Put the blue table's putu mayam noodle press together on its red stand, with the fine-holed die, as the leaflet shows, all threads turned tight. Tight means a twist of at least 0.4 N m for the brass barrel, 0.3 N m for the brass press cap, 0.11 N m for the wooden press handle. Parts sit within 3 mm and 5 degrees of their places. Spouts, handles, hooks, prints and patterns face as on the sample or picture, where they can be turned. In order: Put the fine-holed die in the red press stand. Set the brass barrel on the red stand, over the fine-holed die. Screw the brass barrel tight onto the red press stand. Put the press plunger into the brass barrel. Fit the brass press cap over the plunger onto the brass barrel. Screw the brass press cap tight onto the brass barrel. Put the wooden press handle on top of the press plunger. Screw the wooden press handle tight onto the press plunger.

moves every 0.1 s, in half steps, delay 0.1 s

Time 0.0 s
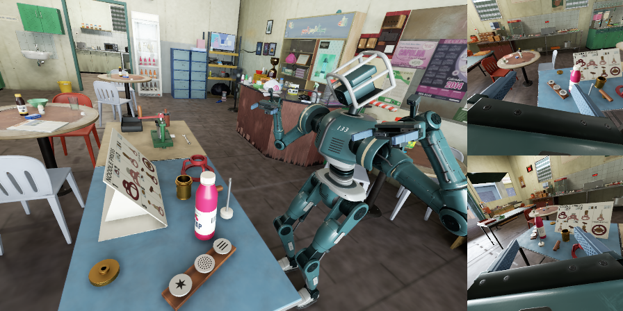C527 R548569543448507415414498552110e601636597 L600544388409520463471533590110e680591370

hold
R500494500 L500494500
R500480500e499480502 L500480500e500480500
R500464500e500464500 L500464500e500464500
R500454500e499454502 L500454500e500454500
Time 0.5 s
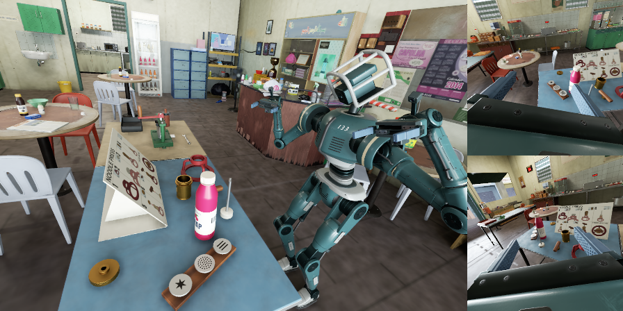C527 R548566543448507415414499552110e601634597 L600541388409520463471533590110e680589370

R500452500e496454505 L500452500e501450498
R500456500e497456503 L500456500e501454498
R500468500e505466494 L500468500e499470502
R500484500e510482490 L500484500e496488502
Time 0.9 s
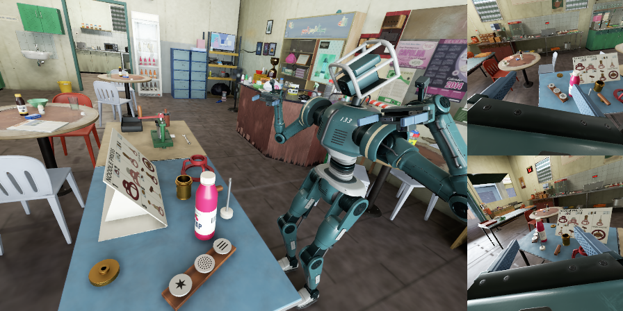C527 R548556543448507415414498552110e600624598 L600531388409520463471533590110e680579369

hold
hold
hold
hold
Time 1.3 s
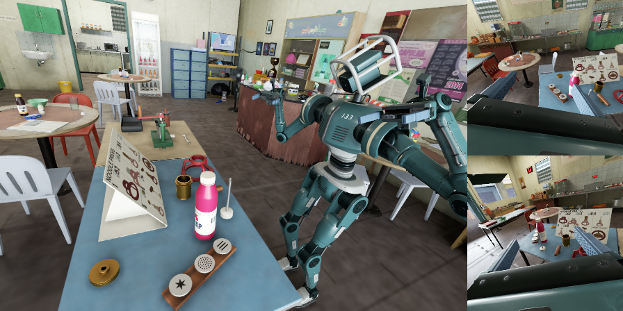C527 R548555543448507415414499552110e602622597 L600530388409520463471533590110e680577370

hold
B505501496
B515503487
B527506477
B539508468
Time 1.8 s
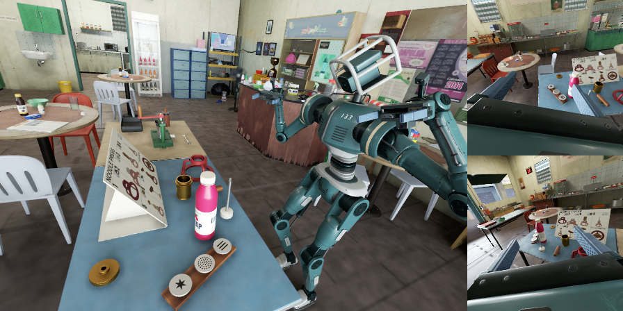C527 R547555544447507416415498553110e601622596 L597530388408519465472533590110e675577368

B548509460
B555509454
B561510449
B564511446
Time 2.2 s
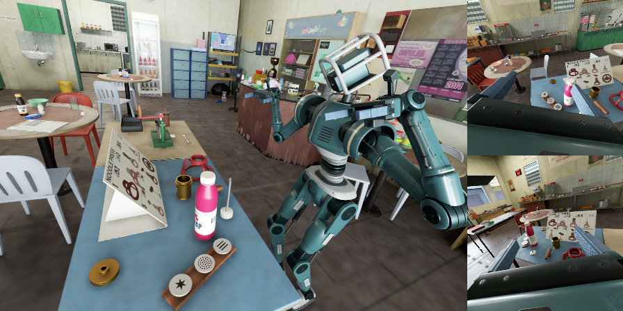C527 R533555547436507423423498564110e592622592 L562530386405519477484533593110e631577355

B565511445
B563511447
B560510450
B554509454
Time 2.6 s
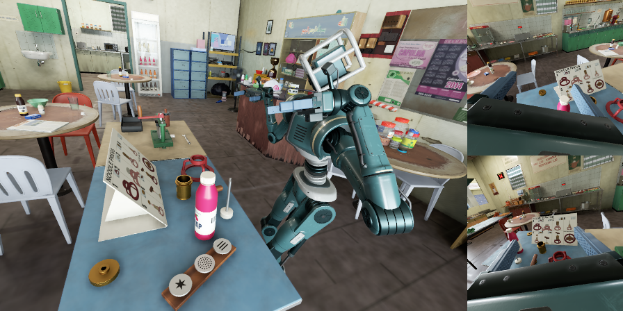C527 R516555553425507435434499575110e582622588 L519530390402520493500533594110e583577348

B546508460
B537507469
B526505478
B514503488
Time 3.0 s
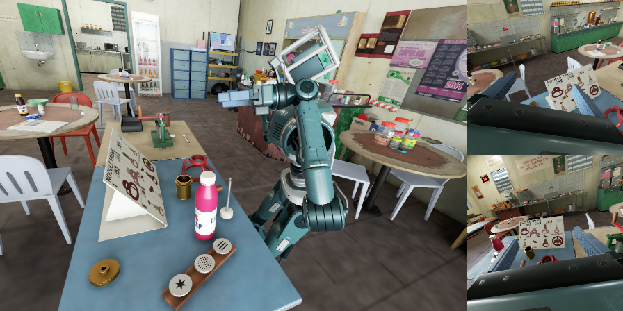C527 R506555559418507443442499582110e577622587 L492530397402520503509533594110e558577348

hold
hold
hold
hold
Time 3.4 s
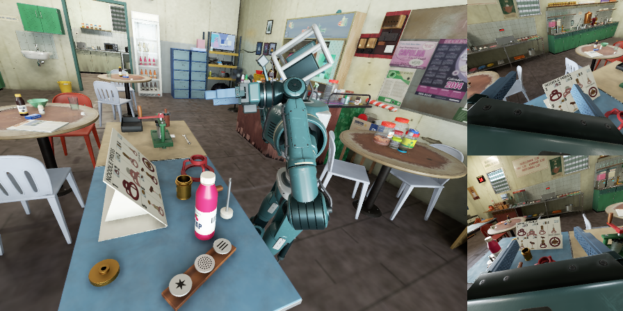C527 R505555561417507444444498583110e576622587 L487530398402520505511533594110e551577348

hold
hold
hold
L498508496503500497500
L497510495
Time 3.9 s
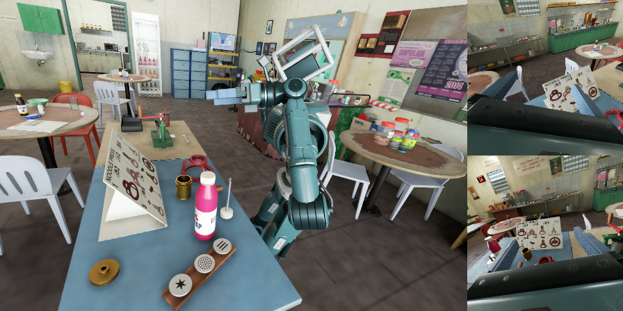C527 R505555561417507444444498583110e576622587 L487530398402520505511533594110e552577348

hold
hold
hold
L493500489
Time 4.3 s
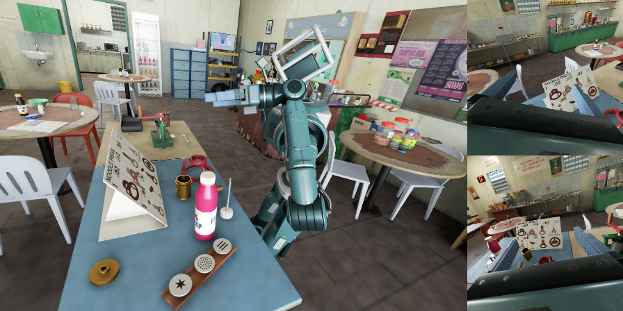C527 R505555561417507444444499583110e576622587 L487531398402521505512532594110e551578348

L483500479500500500469
L479506475503500497500
L480516474508498491500
L486540473515494481500
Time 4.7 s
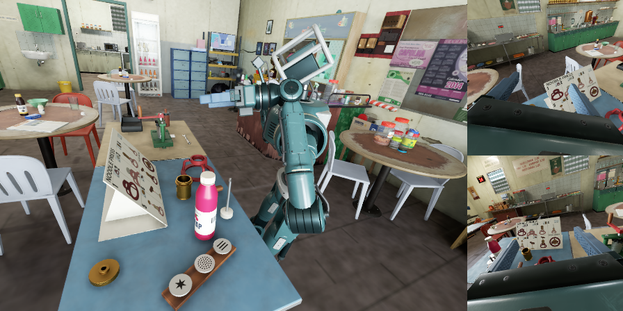C527 R505555561417507444444498583110e576622587 L484532393403522505512530595094e551581349

L494568472524492473500
L501596470530488465500
L503616467535484459500
L508628468537480458500e527564524
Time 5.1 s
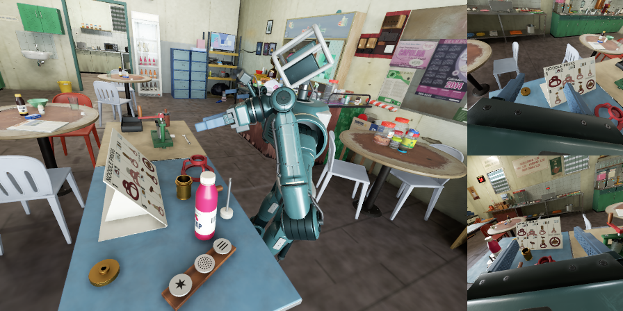C527 R505555561417507444444499583110e576622587 L483549387409542504509509599079e551589351

L512630469534478458500e552552518
L515630468531474458500e568536511
L515630468529472457500e571522508
L514630470528470456500e563514507
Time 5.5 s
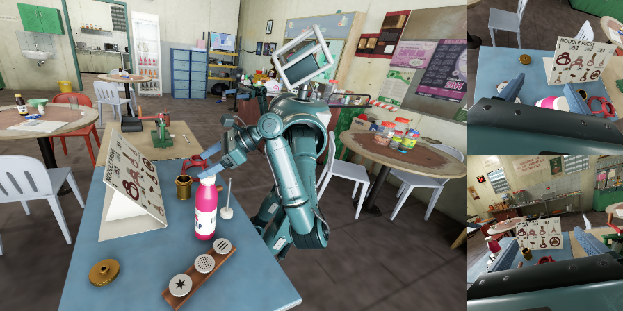C527 R505555561417507444444498583110e576622587 L485577380426567504490484598079e561601356

L515628471525468456500e548514510
L518628471524464458500e546500503
L518626471521462458500e542488495
L520626472517462457500
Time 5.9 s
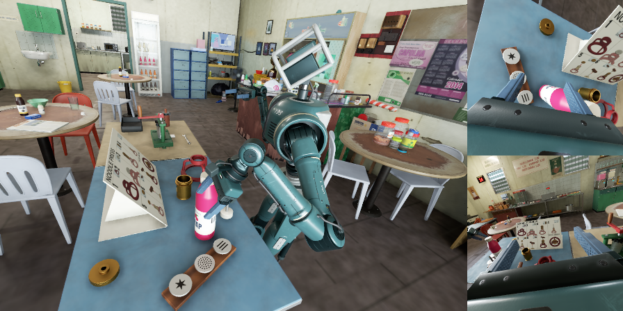C527 R505555561417507444444499583110e576622587 L489605374450587503460474588079e573603357

L520626472514460457500
L518624474511458458500
L519618477508458458500
L515600481504462463500
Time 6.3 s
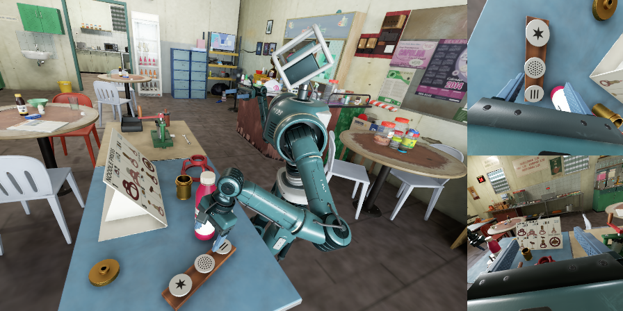C527 R505555561417507444444498583110e576622587 L494635367483599501425487565079e574601356

L511580486503470471500
L508556491501480480500
L505534497499488489500
L503514500499494494500
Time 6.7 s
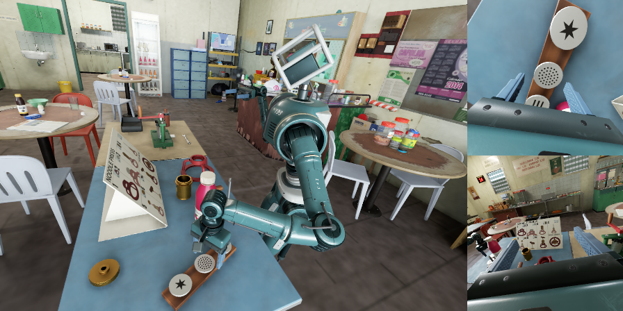C527 R505555561417507444444498583110e576622587 L496647365499600500415499552079e571600355

hold
hold
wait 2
L492508501
L485516503
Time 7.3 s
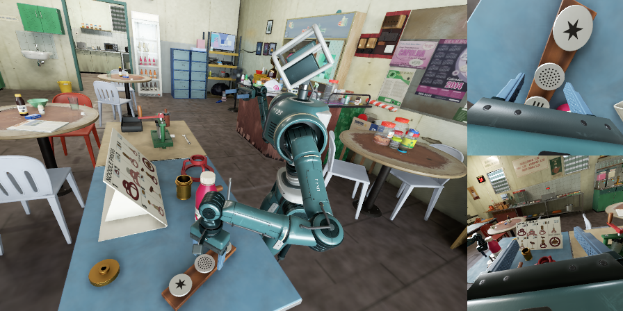C527 R505555561417507444444498583110e576622587 L496648365500600500414501551079e570600355

L488522503
L494524501
L500518500
hold
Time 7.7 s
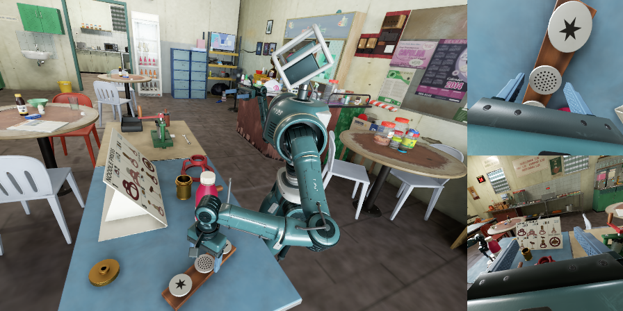C527 R504555561417507444444499583110e576622587 L494653365501600500414501551079e568601356

hold
L500500500500500500481
hold
L500502500
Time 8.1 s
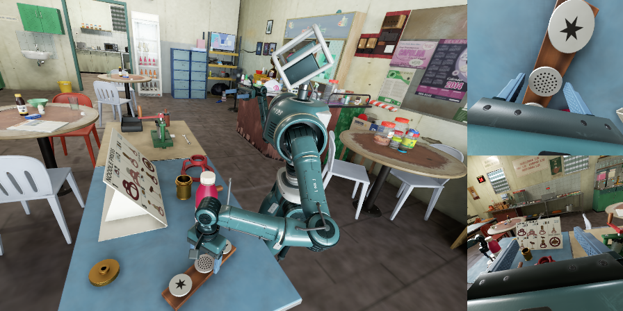C527 R505555561417507444444498583110e576622587 L494654365501600500414501551073e568601356

hold
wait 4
L500488500
L497476500
L488466506500502500500
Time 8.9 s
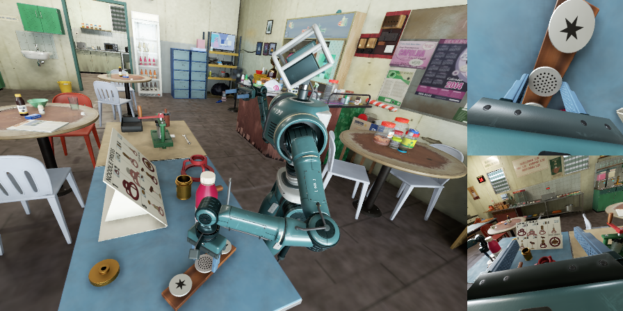C527 R505555561417507444444499583110e576622587 L494653365501600500414501551064e568601356

L477460512500508500500
L457448525500518500500
L443442536502528501500
L436438541502532501500e425454488
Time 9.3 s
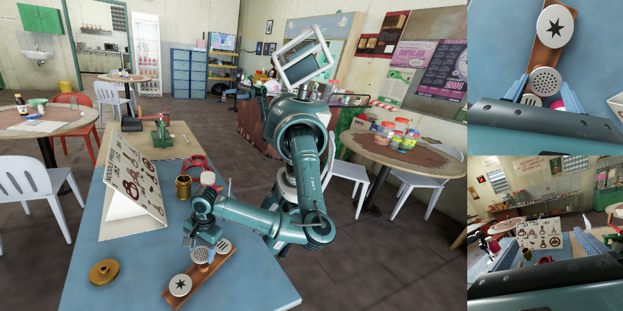C527 R505555561417507444444498583110e576622587 L489644368501600499417501556064e561597354

L438442545500534500500e423468500
L437444547499534502500
L432442556502540501500
L430438565502544501500
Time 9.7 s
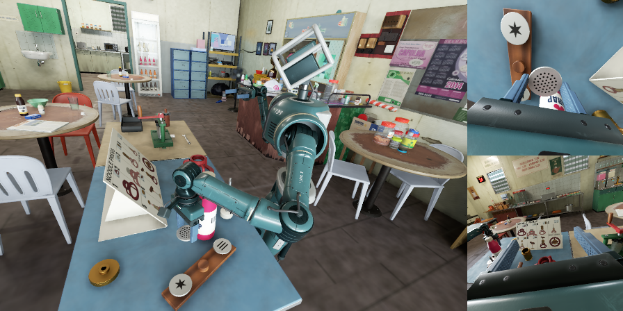C527 R505555561417507444444498583110e576622587 L476632377501600499433501575064e545592354

L426436576500550503500e398492547
L423436587500556503500e400464545
L427436595500560503500e403442545
L433442600500562503500e413438548
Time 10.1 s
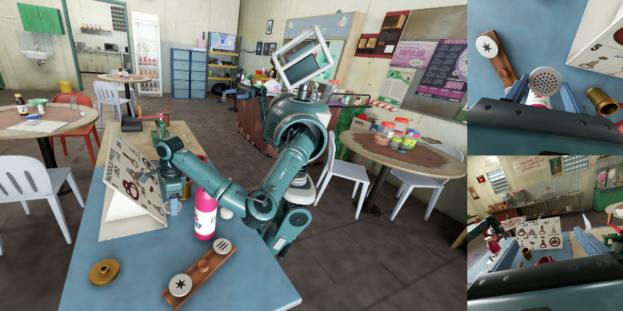C527 R504555561417507444444498583110e576622587 L458618396501600500470501595064e518587367

L439450605500564503500e418434555
L446456613500568500500e426430561
L455464620500570500500e433430567
L465472623500572503500e444434570
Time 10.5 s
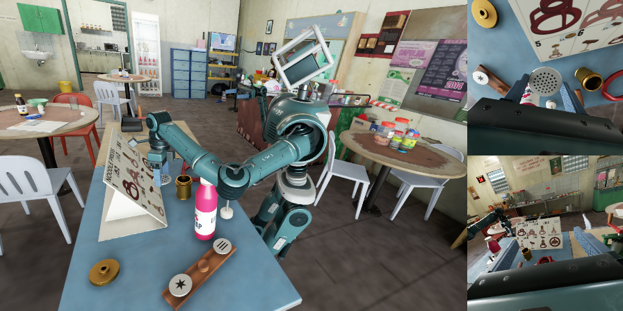C527 R505555561417507444444498583110e576622587 L447609415501600499512501599064e505576376

L476482626500574503500e450452578
L484492628502574501500
L497504631500574500500
L507510629500572500500
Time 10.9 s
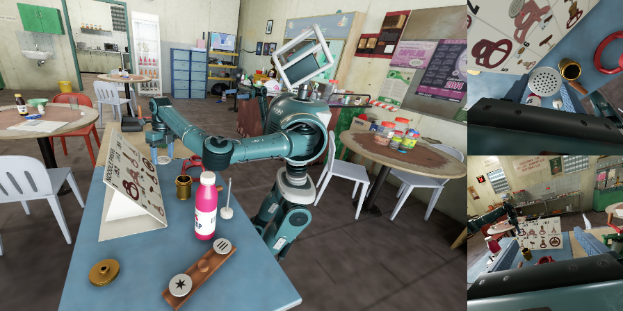C527 R505555561417507444444498583110e576622587 L441605442500600499562500579064e494566393

L518518627502572501500
L525526625502570501500
L533536622500566500500
L541542618500564500500
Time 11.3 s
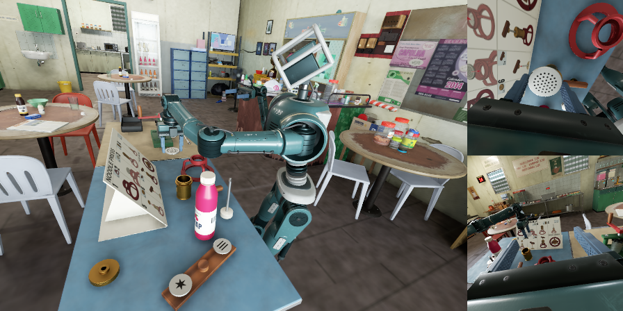C527 R505555561417507444444498583110e576622587 L444609470500600499593500536064e489566412

L548548613502562501500
L553550607503560500500
L555556601501558498500
L557558595500556500500
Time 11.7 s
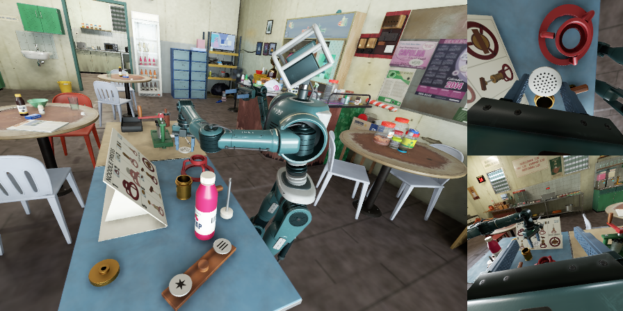C527 R505555561417507444444498583110e576622587 L454619494500600499600500490064e489570429

L553556578502548501500
L545550559502540501500
L531538538500530500500
L518526522500522500500
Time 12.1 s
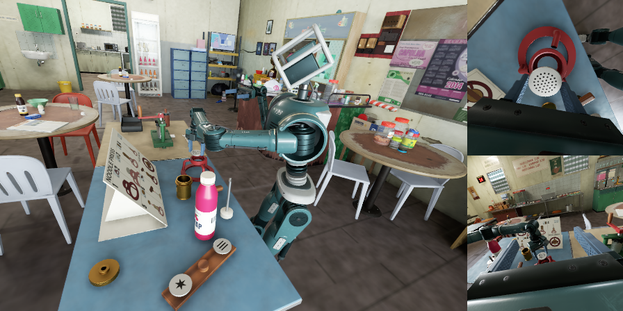C527 R505555561417507444444499583110e576622587 L465631511500600500589500455064e492576442

L507514508500512500500
L502504501
hold
hold
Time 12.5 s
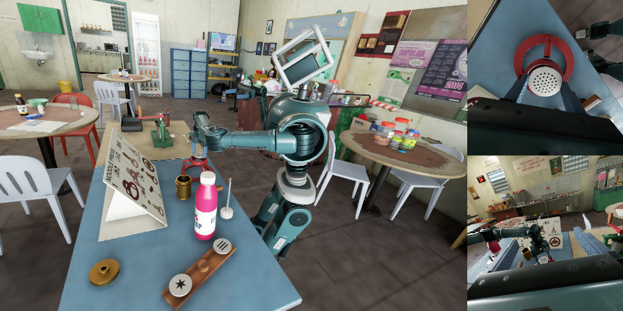C527 R505555561417507444444498583110e576622587 L467635514500600499584499446064e493577444

hold
L495506496
L492514494
L494518495
L497516497
hold
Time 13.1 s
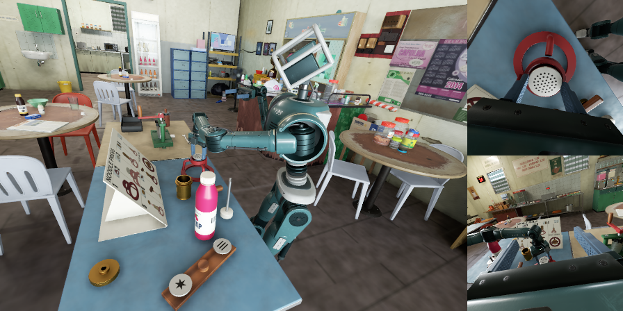C527 R505555561417507444444499583110e576622587 L466637513500600499584499446064e493578444

L500502500
hold
hold
L500500500500500500510
hold
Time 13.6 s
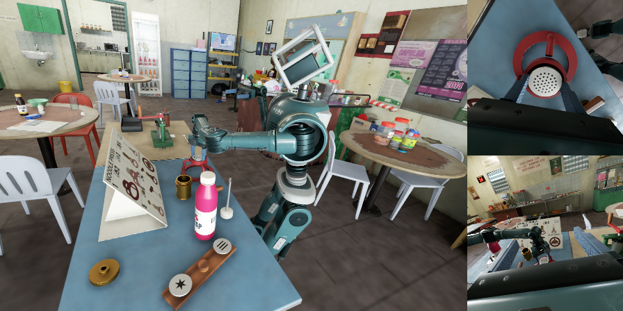C527 R505555561417507444444499583110e576622587 L466638513500600499584499446064e493579444

hold
hold
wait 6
L500488500
L500470500500500500520
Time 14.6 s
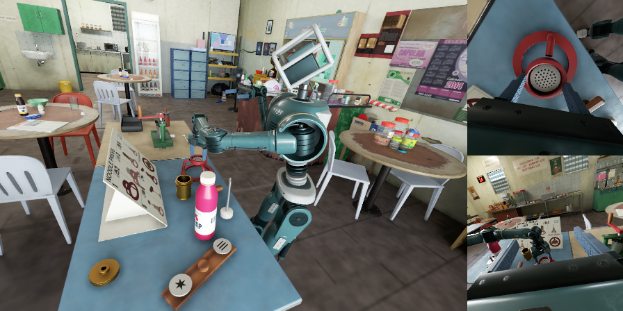C527 R505555561417507444444499583110e576622587 L466638513500600499584499446074e493578444

L500444497500496500500
R498502499 L502420491500490500500
R495510493 L501398483500486500500
R488524486501498498500 L503384474500482500500
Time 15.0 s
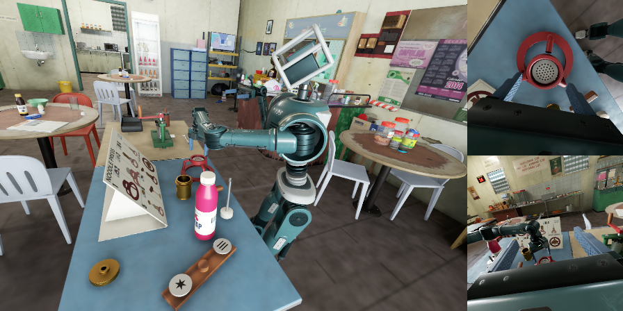C527 R504555561417507444444498583110e576622587 L466627512500600499586500449094e491573442

R476546476504494495500 L502380466500478500500
R463566466505492494500 L501380457500474500500e493428461
R454588455505490494500 L502384450498470499500e499408453
R450600447507490495500 L501388442498464499500e506400448
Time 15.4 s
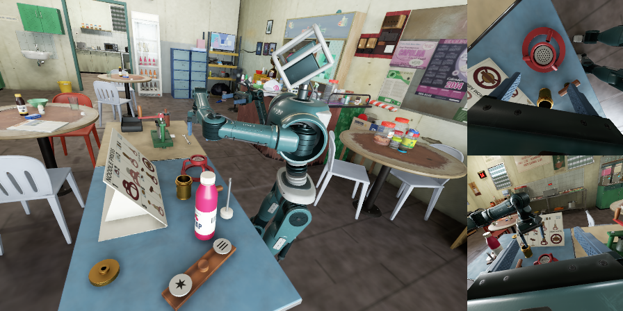C527 R498567555420511441440498580110e578628579 L466599504499600500594500466094e489555433

R448608443507488495500 L499396430500456500500e513404436
R449610442506488492500 L497406421500450500500e517422431
R451612443506488492500 L492434411501444498500e518442423
R454610445505488494500 L489470409500440497500e518464420
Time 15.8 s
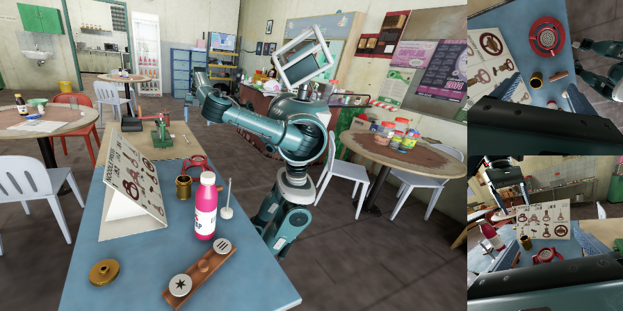C527 R487589542426517435433498575110e581633569 L466577489499600500600501500094e492538418

R455612444505486494500 L486518409498436499500e514492419
R458612443505486494500 L484558418500436500500
R460612445505486494500 L483590432500444500500
R461608446505486494500e482510468 L483610445498452499500
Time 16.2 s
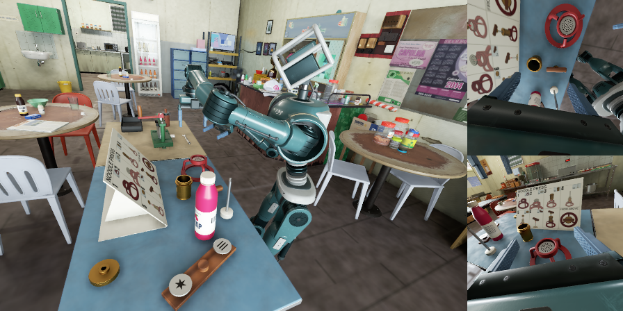C527 R479610532433521429427498568110e580636563 L463581472500600500592500540094e494538405

R469596452504488495500e479510468 L484620459498460499500
R476578460503490497500 L487622469500466500500
R484556472503492497500 L490622477500472500500
R491532483503494497500 L491618483500478500500
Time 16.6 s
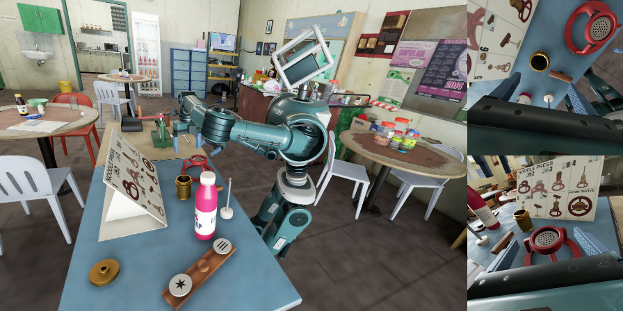C527 R471632521441525423421499561110e575638556 L460609461500600499573500568094e494552395

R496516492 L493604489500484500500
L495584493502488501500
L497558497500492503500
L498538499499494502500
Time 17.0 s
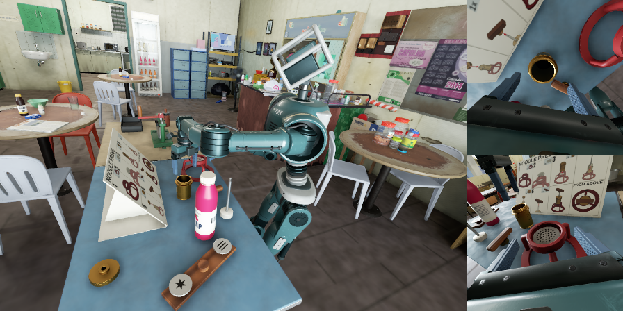C527 R471636519443526422419500559110e575638556 L459628459501600500566500576094e493560395

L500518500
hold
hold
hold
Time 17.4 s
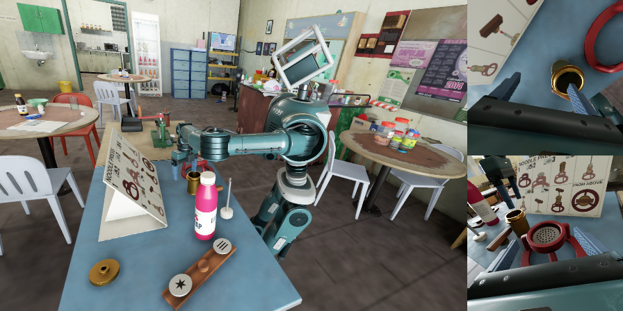C527 R471635519443526422420500559110e575638556 L459633459500600499563501577094e493562395

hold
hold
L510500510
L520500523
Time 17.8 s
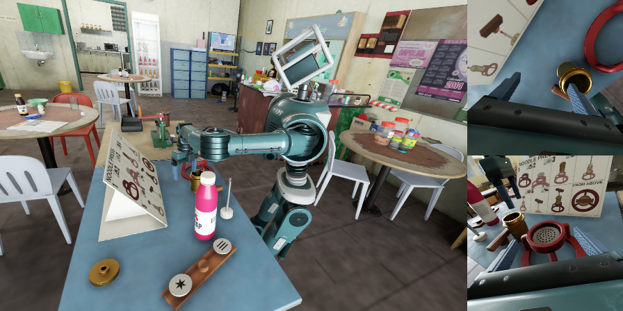C527 R471635519443526422420500559110e575638556 L459633459500600499564501577094e493562395

L534502540
L544502548
L537506540
L526510526
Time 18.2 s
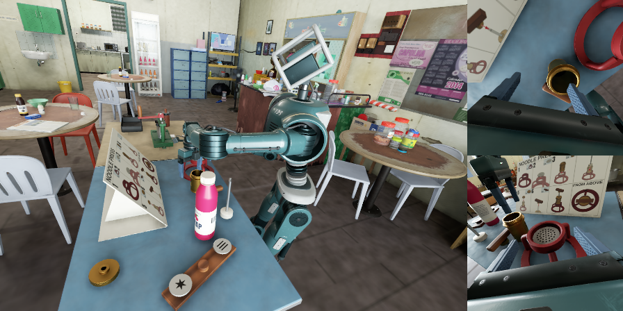C527 R471635519443526422420500559110e575638556 L466634466500600499564501577094e492562399

L511510512
hold
hold
hold
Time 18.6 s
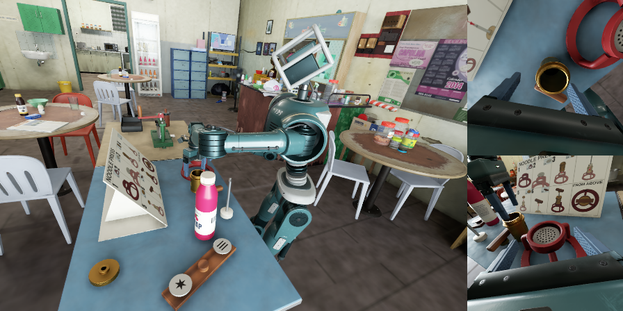C527 R471635519443526422420500559110e575638556 L469635470500600499564501577094e491563401

hold
R495498493 L510504510
R488496486 L518512519
R482502475 L516530518
R477508468 L510546510
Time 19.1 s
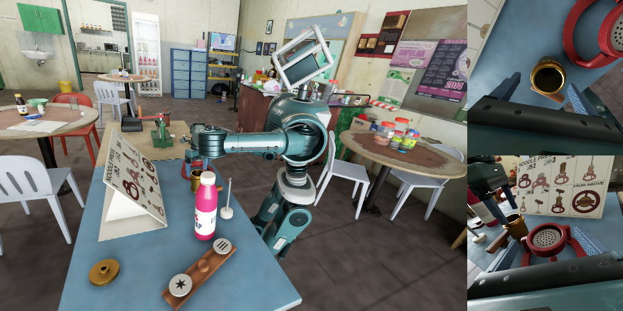C527 R469635517443526422420500559110e574638556 L471637472500600499564501577094e491564402

R478508472 L503544503
R487504482 L502532501
R495504491 L500516500
hold
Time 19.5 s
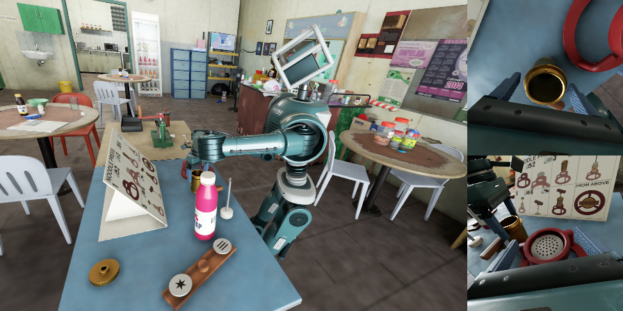C527 R465637512443526422420500559110e570638553 L472645473500600499564501577094e491568404

L500500500
R500500500500500500466 L500500500500500500478
hold
L500502500
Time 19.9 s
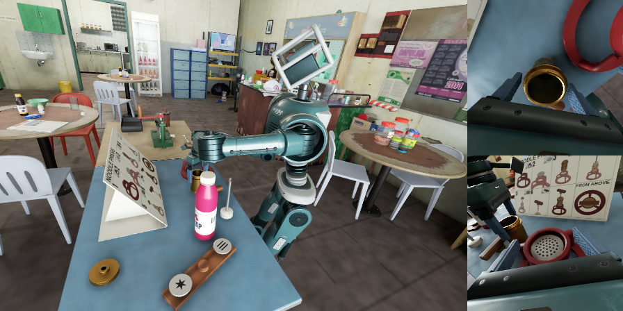C527 R465637512443526422420500559097e570638553 L472645473500600499564501577080e491569404

hold
hold
hold
L500502500500500500494
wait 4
L500490500
L497476500500498500500
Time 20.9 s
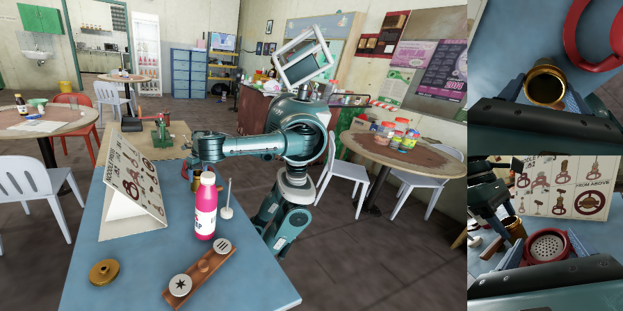C527 R465637512443526422420500559086e570638553 L472645473500600499564501577077e491569404

L486464502500484500500
L473460502500466500500
L452448505502444501500
L438436510502426501500
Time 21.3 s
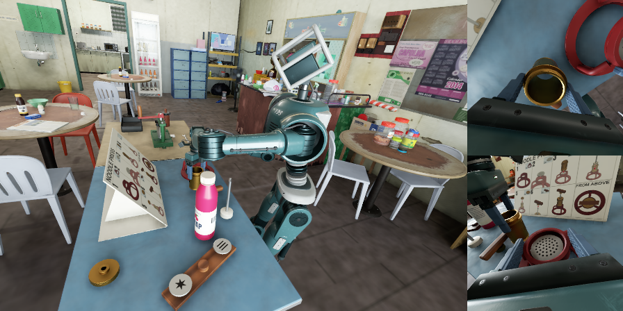C527 R465637512443526422420500559086e570638553 L469640473500600499553501585077e490566405

L437430521500414500500
L445434533500408500500
L461440548500406500500
L477446558500406500500
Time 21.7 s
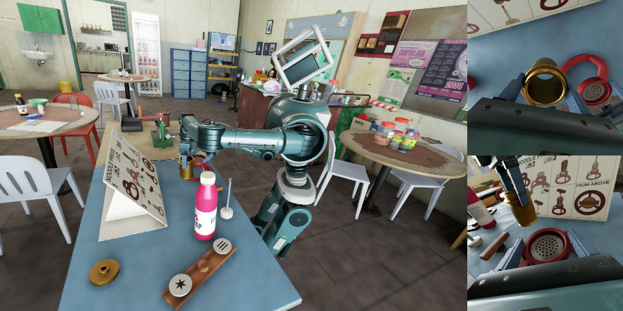C527 R465637512443526422420500559086e570638553 L456627477500600499496501600077e489561411

L495454570500406500500
L510462577500404500500
R500500500 L528472587500404500500
L543482591500408500500
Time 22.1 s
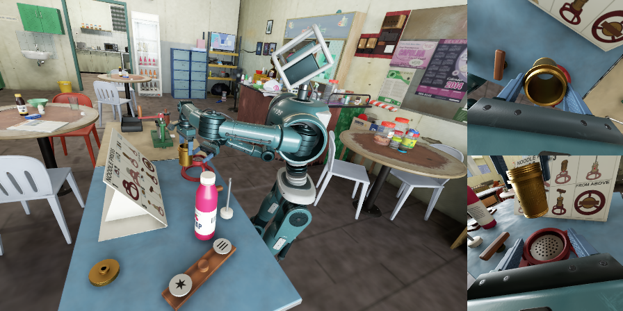C527 R465637512443526423420500560086e570638553 L454617492501600499432501573077e488557426

L549492586500420500500
L545498569500434500500
L532502546500452500500
L520502526500468500500
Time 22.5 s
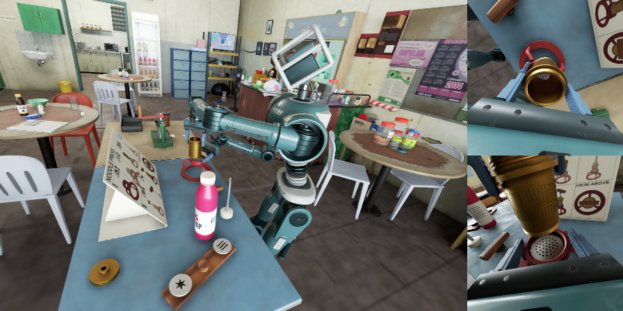C527 R465637512443526423420500560086e570638553 L463616510500600499403501522077e490556440

L510500510500484500500
L503498503
hold
hold
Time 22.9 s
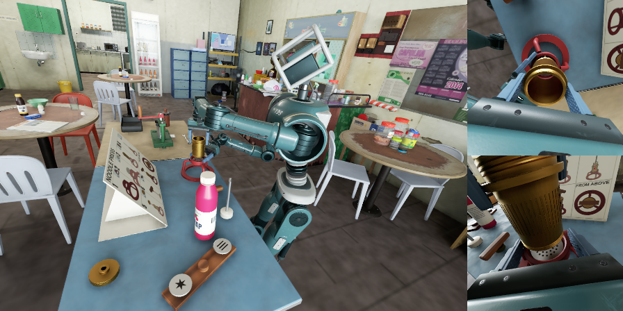C527 R465637512443526423420500560086e570638553 L466616513500600499400500508077e491556443

hold
L500506500
L500514500
L502520501
L502518501
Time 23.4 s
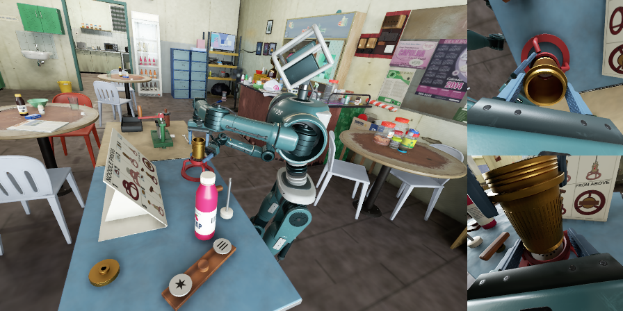C527 R465637512443526423420500560086e570638553 L466619513500600499400500508077e491557443

L500516500
L500512500
L500506500
hold
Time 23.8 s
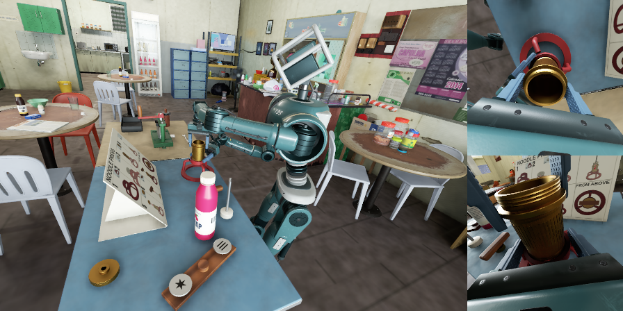C527 R465637512443526422420500559086e570638553 L466622513500600499400500508077e491559444

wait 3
L500502497500532500500
L500502497500568500500
L500502497500594500500
L500502497500608500500
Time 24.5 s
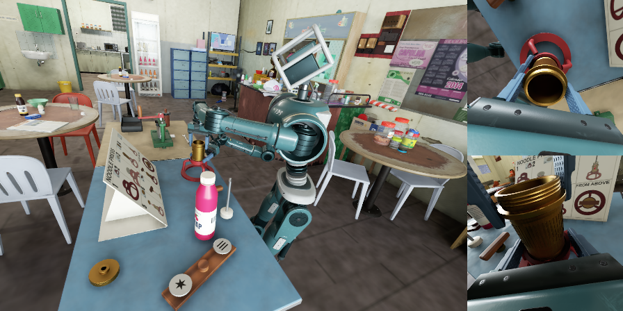C527 R465637512443526422420500559086e570638553 L466622513500600500405501531077e491559444

L500502497500614500500
L498502499500614500500
L498502499500616500500
L498502499500614500500
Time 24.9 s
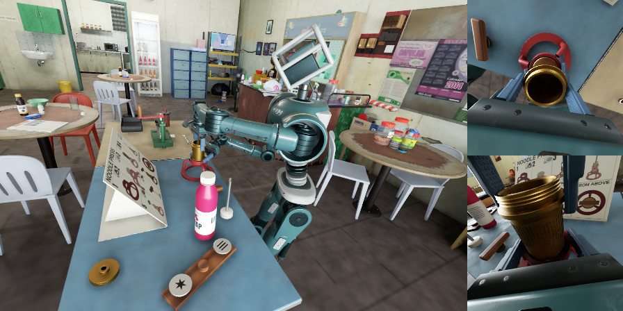C527 R465637512443526422420500559086e570638553 L466622513501600499457501590077e491560444

L498502499500614500500
L498502499500614500500
L497502500500614500500
L499500502500614500500
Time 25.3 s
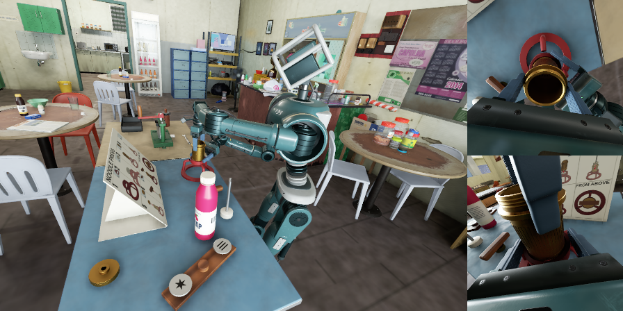C527 R465637512443526422420500559086e570638553 L466622513500600498548501588077e491561444

L499500502500614500500
L499500502500614500500
L499500502500614500500
L499500502500614500500
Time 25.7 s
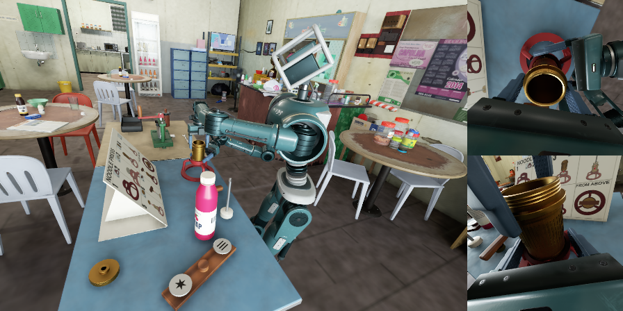C527 R465637512443526422420500559086e570638553 L466622513500600498595501532077e491561444

L502500501500614500500
L502500501500614500500
L502500501500614500500
L502500501500614500500
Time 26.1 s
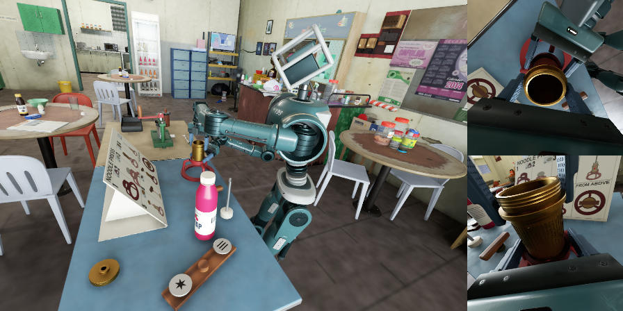C527 R465637512443526422420500559086e570638553 L466622513499600499587500451077e491562443

L502500501500614500500
L502500501500614500500
L503500500500614500500
L503500500498614499500
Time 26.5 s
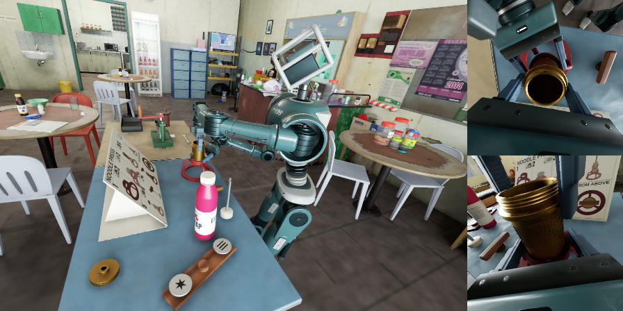C527 R465637512443526422420500559086e570638553 L466622513499600499521500402077e491562443

L503500500498614499500
L503500500498612499500
L501500498500600500500
L501500498500582500500
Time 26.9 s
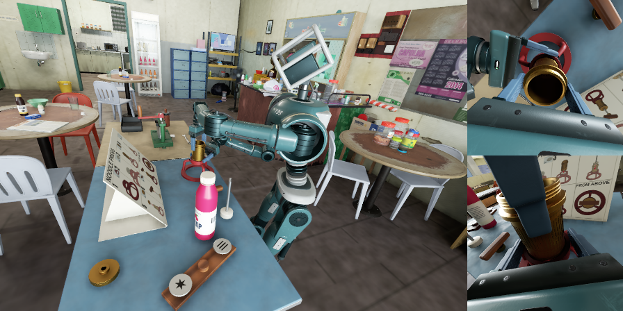C527 R465637512443526422420500559086e570638553 L466623513499600500442500419077e491563443

L501500498498550499500
hold
hold
L501500498500500500500
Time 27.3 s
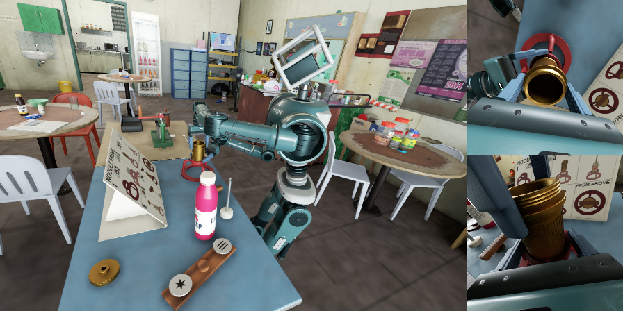C527 R465637512443526422420500559086e570638553 L466623513500600500415500448077e491563443

hold
hold
L501502498500464500512
L501502498500426500500
L501502498500398500500
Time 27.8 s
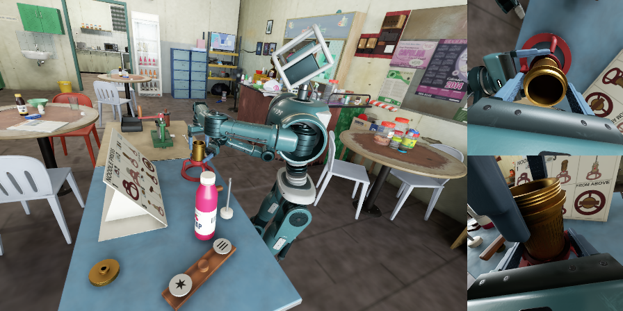C527 R465637512443526422420500559086e570638553 L466623513500600500425500434088e491563443

L498500499500386500500
L498500499500382500500
L500500500500380500500
L500500500500380500500
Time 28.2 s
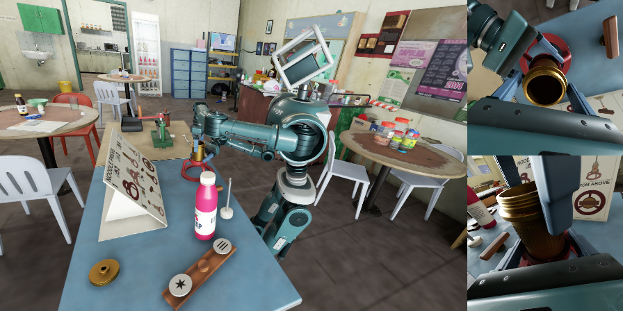C527 R465637512443526422420500559086e570638553 L466623513499600499509500400089e491563443

L500500500500378500500
L500500500500378500500
L500500500500380500500
L500500500500380500500
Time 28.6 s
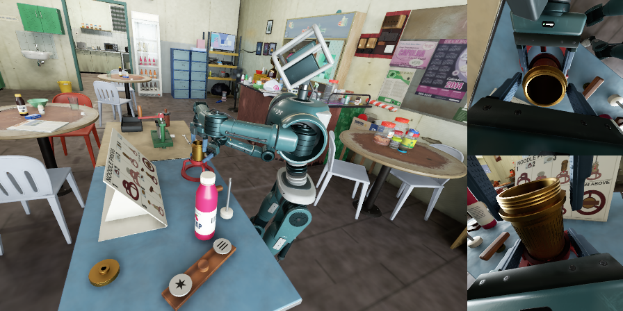C527 R465637512443526422420500559086e570638553 L466623513499600499577500436089e491562443

L502500501500380500500
L502500501500380500500
L500500500500378500500
L499500502500380500500e502492501
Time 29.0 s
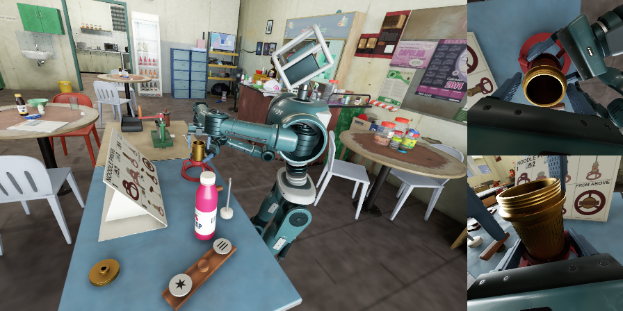C527 R465637512443526422420500559086e570638553 L466623513500600498598501519089e491562444

L499500502500380500500
L500500500500380500500
L500500500500378500500
L498500499499380502500
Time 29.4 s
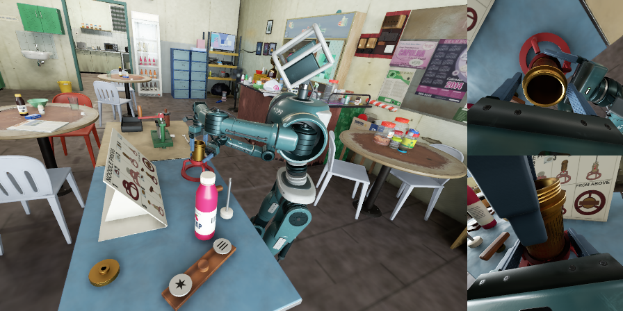C527 R465637512443526422420500559086e570638553 L466623513501600499537501593089e491561444

L500500500499380502500
L500500500500380500500
L500500500500380500500
L500500500500378500500
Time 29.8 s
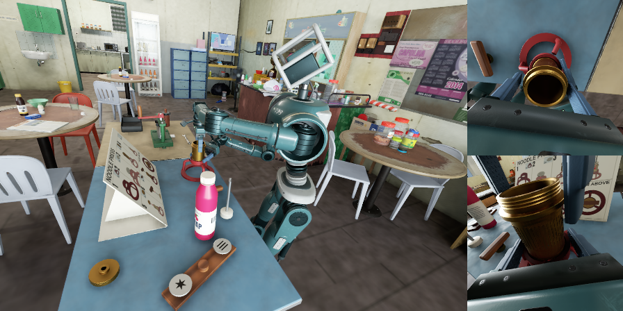C527 R465637512443526422420500559086e570638553 L466623513501600499461501592089e491560444

L500500500500382500500
L500500500500392500500
L500500500500416500483
L500500500500484500500
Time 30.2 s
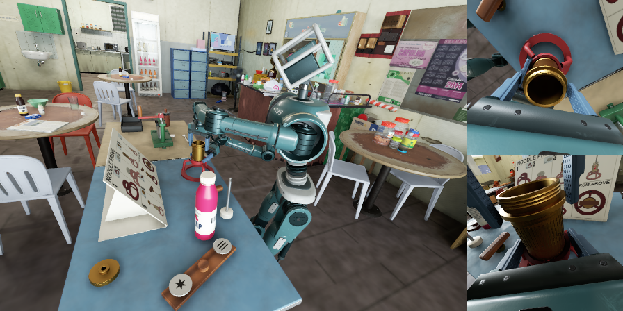C527 R465637512443526422420500559086e570638553 L466623513500600499406501534089e491560443

L500500500500552500500
L500500500500594500500
L500502500500612500500
L502502501500620500493
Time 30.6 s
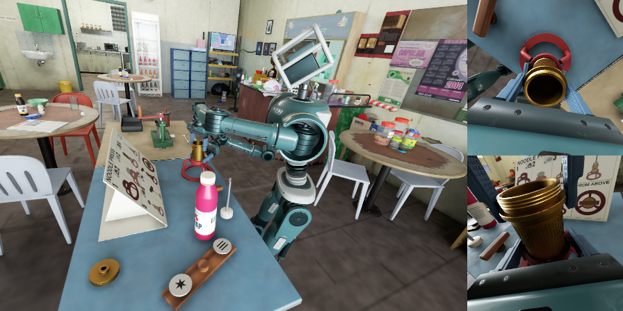C527 R465637512443526422420500559086e570638553 L466623513500600499427501568078e491560444

L502502501500622500504
L502502501500622500500
L503502500500622500500
L503502500500620500500
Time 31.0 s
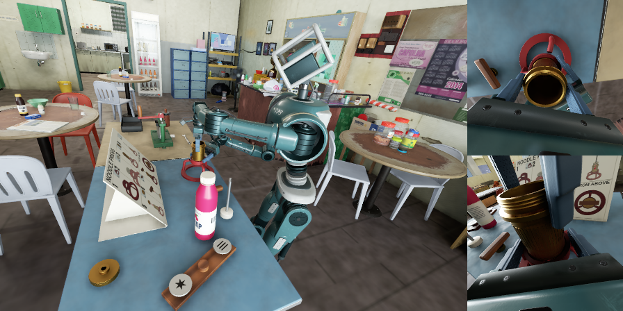C527 R465637512443526422420500559086e570638553 L466623513500600499508501600078e491561444

L501502498500620500500
L501502498500620500500
L501502498500620500500
L501502498498620499500
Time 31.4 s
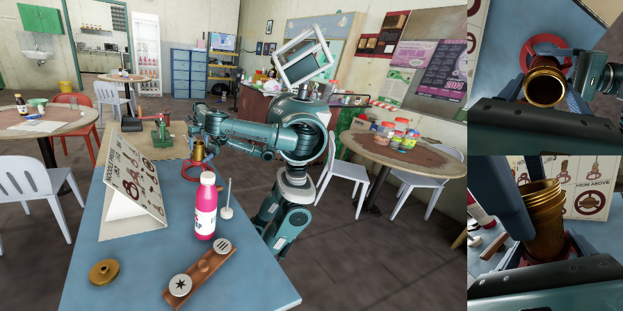C527 R465637512443526422420500559086e570638553 L466623513500600499582501557078e491561444

L501502498498620499500
L501502498500620500500
L501502498500622500500
L501502498500620500500
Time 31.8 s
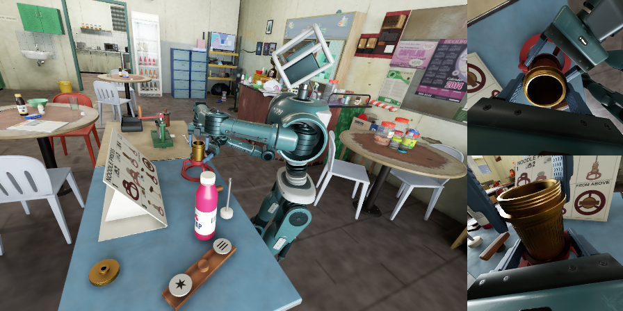C527 R465637512443526422420500559086e570638553 L466623513499600499596500472078e491562444

L501502498500620500500
L501502498500620500500
L501502498500622500500
L501502498500620500500
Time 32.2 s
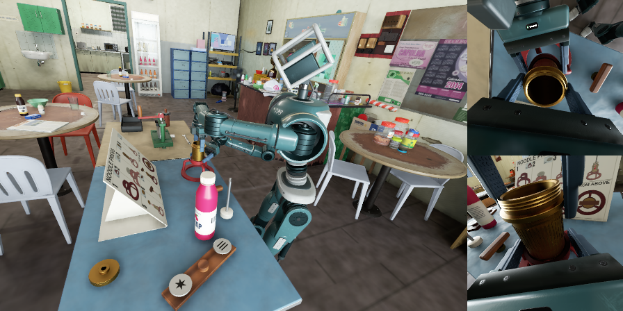C527 R465637512443526422420500559086e570638553 L466623513499600499539500408078e491562443

L500502500500620500500
L500502500500620500500
L500502500500618500500
L500502500500608500500
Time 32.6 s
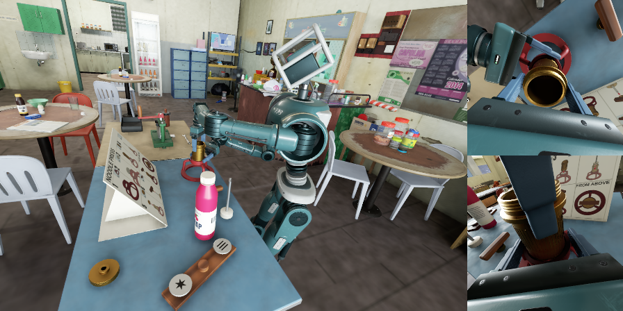C527 R465637512443526422420500559086e570638553 L466623513499600500453500412078e491563443

L500500500500588500500
L500500500500552500500
L500500500500520500500
hold
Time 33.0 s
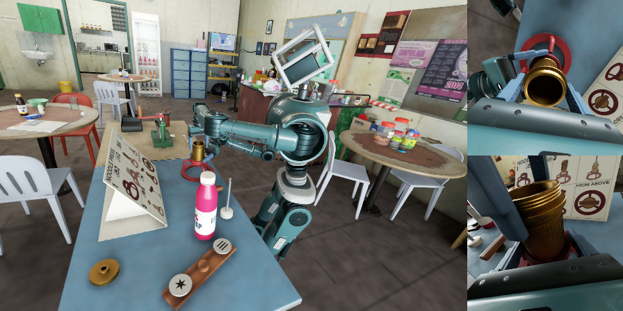C527 R465637512443526422420500559086e570638553 L466623513500600500415500448078e491563443

hold
L500500500500464500511
L500500500500426500500
L500500500500400500500
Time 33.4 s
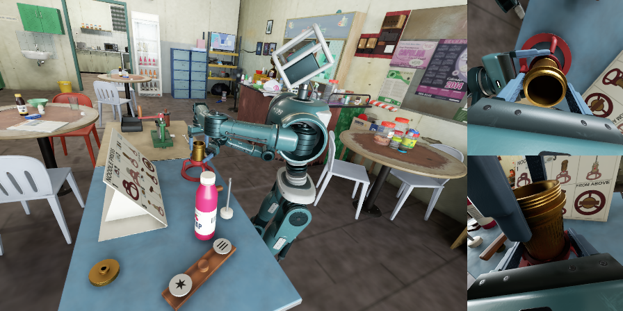C527 R465637512443526422420500559086e570638553 L466623513500600500425500434083e491563443

L500500500500388500500
L500500500500380500500
L500500500500378500500
L500500500500380500500
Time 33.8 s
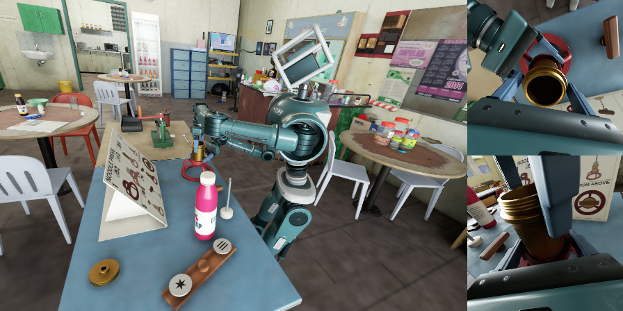C527 R465637512443526422420500559086e570638553 L466623513499600499498499400089e491563443

L500500500500380500500
L500500500500380500500
L500500500500378500500
L500500500500378500500
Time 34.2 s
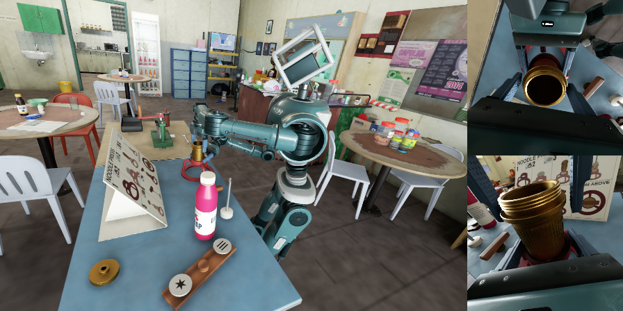C527 R465637512443526422420500559086e570638553 L466623513499600499576500436089e491562443

L500500500500380500500
L500500500500380500500
L500500500500380500500
L500500500500380500500
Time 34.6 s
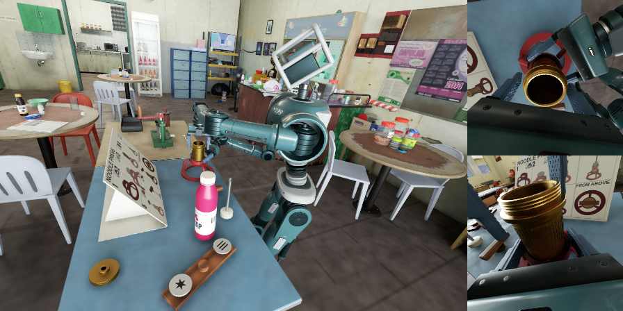C527 R465637512443526422420500559086e570638553 L466623513500600498598500520089e491562444

L500500500500380500500
L500500500500380500500
L500500500499378502500
L500500500499378502500
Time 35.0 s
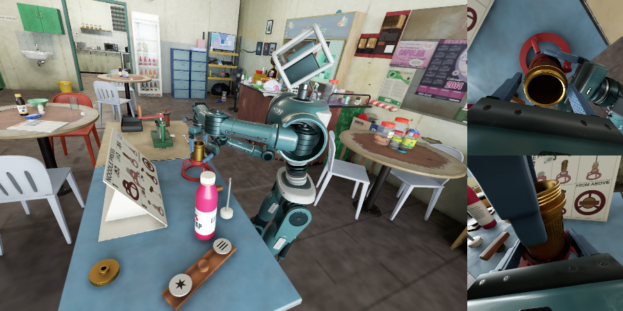C527 R465637512443526422420500559086e570638553 L466623513501600499547501588089e491562444

L502502501500380500500
L500502500500380500500
L500500500500378500500e500492500
Re498504493 L499498502500380500500
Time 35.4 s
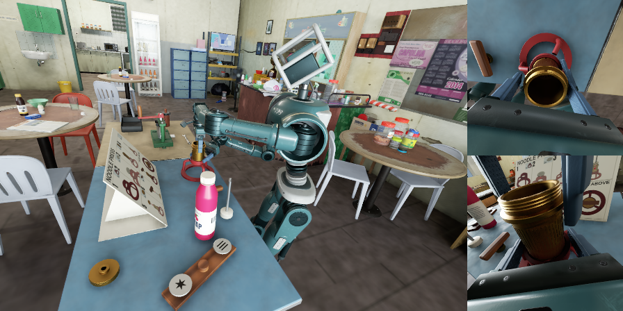C527 R465637512443526422420500559086e570638553 L466624513501600499460501592089e491561444

L500500500500382500500
L500500500500394500500
L500500500500418500483
L500500500500484500500
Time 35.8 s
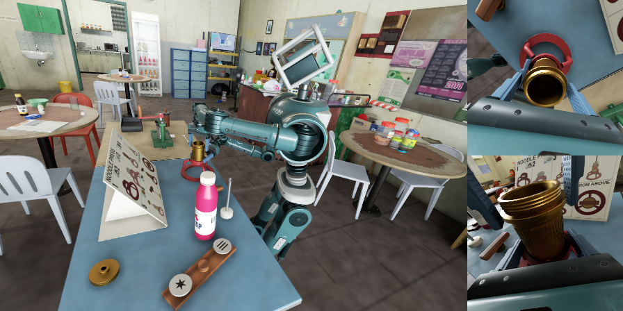C527 R465637512443526422420500559086e570638552 L466623513500600499406501535089e491560443

L500500500500550500500
L500500500500594500500
L502502501500614500500
L502502501500620500500
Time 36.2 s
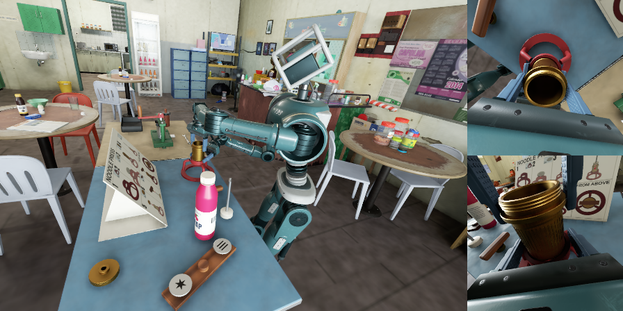C527 R465637512443526422420500559086e570638552 L466623513500600499427501568077e491560443

L503502500500622500494
L503502500500620500500
L503502500500620500500
L503502500500620500500
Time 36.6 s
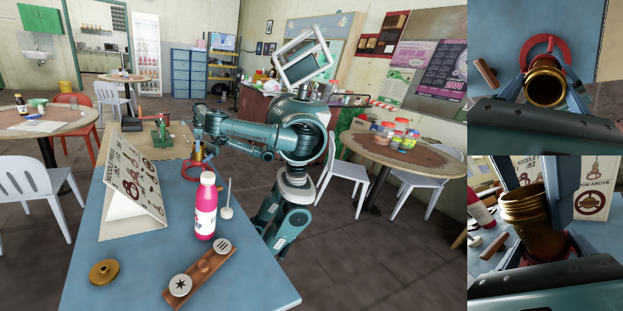C527 R465637512443526422420500559086e570638552 L466624513500600499507501600077e491561444

L503502500498620499500
L501502498498620499500
L501502498500622500500
L501502498500620500500
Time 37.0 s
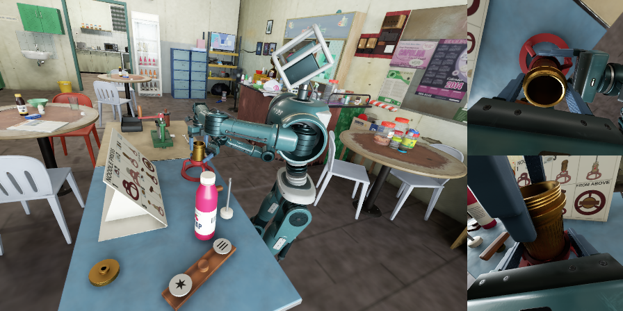C527 R465637512443526422420500559086e570638552 L466624513500600499582501557077e491562444

L501502498500620500500
L501502498500620500500
L501502498500620500500
L500502497499620502500
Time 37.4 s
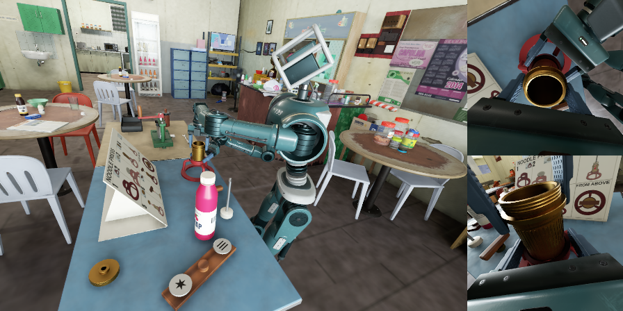C527 R465637512443526422420500559086e570638552 L466624513500600499596500472077e491562444

L500502497499622502500
L500502497500620500500
L500502497500620500500
L500502497500620500500
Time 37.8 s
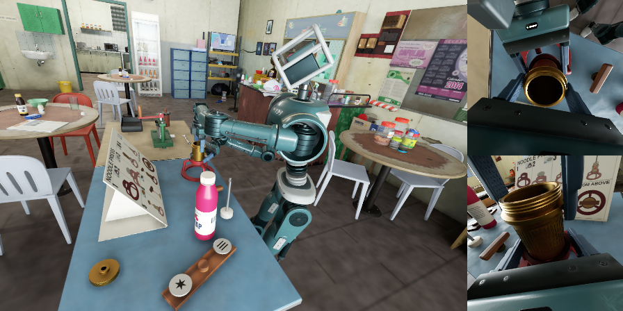C527 R465637512443526422420500559086e570638552 L466624513499600499528499404077e491563443

L498502499500620500500
L498502499500620500500
L498502499500618500500
L498502499500608500500
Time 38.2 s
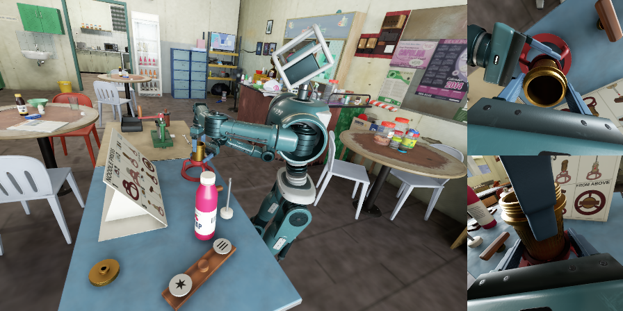C527 R465637512443526422420500559086e570638552 L466624513500600499453499412077e491563443

L498502499500588500500
L500500500500552500500
hold
hold
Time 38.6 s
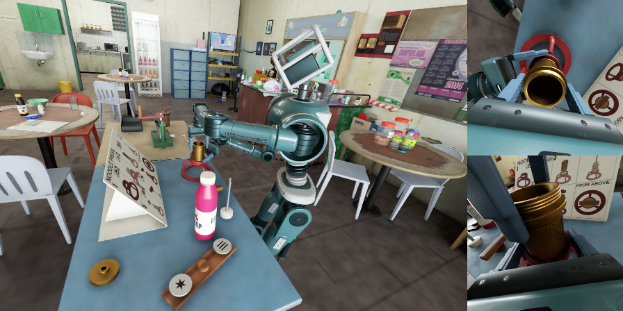C527 R465637512443526422420500559086e570638552 L466624513500600500415500447077e491563443

hold
L500500500500464500512
L500500500500426500500
L500500500500400500500
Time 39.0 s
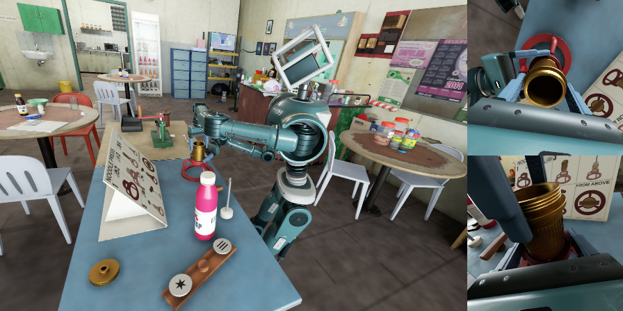C527 R465637512443526422420500559086e570638552 L466624513500600499425499433081e491563443

L500500500500388500500
L500500500500382500500
L500500500500380500500
L499500502500380500500
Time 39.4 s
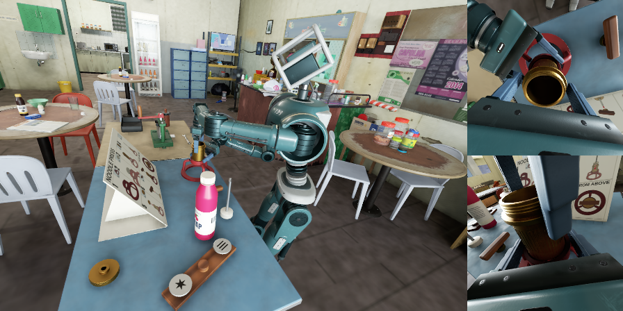C527 R465637512443526422420500559086e570638552 L466624513500600499498499400089e491563443

L499500502500380500500
L500500500500378500500
L500500500500378500500
L500500500500380500500
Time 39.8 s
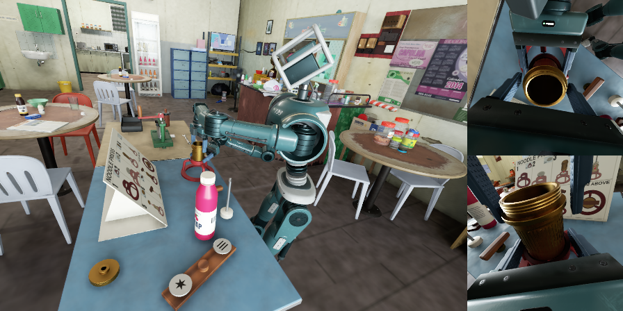C527 R465637512443526422420500559086e570638552 L466624513500600499577500436089e491563443

L500500500499380502500
L500502500499380502500
L500502500500380500500
L500500500500378500500
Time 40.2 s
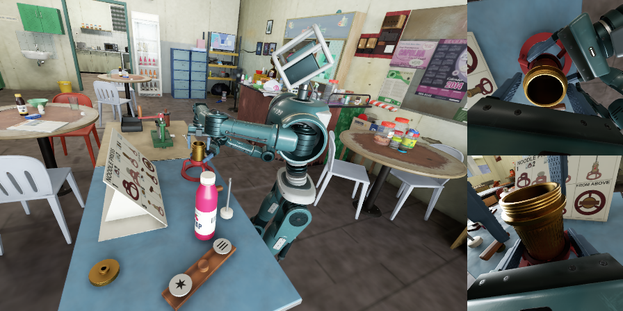C527 R465637512443526422420500559086e570638552 L466624513499600498598501519089e491562444

L500500500500378500500
L500500500500380500500
L500500500500380500500
L500500500499378502500
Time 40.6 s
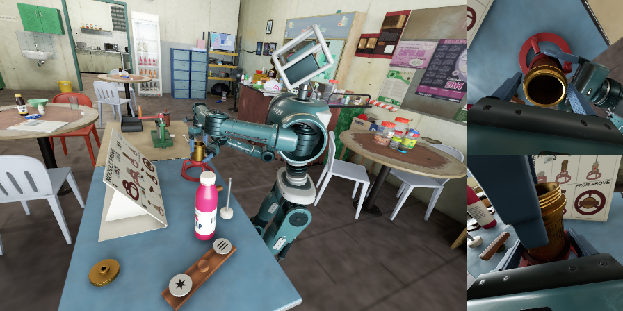C527 R465637512443526422420500559086e570638552 L466624513501600498547501588089e491562444

L500500500499380502500e501490498
L500500500500380500500
L500500500502378501500
L500500500500380500500
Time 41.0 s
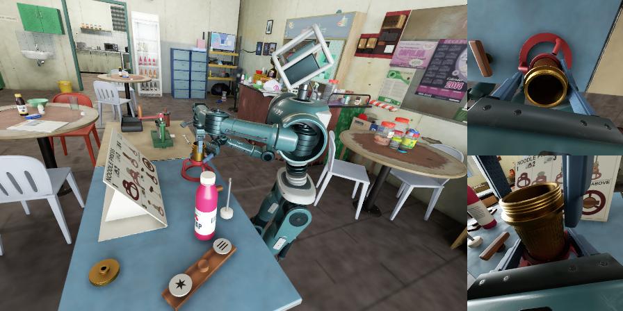C527 R465637512443526422420500559086e570638552 L466624513501600499460501592089e491561444

L500500500500382500500
L500500500500394500500
L500500500500418500483
L500500500500484500500
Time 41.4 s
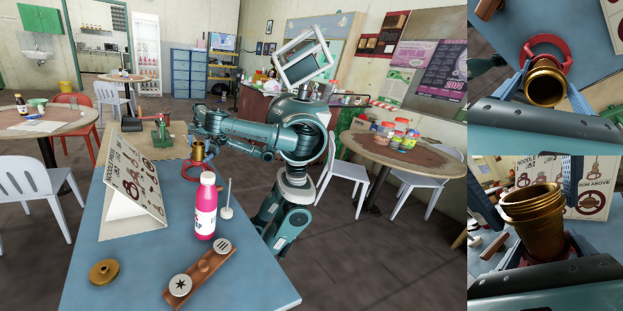C527 R465637512443526422420500559086e570638552 L466624513500600499406500535089e491560443

L500500500500552500500
L502500501500594500500
L502500501498612499500
L502500501498620499500
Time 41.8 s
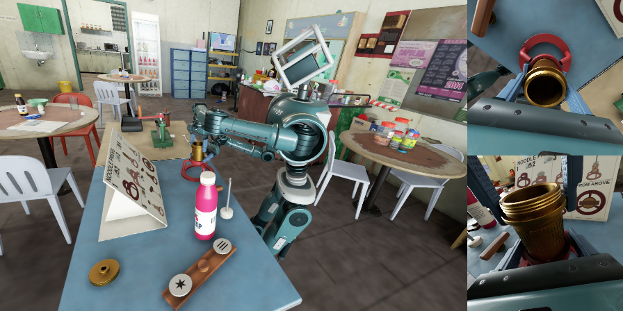C527 R465637512443526422420500559086e570638552 L466624513500600499427500568078e491560443

L503500500498622499493
L503500500498622499504
L503500500498622499500
L503500500498622499500
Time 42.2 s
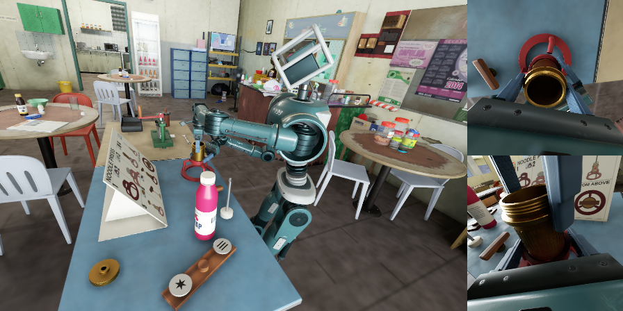C527 R465637512443526422420500559086e570638552 L466624513500600499507501600078e491561444

L504500498498620499500
L504500498498620499500
L503500497497620500500
L503500497499622502500
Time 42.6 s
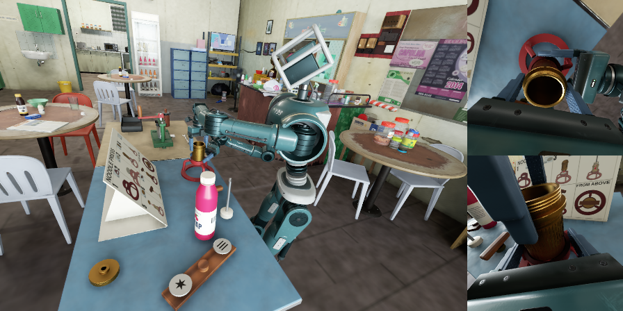C527 R465637512443526422419500559086e570638552 L466624513500600499582501557078e491562444

L503500497499620502500
L501502496499620502500
L501500498497626500500
L503500500498630499500
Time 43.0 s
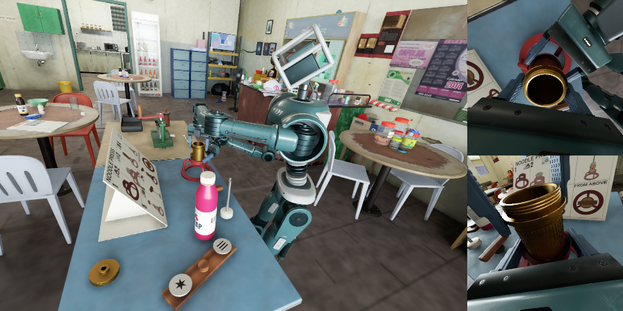C527 R465637512441526424421500561086e570638551 L466624513499600499597501476078e491563443

L504500501500630500500
L504500501500628500500
L506500502498628499500
L504500501500628500500
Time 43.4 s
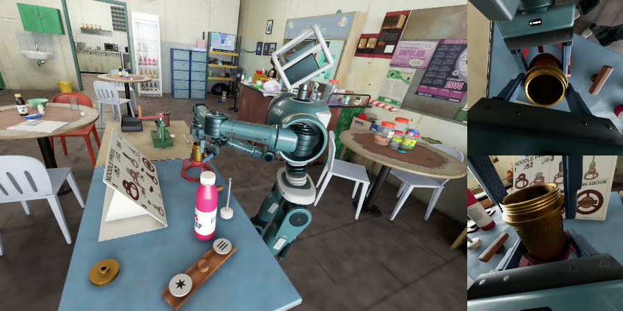C527 R465637512441526424421501561085e571638551 L466624513499600499542499409078e491563443

L504500501500630500500
L504500498498632499500
L501500498500626500500
L500500500500616500500
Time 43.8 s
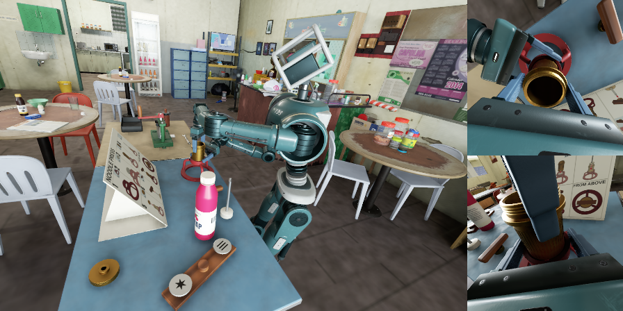C527 R465637512440526424422501562085e571638551 L466625513499600499456499410077e491563443

L500500500500596500500
L500500500500562500500
L500498500500526500504
hold
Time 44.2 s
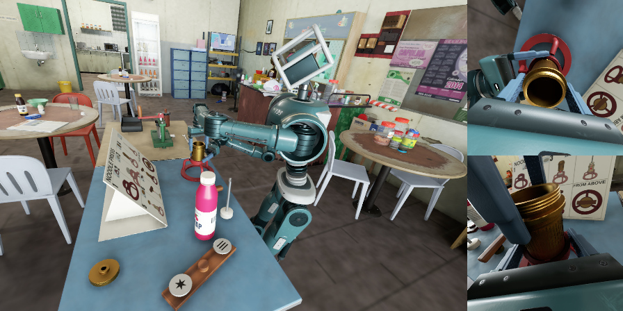C527 R465637512440526424421500562085e570638551 L466625513499600500417499444078e491564443

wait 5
L502496501
hold
hold
R503500497499492502515 L502496501500508500513
hold
hold
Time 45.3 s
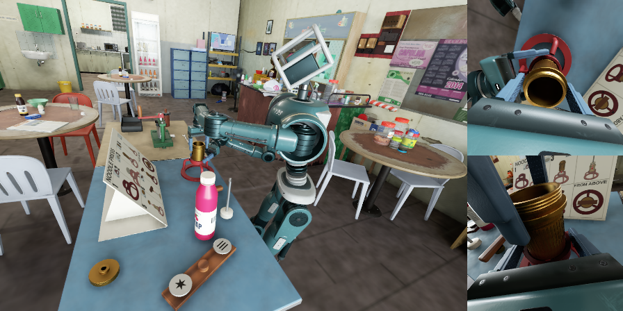C527 R465637512441526423421501561094e570638551 L466624513500600500416499446084e491563443

hold
hold
hold
hold
hold
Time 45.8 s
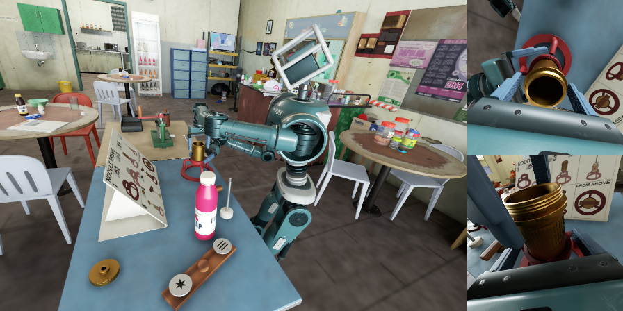C527 R465637512443525422419500559100e570638552 L466624513499600499415499448090e491563443

L500502497
L500504497
L500502500
hold
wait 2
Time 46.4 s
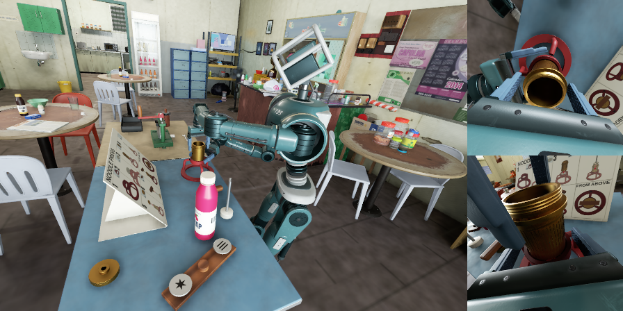C527 R465637512443525422419500559100e570638552 L466625513500600499415499447090e491563443

R507496511 L500486500
R515492523 L500472500
R530488539 L500460500500498500500
R540482553 L503454500503492500500
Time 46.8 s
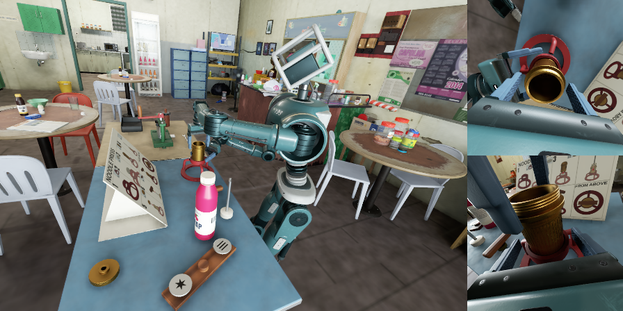C527 R467636515443526422419500559100e571638553 L466621513499600499415499447090e491562443

R547478553507498498500 L504446498508472499500
R551476538514496496460 L507442495511450499500
R554470503519494492460 L509432495515430497500
R555464467523490490460e508492525 L515422494518416494500
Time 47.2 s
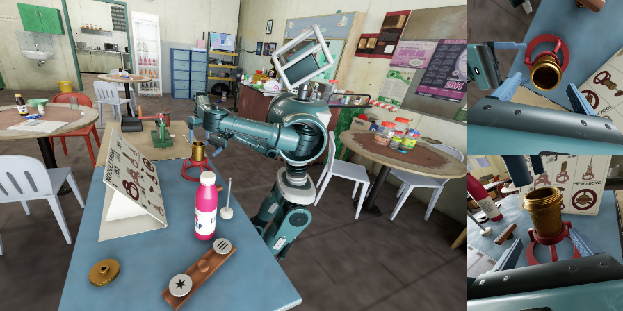C527 R478631524445532423418498558090e579636561 L467609512499600506432504427090e490557439

R552458432529488490460e480494515 L517414491520408491500
R550454409531486487460e453496508 L516416490523408488500
R548454398528486487467e427496495 L516418490524410483500
R547454394526484487500e405496478 L516418490523410480500
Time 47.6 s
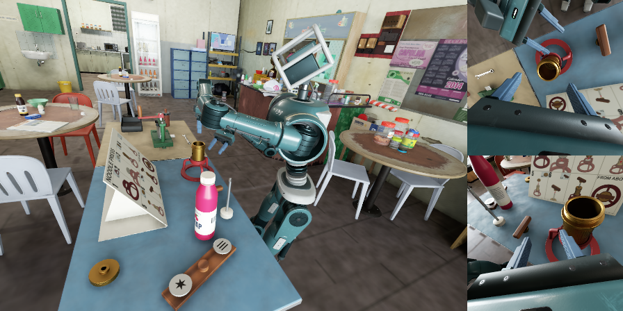C527 R489622509456553427413494549054e575635565 L471591511497598521492520402090e489549429

R545454393524484489500e390494458 L519420489523410475500
R543454391523486488500e379484444 L517420491524412473500e510462459
R542454390520486488500e367460458 L516422490524414470500
R543456389519484489500e357432470 L519422489525414466500
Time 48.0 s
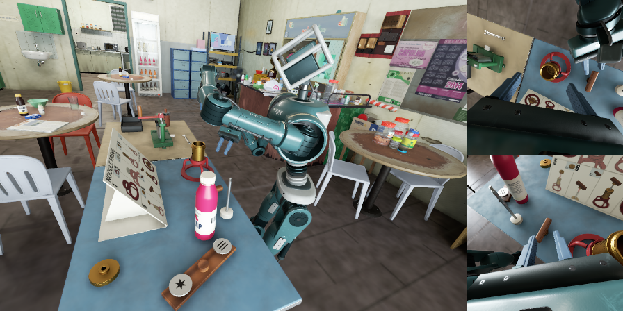C527 R499612485469568434408494538034e553633557 L474573509495593535556532424090e491542420

R545462390519484489500e360414467 L517424491526416462500
R545466390517486488500e371402450 L515428491524418460500
R542476387514488488500e395406436 L515434491524424460500
R538488392510488490500e433432418 L513442493523432462500
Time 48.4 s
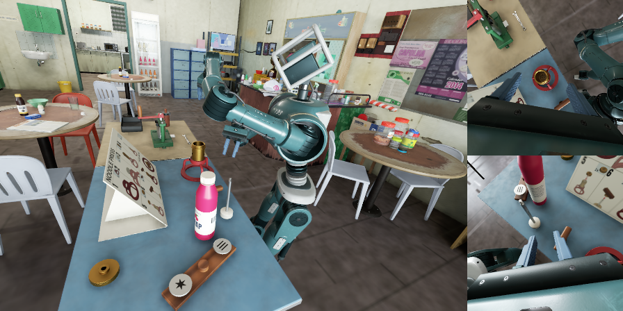C527 R508604462481579442404497527034e524616549 L478557507494587549596519478090e494535412

R527504409506492492500 L509462495518448468500
R516518426 L506480499512466479500
R504524450500498497500 L502492501506484489500
R501522470
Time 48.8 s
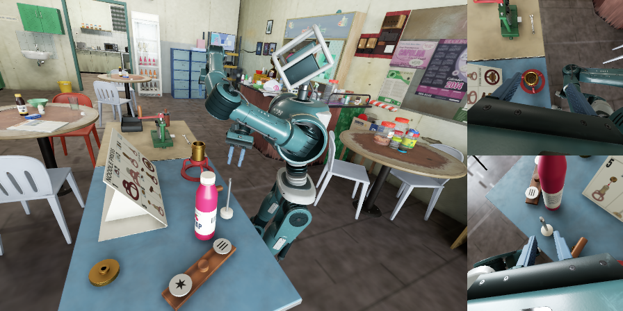C527 R513606444487583446403499523034e515607534 L479550506492582557599501512090e496532407

R498514486
hold
hold
hold
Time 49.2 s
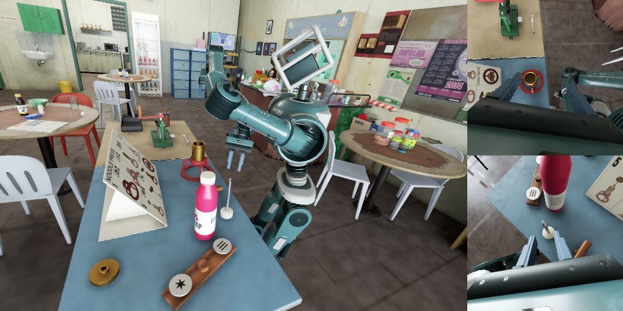C527 R513609441487583445403500523034e515607532 L479550506493582557599500513090e496532407

hold
R499512492
R495528483
R491542473
R491550467
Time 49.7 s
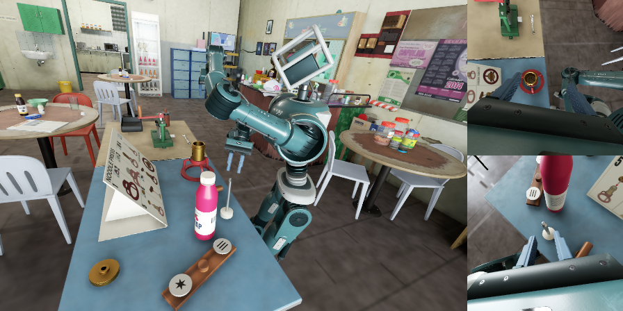C527 R513611440487583445403500523034e516608531 L480550506493582557599500513090e496532407

R493550467
R494544472
R495536478
R495526483
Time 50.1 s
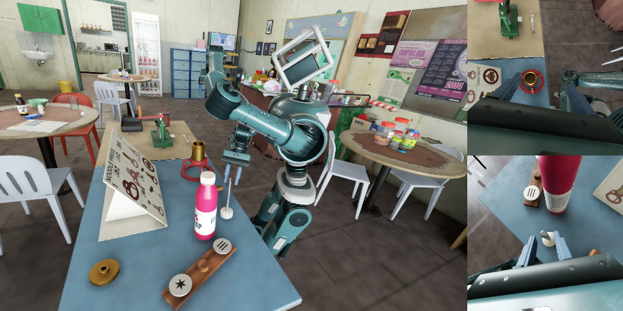C527 R511622433488583445403500523034e518611529 L479550506493582557599500513090e496532407

R498514490
hold
hold
R500500500500500500466
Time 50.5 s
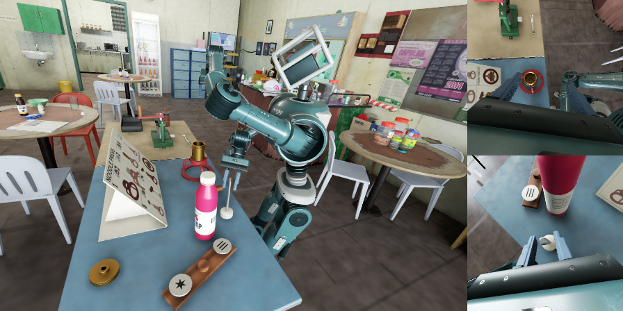C527 R510625430487583445403500523034e519612528 L479550506493582557599500513090e496532407

Re507504498
hold
hold
hold
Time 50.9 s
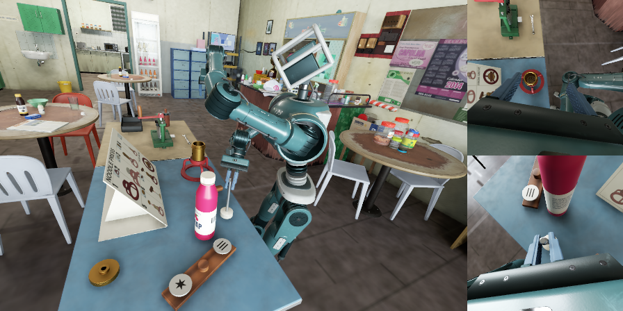C527 R510625430488583445403500523012e520612528 L479550506493582557599500513090e496532406

hold
hold
hold
L496506489498494499505
L490516474495490496500
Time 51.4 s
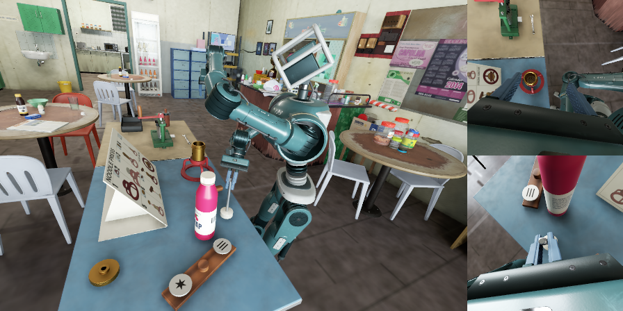C527 R510625430488583445403501523012e520612528 L479550506493582557599500513092e496532406

L482528449494484495500
L474540428492480494500
L468554405492476494500
L465564393493474492500
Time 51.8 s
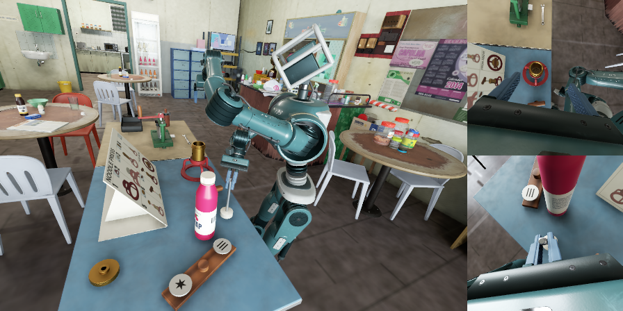C527 R510625430488583445403501523012e520612528 L475557493489585551597497526095e497534399

L462566388493474492500
R501498498 L461566389491472492500
R501488498 L461568389491472495500
R499472502 L461570389491472495500e544528433
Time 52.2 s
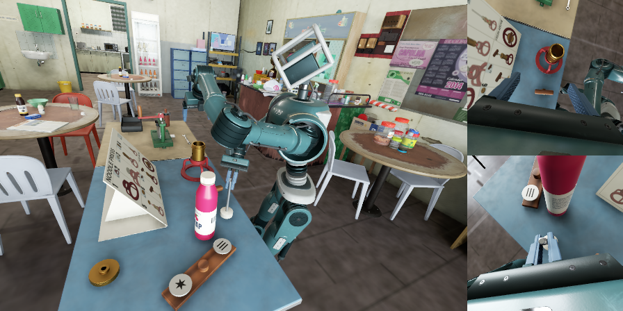C527 R510625430488583445403500523012e520612528 L467572469484588544589494545095e503543381

R492458514499508502500 L461568389494474495500
R483450530499518502500 L459566391494474495500
R469438555500530500500 L459570391493472497500
R456428580500538500500e469462542 L459570391494470498500
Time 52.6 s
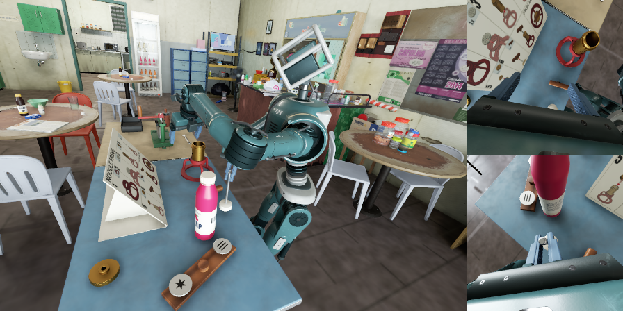C527 R508616435482582446405500531012e518610528 L459586446479591536578493562095e513550368

R450422598498544499500e455438569 L459570391494470498500
R448424607500544500500e454420583 L459570391496472499500
R447426611499546502500e459406596 L458572392494470501500
R448428612499546502500e471400600 L458572392494470501500
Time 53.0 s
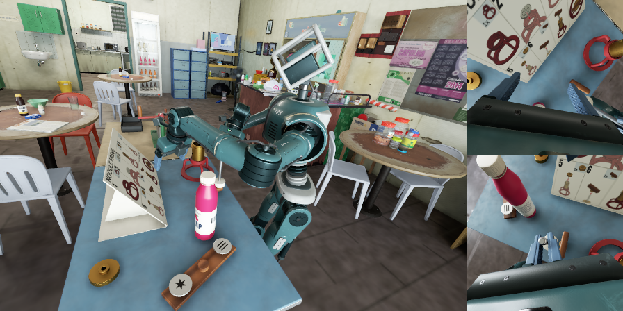C527 R497600456467583454419500559012e510598540 L451602422473592528563495578095e521556360

R449430618500546500500e486392604 L458572392496470502500
R452432621500548500500e503392602 L460572393496468502500
R454434622500550500500e517402601 L460574393496468502500
R456438621500550500500e529414592 L457574394497468503500
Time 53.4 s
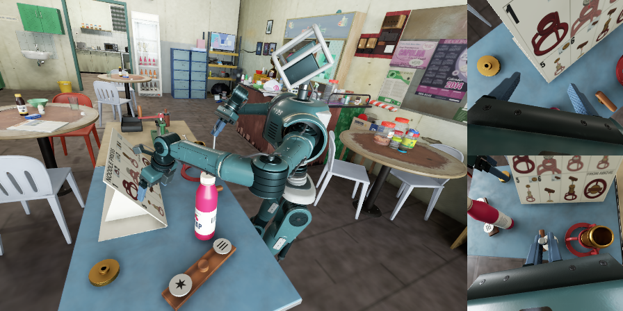C527 R487586481453583468444500583012e506576562 L442618399468593518544498590095e526561356

R461448610500546500500e536424577 L457578394499468504500
R470458589499540502500e534440560 L456576398498466506500
R481476562499530502500e526460538 L458578399499464507500
R488488537500522500500e513474518 L457574404499466507500
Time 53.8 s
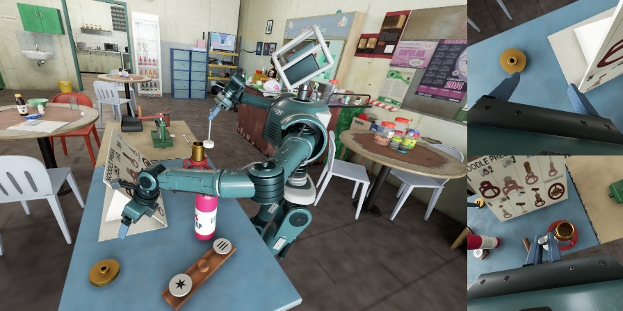C527 R480576502445582484473501596012e513560579 L433634376462592508520500598095e526565356

R492494517 L461568415499468507500
L467558433501470508500
L475538457501476508500
L484522475501482506500
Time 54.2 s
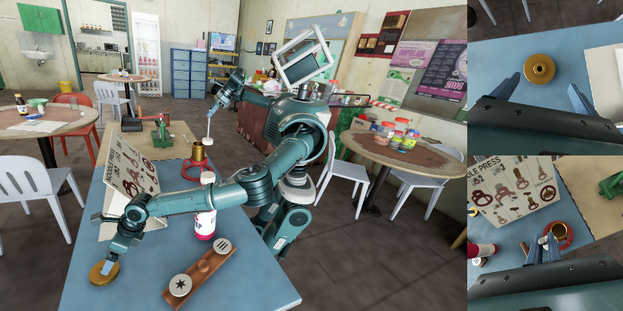C527 R478575505445583488480501598012e515557581 L426648359456590498498501600095e520571360

L492510491
hold
hold
hold
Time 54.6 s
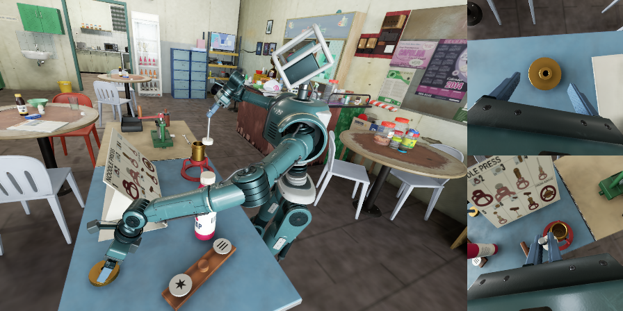C527 R478575505445583488480500598012e515557581 L425650357455589496492501600095e519573362

L500500500
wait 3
R488504508
R475508518
R460514527501500498500
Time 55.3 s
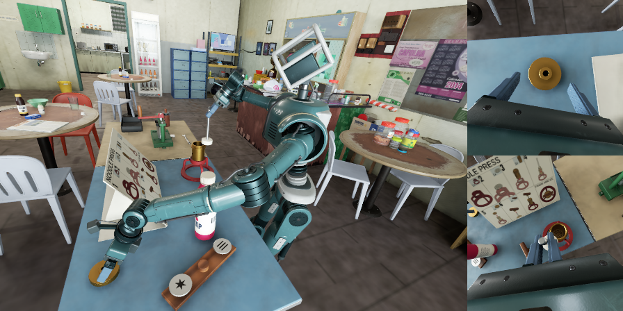C527 R476575506445583488480500598012e515557582 L425650357455589496492501600095e519573362

R451518532
R454520532501500498500
R464522525
R480522515
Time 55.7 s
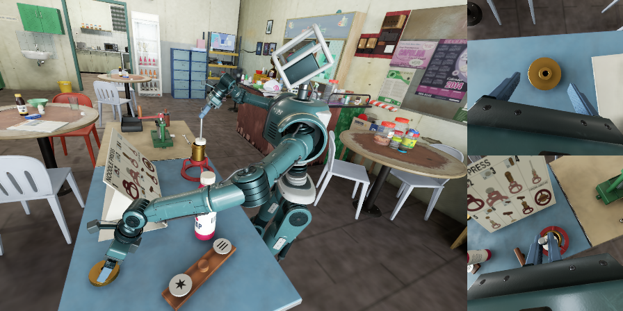C527 R467580513446583489480500598012e518561585 L424650357455589496492501600095e519573362

R493520505
R500512500
hold
hold
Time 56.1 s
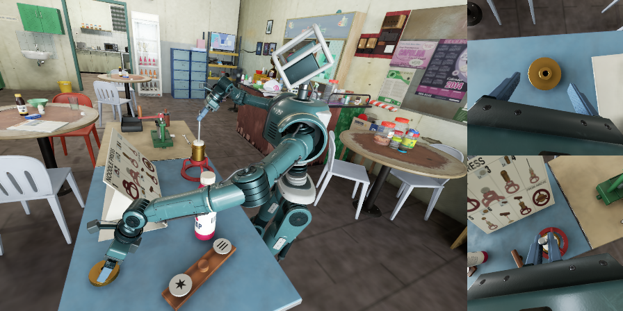C527 R465583514446583489480500598012e519563586 L425650357455589496492501600095e519573362

hold
R501508498 L493510499
R501522498 L486524499
R500542500 L476538498
R502556501 L474544497
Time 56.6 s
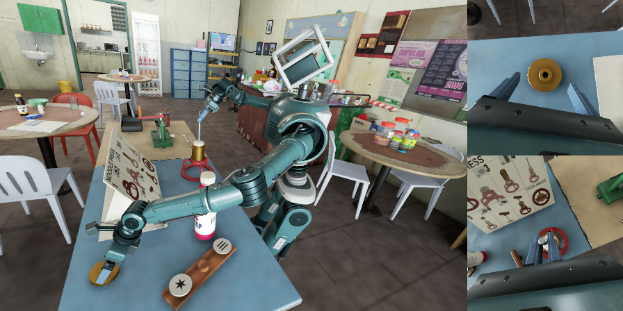C527 R465585514446583489480500598012e519564586 L423652357455589496492501600095e517575364

R502564501 L478540498
R502564501 L484528497500498500477
R503552500 L491516498
R503540500
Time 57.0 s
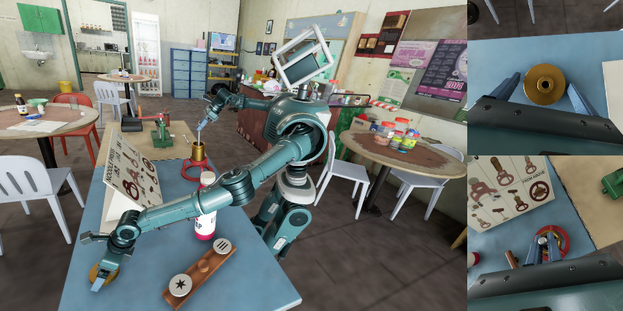C527 R466600514446583489480500598012e521573588 L418660356455589496492500600088e510582373

R500526500
R500518500
R500508500
L500500500500500500493
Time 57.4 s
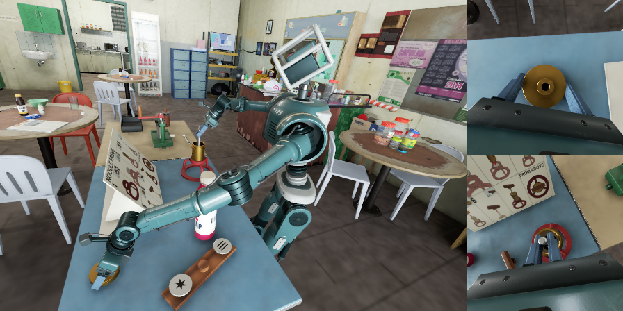C527 R466605514446583489480500598012e522574588 L418661356455589496492501600079e510582373

hold
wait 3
R500506500501500498513
hold
R500502500
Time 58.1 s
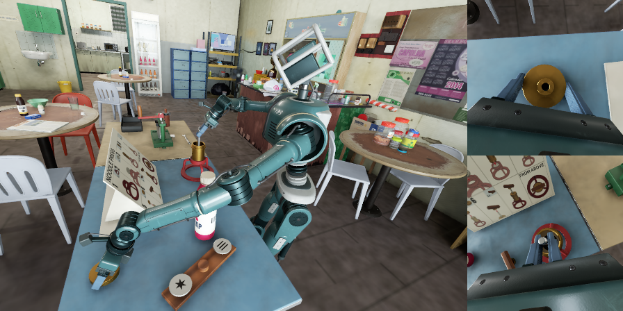C527 R466605514446583489480500598016e522575588 L418661356455589496492501600079e510582373

hold
hold
hold
R507488501500500500531 L500488500
R515478504498500499540 L502474501
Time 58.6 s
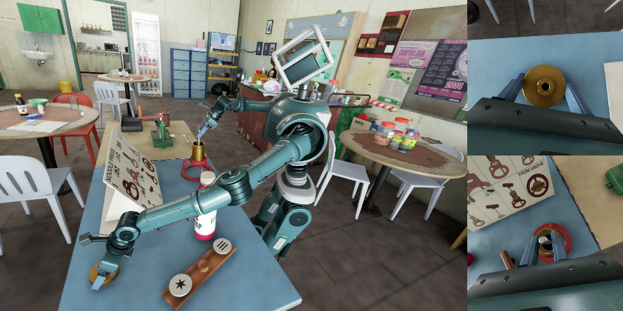C527 R466605514446584489480500598026e522574588 L418661356455589496492501600079e510582372

R517472511497496500540 L508460509499502502500
R516476518496486499540 L518452522499506502500
R513484531491470495540 L535440543500508500500
R511494544485454496540 L550428563500508500500
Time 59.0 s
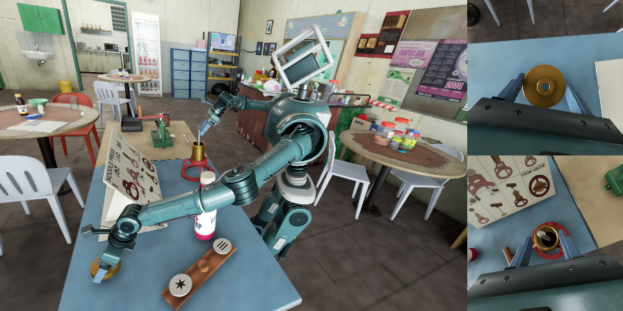C527 R469600516447584485476502597057e525573592 L420654358455589496494501600079e514576367

R508508550480444499540 L558424578500508500500
R507520549475440503534 L561424584503508500500
R504534539473438509500 L560428589501508498500
R503546528472440516500 L556432591500508500500
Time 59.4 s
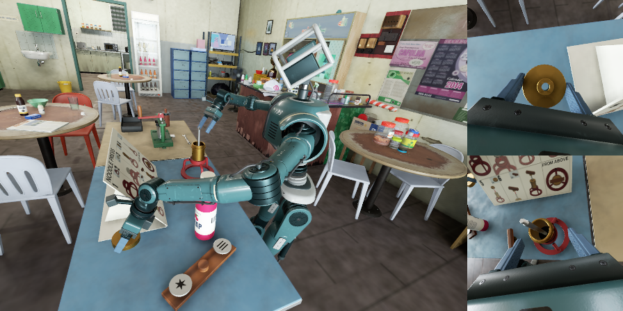C527 R471601525459580455441515580093e542575604 L431639374454589499499501600079e525567357

R502560517468444521500 L553434594500510500500
R499572507467448525500 L553436594501510498500e509482492
R497584495463450530500 L552440598501508498500e500480500
R497592482462454534500 L551440602500508500500e488482506
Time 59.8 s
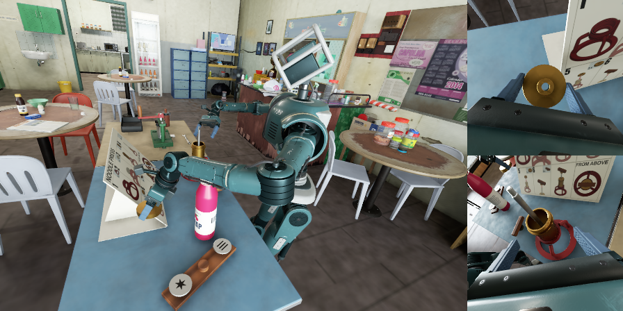C527 R471613530474560424413519545109e551584606 L443625393454589502506501600079e531563354

R497590472464462532500 L550442607500510500500e477484512
R498576468469472529500 L549444608501510498500e465482521
R498552470477482522500 L546446612500510497500e453476529
R498528478486490514500 L544448615498510499500e442474541
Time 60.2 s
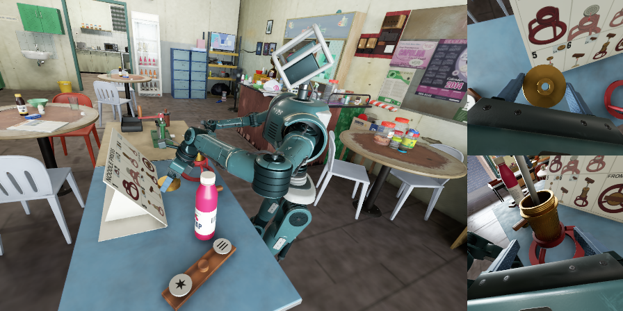C527 R470633524488530406401504514109e548605594 L455611418455589505512500599079e524558357

R498512486 L543450616500510500500
L541454618501510498500
R500502497502500501500 L539456618501510498500
R500500500 L536458621500510500500
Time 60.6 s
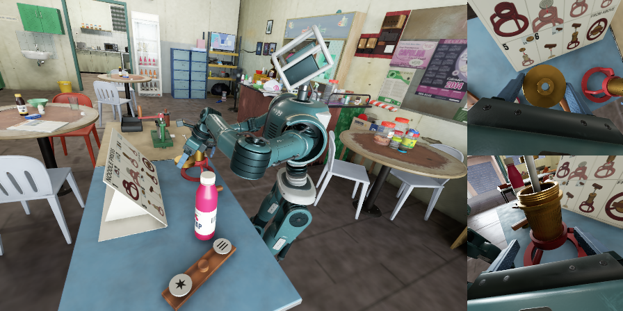C527 R469635522489526404401500511109e547607592 L463602440456589508519501598079e514554366

L533462622500510500500e433462593
L531466622500508500500e440460601
L528468625500510500500e448464610
L527472627503510500500e458472613
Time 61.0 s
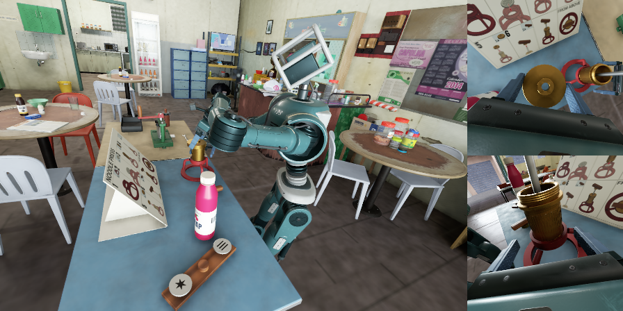C527 R469635522489526404401500511109e547606592 L470594466456589510525501597079e500546386

L521474624503510500500e468476613
L518480625500510500500
L512486612500510500500
L508490596502510501500
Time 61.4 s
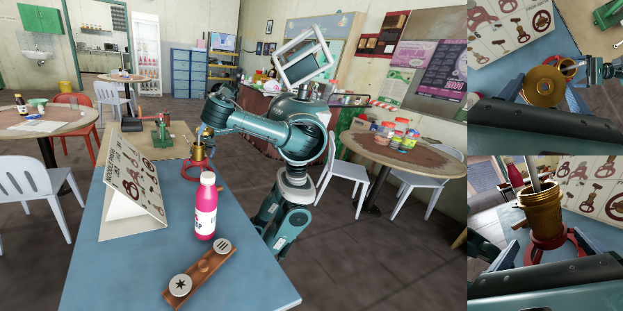C527 R469635522489526404401500511109e547606592 L474589493457589513532501595079e492540411

L502496568502508501500
L499500543
L498500522501502498500
hold
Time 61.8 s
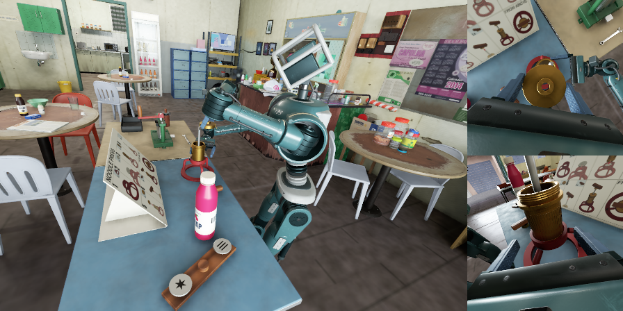C527 R469635522489526404401500511109e547606592 L475588509458589516537501593079e491540426

L500500500502502501500
hold
hold
hold
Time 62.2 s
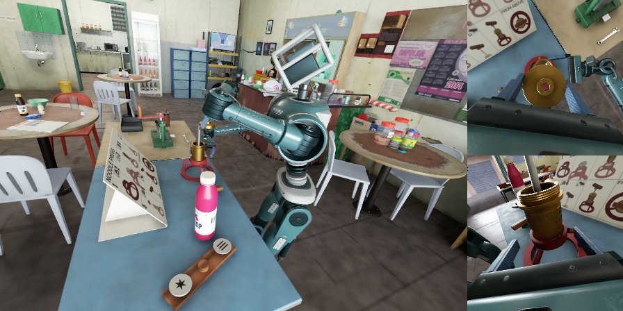C527 R469635522489526404401500511109e547606592 L475588510458589517538500593079e491540426

R495498491
R489498478
R487502462
R489508453
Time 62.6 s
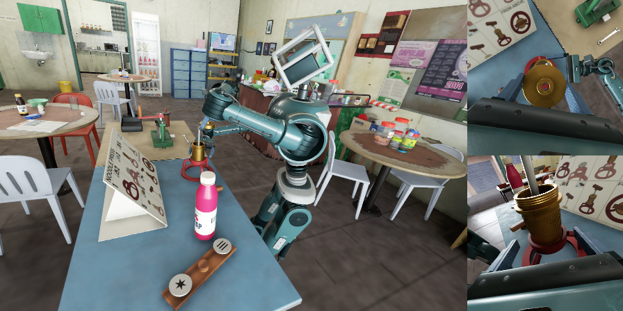C527 R468635519489526404401500511109e545607591 L475588510458589517538500593079e491540426

R494508459
R496506473
R497504488
hold
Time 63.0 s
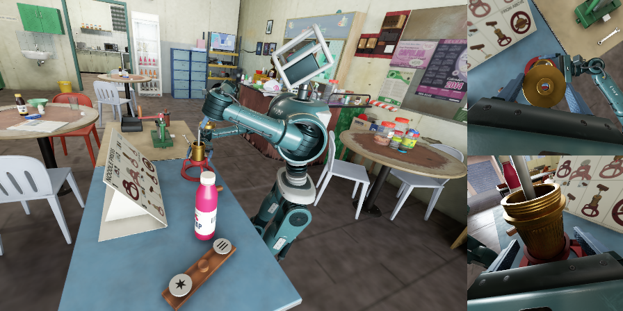C527 R466637511489526404401500511109e542609587 L475588510458589517538500593079e491540426

hold
R501500498500500500468
hold
hold
hold
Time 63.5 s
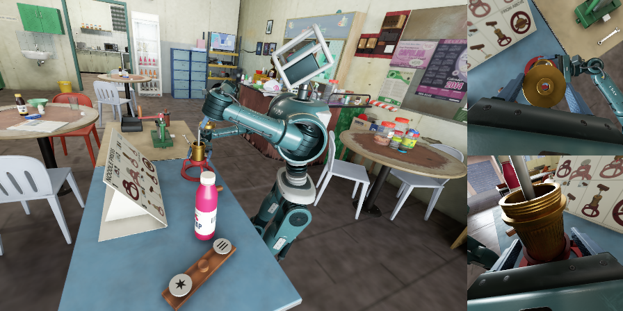C527 R466637511489526404401500511095e542609587 L475588510458589517538500593079e491540426

hold
hold
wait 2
L488500506
L473502512
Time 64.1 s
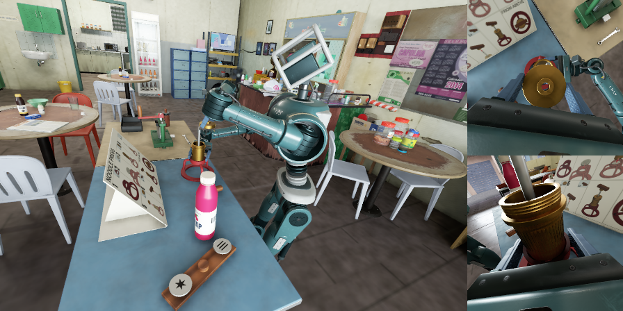C527 R466637511489526404401500511087e542609587 L475588510458589517538500593079e491540426

L461506517
L454508519500500500500
L462514516
L477522510
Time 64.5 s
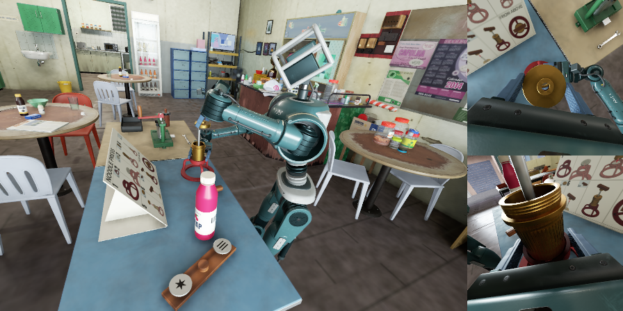C527 R466637511489526404401500511087e542609587 L467589513458589517538500593079e491542429

L491536505
L497546500
L501556498
L501562498
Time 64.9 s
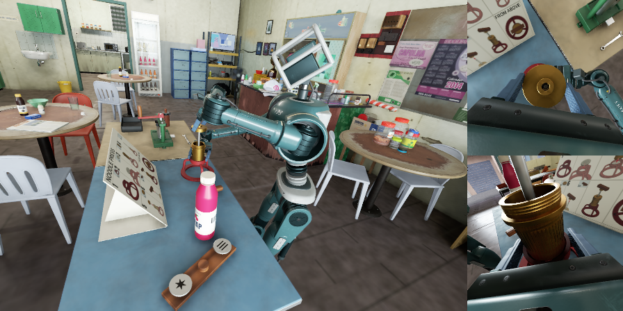C527 R466637511489526404401500511087e542609587 L464597514458589517538500593079e490546430

L501562498
L501552498
L501538498
L500524500
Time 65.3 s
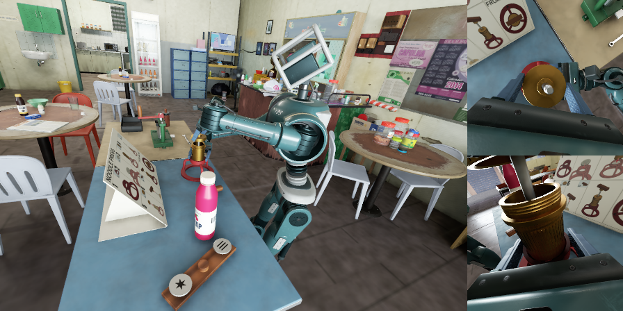C527 R466637511489526404401500511087e542609587 L464610514458589517538500593079e489553430

L502510501
hold
hold
hold
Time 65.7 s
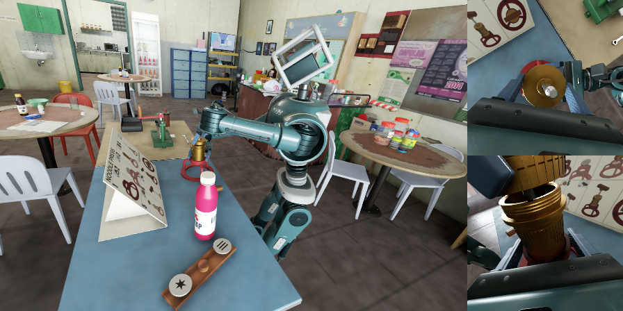C527 R466637511489526404401500511087e542609587 L464613514458589517538500593079e489555431

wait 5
L501504498
L501508498
L501512498
L501512498
L500508500
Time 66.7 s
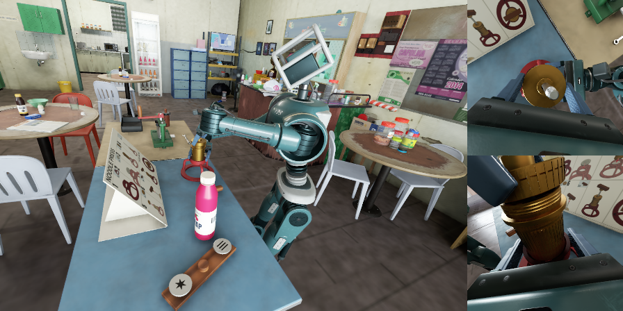C527 R466637511489526404401500511087e542609587 L464615514458589517538500593079e489556430

L500502500
L501500498500500500504
L501498498
hold
hold
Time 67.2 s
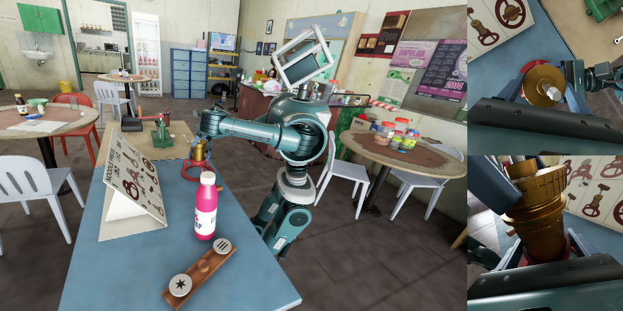C527 R467637511489526404401500511087e542609587 L464616514458589517538500593079e489556430

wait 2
L502498501499532502500e499494479
L502498501499564502500
L503498503499584502500
L503498503499592502500e499504456
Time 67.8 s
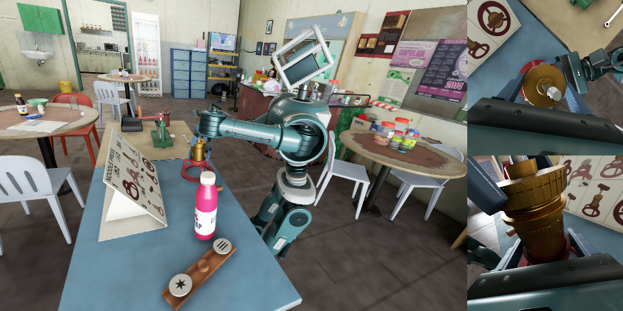C527 R467637511489526404401500511087e542609587 L465616514465589529563500577079e488556426

L504498501499594502500
L504498501499592502500
L504496501500592503500
L506496499502592501500
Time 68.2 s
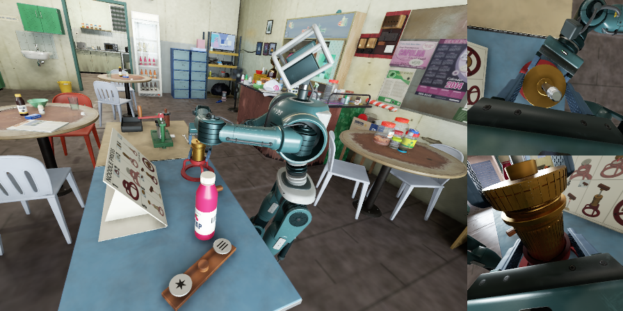C527 R466637511489526404401500511087e542609587 L466616515492590544598499520079e488560419

L504496498502592501500
L504496498502596501500
L505498497502600501500
L505498497502604501500
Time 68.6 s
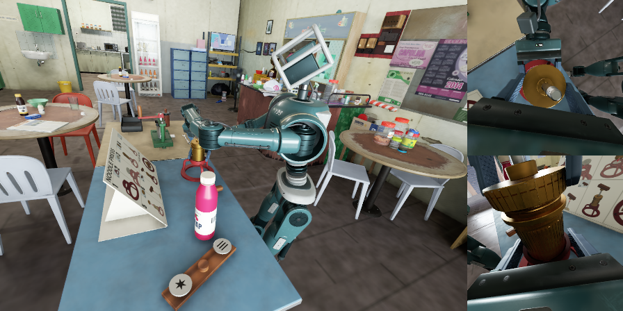C527 R466637511489526404401500511087e542609587 L467616515523589539588499452079e488566425

L505498497502606501500
L504498495502600501500
L504500495503584503511
L503500500503528503500
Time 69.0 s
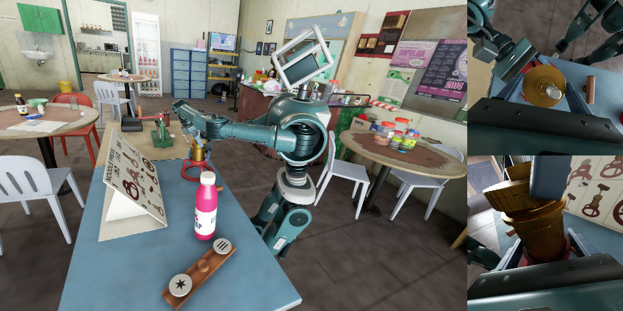C527 R466637511489526404401500511087e542609587 L468616514545589511527499404080e494566452

L500500503500464503500e481496444
L492500501500418503500
L493500502500396500500
L496500505501390498500
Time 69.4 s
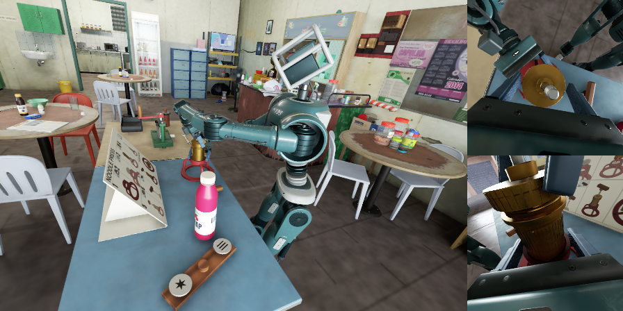C527 R466637511489526404401500512087e542609587 L467616514536590526560499420090e490565442

L496500505501392498500
L495498503500398500500e499464430
L494498501500404500500
L494500501500408500500
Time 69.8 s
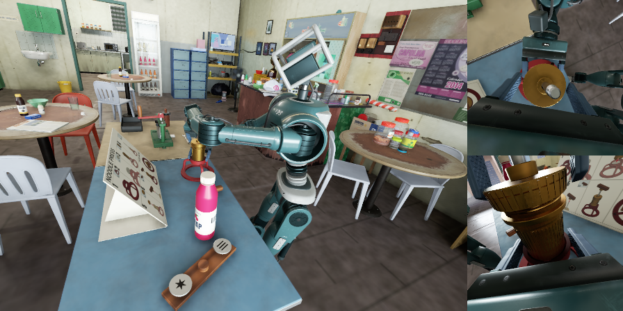C527 R466637511489526404401500512087e542609587 L466616515507590544599500484090e488562422

L496500499501412498500
L497500500501414498500
L497500497501410498500
L497502497500408497500e501488537
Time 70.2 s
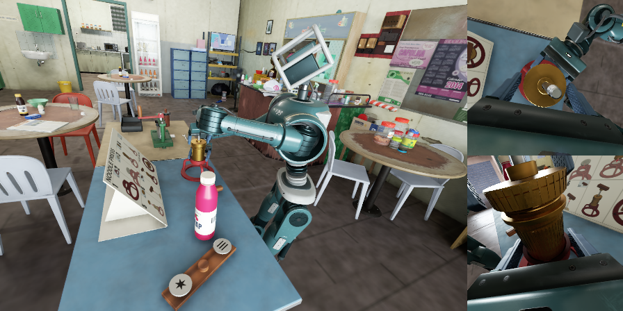C527 R466637511489526404401500511087e542609587 L465616515479589540588500547090e489552420

L495502496498404499500e500510548
L497502495500396500500
L498500493500390500500
L499498494500388500500
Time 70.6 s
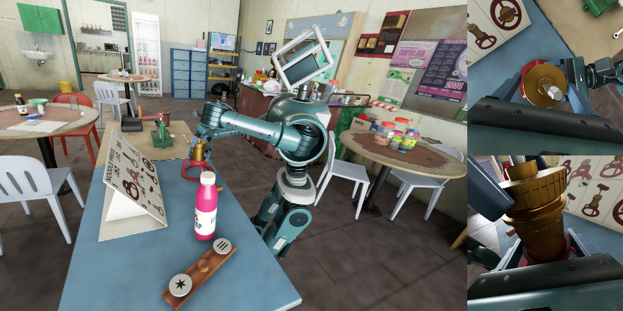C527 R466637511489526404401500511087e542609587 L464616514458589515535501594090e489550431

L501500493500386500500
L503500493500386500500
L505502494500392500500
L507502495500404500500e529512569
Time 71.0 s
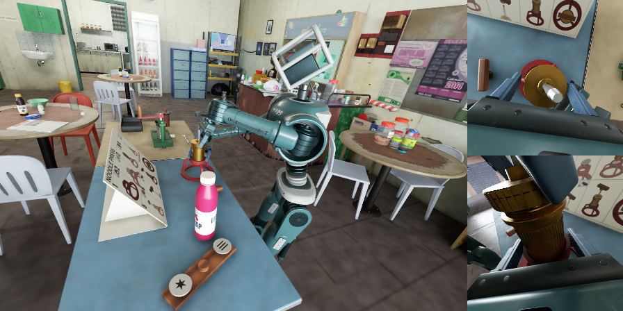C527 R466637511489526404401500511087e542609587 L464616512460589478454501589090e493552449

L504500495500434500482
L498498499500500500500
L496500502500560500500
L500500503500594500500
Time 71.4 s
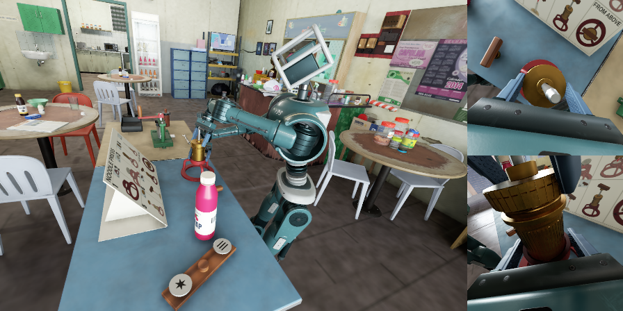C527 R467637511489526404401500511087e542609587 L464616512467589469432501574078e497553458

L499500504500608500500
L499500504500614500500
L501500506500616500500
L502498504500614500500
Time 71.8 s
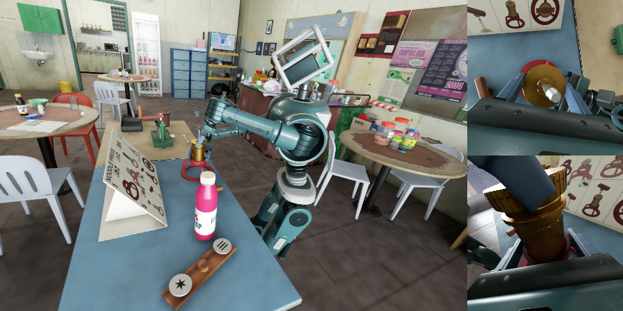C527 R467637511489526404401500511087e542609587 L464616513455589501504501600078e492549443

L503498505500612500500e488508413
L505498504500606500500e495500427
L505498504500600500500
L506496502502594501500
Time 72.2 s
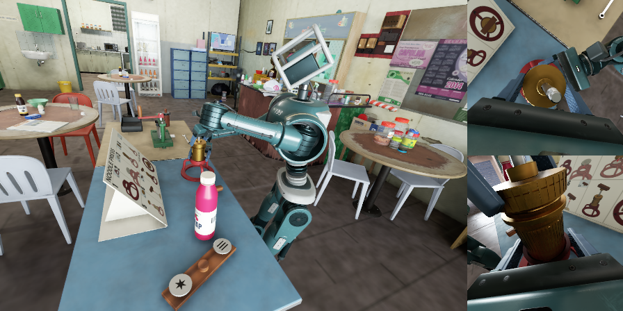C527 R466637511489526404401500511087e542609587 L465617515472590535579501562078e489551423

L504496501503590500500
L504496501503590500500
L506496499503590500500e497532500
L506496499503592500500
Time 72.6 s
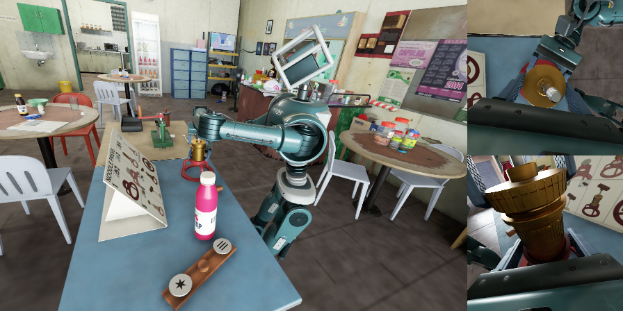C527 R466637511489526404401500511087e542609587 L466617515496590544600500509078e488557419

L506496499503596500500
L505496497503602500500
L505496497501608498500
L505498497500612500500
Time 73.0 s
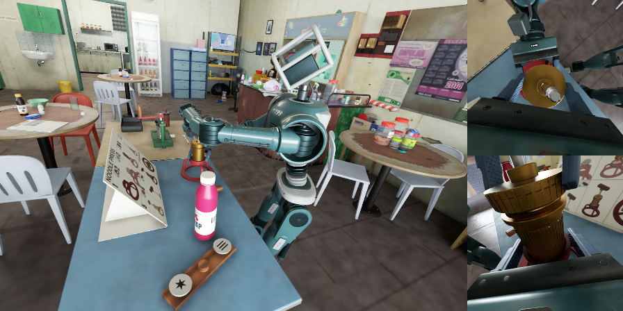C527 R466637511489526404401500511087e542610587 L467617515527589536581500441078e488564427

L505498494500604500500
L504498495500590500500
L504498495500562500500
L503498497502528501500
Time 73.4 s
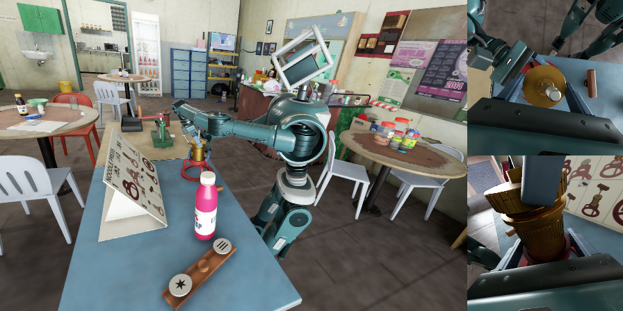C527 R466637511489526404401500511087e542609587 L467617514545589510523499403078e493565451

hold
hold
L500498500502494501512
L499498502500468500500
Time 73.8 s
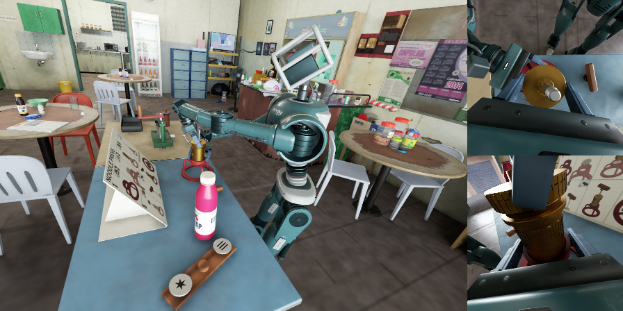C527 R467637511489526404401500511087e542609587 L468616514545589507517499401079e496565456

L495498503499436502500
L495500503500410500500e467500378
L495500503502394501500
L495500503500390500500
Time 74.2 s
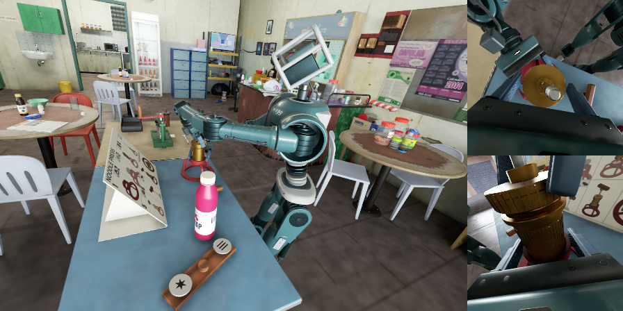C527 R466637511489526404401500511087e542609587 L467616514532589531570500429090e489565434

Re500500500 L495498503500392500500e494466415
L495498503501400498500
L496498502501406498500
L496500502501410498500e506442487
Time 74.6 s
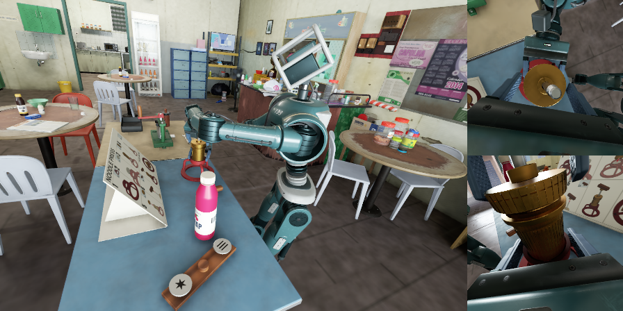C527 R466637511489526404401500511087e542609587 L466616515505589544599500488090e488559421

L496500499500414500500
L496500499500416500500
L497502497501414498500
L497502497500412497500
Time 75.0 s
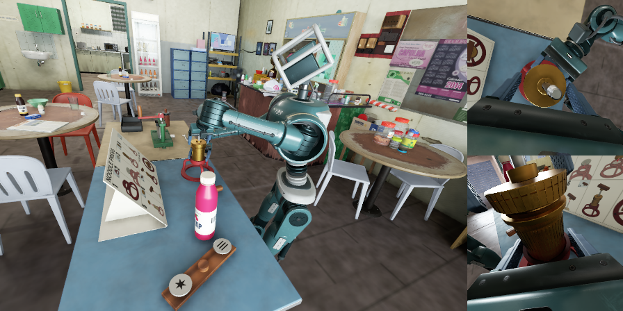C527 R466637511489526404401500511087e542609587 L465616515477589539587501549090e490547422

L497500495500408497500e509480556
L497500495500398500500
L498500496500390500500
L499500494500388500500
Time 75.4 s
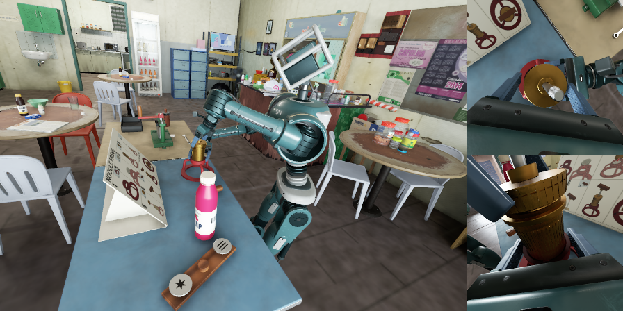C527 R466637511489526404401500511087e542609587 L464616514457589515535501594090e492541433

L501502493500386500500
L503502493500388500500
L505500494500392500500
L505500497500404500500
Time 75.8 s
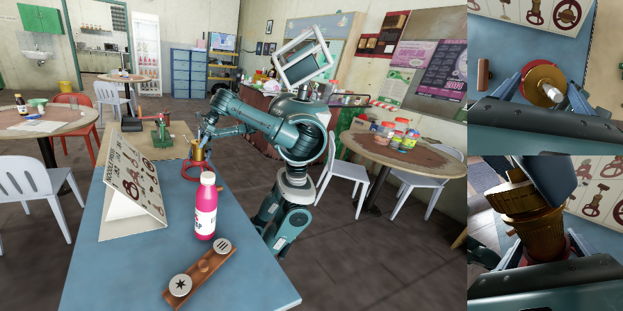C527 R466637511489526404401500511087e542609587 L464616512460589478454501589090e496543452

L504500498500434500483
L500500500500498500500
L494500501500558500500
L497500500500594500500
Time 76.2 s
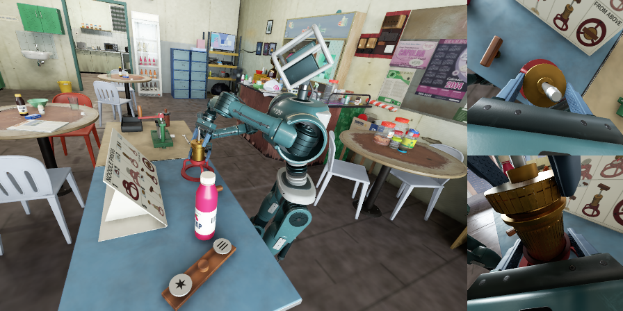C527 R466637511489526404401500511087e542609587 L465616512464589471438501579079e498546458

L497500503500608500500
L497500503500614500493e476470412
L499498504500616500504
L501498506500616500500
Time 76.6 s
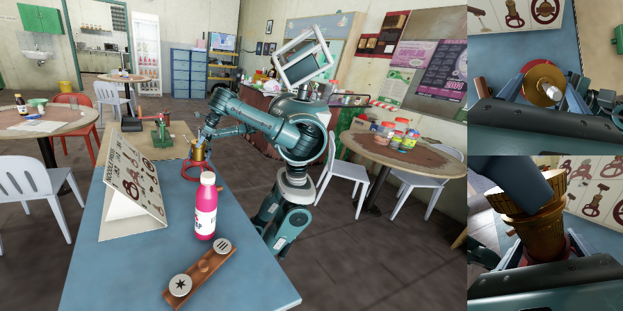C527 R466637511489526404401500511087e542609587 L464617513455589506514501599079e493541441

L501498506500612500500
L502496504500604500500
L502496504502596501500
L505496504502592501500
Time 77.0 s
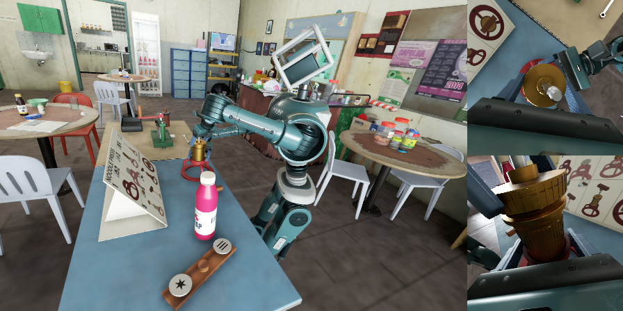C527 R466637511489526404401500511087e542609587 L465617514469590532573501569079e491544428

L505496504503588500500
L505494504503588500500
L504494501503588500500
L504494501503590500500
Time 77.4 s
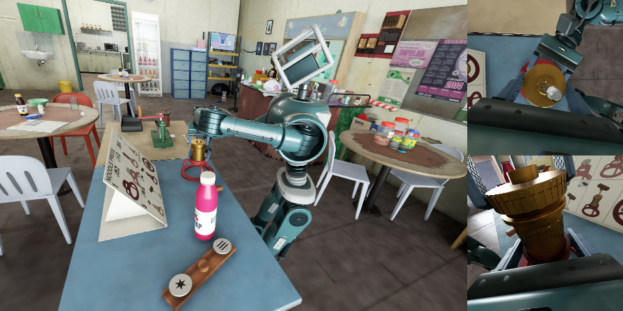C527 R466637511489526404401500511087e542609587 L466617515495590544599500511079e489553420

L506494499503594500500
L506494499503602500500
L507496498503608500500
L507496498500610500500
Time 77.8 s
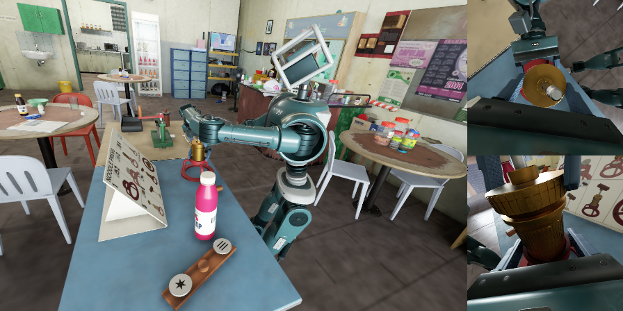C527 R466637511489526404401500511087e542609587 L467617514526589536582499443079e488563427

L507496495502606501500
L507498495502594501500
L505498497502568501500
L504498498502532501500
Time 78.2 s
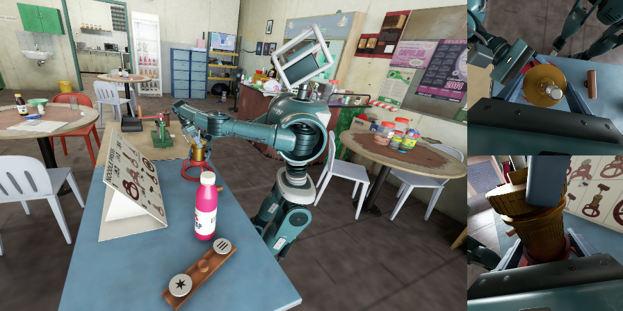C527 R467637511489526404401500511087e542609587 L467617514545589510524499403079e493565450

R499498502500500500500 L503496500502510501500
R497498500
hold
L502496501502482501511
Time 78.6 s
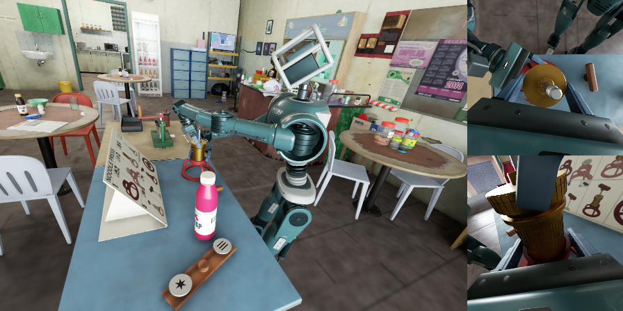C527 R467637511490526404401500511087e542609587 L467617513545589507516499401079e496564457

L500496503502452501500
L494498501499420502500
L493500502500400500500
L495500503500392500500
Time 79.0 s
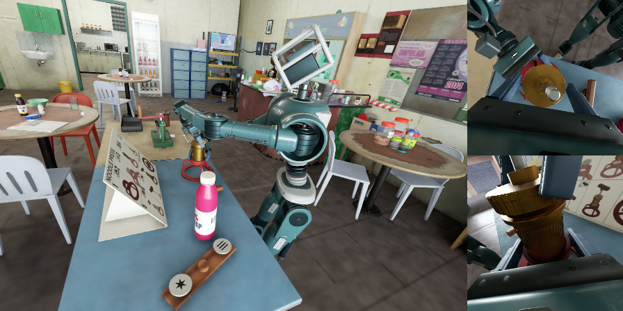C527 R466637511489526404401500511087e542609587 L467616514538589524555499417090e491565443

Re500502500 L495500503500390500500e491476403
L495500503500396500500e498454429
L496500502501404498500
L496500502501408498500
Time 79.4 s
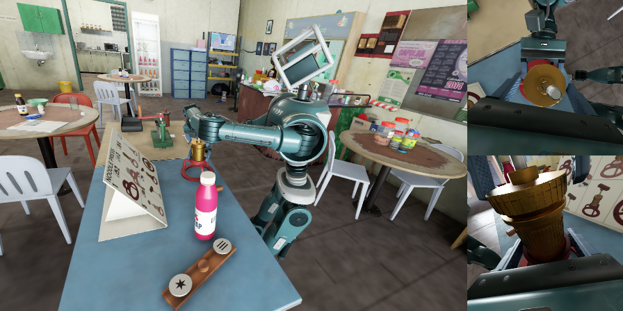C527 R466637511489526404401500511087e542609587 L466617515509590544598500479090e488560423

L496500499501412498500
L496500499501416498500
L496500499500416500500
L497500497498412499500
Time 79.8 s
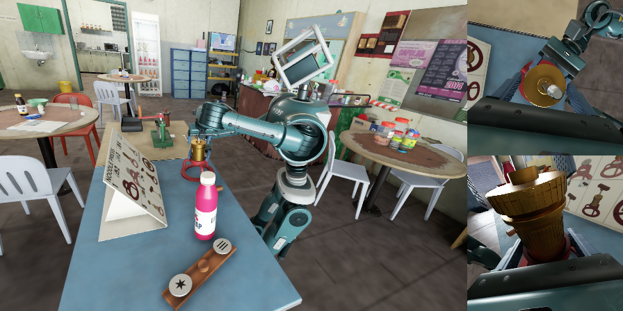C527 R466637511489526404401500511087e542609587 L465617515481589541591500541090e489548421

L498500496500410497500
L497502495501404498500
L497502495500394500500
L499500494500388500500
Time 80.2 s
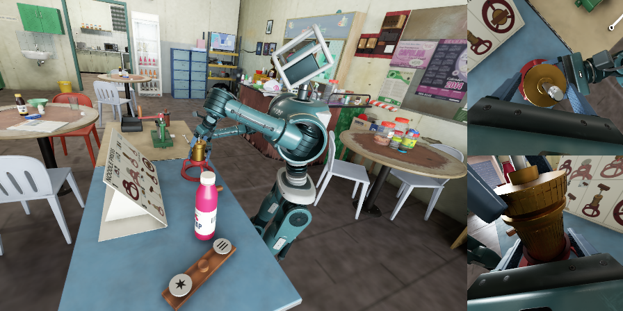C527 R466637511489526404401500511087e542609587 L464617514458589515535500594090e493539436

L502500494500386500500
L502500494500386500500
L503500493500388500500
L505500494500398500500
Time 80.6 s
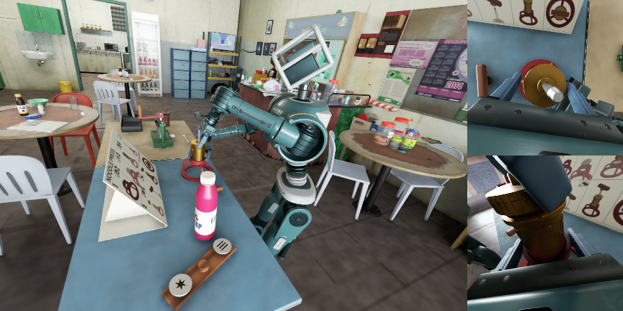C527 R466637511489526404401500511087e542609587 L464616513458589483463501593090e496541450

L505500497500412500483
L501502498500466500500
L497500500500532500500
L497498500500580500500
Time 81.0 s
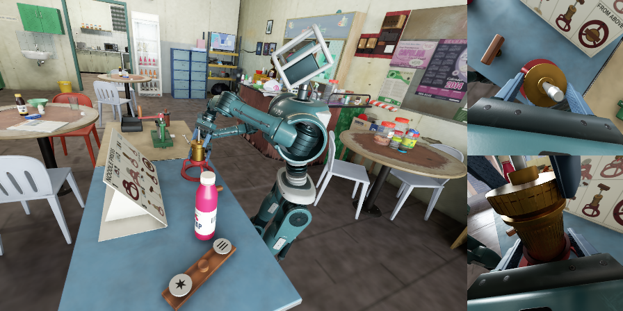C527 R466637511489526404401500511087e542609587 L465617512469589467428500569079e500547461

L497498503500604500500
L497498503500612500500
L499498504500614500493
L501498506500614500500
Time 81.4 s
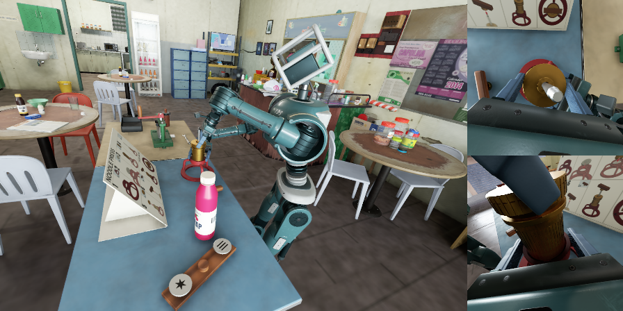C527 R466637511489526404401500511087e542609587 L464617513455589496493501600079e496541448

L501496506500616500500e481502408
L503496505500610500500
L503496505502600501500
L503494505502592501500
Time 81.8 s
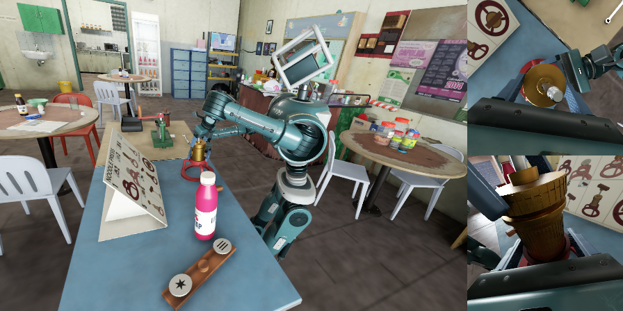C527 R466637511489526404401500511087e542609587 L465617514469590532573500569079e491543427

L505494504502588501500
L505494504503584500500
L505494504503584500500
L506494502503588500500
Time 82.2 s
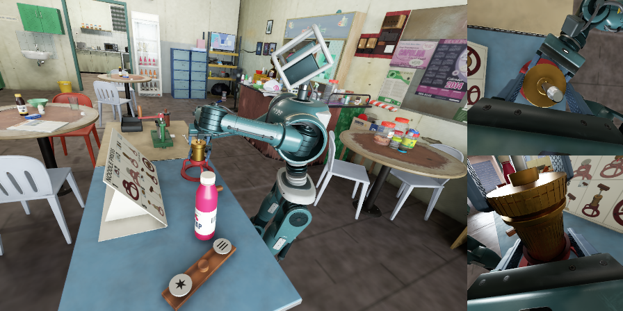C527 R466637511489526404401500511087e542609587 L466618515495590543599500512079e489553420

L507494501503592500500
L506494499503596500500
L507494498503602500500
L507494498503608500500
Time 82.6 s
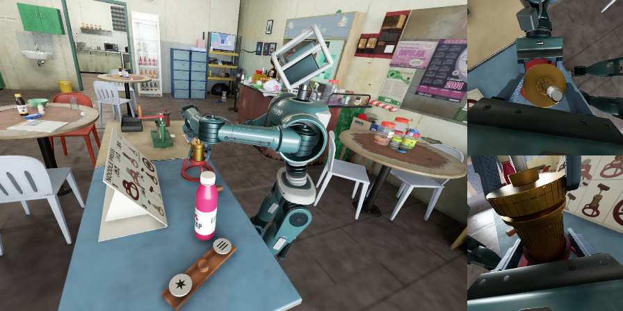C527 R466637511489526404401500511087e542609587 L466618514521590539588500453079e488561425

L508494496503612500500
L508496496502602501500
L505496497502586501500
L505496497502554501500
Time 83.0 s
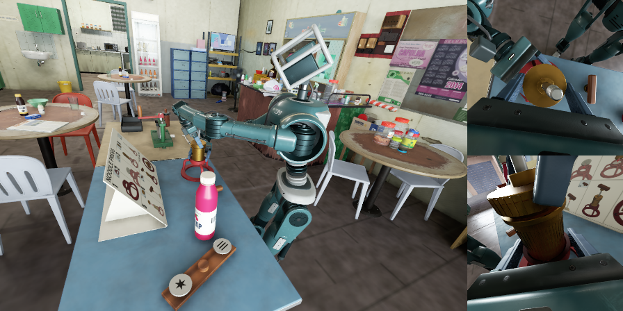C527 R466637511489526404401500511087e542609587 L467617514544589514532499405079e492565446

hold
hold
hold
L500496503502468501511
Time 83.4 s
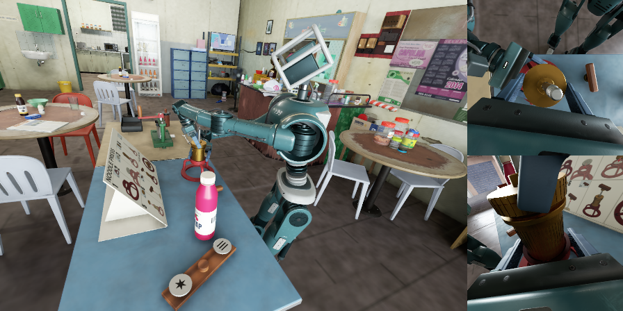C527 R467637511490526404401500511087e542609587 L467617513545589507517499401079e496565456

L499494504502434501500
L497494503500408500500
L493500502500394500500
L495500503500390500500
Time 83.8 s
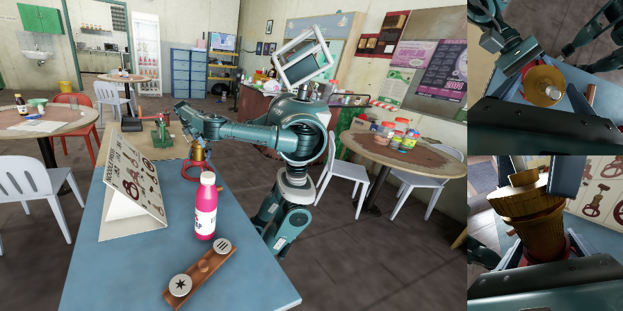C527 R466637511489526404401500511087e542609587 L467617514535589528563499422090e490565440

L496500502500392500500e495462414
L496500502500398500500
L494500501501406498500
L494500501501412498500e506442489
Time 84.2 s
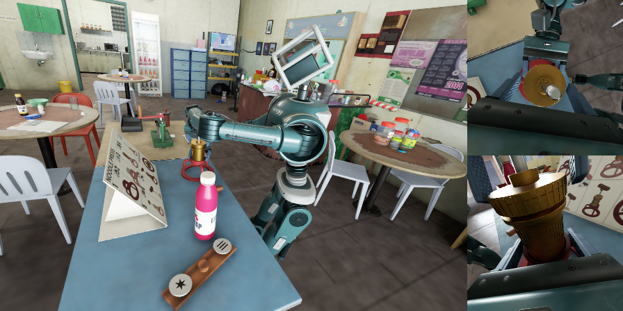C527 R466637511489526404401500511087e542609587 L466617515505589544599500488090e488558422

L496500499500414497500
L497500497498416499500
L497502497500416500500
L497500497500414500500
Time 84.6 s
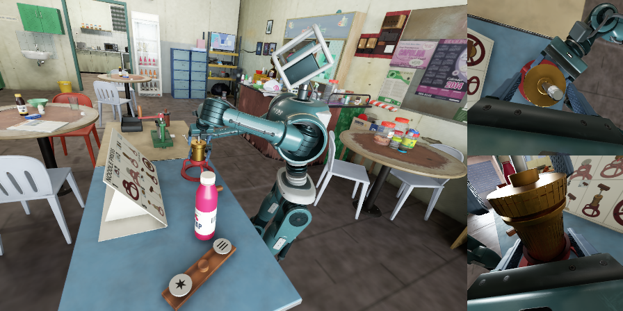C527 R466637511489526404401500511087e542609587 L465617515478589539588501548090e490546422

L498500496501410498500
L497500495501400498500
L497502495500392500500e521484586
L499500494500388500500
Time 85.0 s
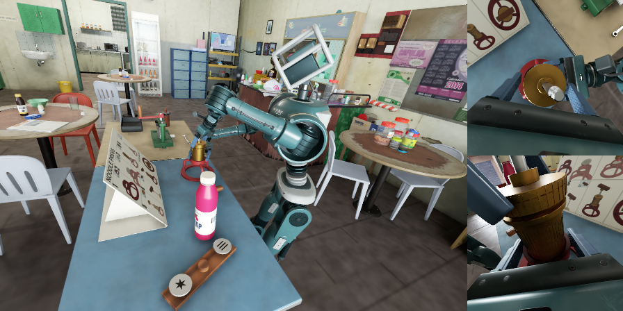C527 R466637511489526404401500511087e542609587 L464617514458589516536500593090e493538434

L502500494500388500500
L503500493500388500500
L505500494500390500500
L504500495501402498500
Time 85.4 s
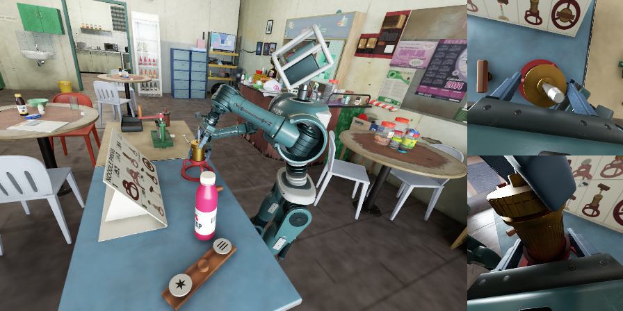C527 R466637511489526404401500511087e542609587 L464617512459589479456501590090e498540453

L505500497501428498482
L501500498500492500500
L497500500499554502500
L497500500500592500500
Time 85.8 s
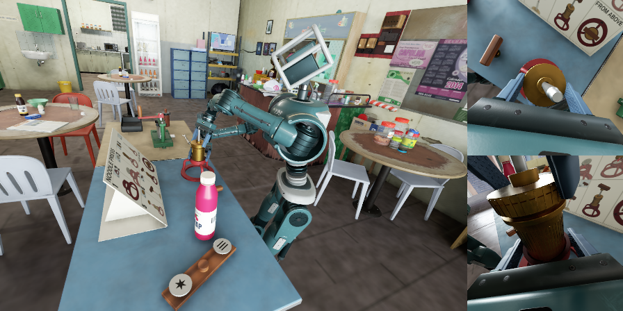C527 R466637511489526404401500511087e542609587 L465617512467589469431500572078e501545461

L496500502500608500500
L496500505500614500500
L498498506500616500500
L501498506500616500500
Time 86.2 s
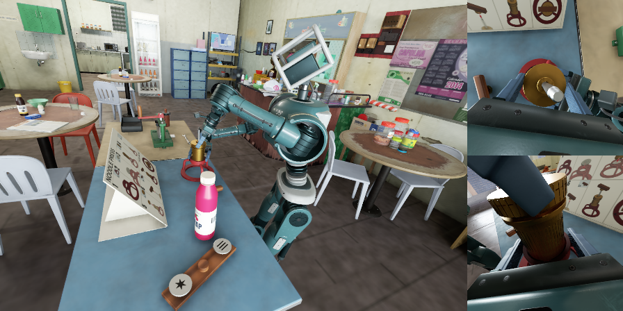C527 R466637511489526404401500511087e542609587 L464617513455589500501500600078e496539447

L501498506502614501500
L503498505502606501500
L503496505502598501500
L503496505502592501500
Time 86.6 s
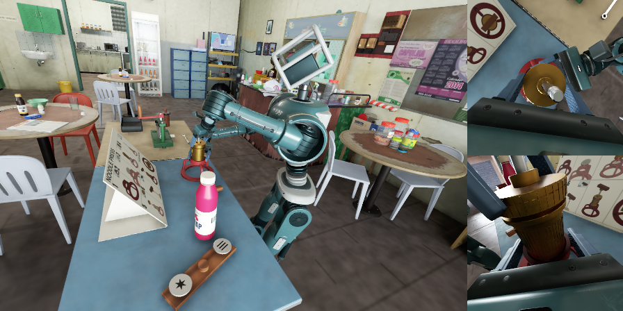C527 R466637511489526404401500511087e542609587 L465617514469590531571500570078e491541429

L505496504503588503500
L505496504504586501500
L505494504503586500500
L506494502502588501500
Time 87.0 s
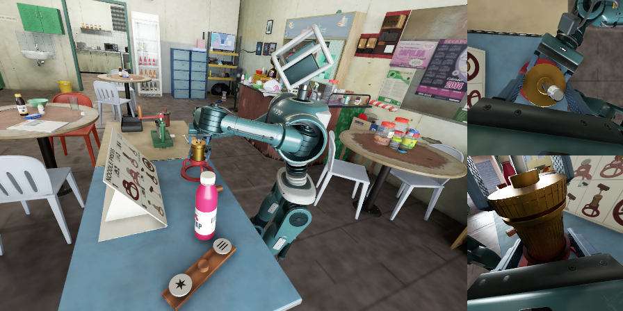C527 R466637511489526404401500511087e542609587 L466618515494590544599500513078e489551420

L506494502502592501500
L507494501503600500500
L507496498503606500500
L507496498502610501500
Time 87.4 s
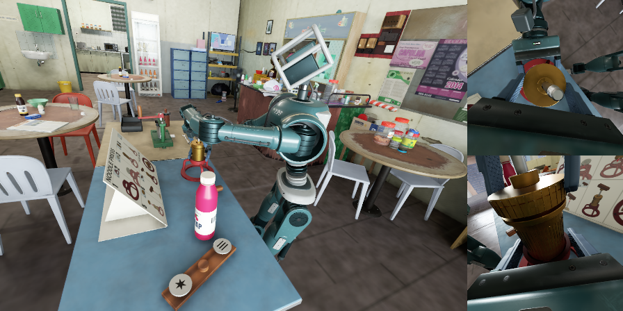C527 R466637511489526404401500511087e542609587 L467618514525589537584499446078e488562426

L507496498502608501500
L507498498502598501500
L505498497502574501500
L506498499502540501500
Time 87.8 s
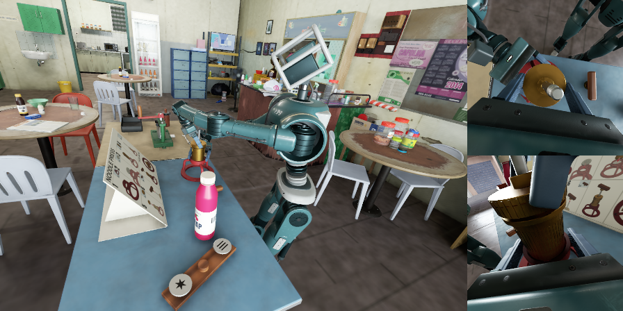C527 R466637511490526404401500511087e542609587 L467617514544589511527499404078e493565450

hold
L503496500
hold
L502496501502488501512
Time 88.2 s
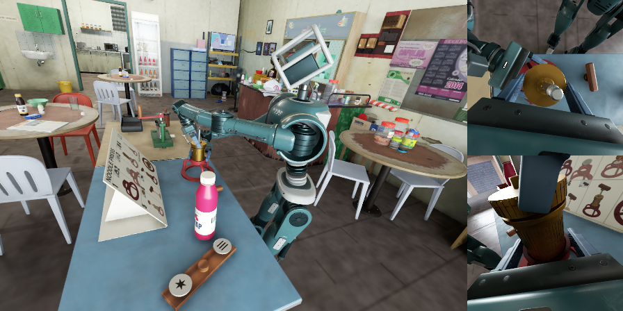C527 R467637511490526404401500511087e542609587 L467617513545589506517499401078e496565457

L500496503502458501500
L497498503502426501500
L495500503500404500500
L495498503500392500500e477484382
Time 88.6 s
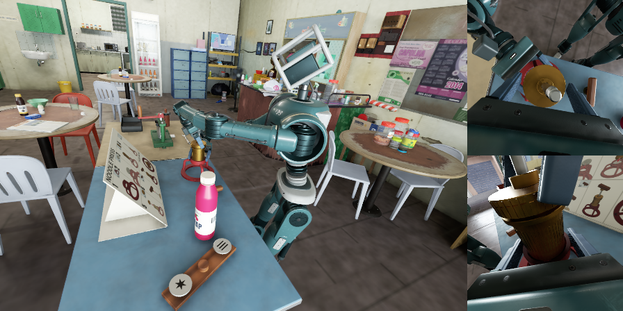C527 R466637511490526404401500511087e542609587 L467617514539589523552500414090e491565445

L495498503500390500500
L494498501500394500500
L496500502501402498500e502452450
L496500502501408498500
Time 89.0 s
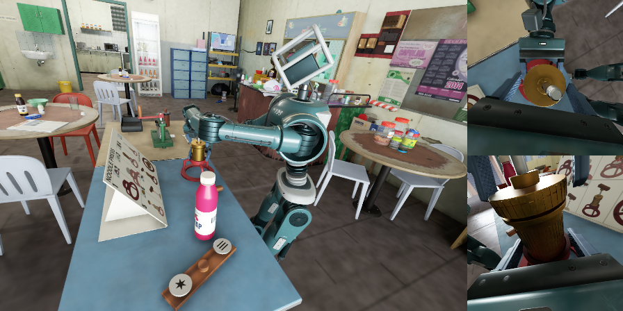C527 R466637511490526404401500511087e542609587 L466617515507589544599500485090e488557421

L497500500501412498500
L496500499500414500500
L496500499498416499500
L496500499500416497500
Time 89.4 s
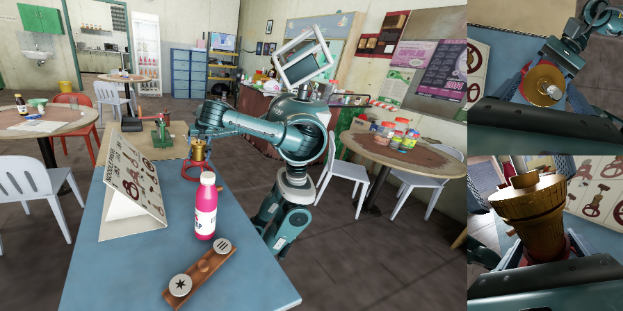C527 R466637511490526404401500511087e542609587 L465617515482589541592501539090e490547421

L497500497501414498500
L497502495500408500500
L497500495500398500500e521472579
L499500494500390500500
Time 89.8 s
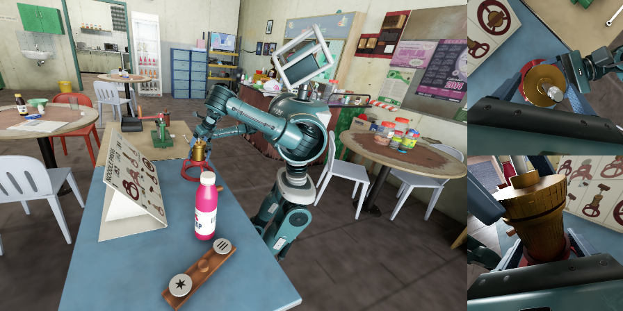C527 R466637511490526404401500511087e542609587 L464617514459589518540501592090e494536437

L501500493500388500500
L502502491500386500500
L502502494501386498500
L505500497501394498500e510558562
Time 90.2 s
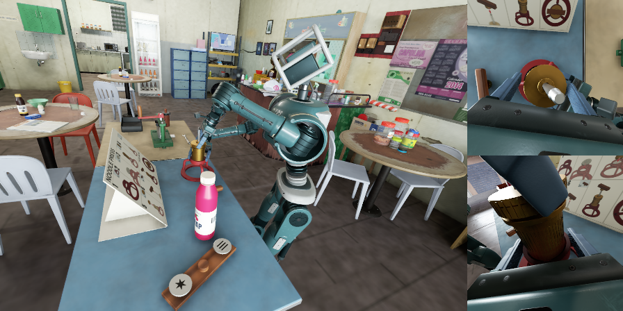C527 R466637511490526404401500511087e542609587 L464617512457589485469501595090e498537450

L507500495500406500500
L504502495500446500483
L500498500500512500500
L496498502500568500500
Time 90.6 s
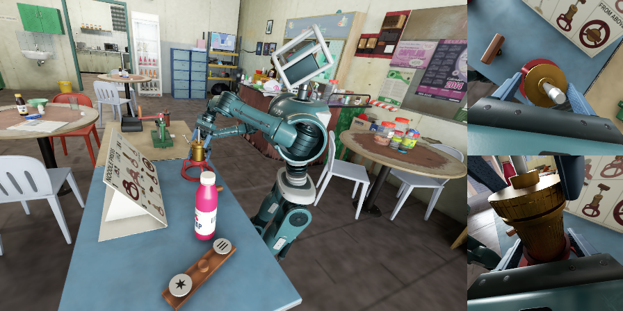C527 R466637511489526404401500511087e542609587 L465617512470589466426500567084e500547461

L496498502499598502500
L497498503499610502500
L499498504500614500493
L499496504500614500500
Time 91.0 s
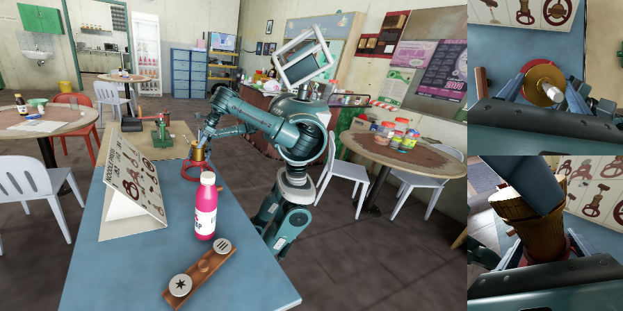C527 R466637511489526404401500511087e542609587 L464617513455589493487501599079e496541450

L501496506500616500500
L503496505502614501500
L508496506502610501500e486520422
L509496505500604500500e490526436
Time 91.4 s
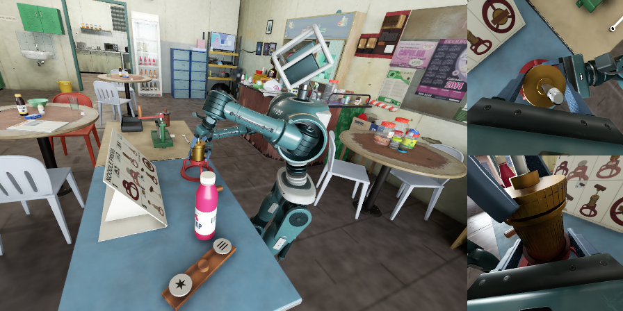C527 R466637511486525404401500515087e543610587 L464618514464589526559500581079e491542432

L507496503500600500500
L506496505502594501500
L507496503502594501500
L507496503502596501500
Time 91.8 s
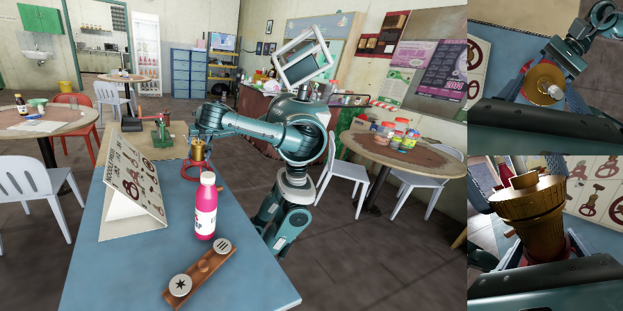C527 R466637511486526404401501515087e543609588 L465617514491590543598500521078e489552420

L509498502502598501500
L510498500502606501500
L511498499502612501500
L510500498502616501500
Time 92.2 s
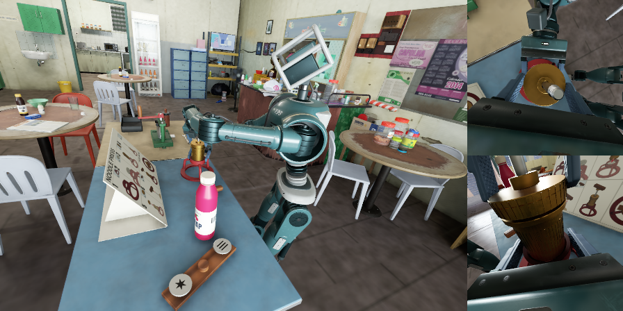C527 R466637511486526404401501515087e543610588 L466617515518589541592499462079e488560423

L511500499502620501504
L509502495500614503500
L506502492500602503500
L505502494500570503500
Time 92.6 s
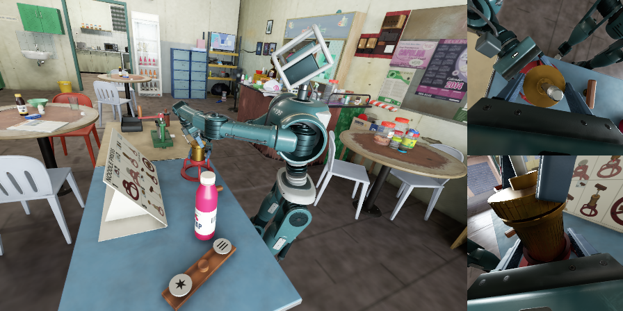C527 R466637511487526404401501514086e543610588 L467617514543588518539499408079e491565444

L501502496502536504500
hold
L500502497500508503500
hold
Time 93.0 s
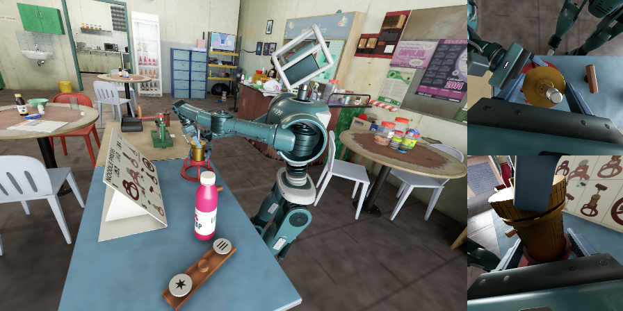C527 R466637511488526404401501513086e543610587 L468617514545589508518499402079e496565456

hold
R503500500500496503515 L500500497500502500513
hold
hold
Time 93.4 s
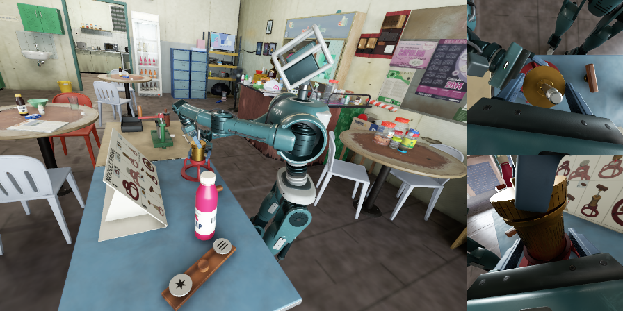C527 R466637511488526404401500512095e543610587 L468617513545589507517499402084e496565456

L500500500
hold
R500500500
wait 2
R502496514
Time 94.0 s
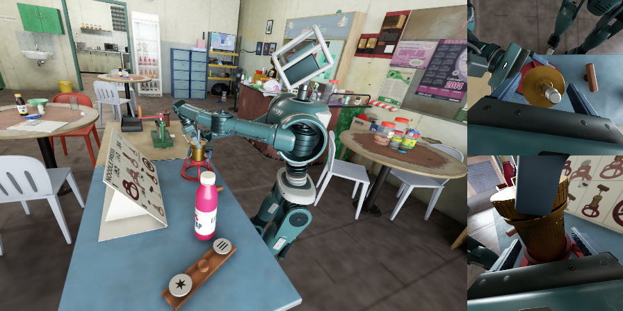C527 R466637511489526404401500511101e542610587 L468617513545589507517499401092e496565457

R503492531
R506486551
R508484560501500498500
R516486557506502492500 L493488499
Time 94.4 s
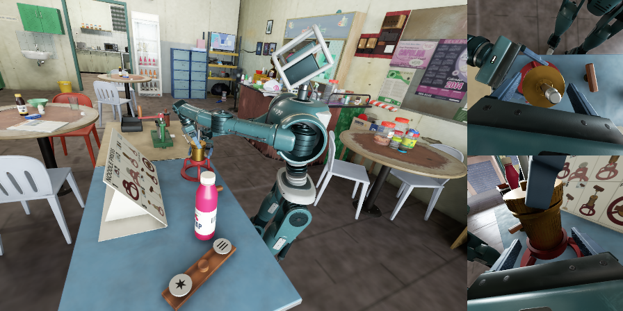C527 R467635519489526404401499511101e544608590 L468617513545589507517499401092e496565457

R525488548516504487460e523460542 L488478496
R547484556526506480460e541438558 L489474491504496498500
R568480565534510473460 L489478481511488493500
R583482553543516465460 L486482466520476485500
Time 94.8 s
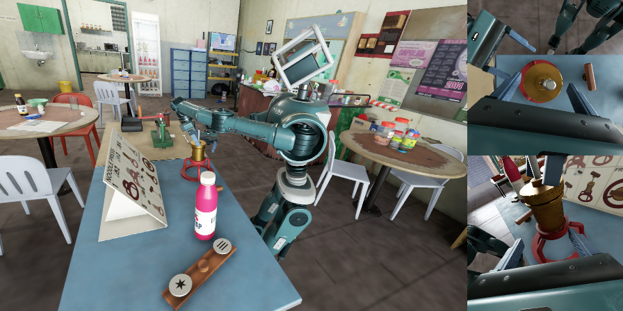C527 R475631531489540409402509516085e550599599 L466613512546588510519501402092e496563457

R586486530551522462467 L488484457527466476500
R574496490554526461500 L490484458529460470500
R559508455552528464500 L491484467530462465460
R540518422549528470500 L493486479530466463460
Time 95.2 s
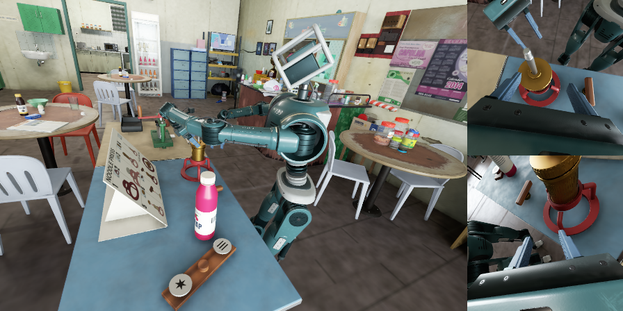C527 R492630533492573432411525538049e561583609 L464609504555574538544513411092e489567435

R523524398548530475500 L493490489530466460460
R509528384543530481500 L496492499528468456460
R499530379537528486500 L497494507528472453500
R493532374533526488500 L499496520529476451500
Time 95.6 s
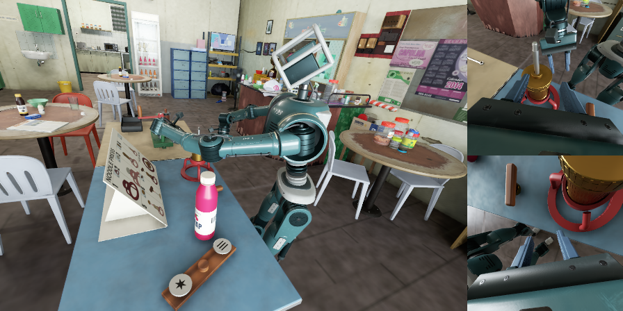C527 R497635511496592462425523563047e541588600 L463607503560545566569513428058e490577423

R489534376530524491500 L500498528528480453500
R485534375528522494500 L502500527521486461500
R484532377525520494500 L502502522514492473500
R484528389522516495500 L502502514508496486500
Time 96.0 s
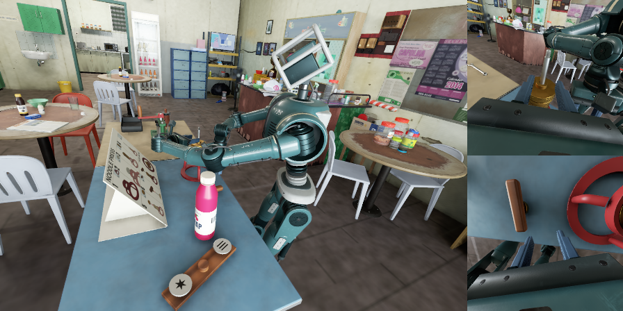C527 R494644482498599487440510579047e513596562 L463607508560511580580500440040e493590426

R485526406518514497500 L501500506
R487520433514512498500
R491514460511508499500
R495508481506504499500
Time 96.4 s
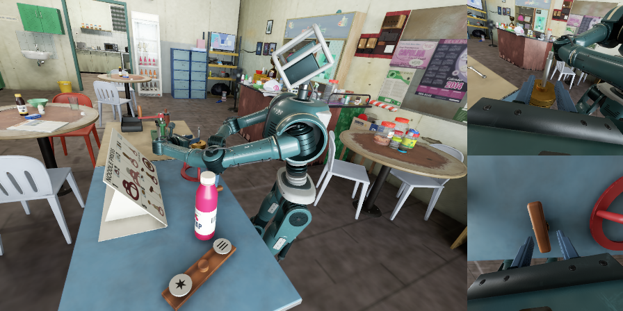C527 R491648468500600498447501585047e509596543 L463607509559509580580500441040e493590427

hold
hold
hold
hold
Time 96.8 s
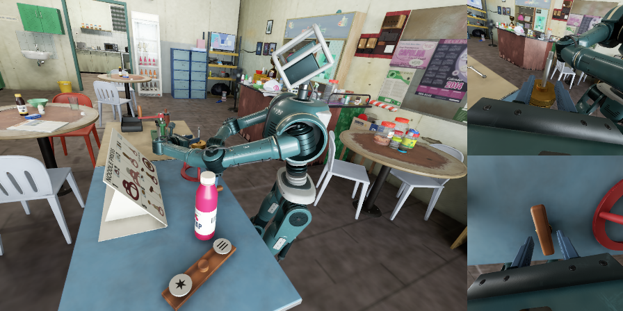C527 R491649466500600500448500585047e508595539 L463607509559509580580500441040e493590426

R501514498 L505504507
R504528498500502500500 L512506514
R504536498 L520508526
R501532498500500500471 L523508532
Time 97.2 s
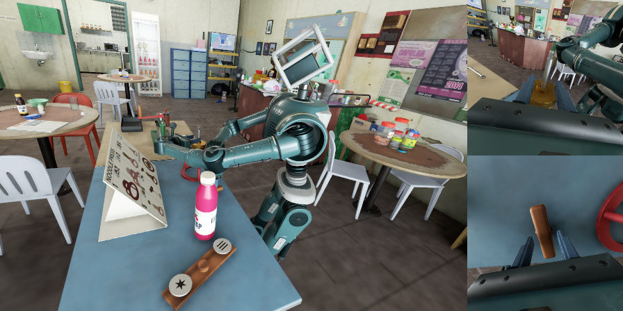C527 R491653466500600500448500586047e509598539 L465608512559509580580500441040e494591427

R500520500 L522506528
R500508500 L513504518
L507502508
L503500503
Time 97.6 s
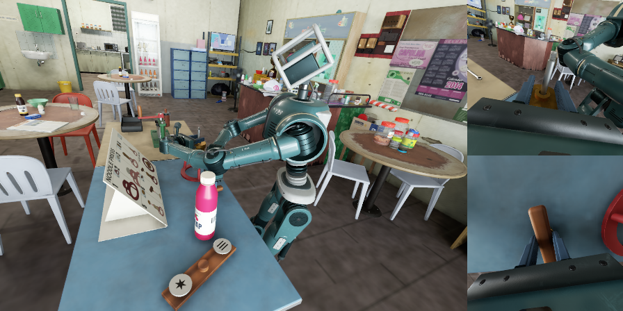C527 R491656466500600500448500585029e510599538 L468609516559509580580500441040e495593427

hold
L500500500500500500460
hold
L500500503
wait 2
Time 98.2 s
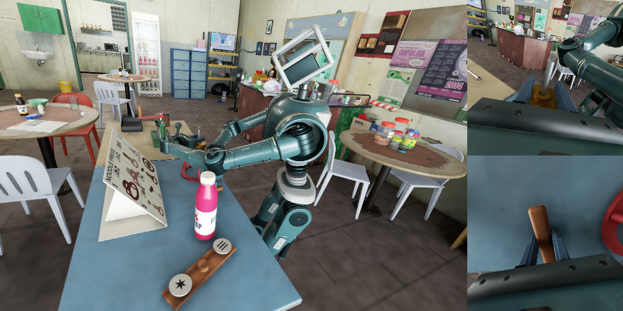C527 R491656466500600500448500585028e510599538 L469609517559509580580500441037e495593427

hold
hold
hold
hold
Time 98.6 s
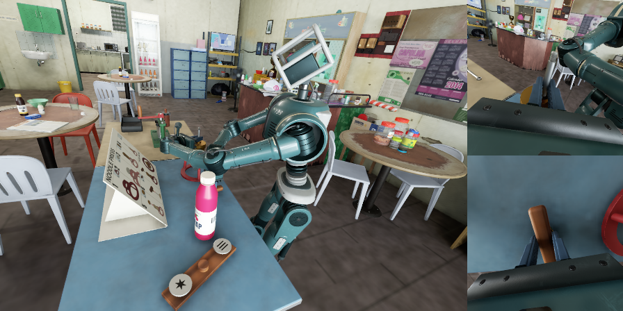C527 R491656466500600500448500585028e510599538 L469609517559509580580500441012e495593427

hold
R500488500
R502476501
R514470508500494500500
R531468519500484500500
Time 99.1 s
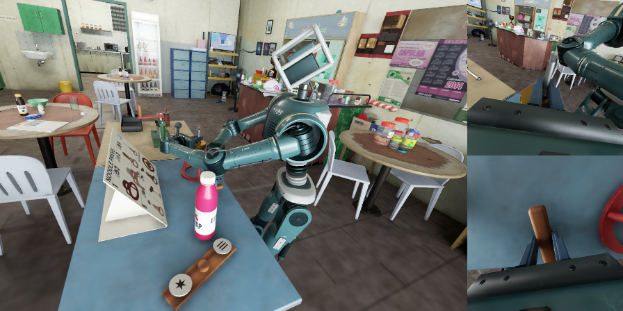C527 R492653466500600500448500585028e509598539 L469609517559509580580500441011e495593427

R552458537500476500500
R568446552500470500500
R571432562501464498500
R566420571501458498500e496456569
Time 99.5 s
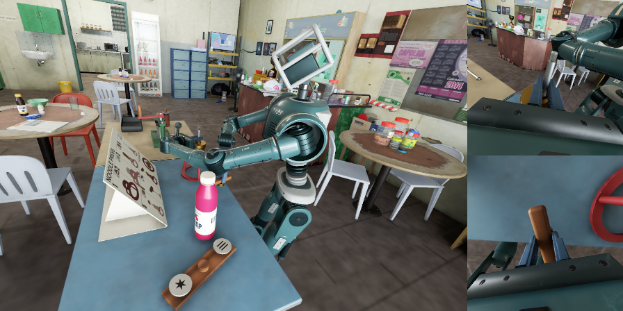C527 R506641477500600499430500571028e509593552 L469609517559509580580500441011e495593427

R550410578501456498500e492426573
R531404579501454498500e497414574
R507398577501452498500e504396575
R486396576503450500500e514402572
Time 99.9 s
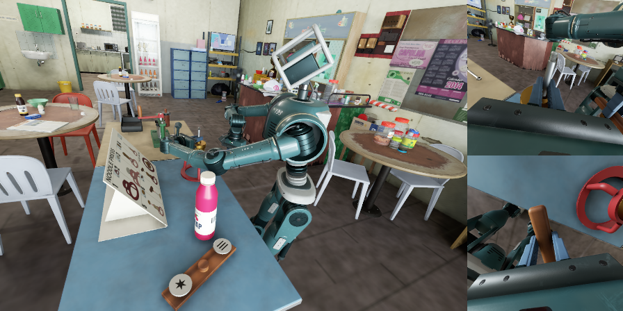C527 R512621493499600499410500543028e509576568 L469609517559509580580500441011e495593427

R461400568503452500500e523416564 Le497494497
R440402562501454498500e527420552 Le500492497
R422410553501456498500e524426540
R410416546501458498500e518432522
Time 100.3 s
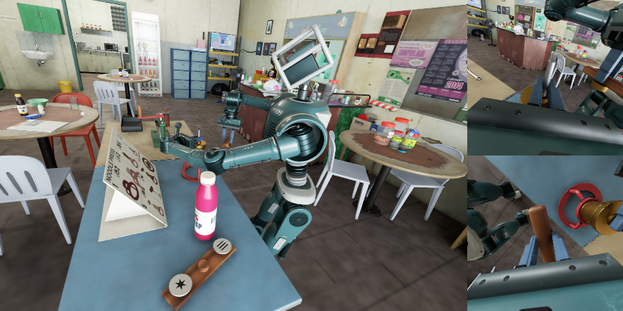C527 R503603506500600500401500514028e513563578 L469609517559509580580500441011e494593427

R400424538501462498500e509442505
R398434534502466501500e502446488
R409448524502470501500e498456483
R421460516502474501500e494458475
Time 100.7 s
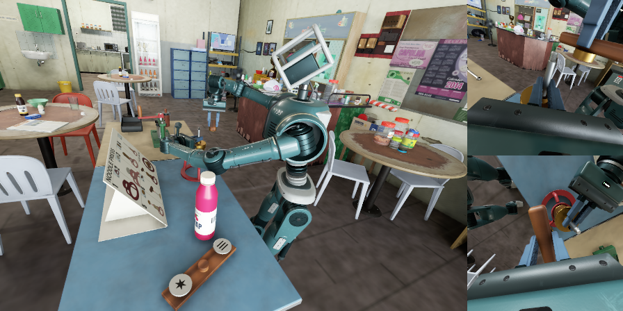C527 R482588513501600500401501487028e515550579 L469609517559509580580500441011e494592427

R441476509502480501500e493470477
R462488506500486503500
R483496502
R494498501500498500500
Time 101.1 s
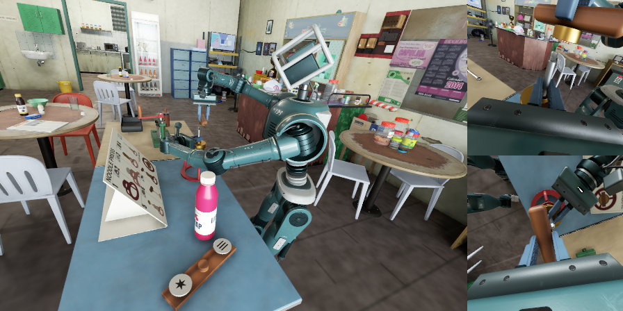C527 R471583515500600500403500475028e514544575 L469609517559509580580500441011e494593427

hold
hold
hold
hold
R491508495
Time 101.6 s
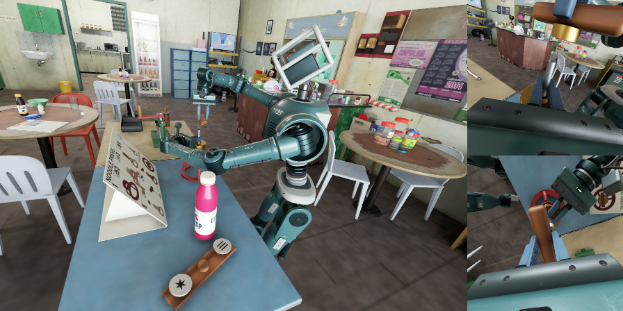C527 R471583515500600500403500474028e514544575 L469609517559509580580500441011e494593427

R482516493
R482522493
R488522496
R494522498
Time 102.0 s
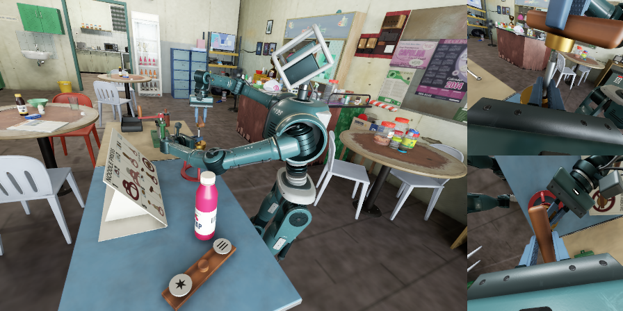C527 R468587514500600500403500474028e512545573 L469609517559509580580500441011e494593427

R498520499
hold
hold
hold
hold
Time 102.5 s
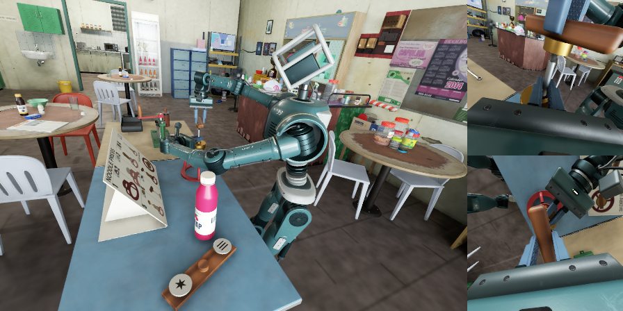C527 R468587514499600500403499474028e512546573 L469609517559509580581500441011e494593427

hold
R502510501
R504490501 L498500499
R510478503
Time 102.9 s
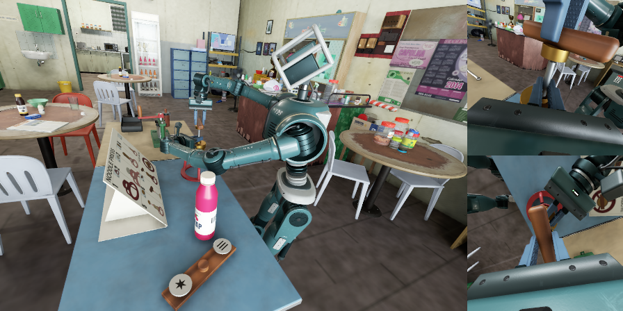C527 R467589514500600500403499474028e512547573 L469609517559509580580500440011e494593427

R518470507
R523468506
R526472506
hold
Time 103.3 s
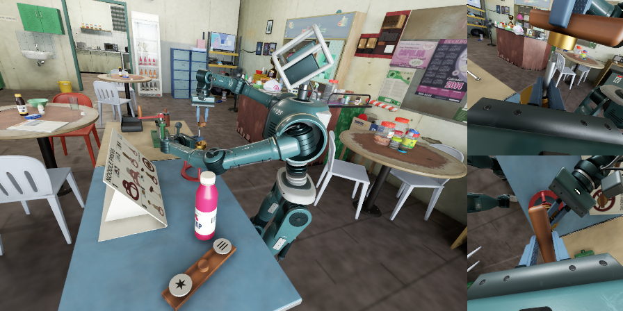C527 R471585515500600500403500474028e513545575 L469609517559509580580500440011e494593427

hold
R500500500
hold
hold
R490504497499500502500
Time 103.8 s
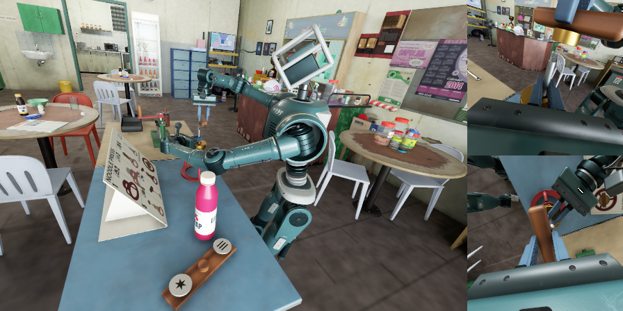C527 R472584515500600500403500474028e514544575 L469609517559508580580499440011e494593427

R479510494496500502500
R481516495
R487520497499500502500
R493520499
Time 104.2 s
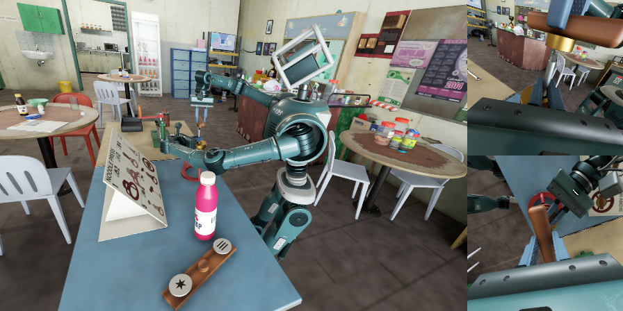C527 R468587514499600498403499474028e512546574 L469609517559508580580499440011e494593427

R498518499
R500512500
R500504500
hold
hold
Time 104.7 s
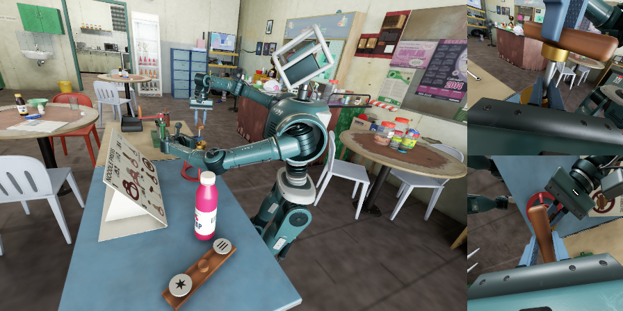C527 R468589514499600498403499474028e512547574 L469609517559509580580500440011e494593427

hold
R500504500499530502500
R501504498499560502500
R501504498499584502500
R501504498499596502500e503486500
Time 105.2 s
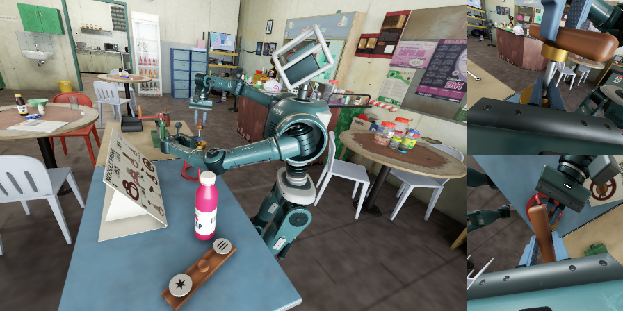C527 R468589514499600499400499503028e512547574 L469609517559509580580500440011e494593427

R501504498500600500500
R501502498500602500500
R501502498500602500500
R501502498502602501500
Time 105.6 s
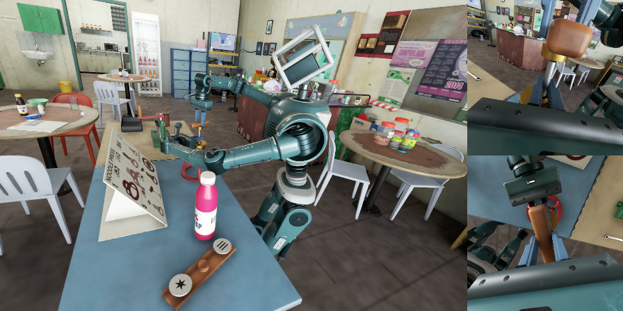C527 R468589514499600500434499575028e513544574 L469609517560508580580500440011e494593427

R501502498502602501500
R501502498500600500500
R501502498501590498500e501486493
R501502498501574498511
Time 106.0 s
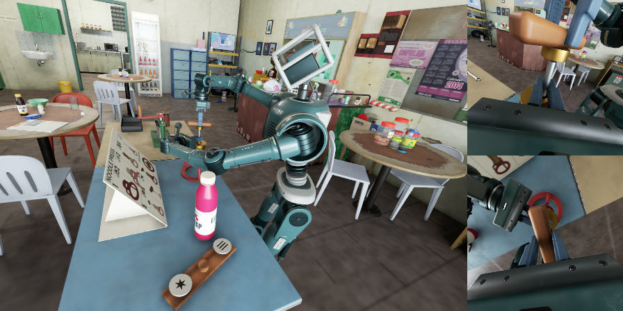C527 R468589513499600501500499600028e513542573 L469609517559508580580500440011e494593427

R503502500501544498500
hold
R500500500
hold
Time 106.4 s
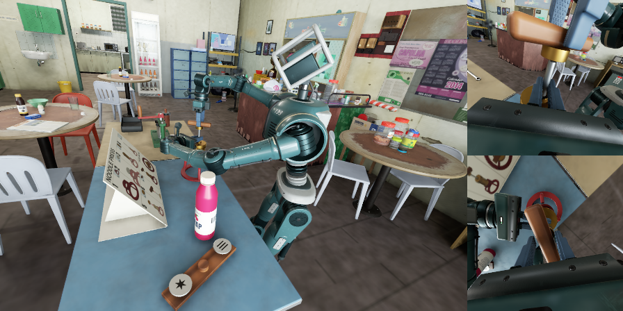C527 R468590513500600501520499598039e513541573 L469609517559508580580499441011e494593427

hold
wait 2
R500486500
R500472497
R498470483
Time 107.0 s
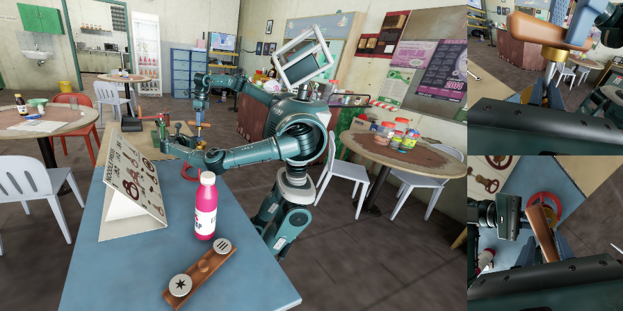C527 R468587513500600501519498598039e513540572 L469609517559508580580499441011e494593427

R495480468500502500461
R493490451
R493500445
R489510453
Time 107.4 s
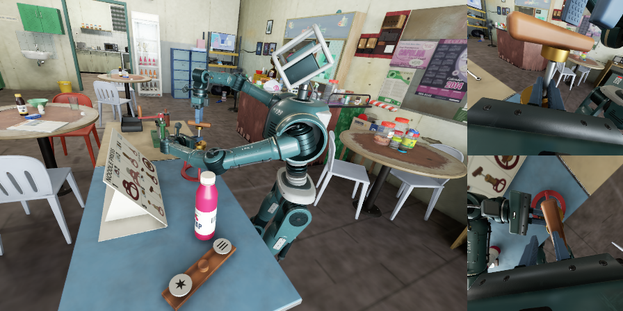C527 R467584506500600502520498598025e511538567 L469609517559508580580500441011e494593427

R482518468
R480524487
R476524504
R460516527
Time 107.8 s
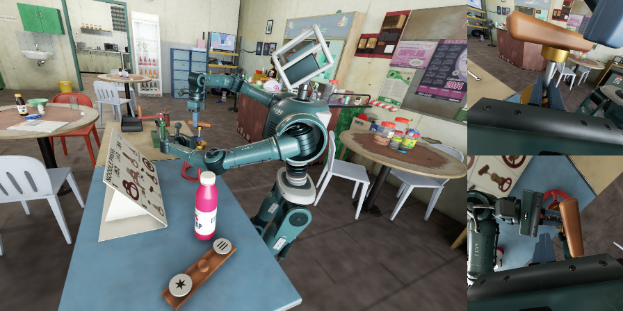C527 R464588500501600502520498598000e508540560 L469609517559508580580500441011e494593427

R450508550500498500500
R463504581500490500500
R489502604502484501500
R533500603502482501500
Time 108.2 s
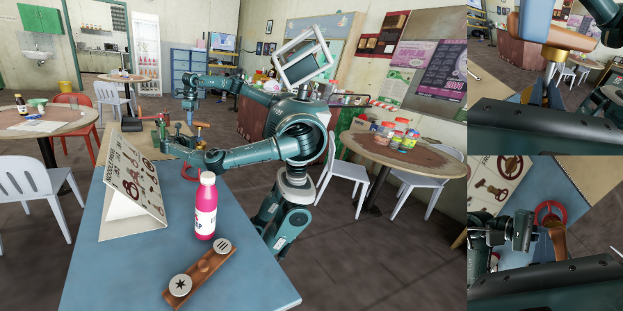C527 R456590516500600502514498599000e510543567 L469609517559508580580499440011e494593427

R573500579500480500500
R599500533500480500500e553492578
R605500487500480500500
R587500439501480498500
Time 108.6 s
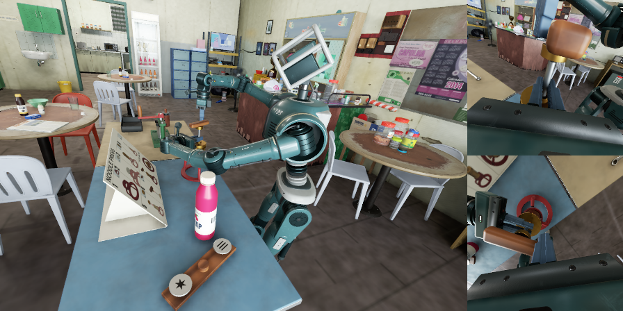C527 R472590526499600501501499600000e518542581 L469609517559509580580499440011e494593427

R555500409501480498500
R507500393501480498500
R462500398498480499500
R423500430498482499500
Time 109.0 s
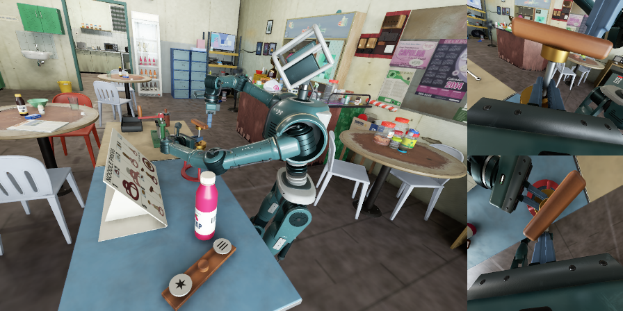C527 R479590507499600502486498599000e515540575 L469609517559508580580500441011e494593427

R399500473500482500500
R399500524500480500500
R415502565500480500500
R452502598499480502500
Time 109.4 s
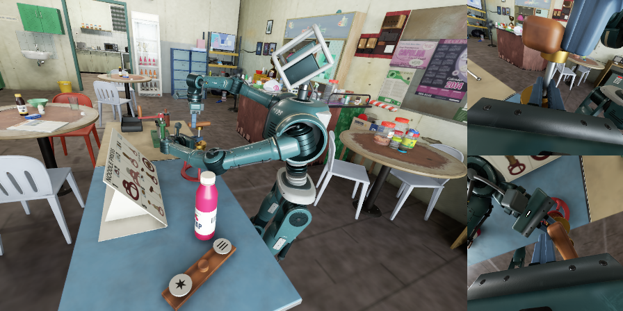C527 R459590505500600501472499596000e508542561 L469609517559508580580500441011e494593427

R496500610500480503500
R547500594502482501500
R584500565500482500500
R603500519500480500500e549494570
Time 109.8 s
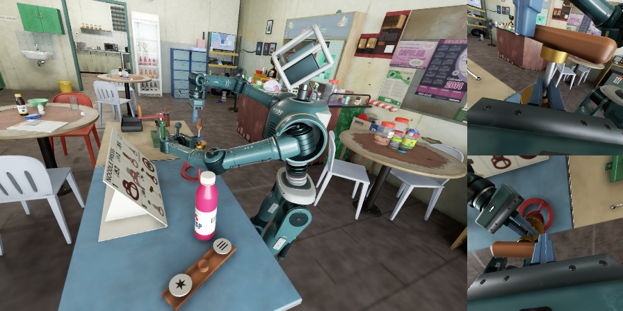C527 R462590525499600501459498591000e513544575 L469609517559509580580499440011e494593427

R602500472500480500500
R576500425501480498500
R541502397500480497500
R490500394501482498500
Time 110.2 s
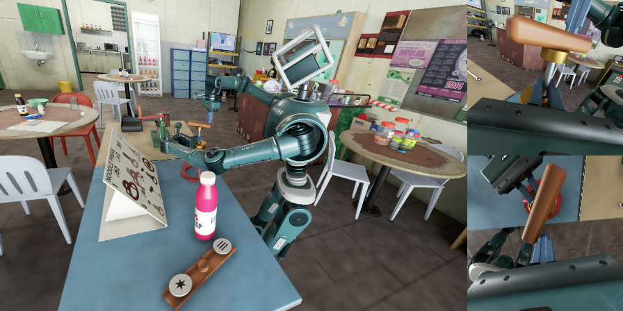C527 R480590517498600501445498584000e519543583 L469609517559509580580500440011e494593427

R447500409500482500500
R413500446500480500500
R395502487500480500500
R402502539500480500500
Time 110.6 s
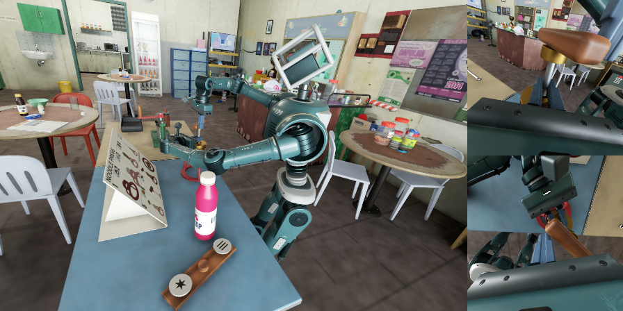C527 R468590501499600501434498575000e509542565 L469609517559508580580500441011e494593427

R426500579500480500500
R470500604499482502500
R516500608499482502500
R561500587500480500500
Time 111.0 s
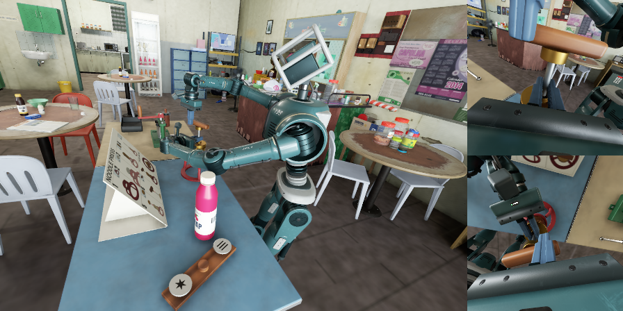C527 R457590520498600500423499564000e512545572 L469609517559509580580499441011e494593427

R592500551500480500500e555498585
R604500499500480500500e543494558
R596502454500480500500e516492518
R563502415501480498500
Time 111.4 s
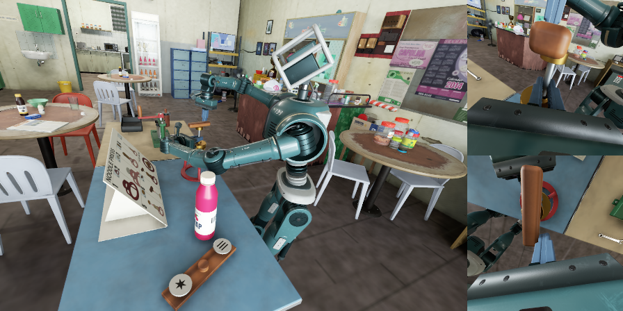C527 R475590524498600499415498553000e520545584 L469609517559509580580500440011e494592427

R523500395501482498500
R473500396500482497500
R433500418498480499500
R404500459500480500500
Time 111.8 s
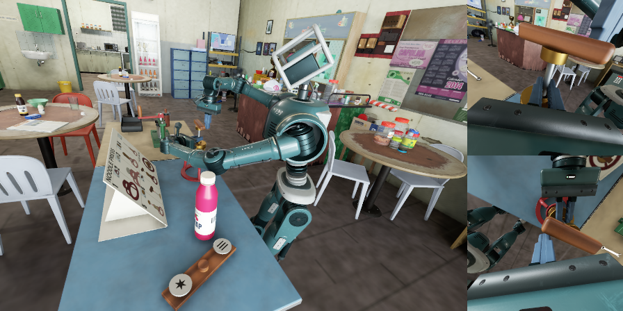C527 R476590504499600500409499540000e513544573 L469609517559509580580500441011e494593427

R395502506500480500500
R409502556500480500500
R437500591499480502500 L500500500
R485500608499482502500
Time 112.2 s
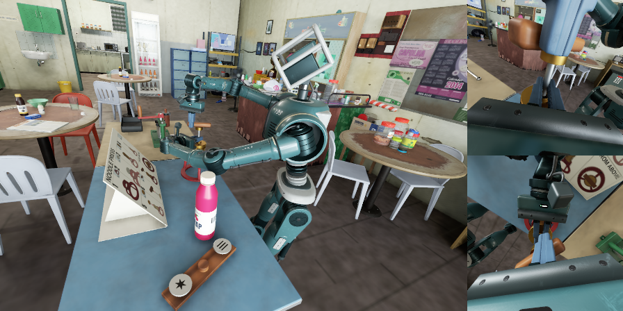C527 R456591511499600499403499524000e508546565 L469609517559509580580499441011e494593427

R533500603500482500500
R575500573502480501500
R595500538502480501500
R585500506500480500500e538496548
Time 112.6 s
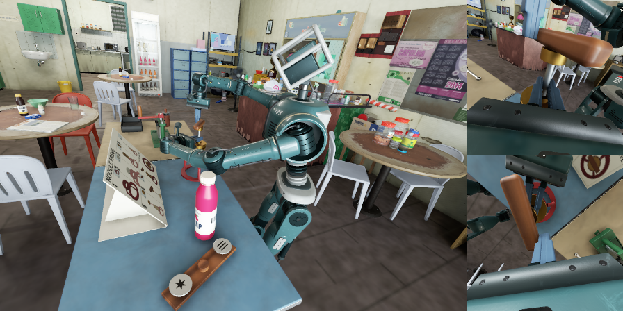C527 R466591526498600499401498512000e516547580 L469609517559509580580500440011e494592427

R561500482500482497500
R550500450500482497500
R548500424501480498500
R530500411500478500500
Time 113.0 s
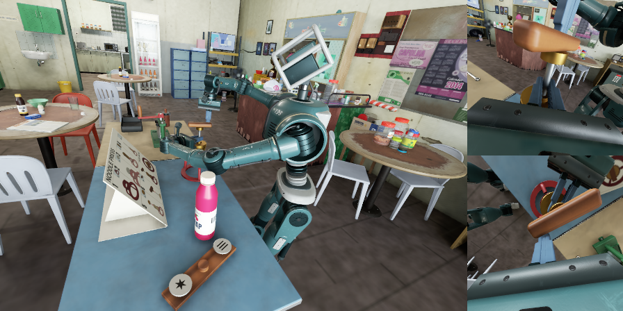C527 R479591521498600499400498498000e520547585 L469609516560509579579500439012e494593427

R503500413498480499500
R479500427497480497500
R471498443498480499500
R481490469
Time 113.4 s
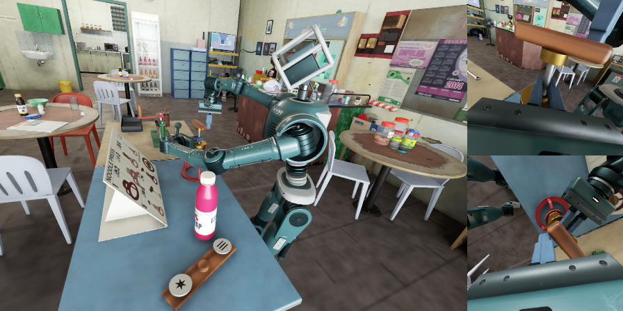C527 R479591506499600499401499483000e513546575 L469609516560509579580499440012e494592427

R496480489497496500500
R502468504
R503466512
R488478521
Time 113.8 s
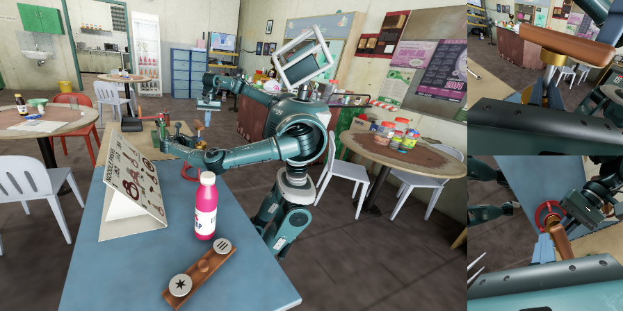C527 R478586504499600498402498480000e512544571 L469609516559510580580499440011e494592427

R472494529500500500540
R462502534500500500540
R461504533500500500540
R467504528500500500539
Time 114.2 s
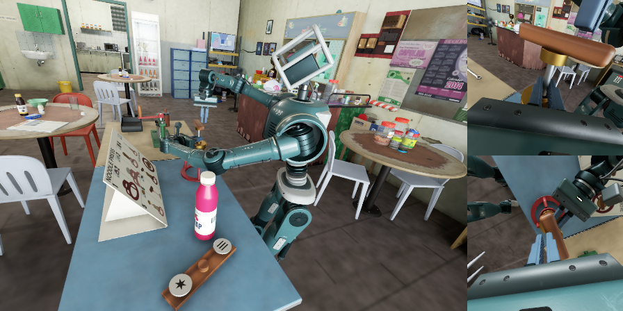C527 R472584511499600498402498480012e513544573 L469609516559510580580499441011e494592427

R477502520
R488500511
hold
hold
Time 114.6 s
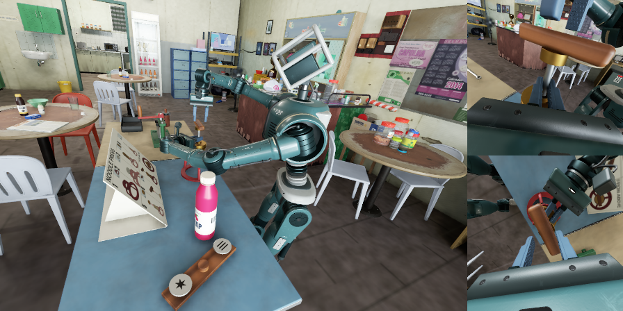C527 R468585514499600498402498480047e513545574 L469609516559510580580499441011e494592427

hold
hold
R504502501500500500460
R512504507500500500460
R527504514500500500460
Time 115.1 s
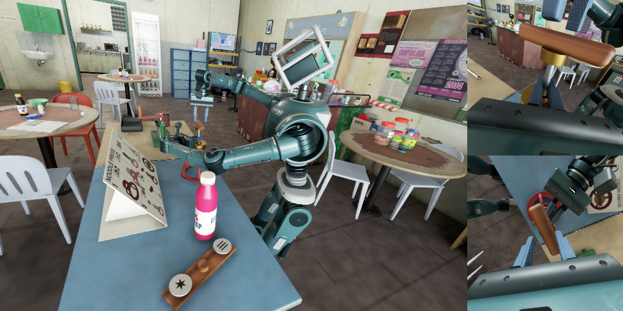C527 R469585514499600498402498480037e513545574 L469609516559510580580499441011e494592427

R538500520e522494533
R544500522
R542504521
R531514507
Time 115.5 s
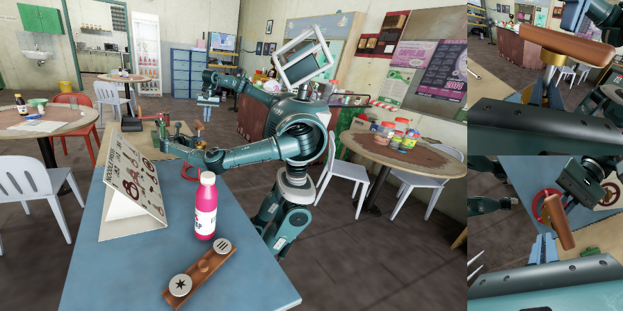C527 R477585518498600498402498480001e517544581 L469609516559510580580499440011e494592427

R520520491
R513522484
R506520479
R498514458
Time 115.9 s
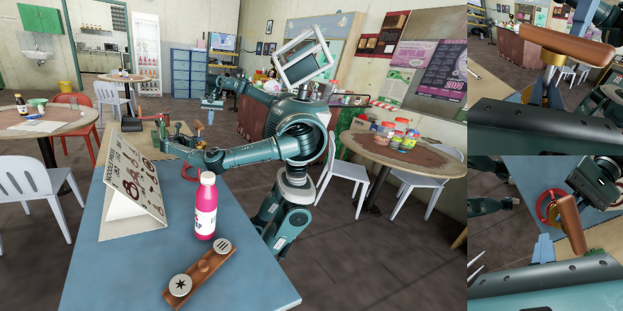C527 R481589517498600498402498480000e518546583 L469609516559510580580499441011e494592427

R485508432
R454502423
R426500433
R403500471
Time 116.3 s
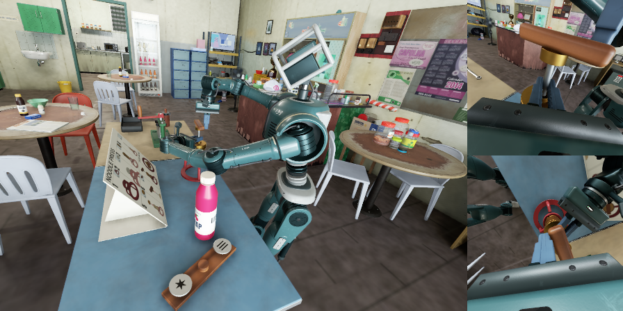C527 R475591503499600499402499480000e511546572 L469609516559510580580499440012e494592427

R393500512
R408500560
R441498593
R487498612
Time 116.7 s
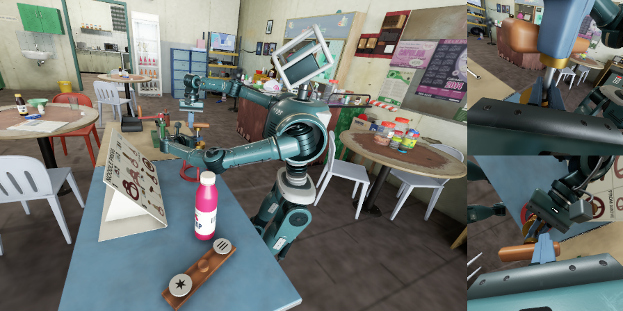C527 R456591507500600497402499479000e507547562 L468609517560510580580498440012e494592428

R532500610
R574500580e556498596
R599500543
R590500513
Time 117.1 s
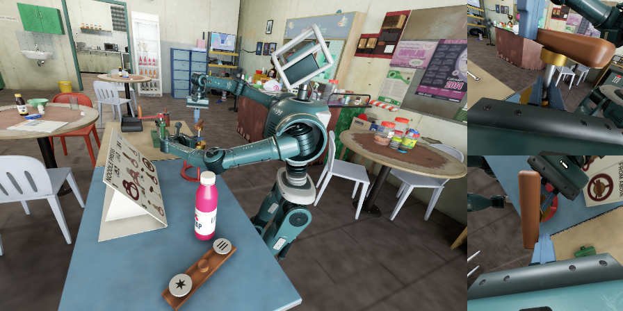C527 R464591525498600497402497480000e515548579 L469609517560509579580499440012e494592428

R567500490
R555500454
R553500424
R532500413
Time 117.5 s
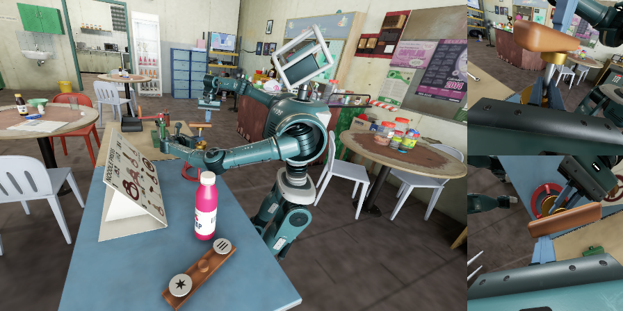C527 R479591518498600499402497480000e518547583 L469609516560508579580500439012e494593427

R505498414
R483498428
R474498446
R484490472
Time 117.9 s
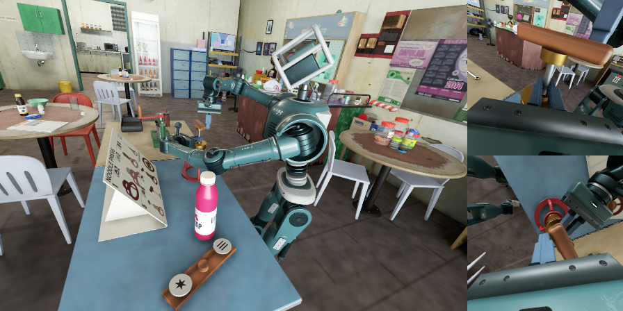C527 R478591505499600499402499480000e512545574 L469609516560509579580499440012e494592427

R498480493
R504468508
R505466517
R490478522
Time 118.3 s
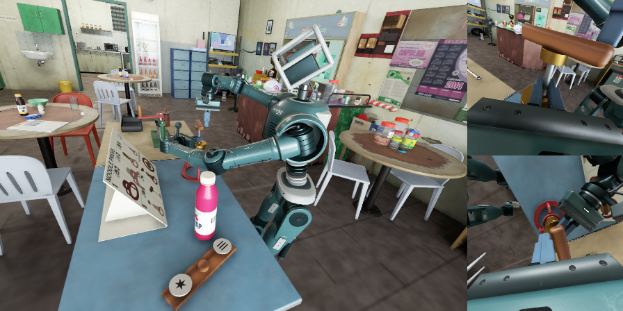C527 R477586504499600498402498480000e511544571 L469609516559510580580499440011e494592427

R472494529500500500540
R462502534500500500540
R462504534500500500540
R467502528500500500537
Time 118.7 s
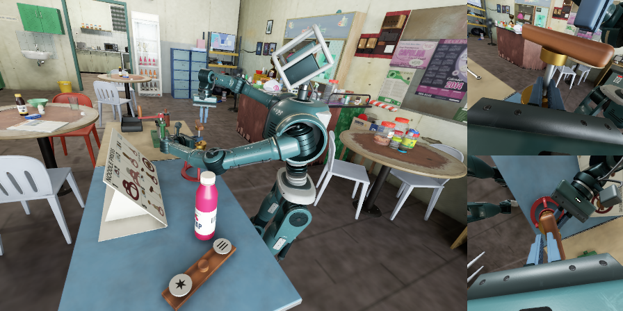C527 R471584510499600498402498480014e512544573 L469609516559510580580499441011e494592427

R477502520
R487502510
hold
R500500500
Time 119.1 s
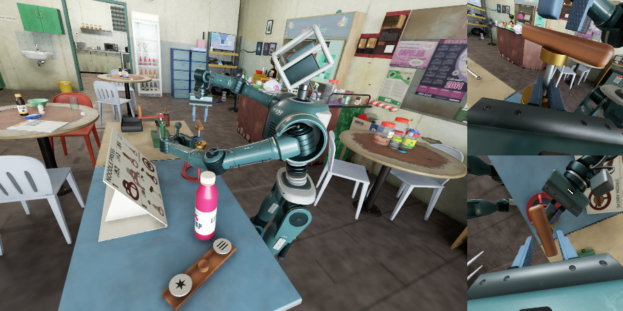C527 R467585514499600498402498480047e513544573 L469609516559510580580499441011e494592427

hold
hold
R500510500500494500500e500498500
R500522500500488500500
R500528500500488500500
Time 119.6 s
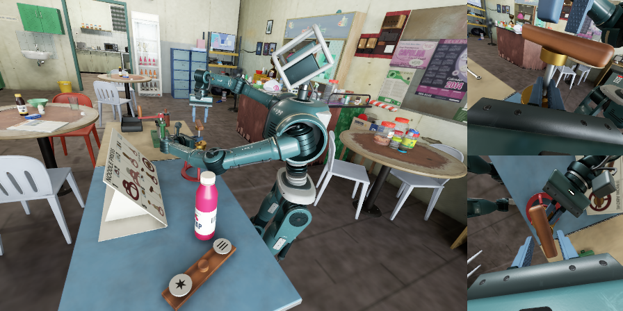C527 R467586513499600498403498477047e513544573 L469609516559510580580499441011e494592427

R499526502500492500472
R499516502
R500508500500498500500
hold
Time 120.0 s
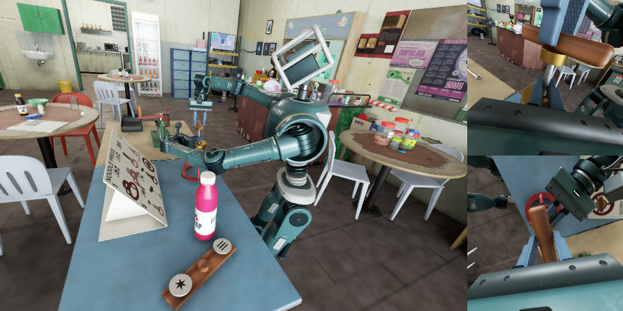C527 R467590514499600498404498472030e512546574 L469609517559510580580499441011e494592427

hold
hold
R500502500500504500500
R500504500500520500500
R500506500500540500500
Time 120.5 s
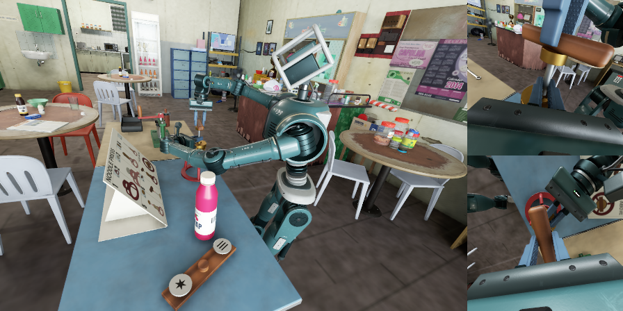C527 R467590513498600498404498473029e512547574 L469609516560509580580499440011e494592427

R500508500500558500500
R500510500500566500500
R500510500500562500500
R500510500498552499500
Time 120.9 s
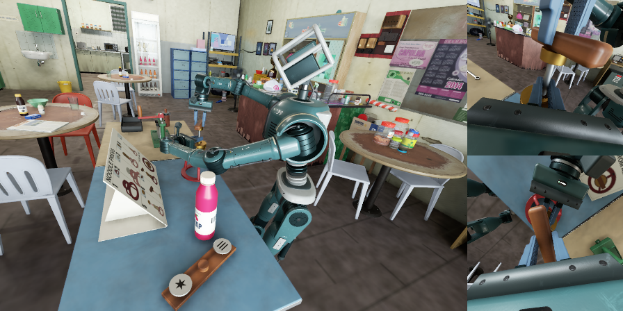C527 R468591514498600499402498518029e513546574 L469609516560509579580499440012e494592427

R498510499498532499500
hold
R498510499500506500500
hold
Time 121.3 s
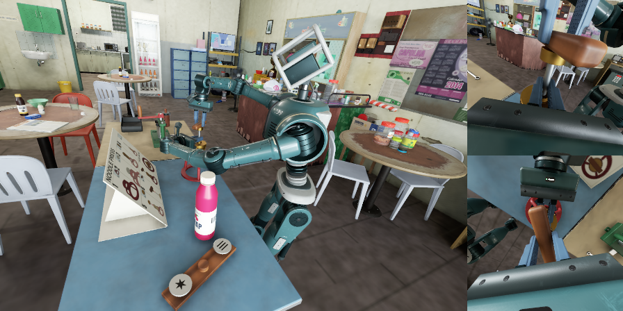C527 R468591514498600499405498530029e512545574 L469609516560509579580499440011e494592427

hold
R498506499 L497500503500498500513
R498502499500502500513
hold
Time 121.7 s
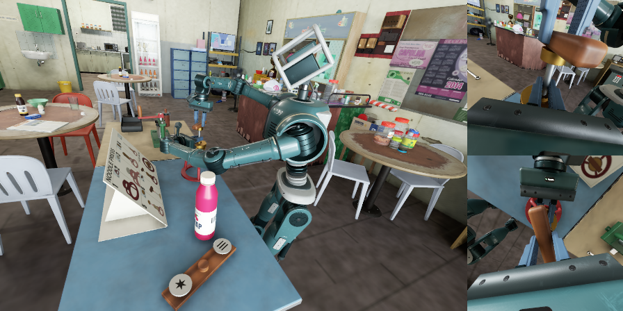C527 R468591514498600500405498531029e513545574 L469609517560510580580499440017e494592427

hold
hold
hold
hold
hold
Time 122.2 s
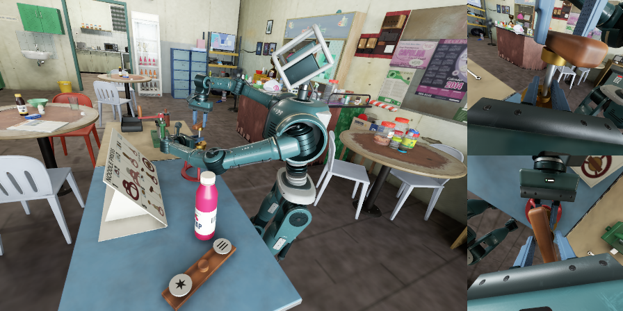C527 R467591513498600500405498532042e512545574 L469609517559509580580499440024e494592427

L492498488500500500532
L482498475
L472496467
L466494465497498500500
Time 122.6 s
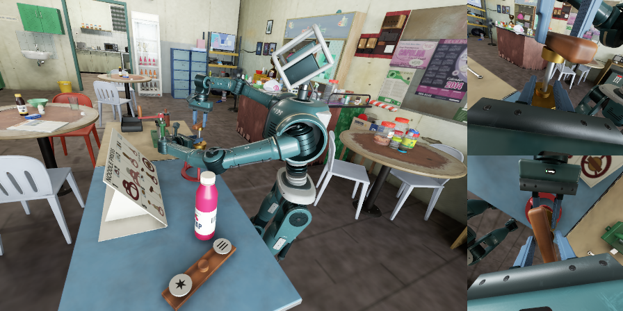C527 R467591513498600500405498532042e512545574 L466609513559509580580499441039e494592427

L458494459487496497500
L449494449472494493500
L437492432455488492500
L428488417442482489500
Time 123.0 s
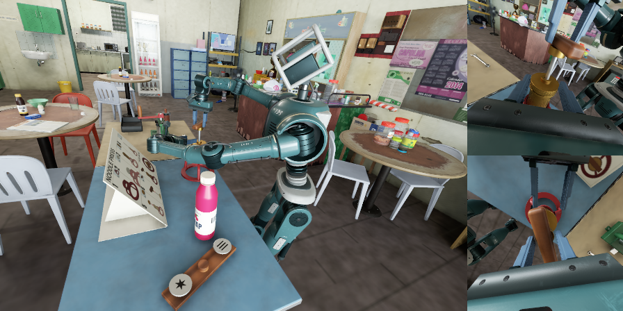C527 R467591513498600500405498532042e512545574 L456607503557519580582489444056e492586427

L429484400433472487500
R500498500 L437482393429464487500
R500486500 L449480388429456489500
R500472500 L462480390432452492500
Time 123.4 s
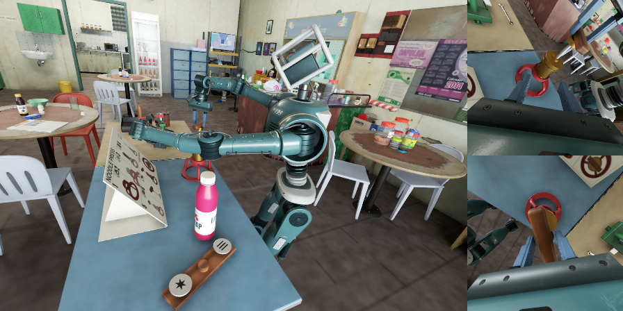C527 R467590513498600500405498532042e512545574 L442604482542553573589460478056e489573418

R503462500496504502500 L478478390438444494500
R503454500491506505500 L489478392443440498500e536432391
R504432501482512513500e526474528 L505476388448434502500e549430388
R506412502472520519500 L515474392455432505500e561434395
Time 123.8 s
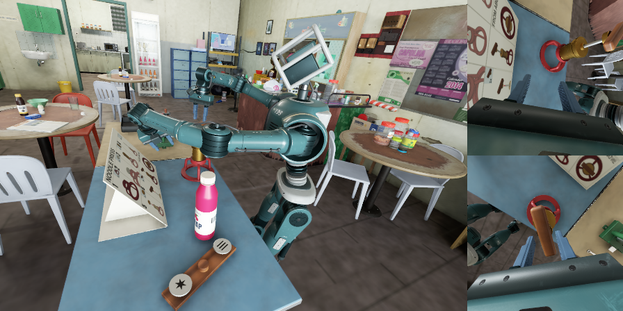C527 R468581513495600495406497535042e514542574 L437599458516582555585460534056e493559395

R509392505461528523500 L529472393461428510500e570444400
R512384504454530525500 L541472394464426512500
R511392506456528523500 L553472396469424519500
R507412503461522517500 L563470396476424524500
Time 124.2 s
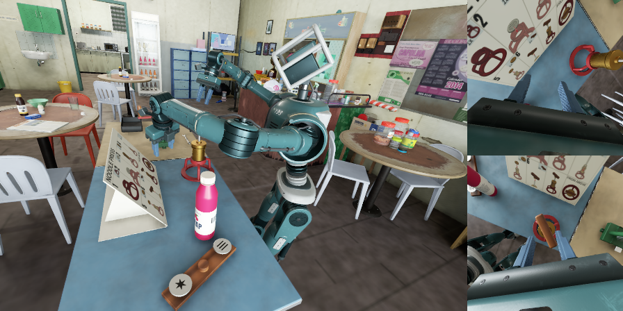C527 R470558514475592470416495554042e523537585 L444593434485594529555483582056e508546373

R504442501470516512500 L572470401483428527500
R503466500481510508500 L575472409489432530500
R500486500489506504500 L570476425493440531500
R500496500 L559480445496452527500
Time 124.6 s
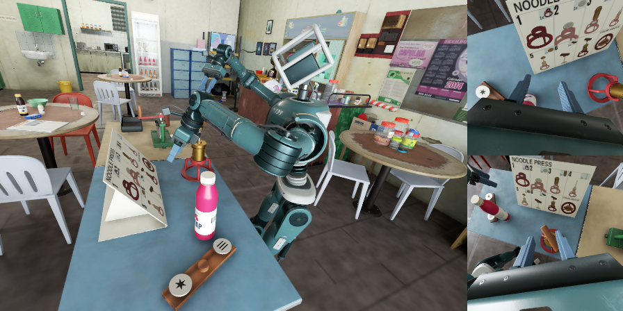C527 R471547515464582456423500564042e529538591 L459587414455589504508500600056e529546357

L539488464499466520500
L521494481500476513500
L509498492
L504500498499496502500
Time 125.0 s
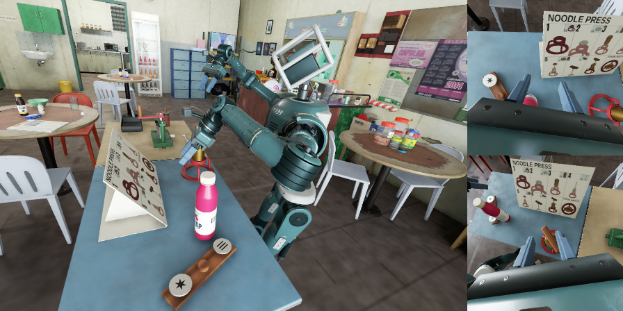C527 R471547515463582456423500564042e530538592 L467584408443582492485500599056e539551351

L500500500
hold
hold
hold
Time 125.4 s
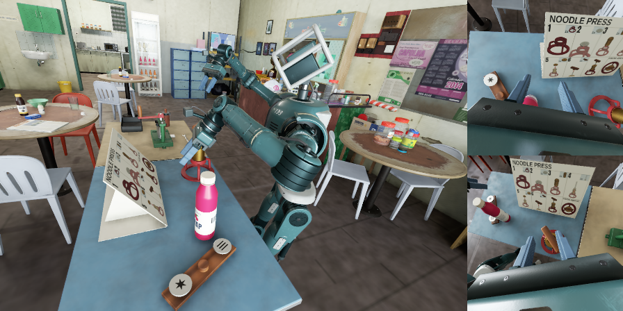C527 R471547515463582456423500564042e530538592 L467584408443582491484500599056e539551351

hold
hold
hold
hold
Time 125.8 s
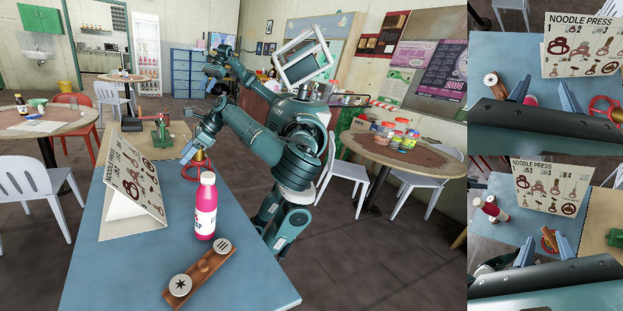C527 R471547515463582456423500564042e530538592 L467584408443582491484500599056e539551351

hold
hold
hold
hold
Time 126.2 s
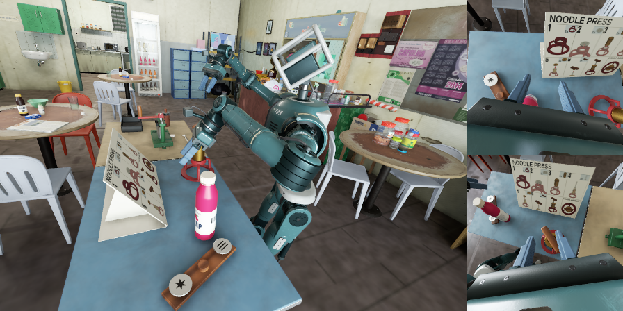C527 R471547515463582456423500564042e530538592 L467584408443582491484500599056e539551351

done
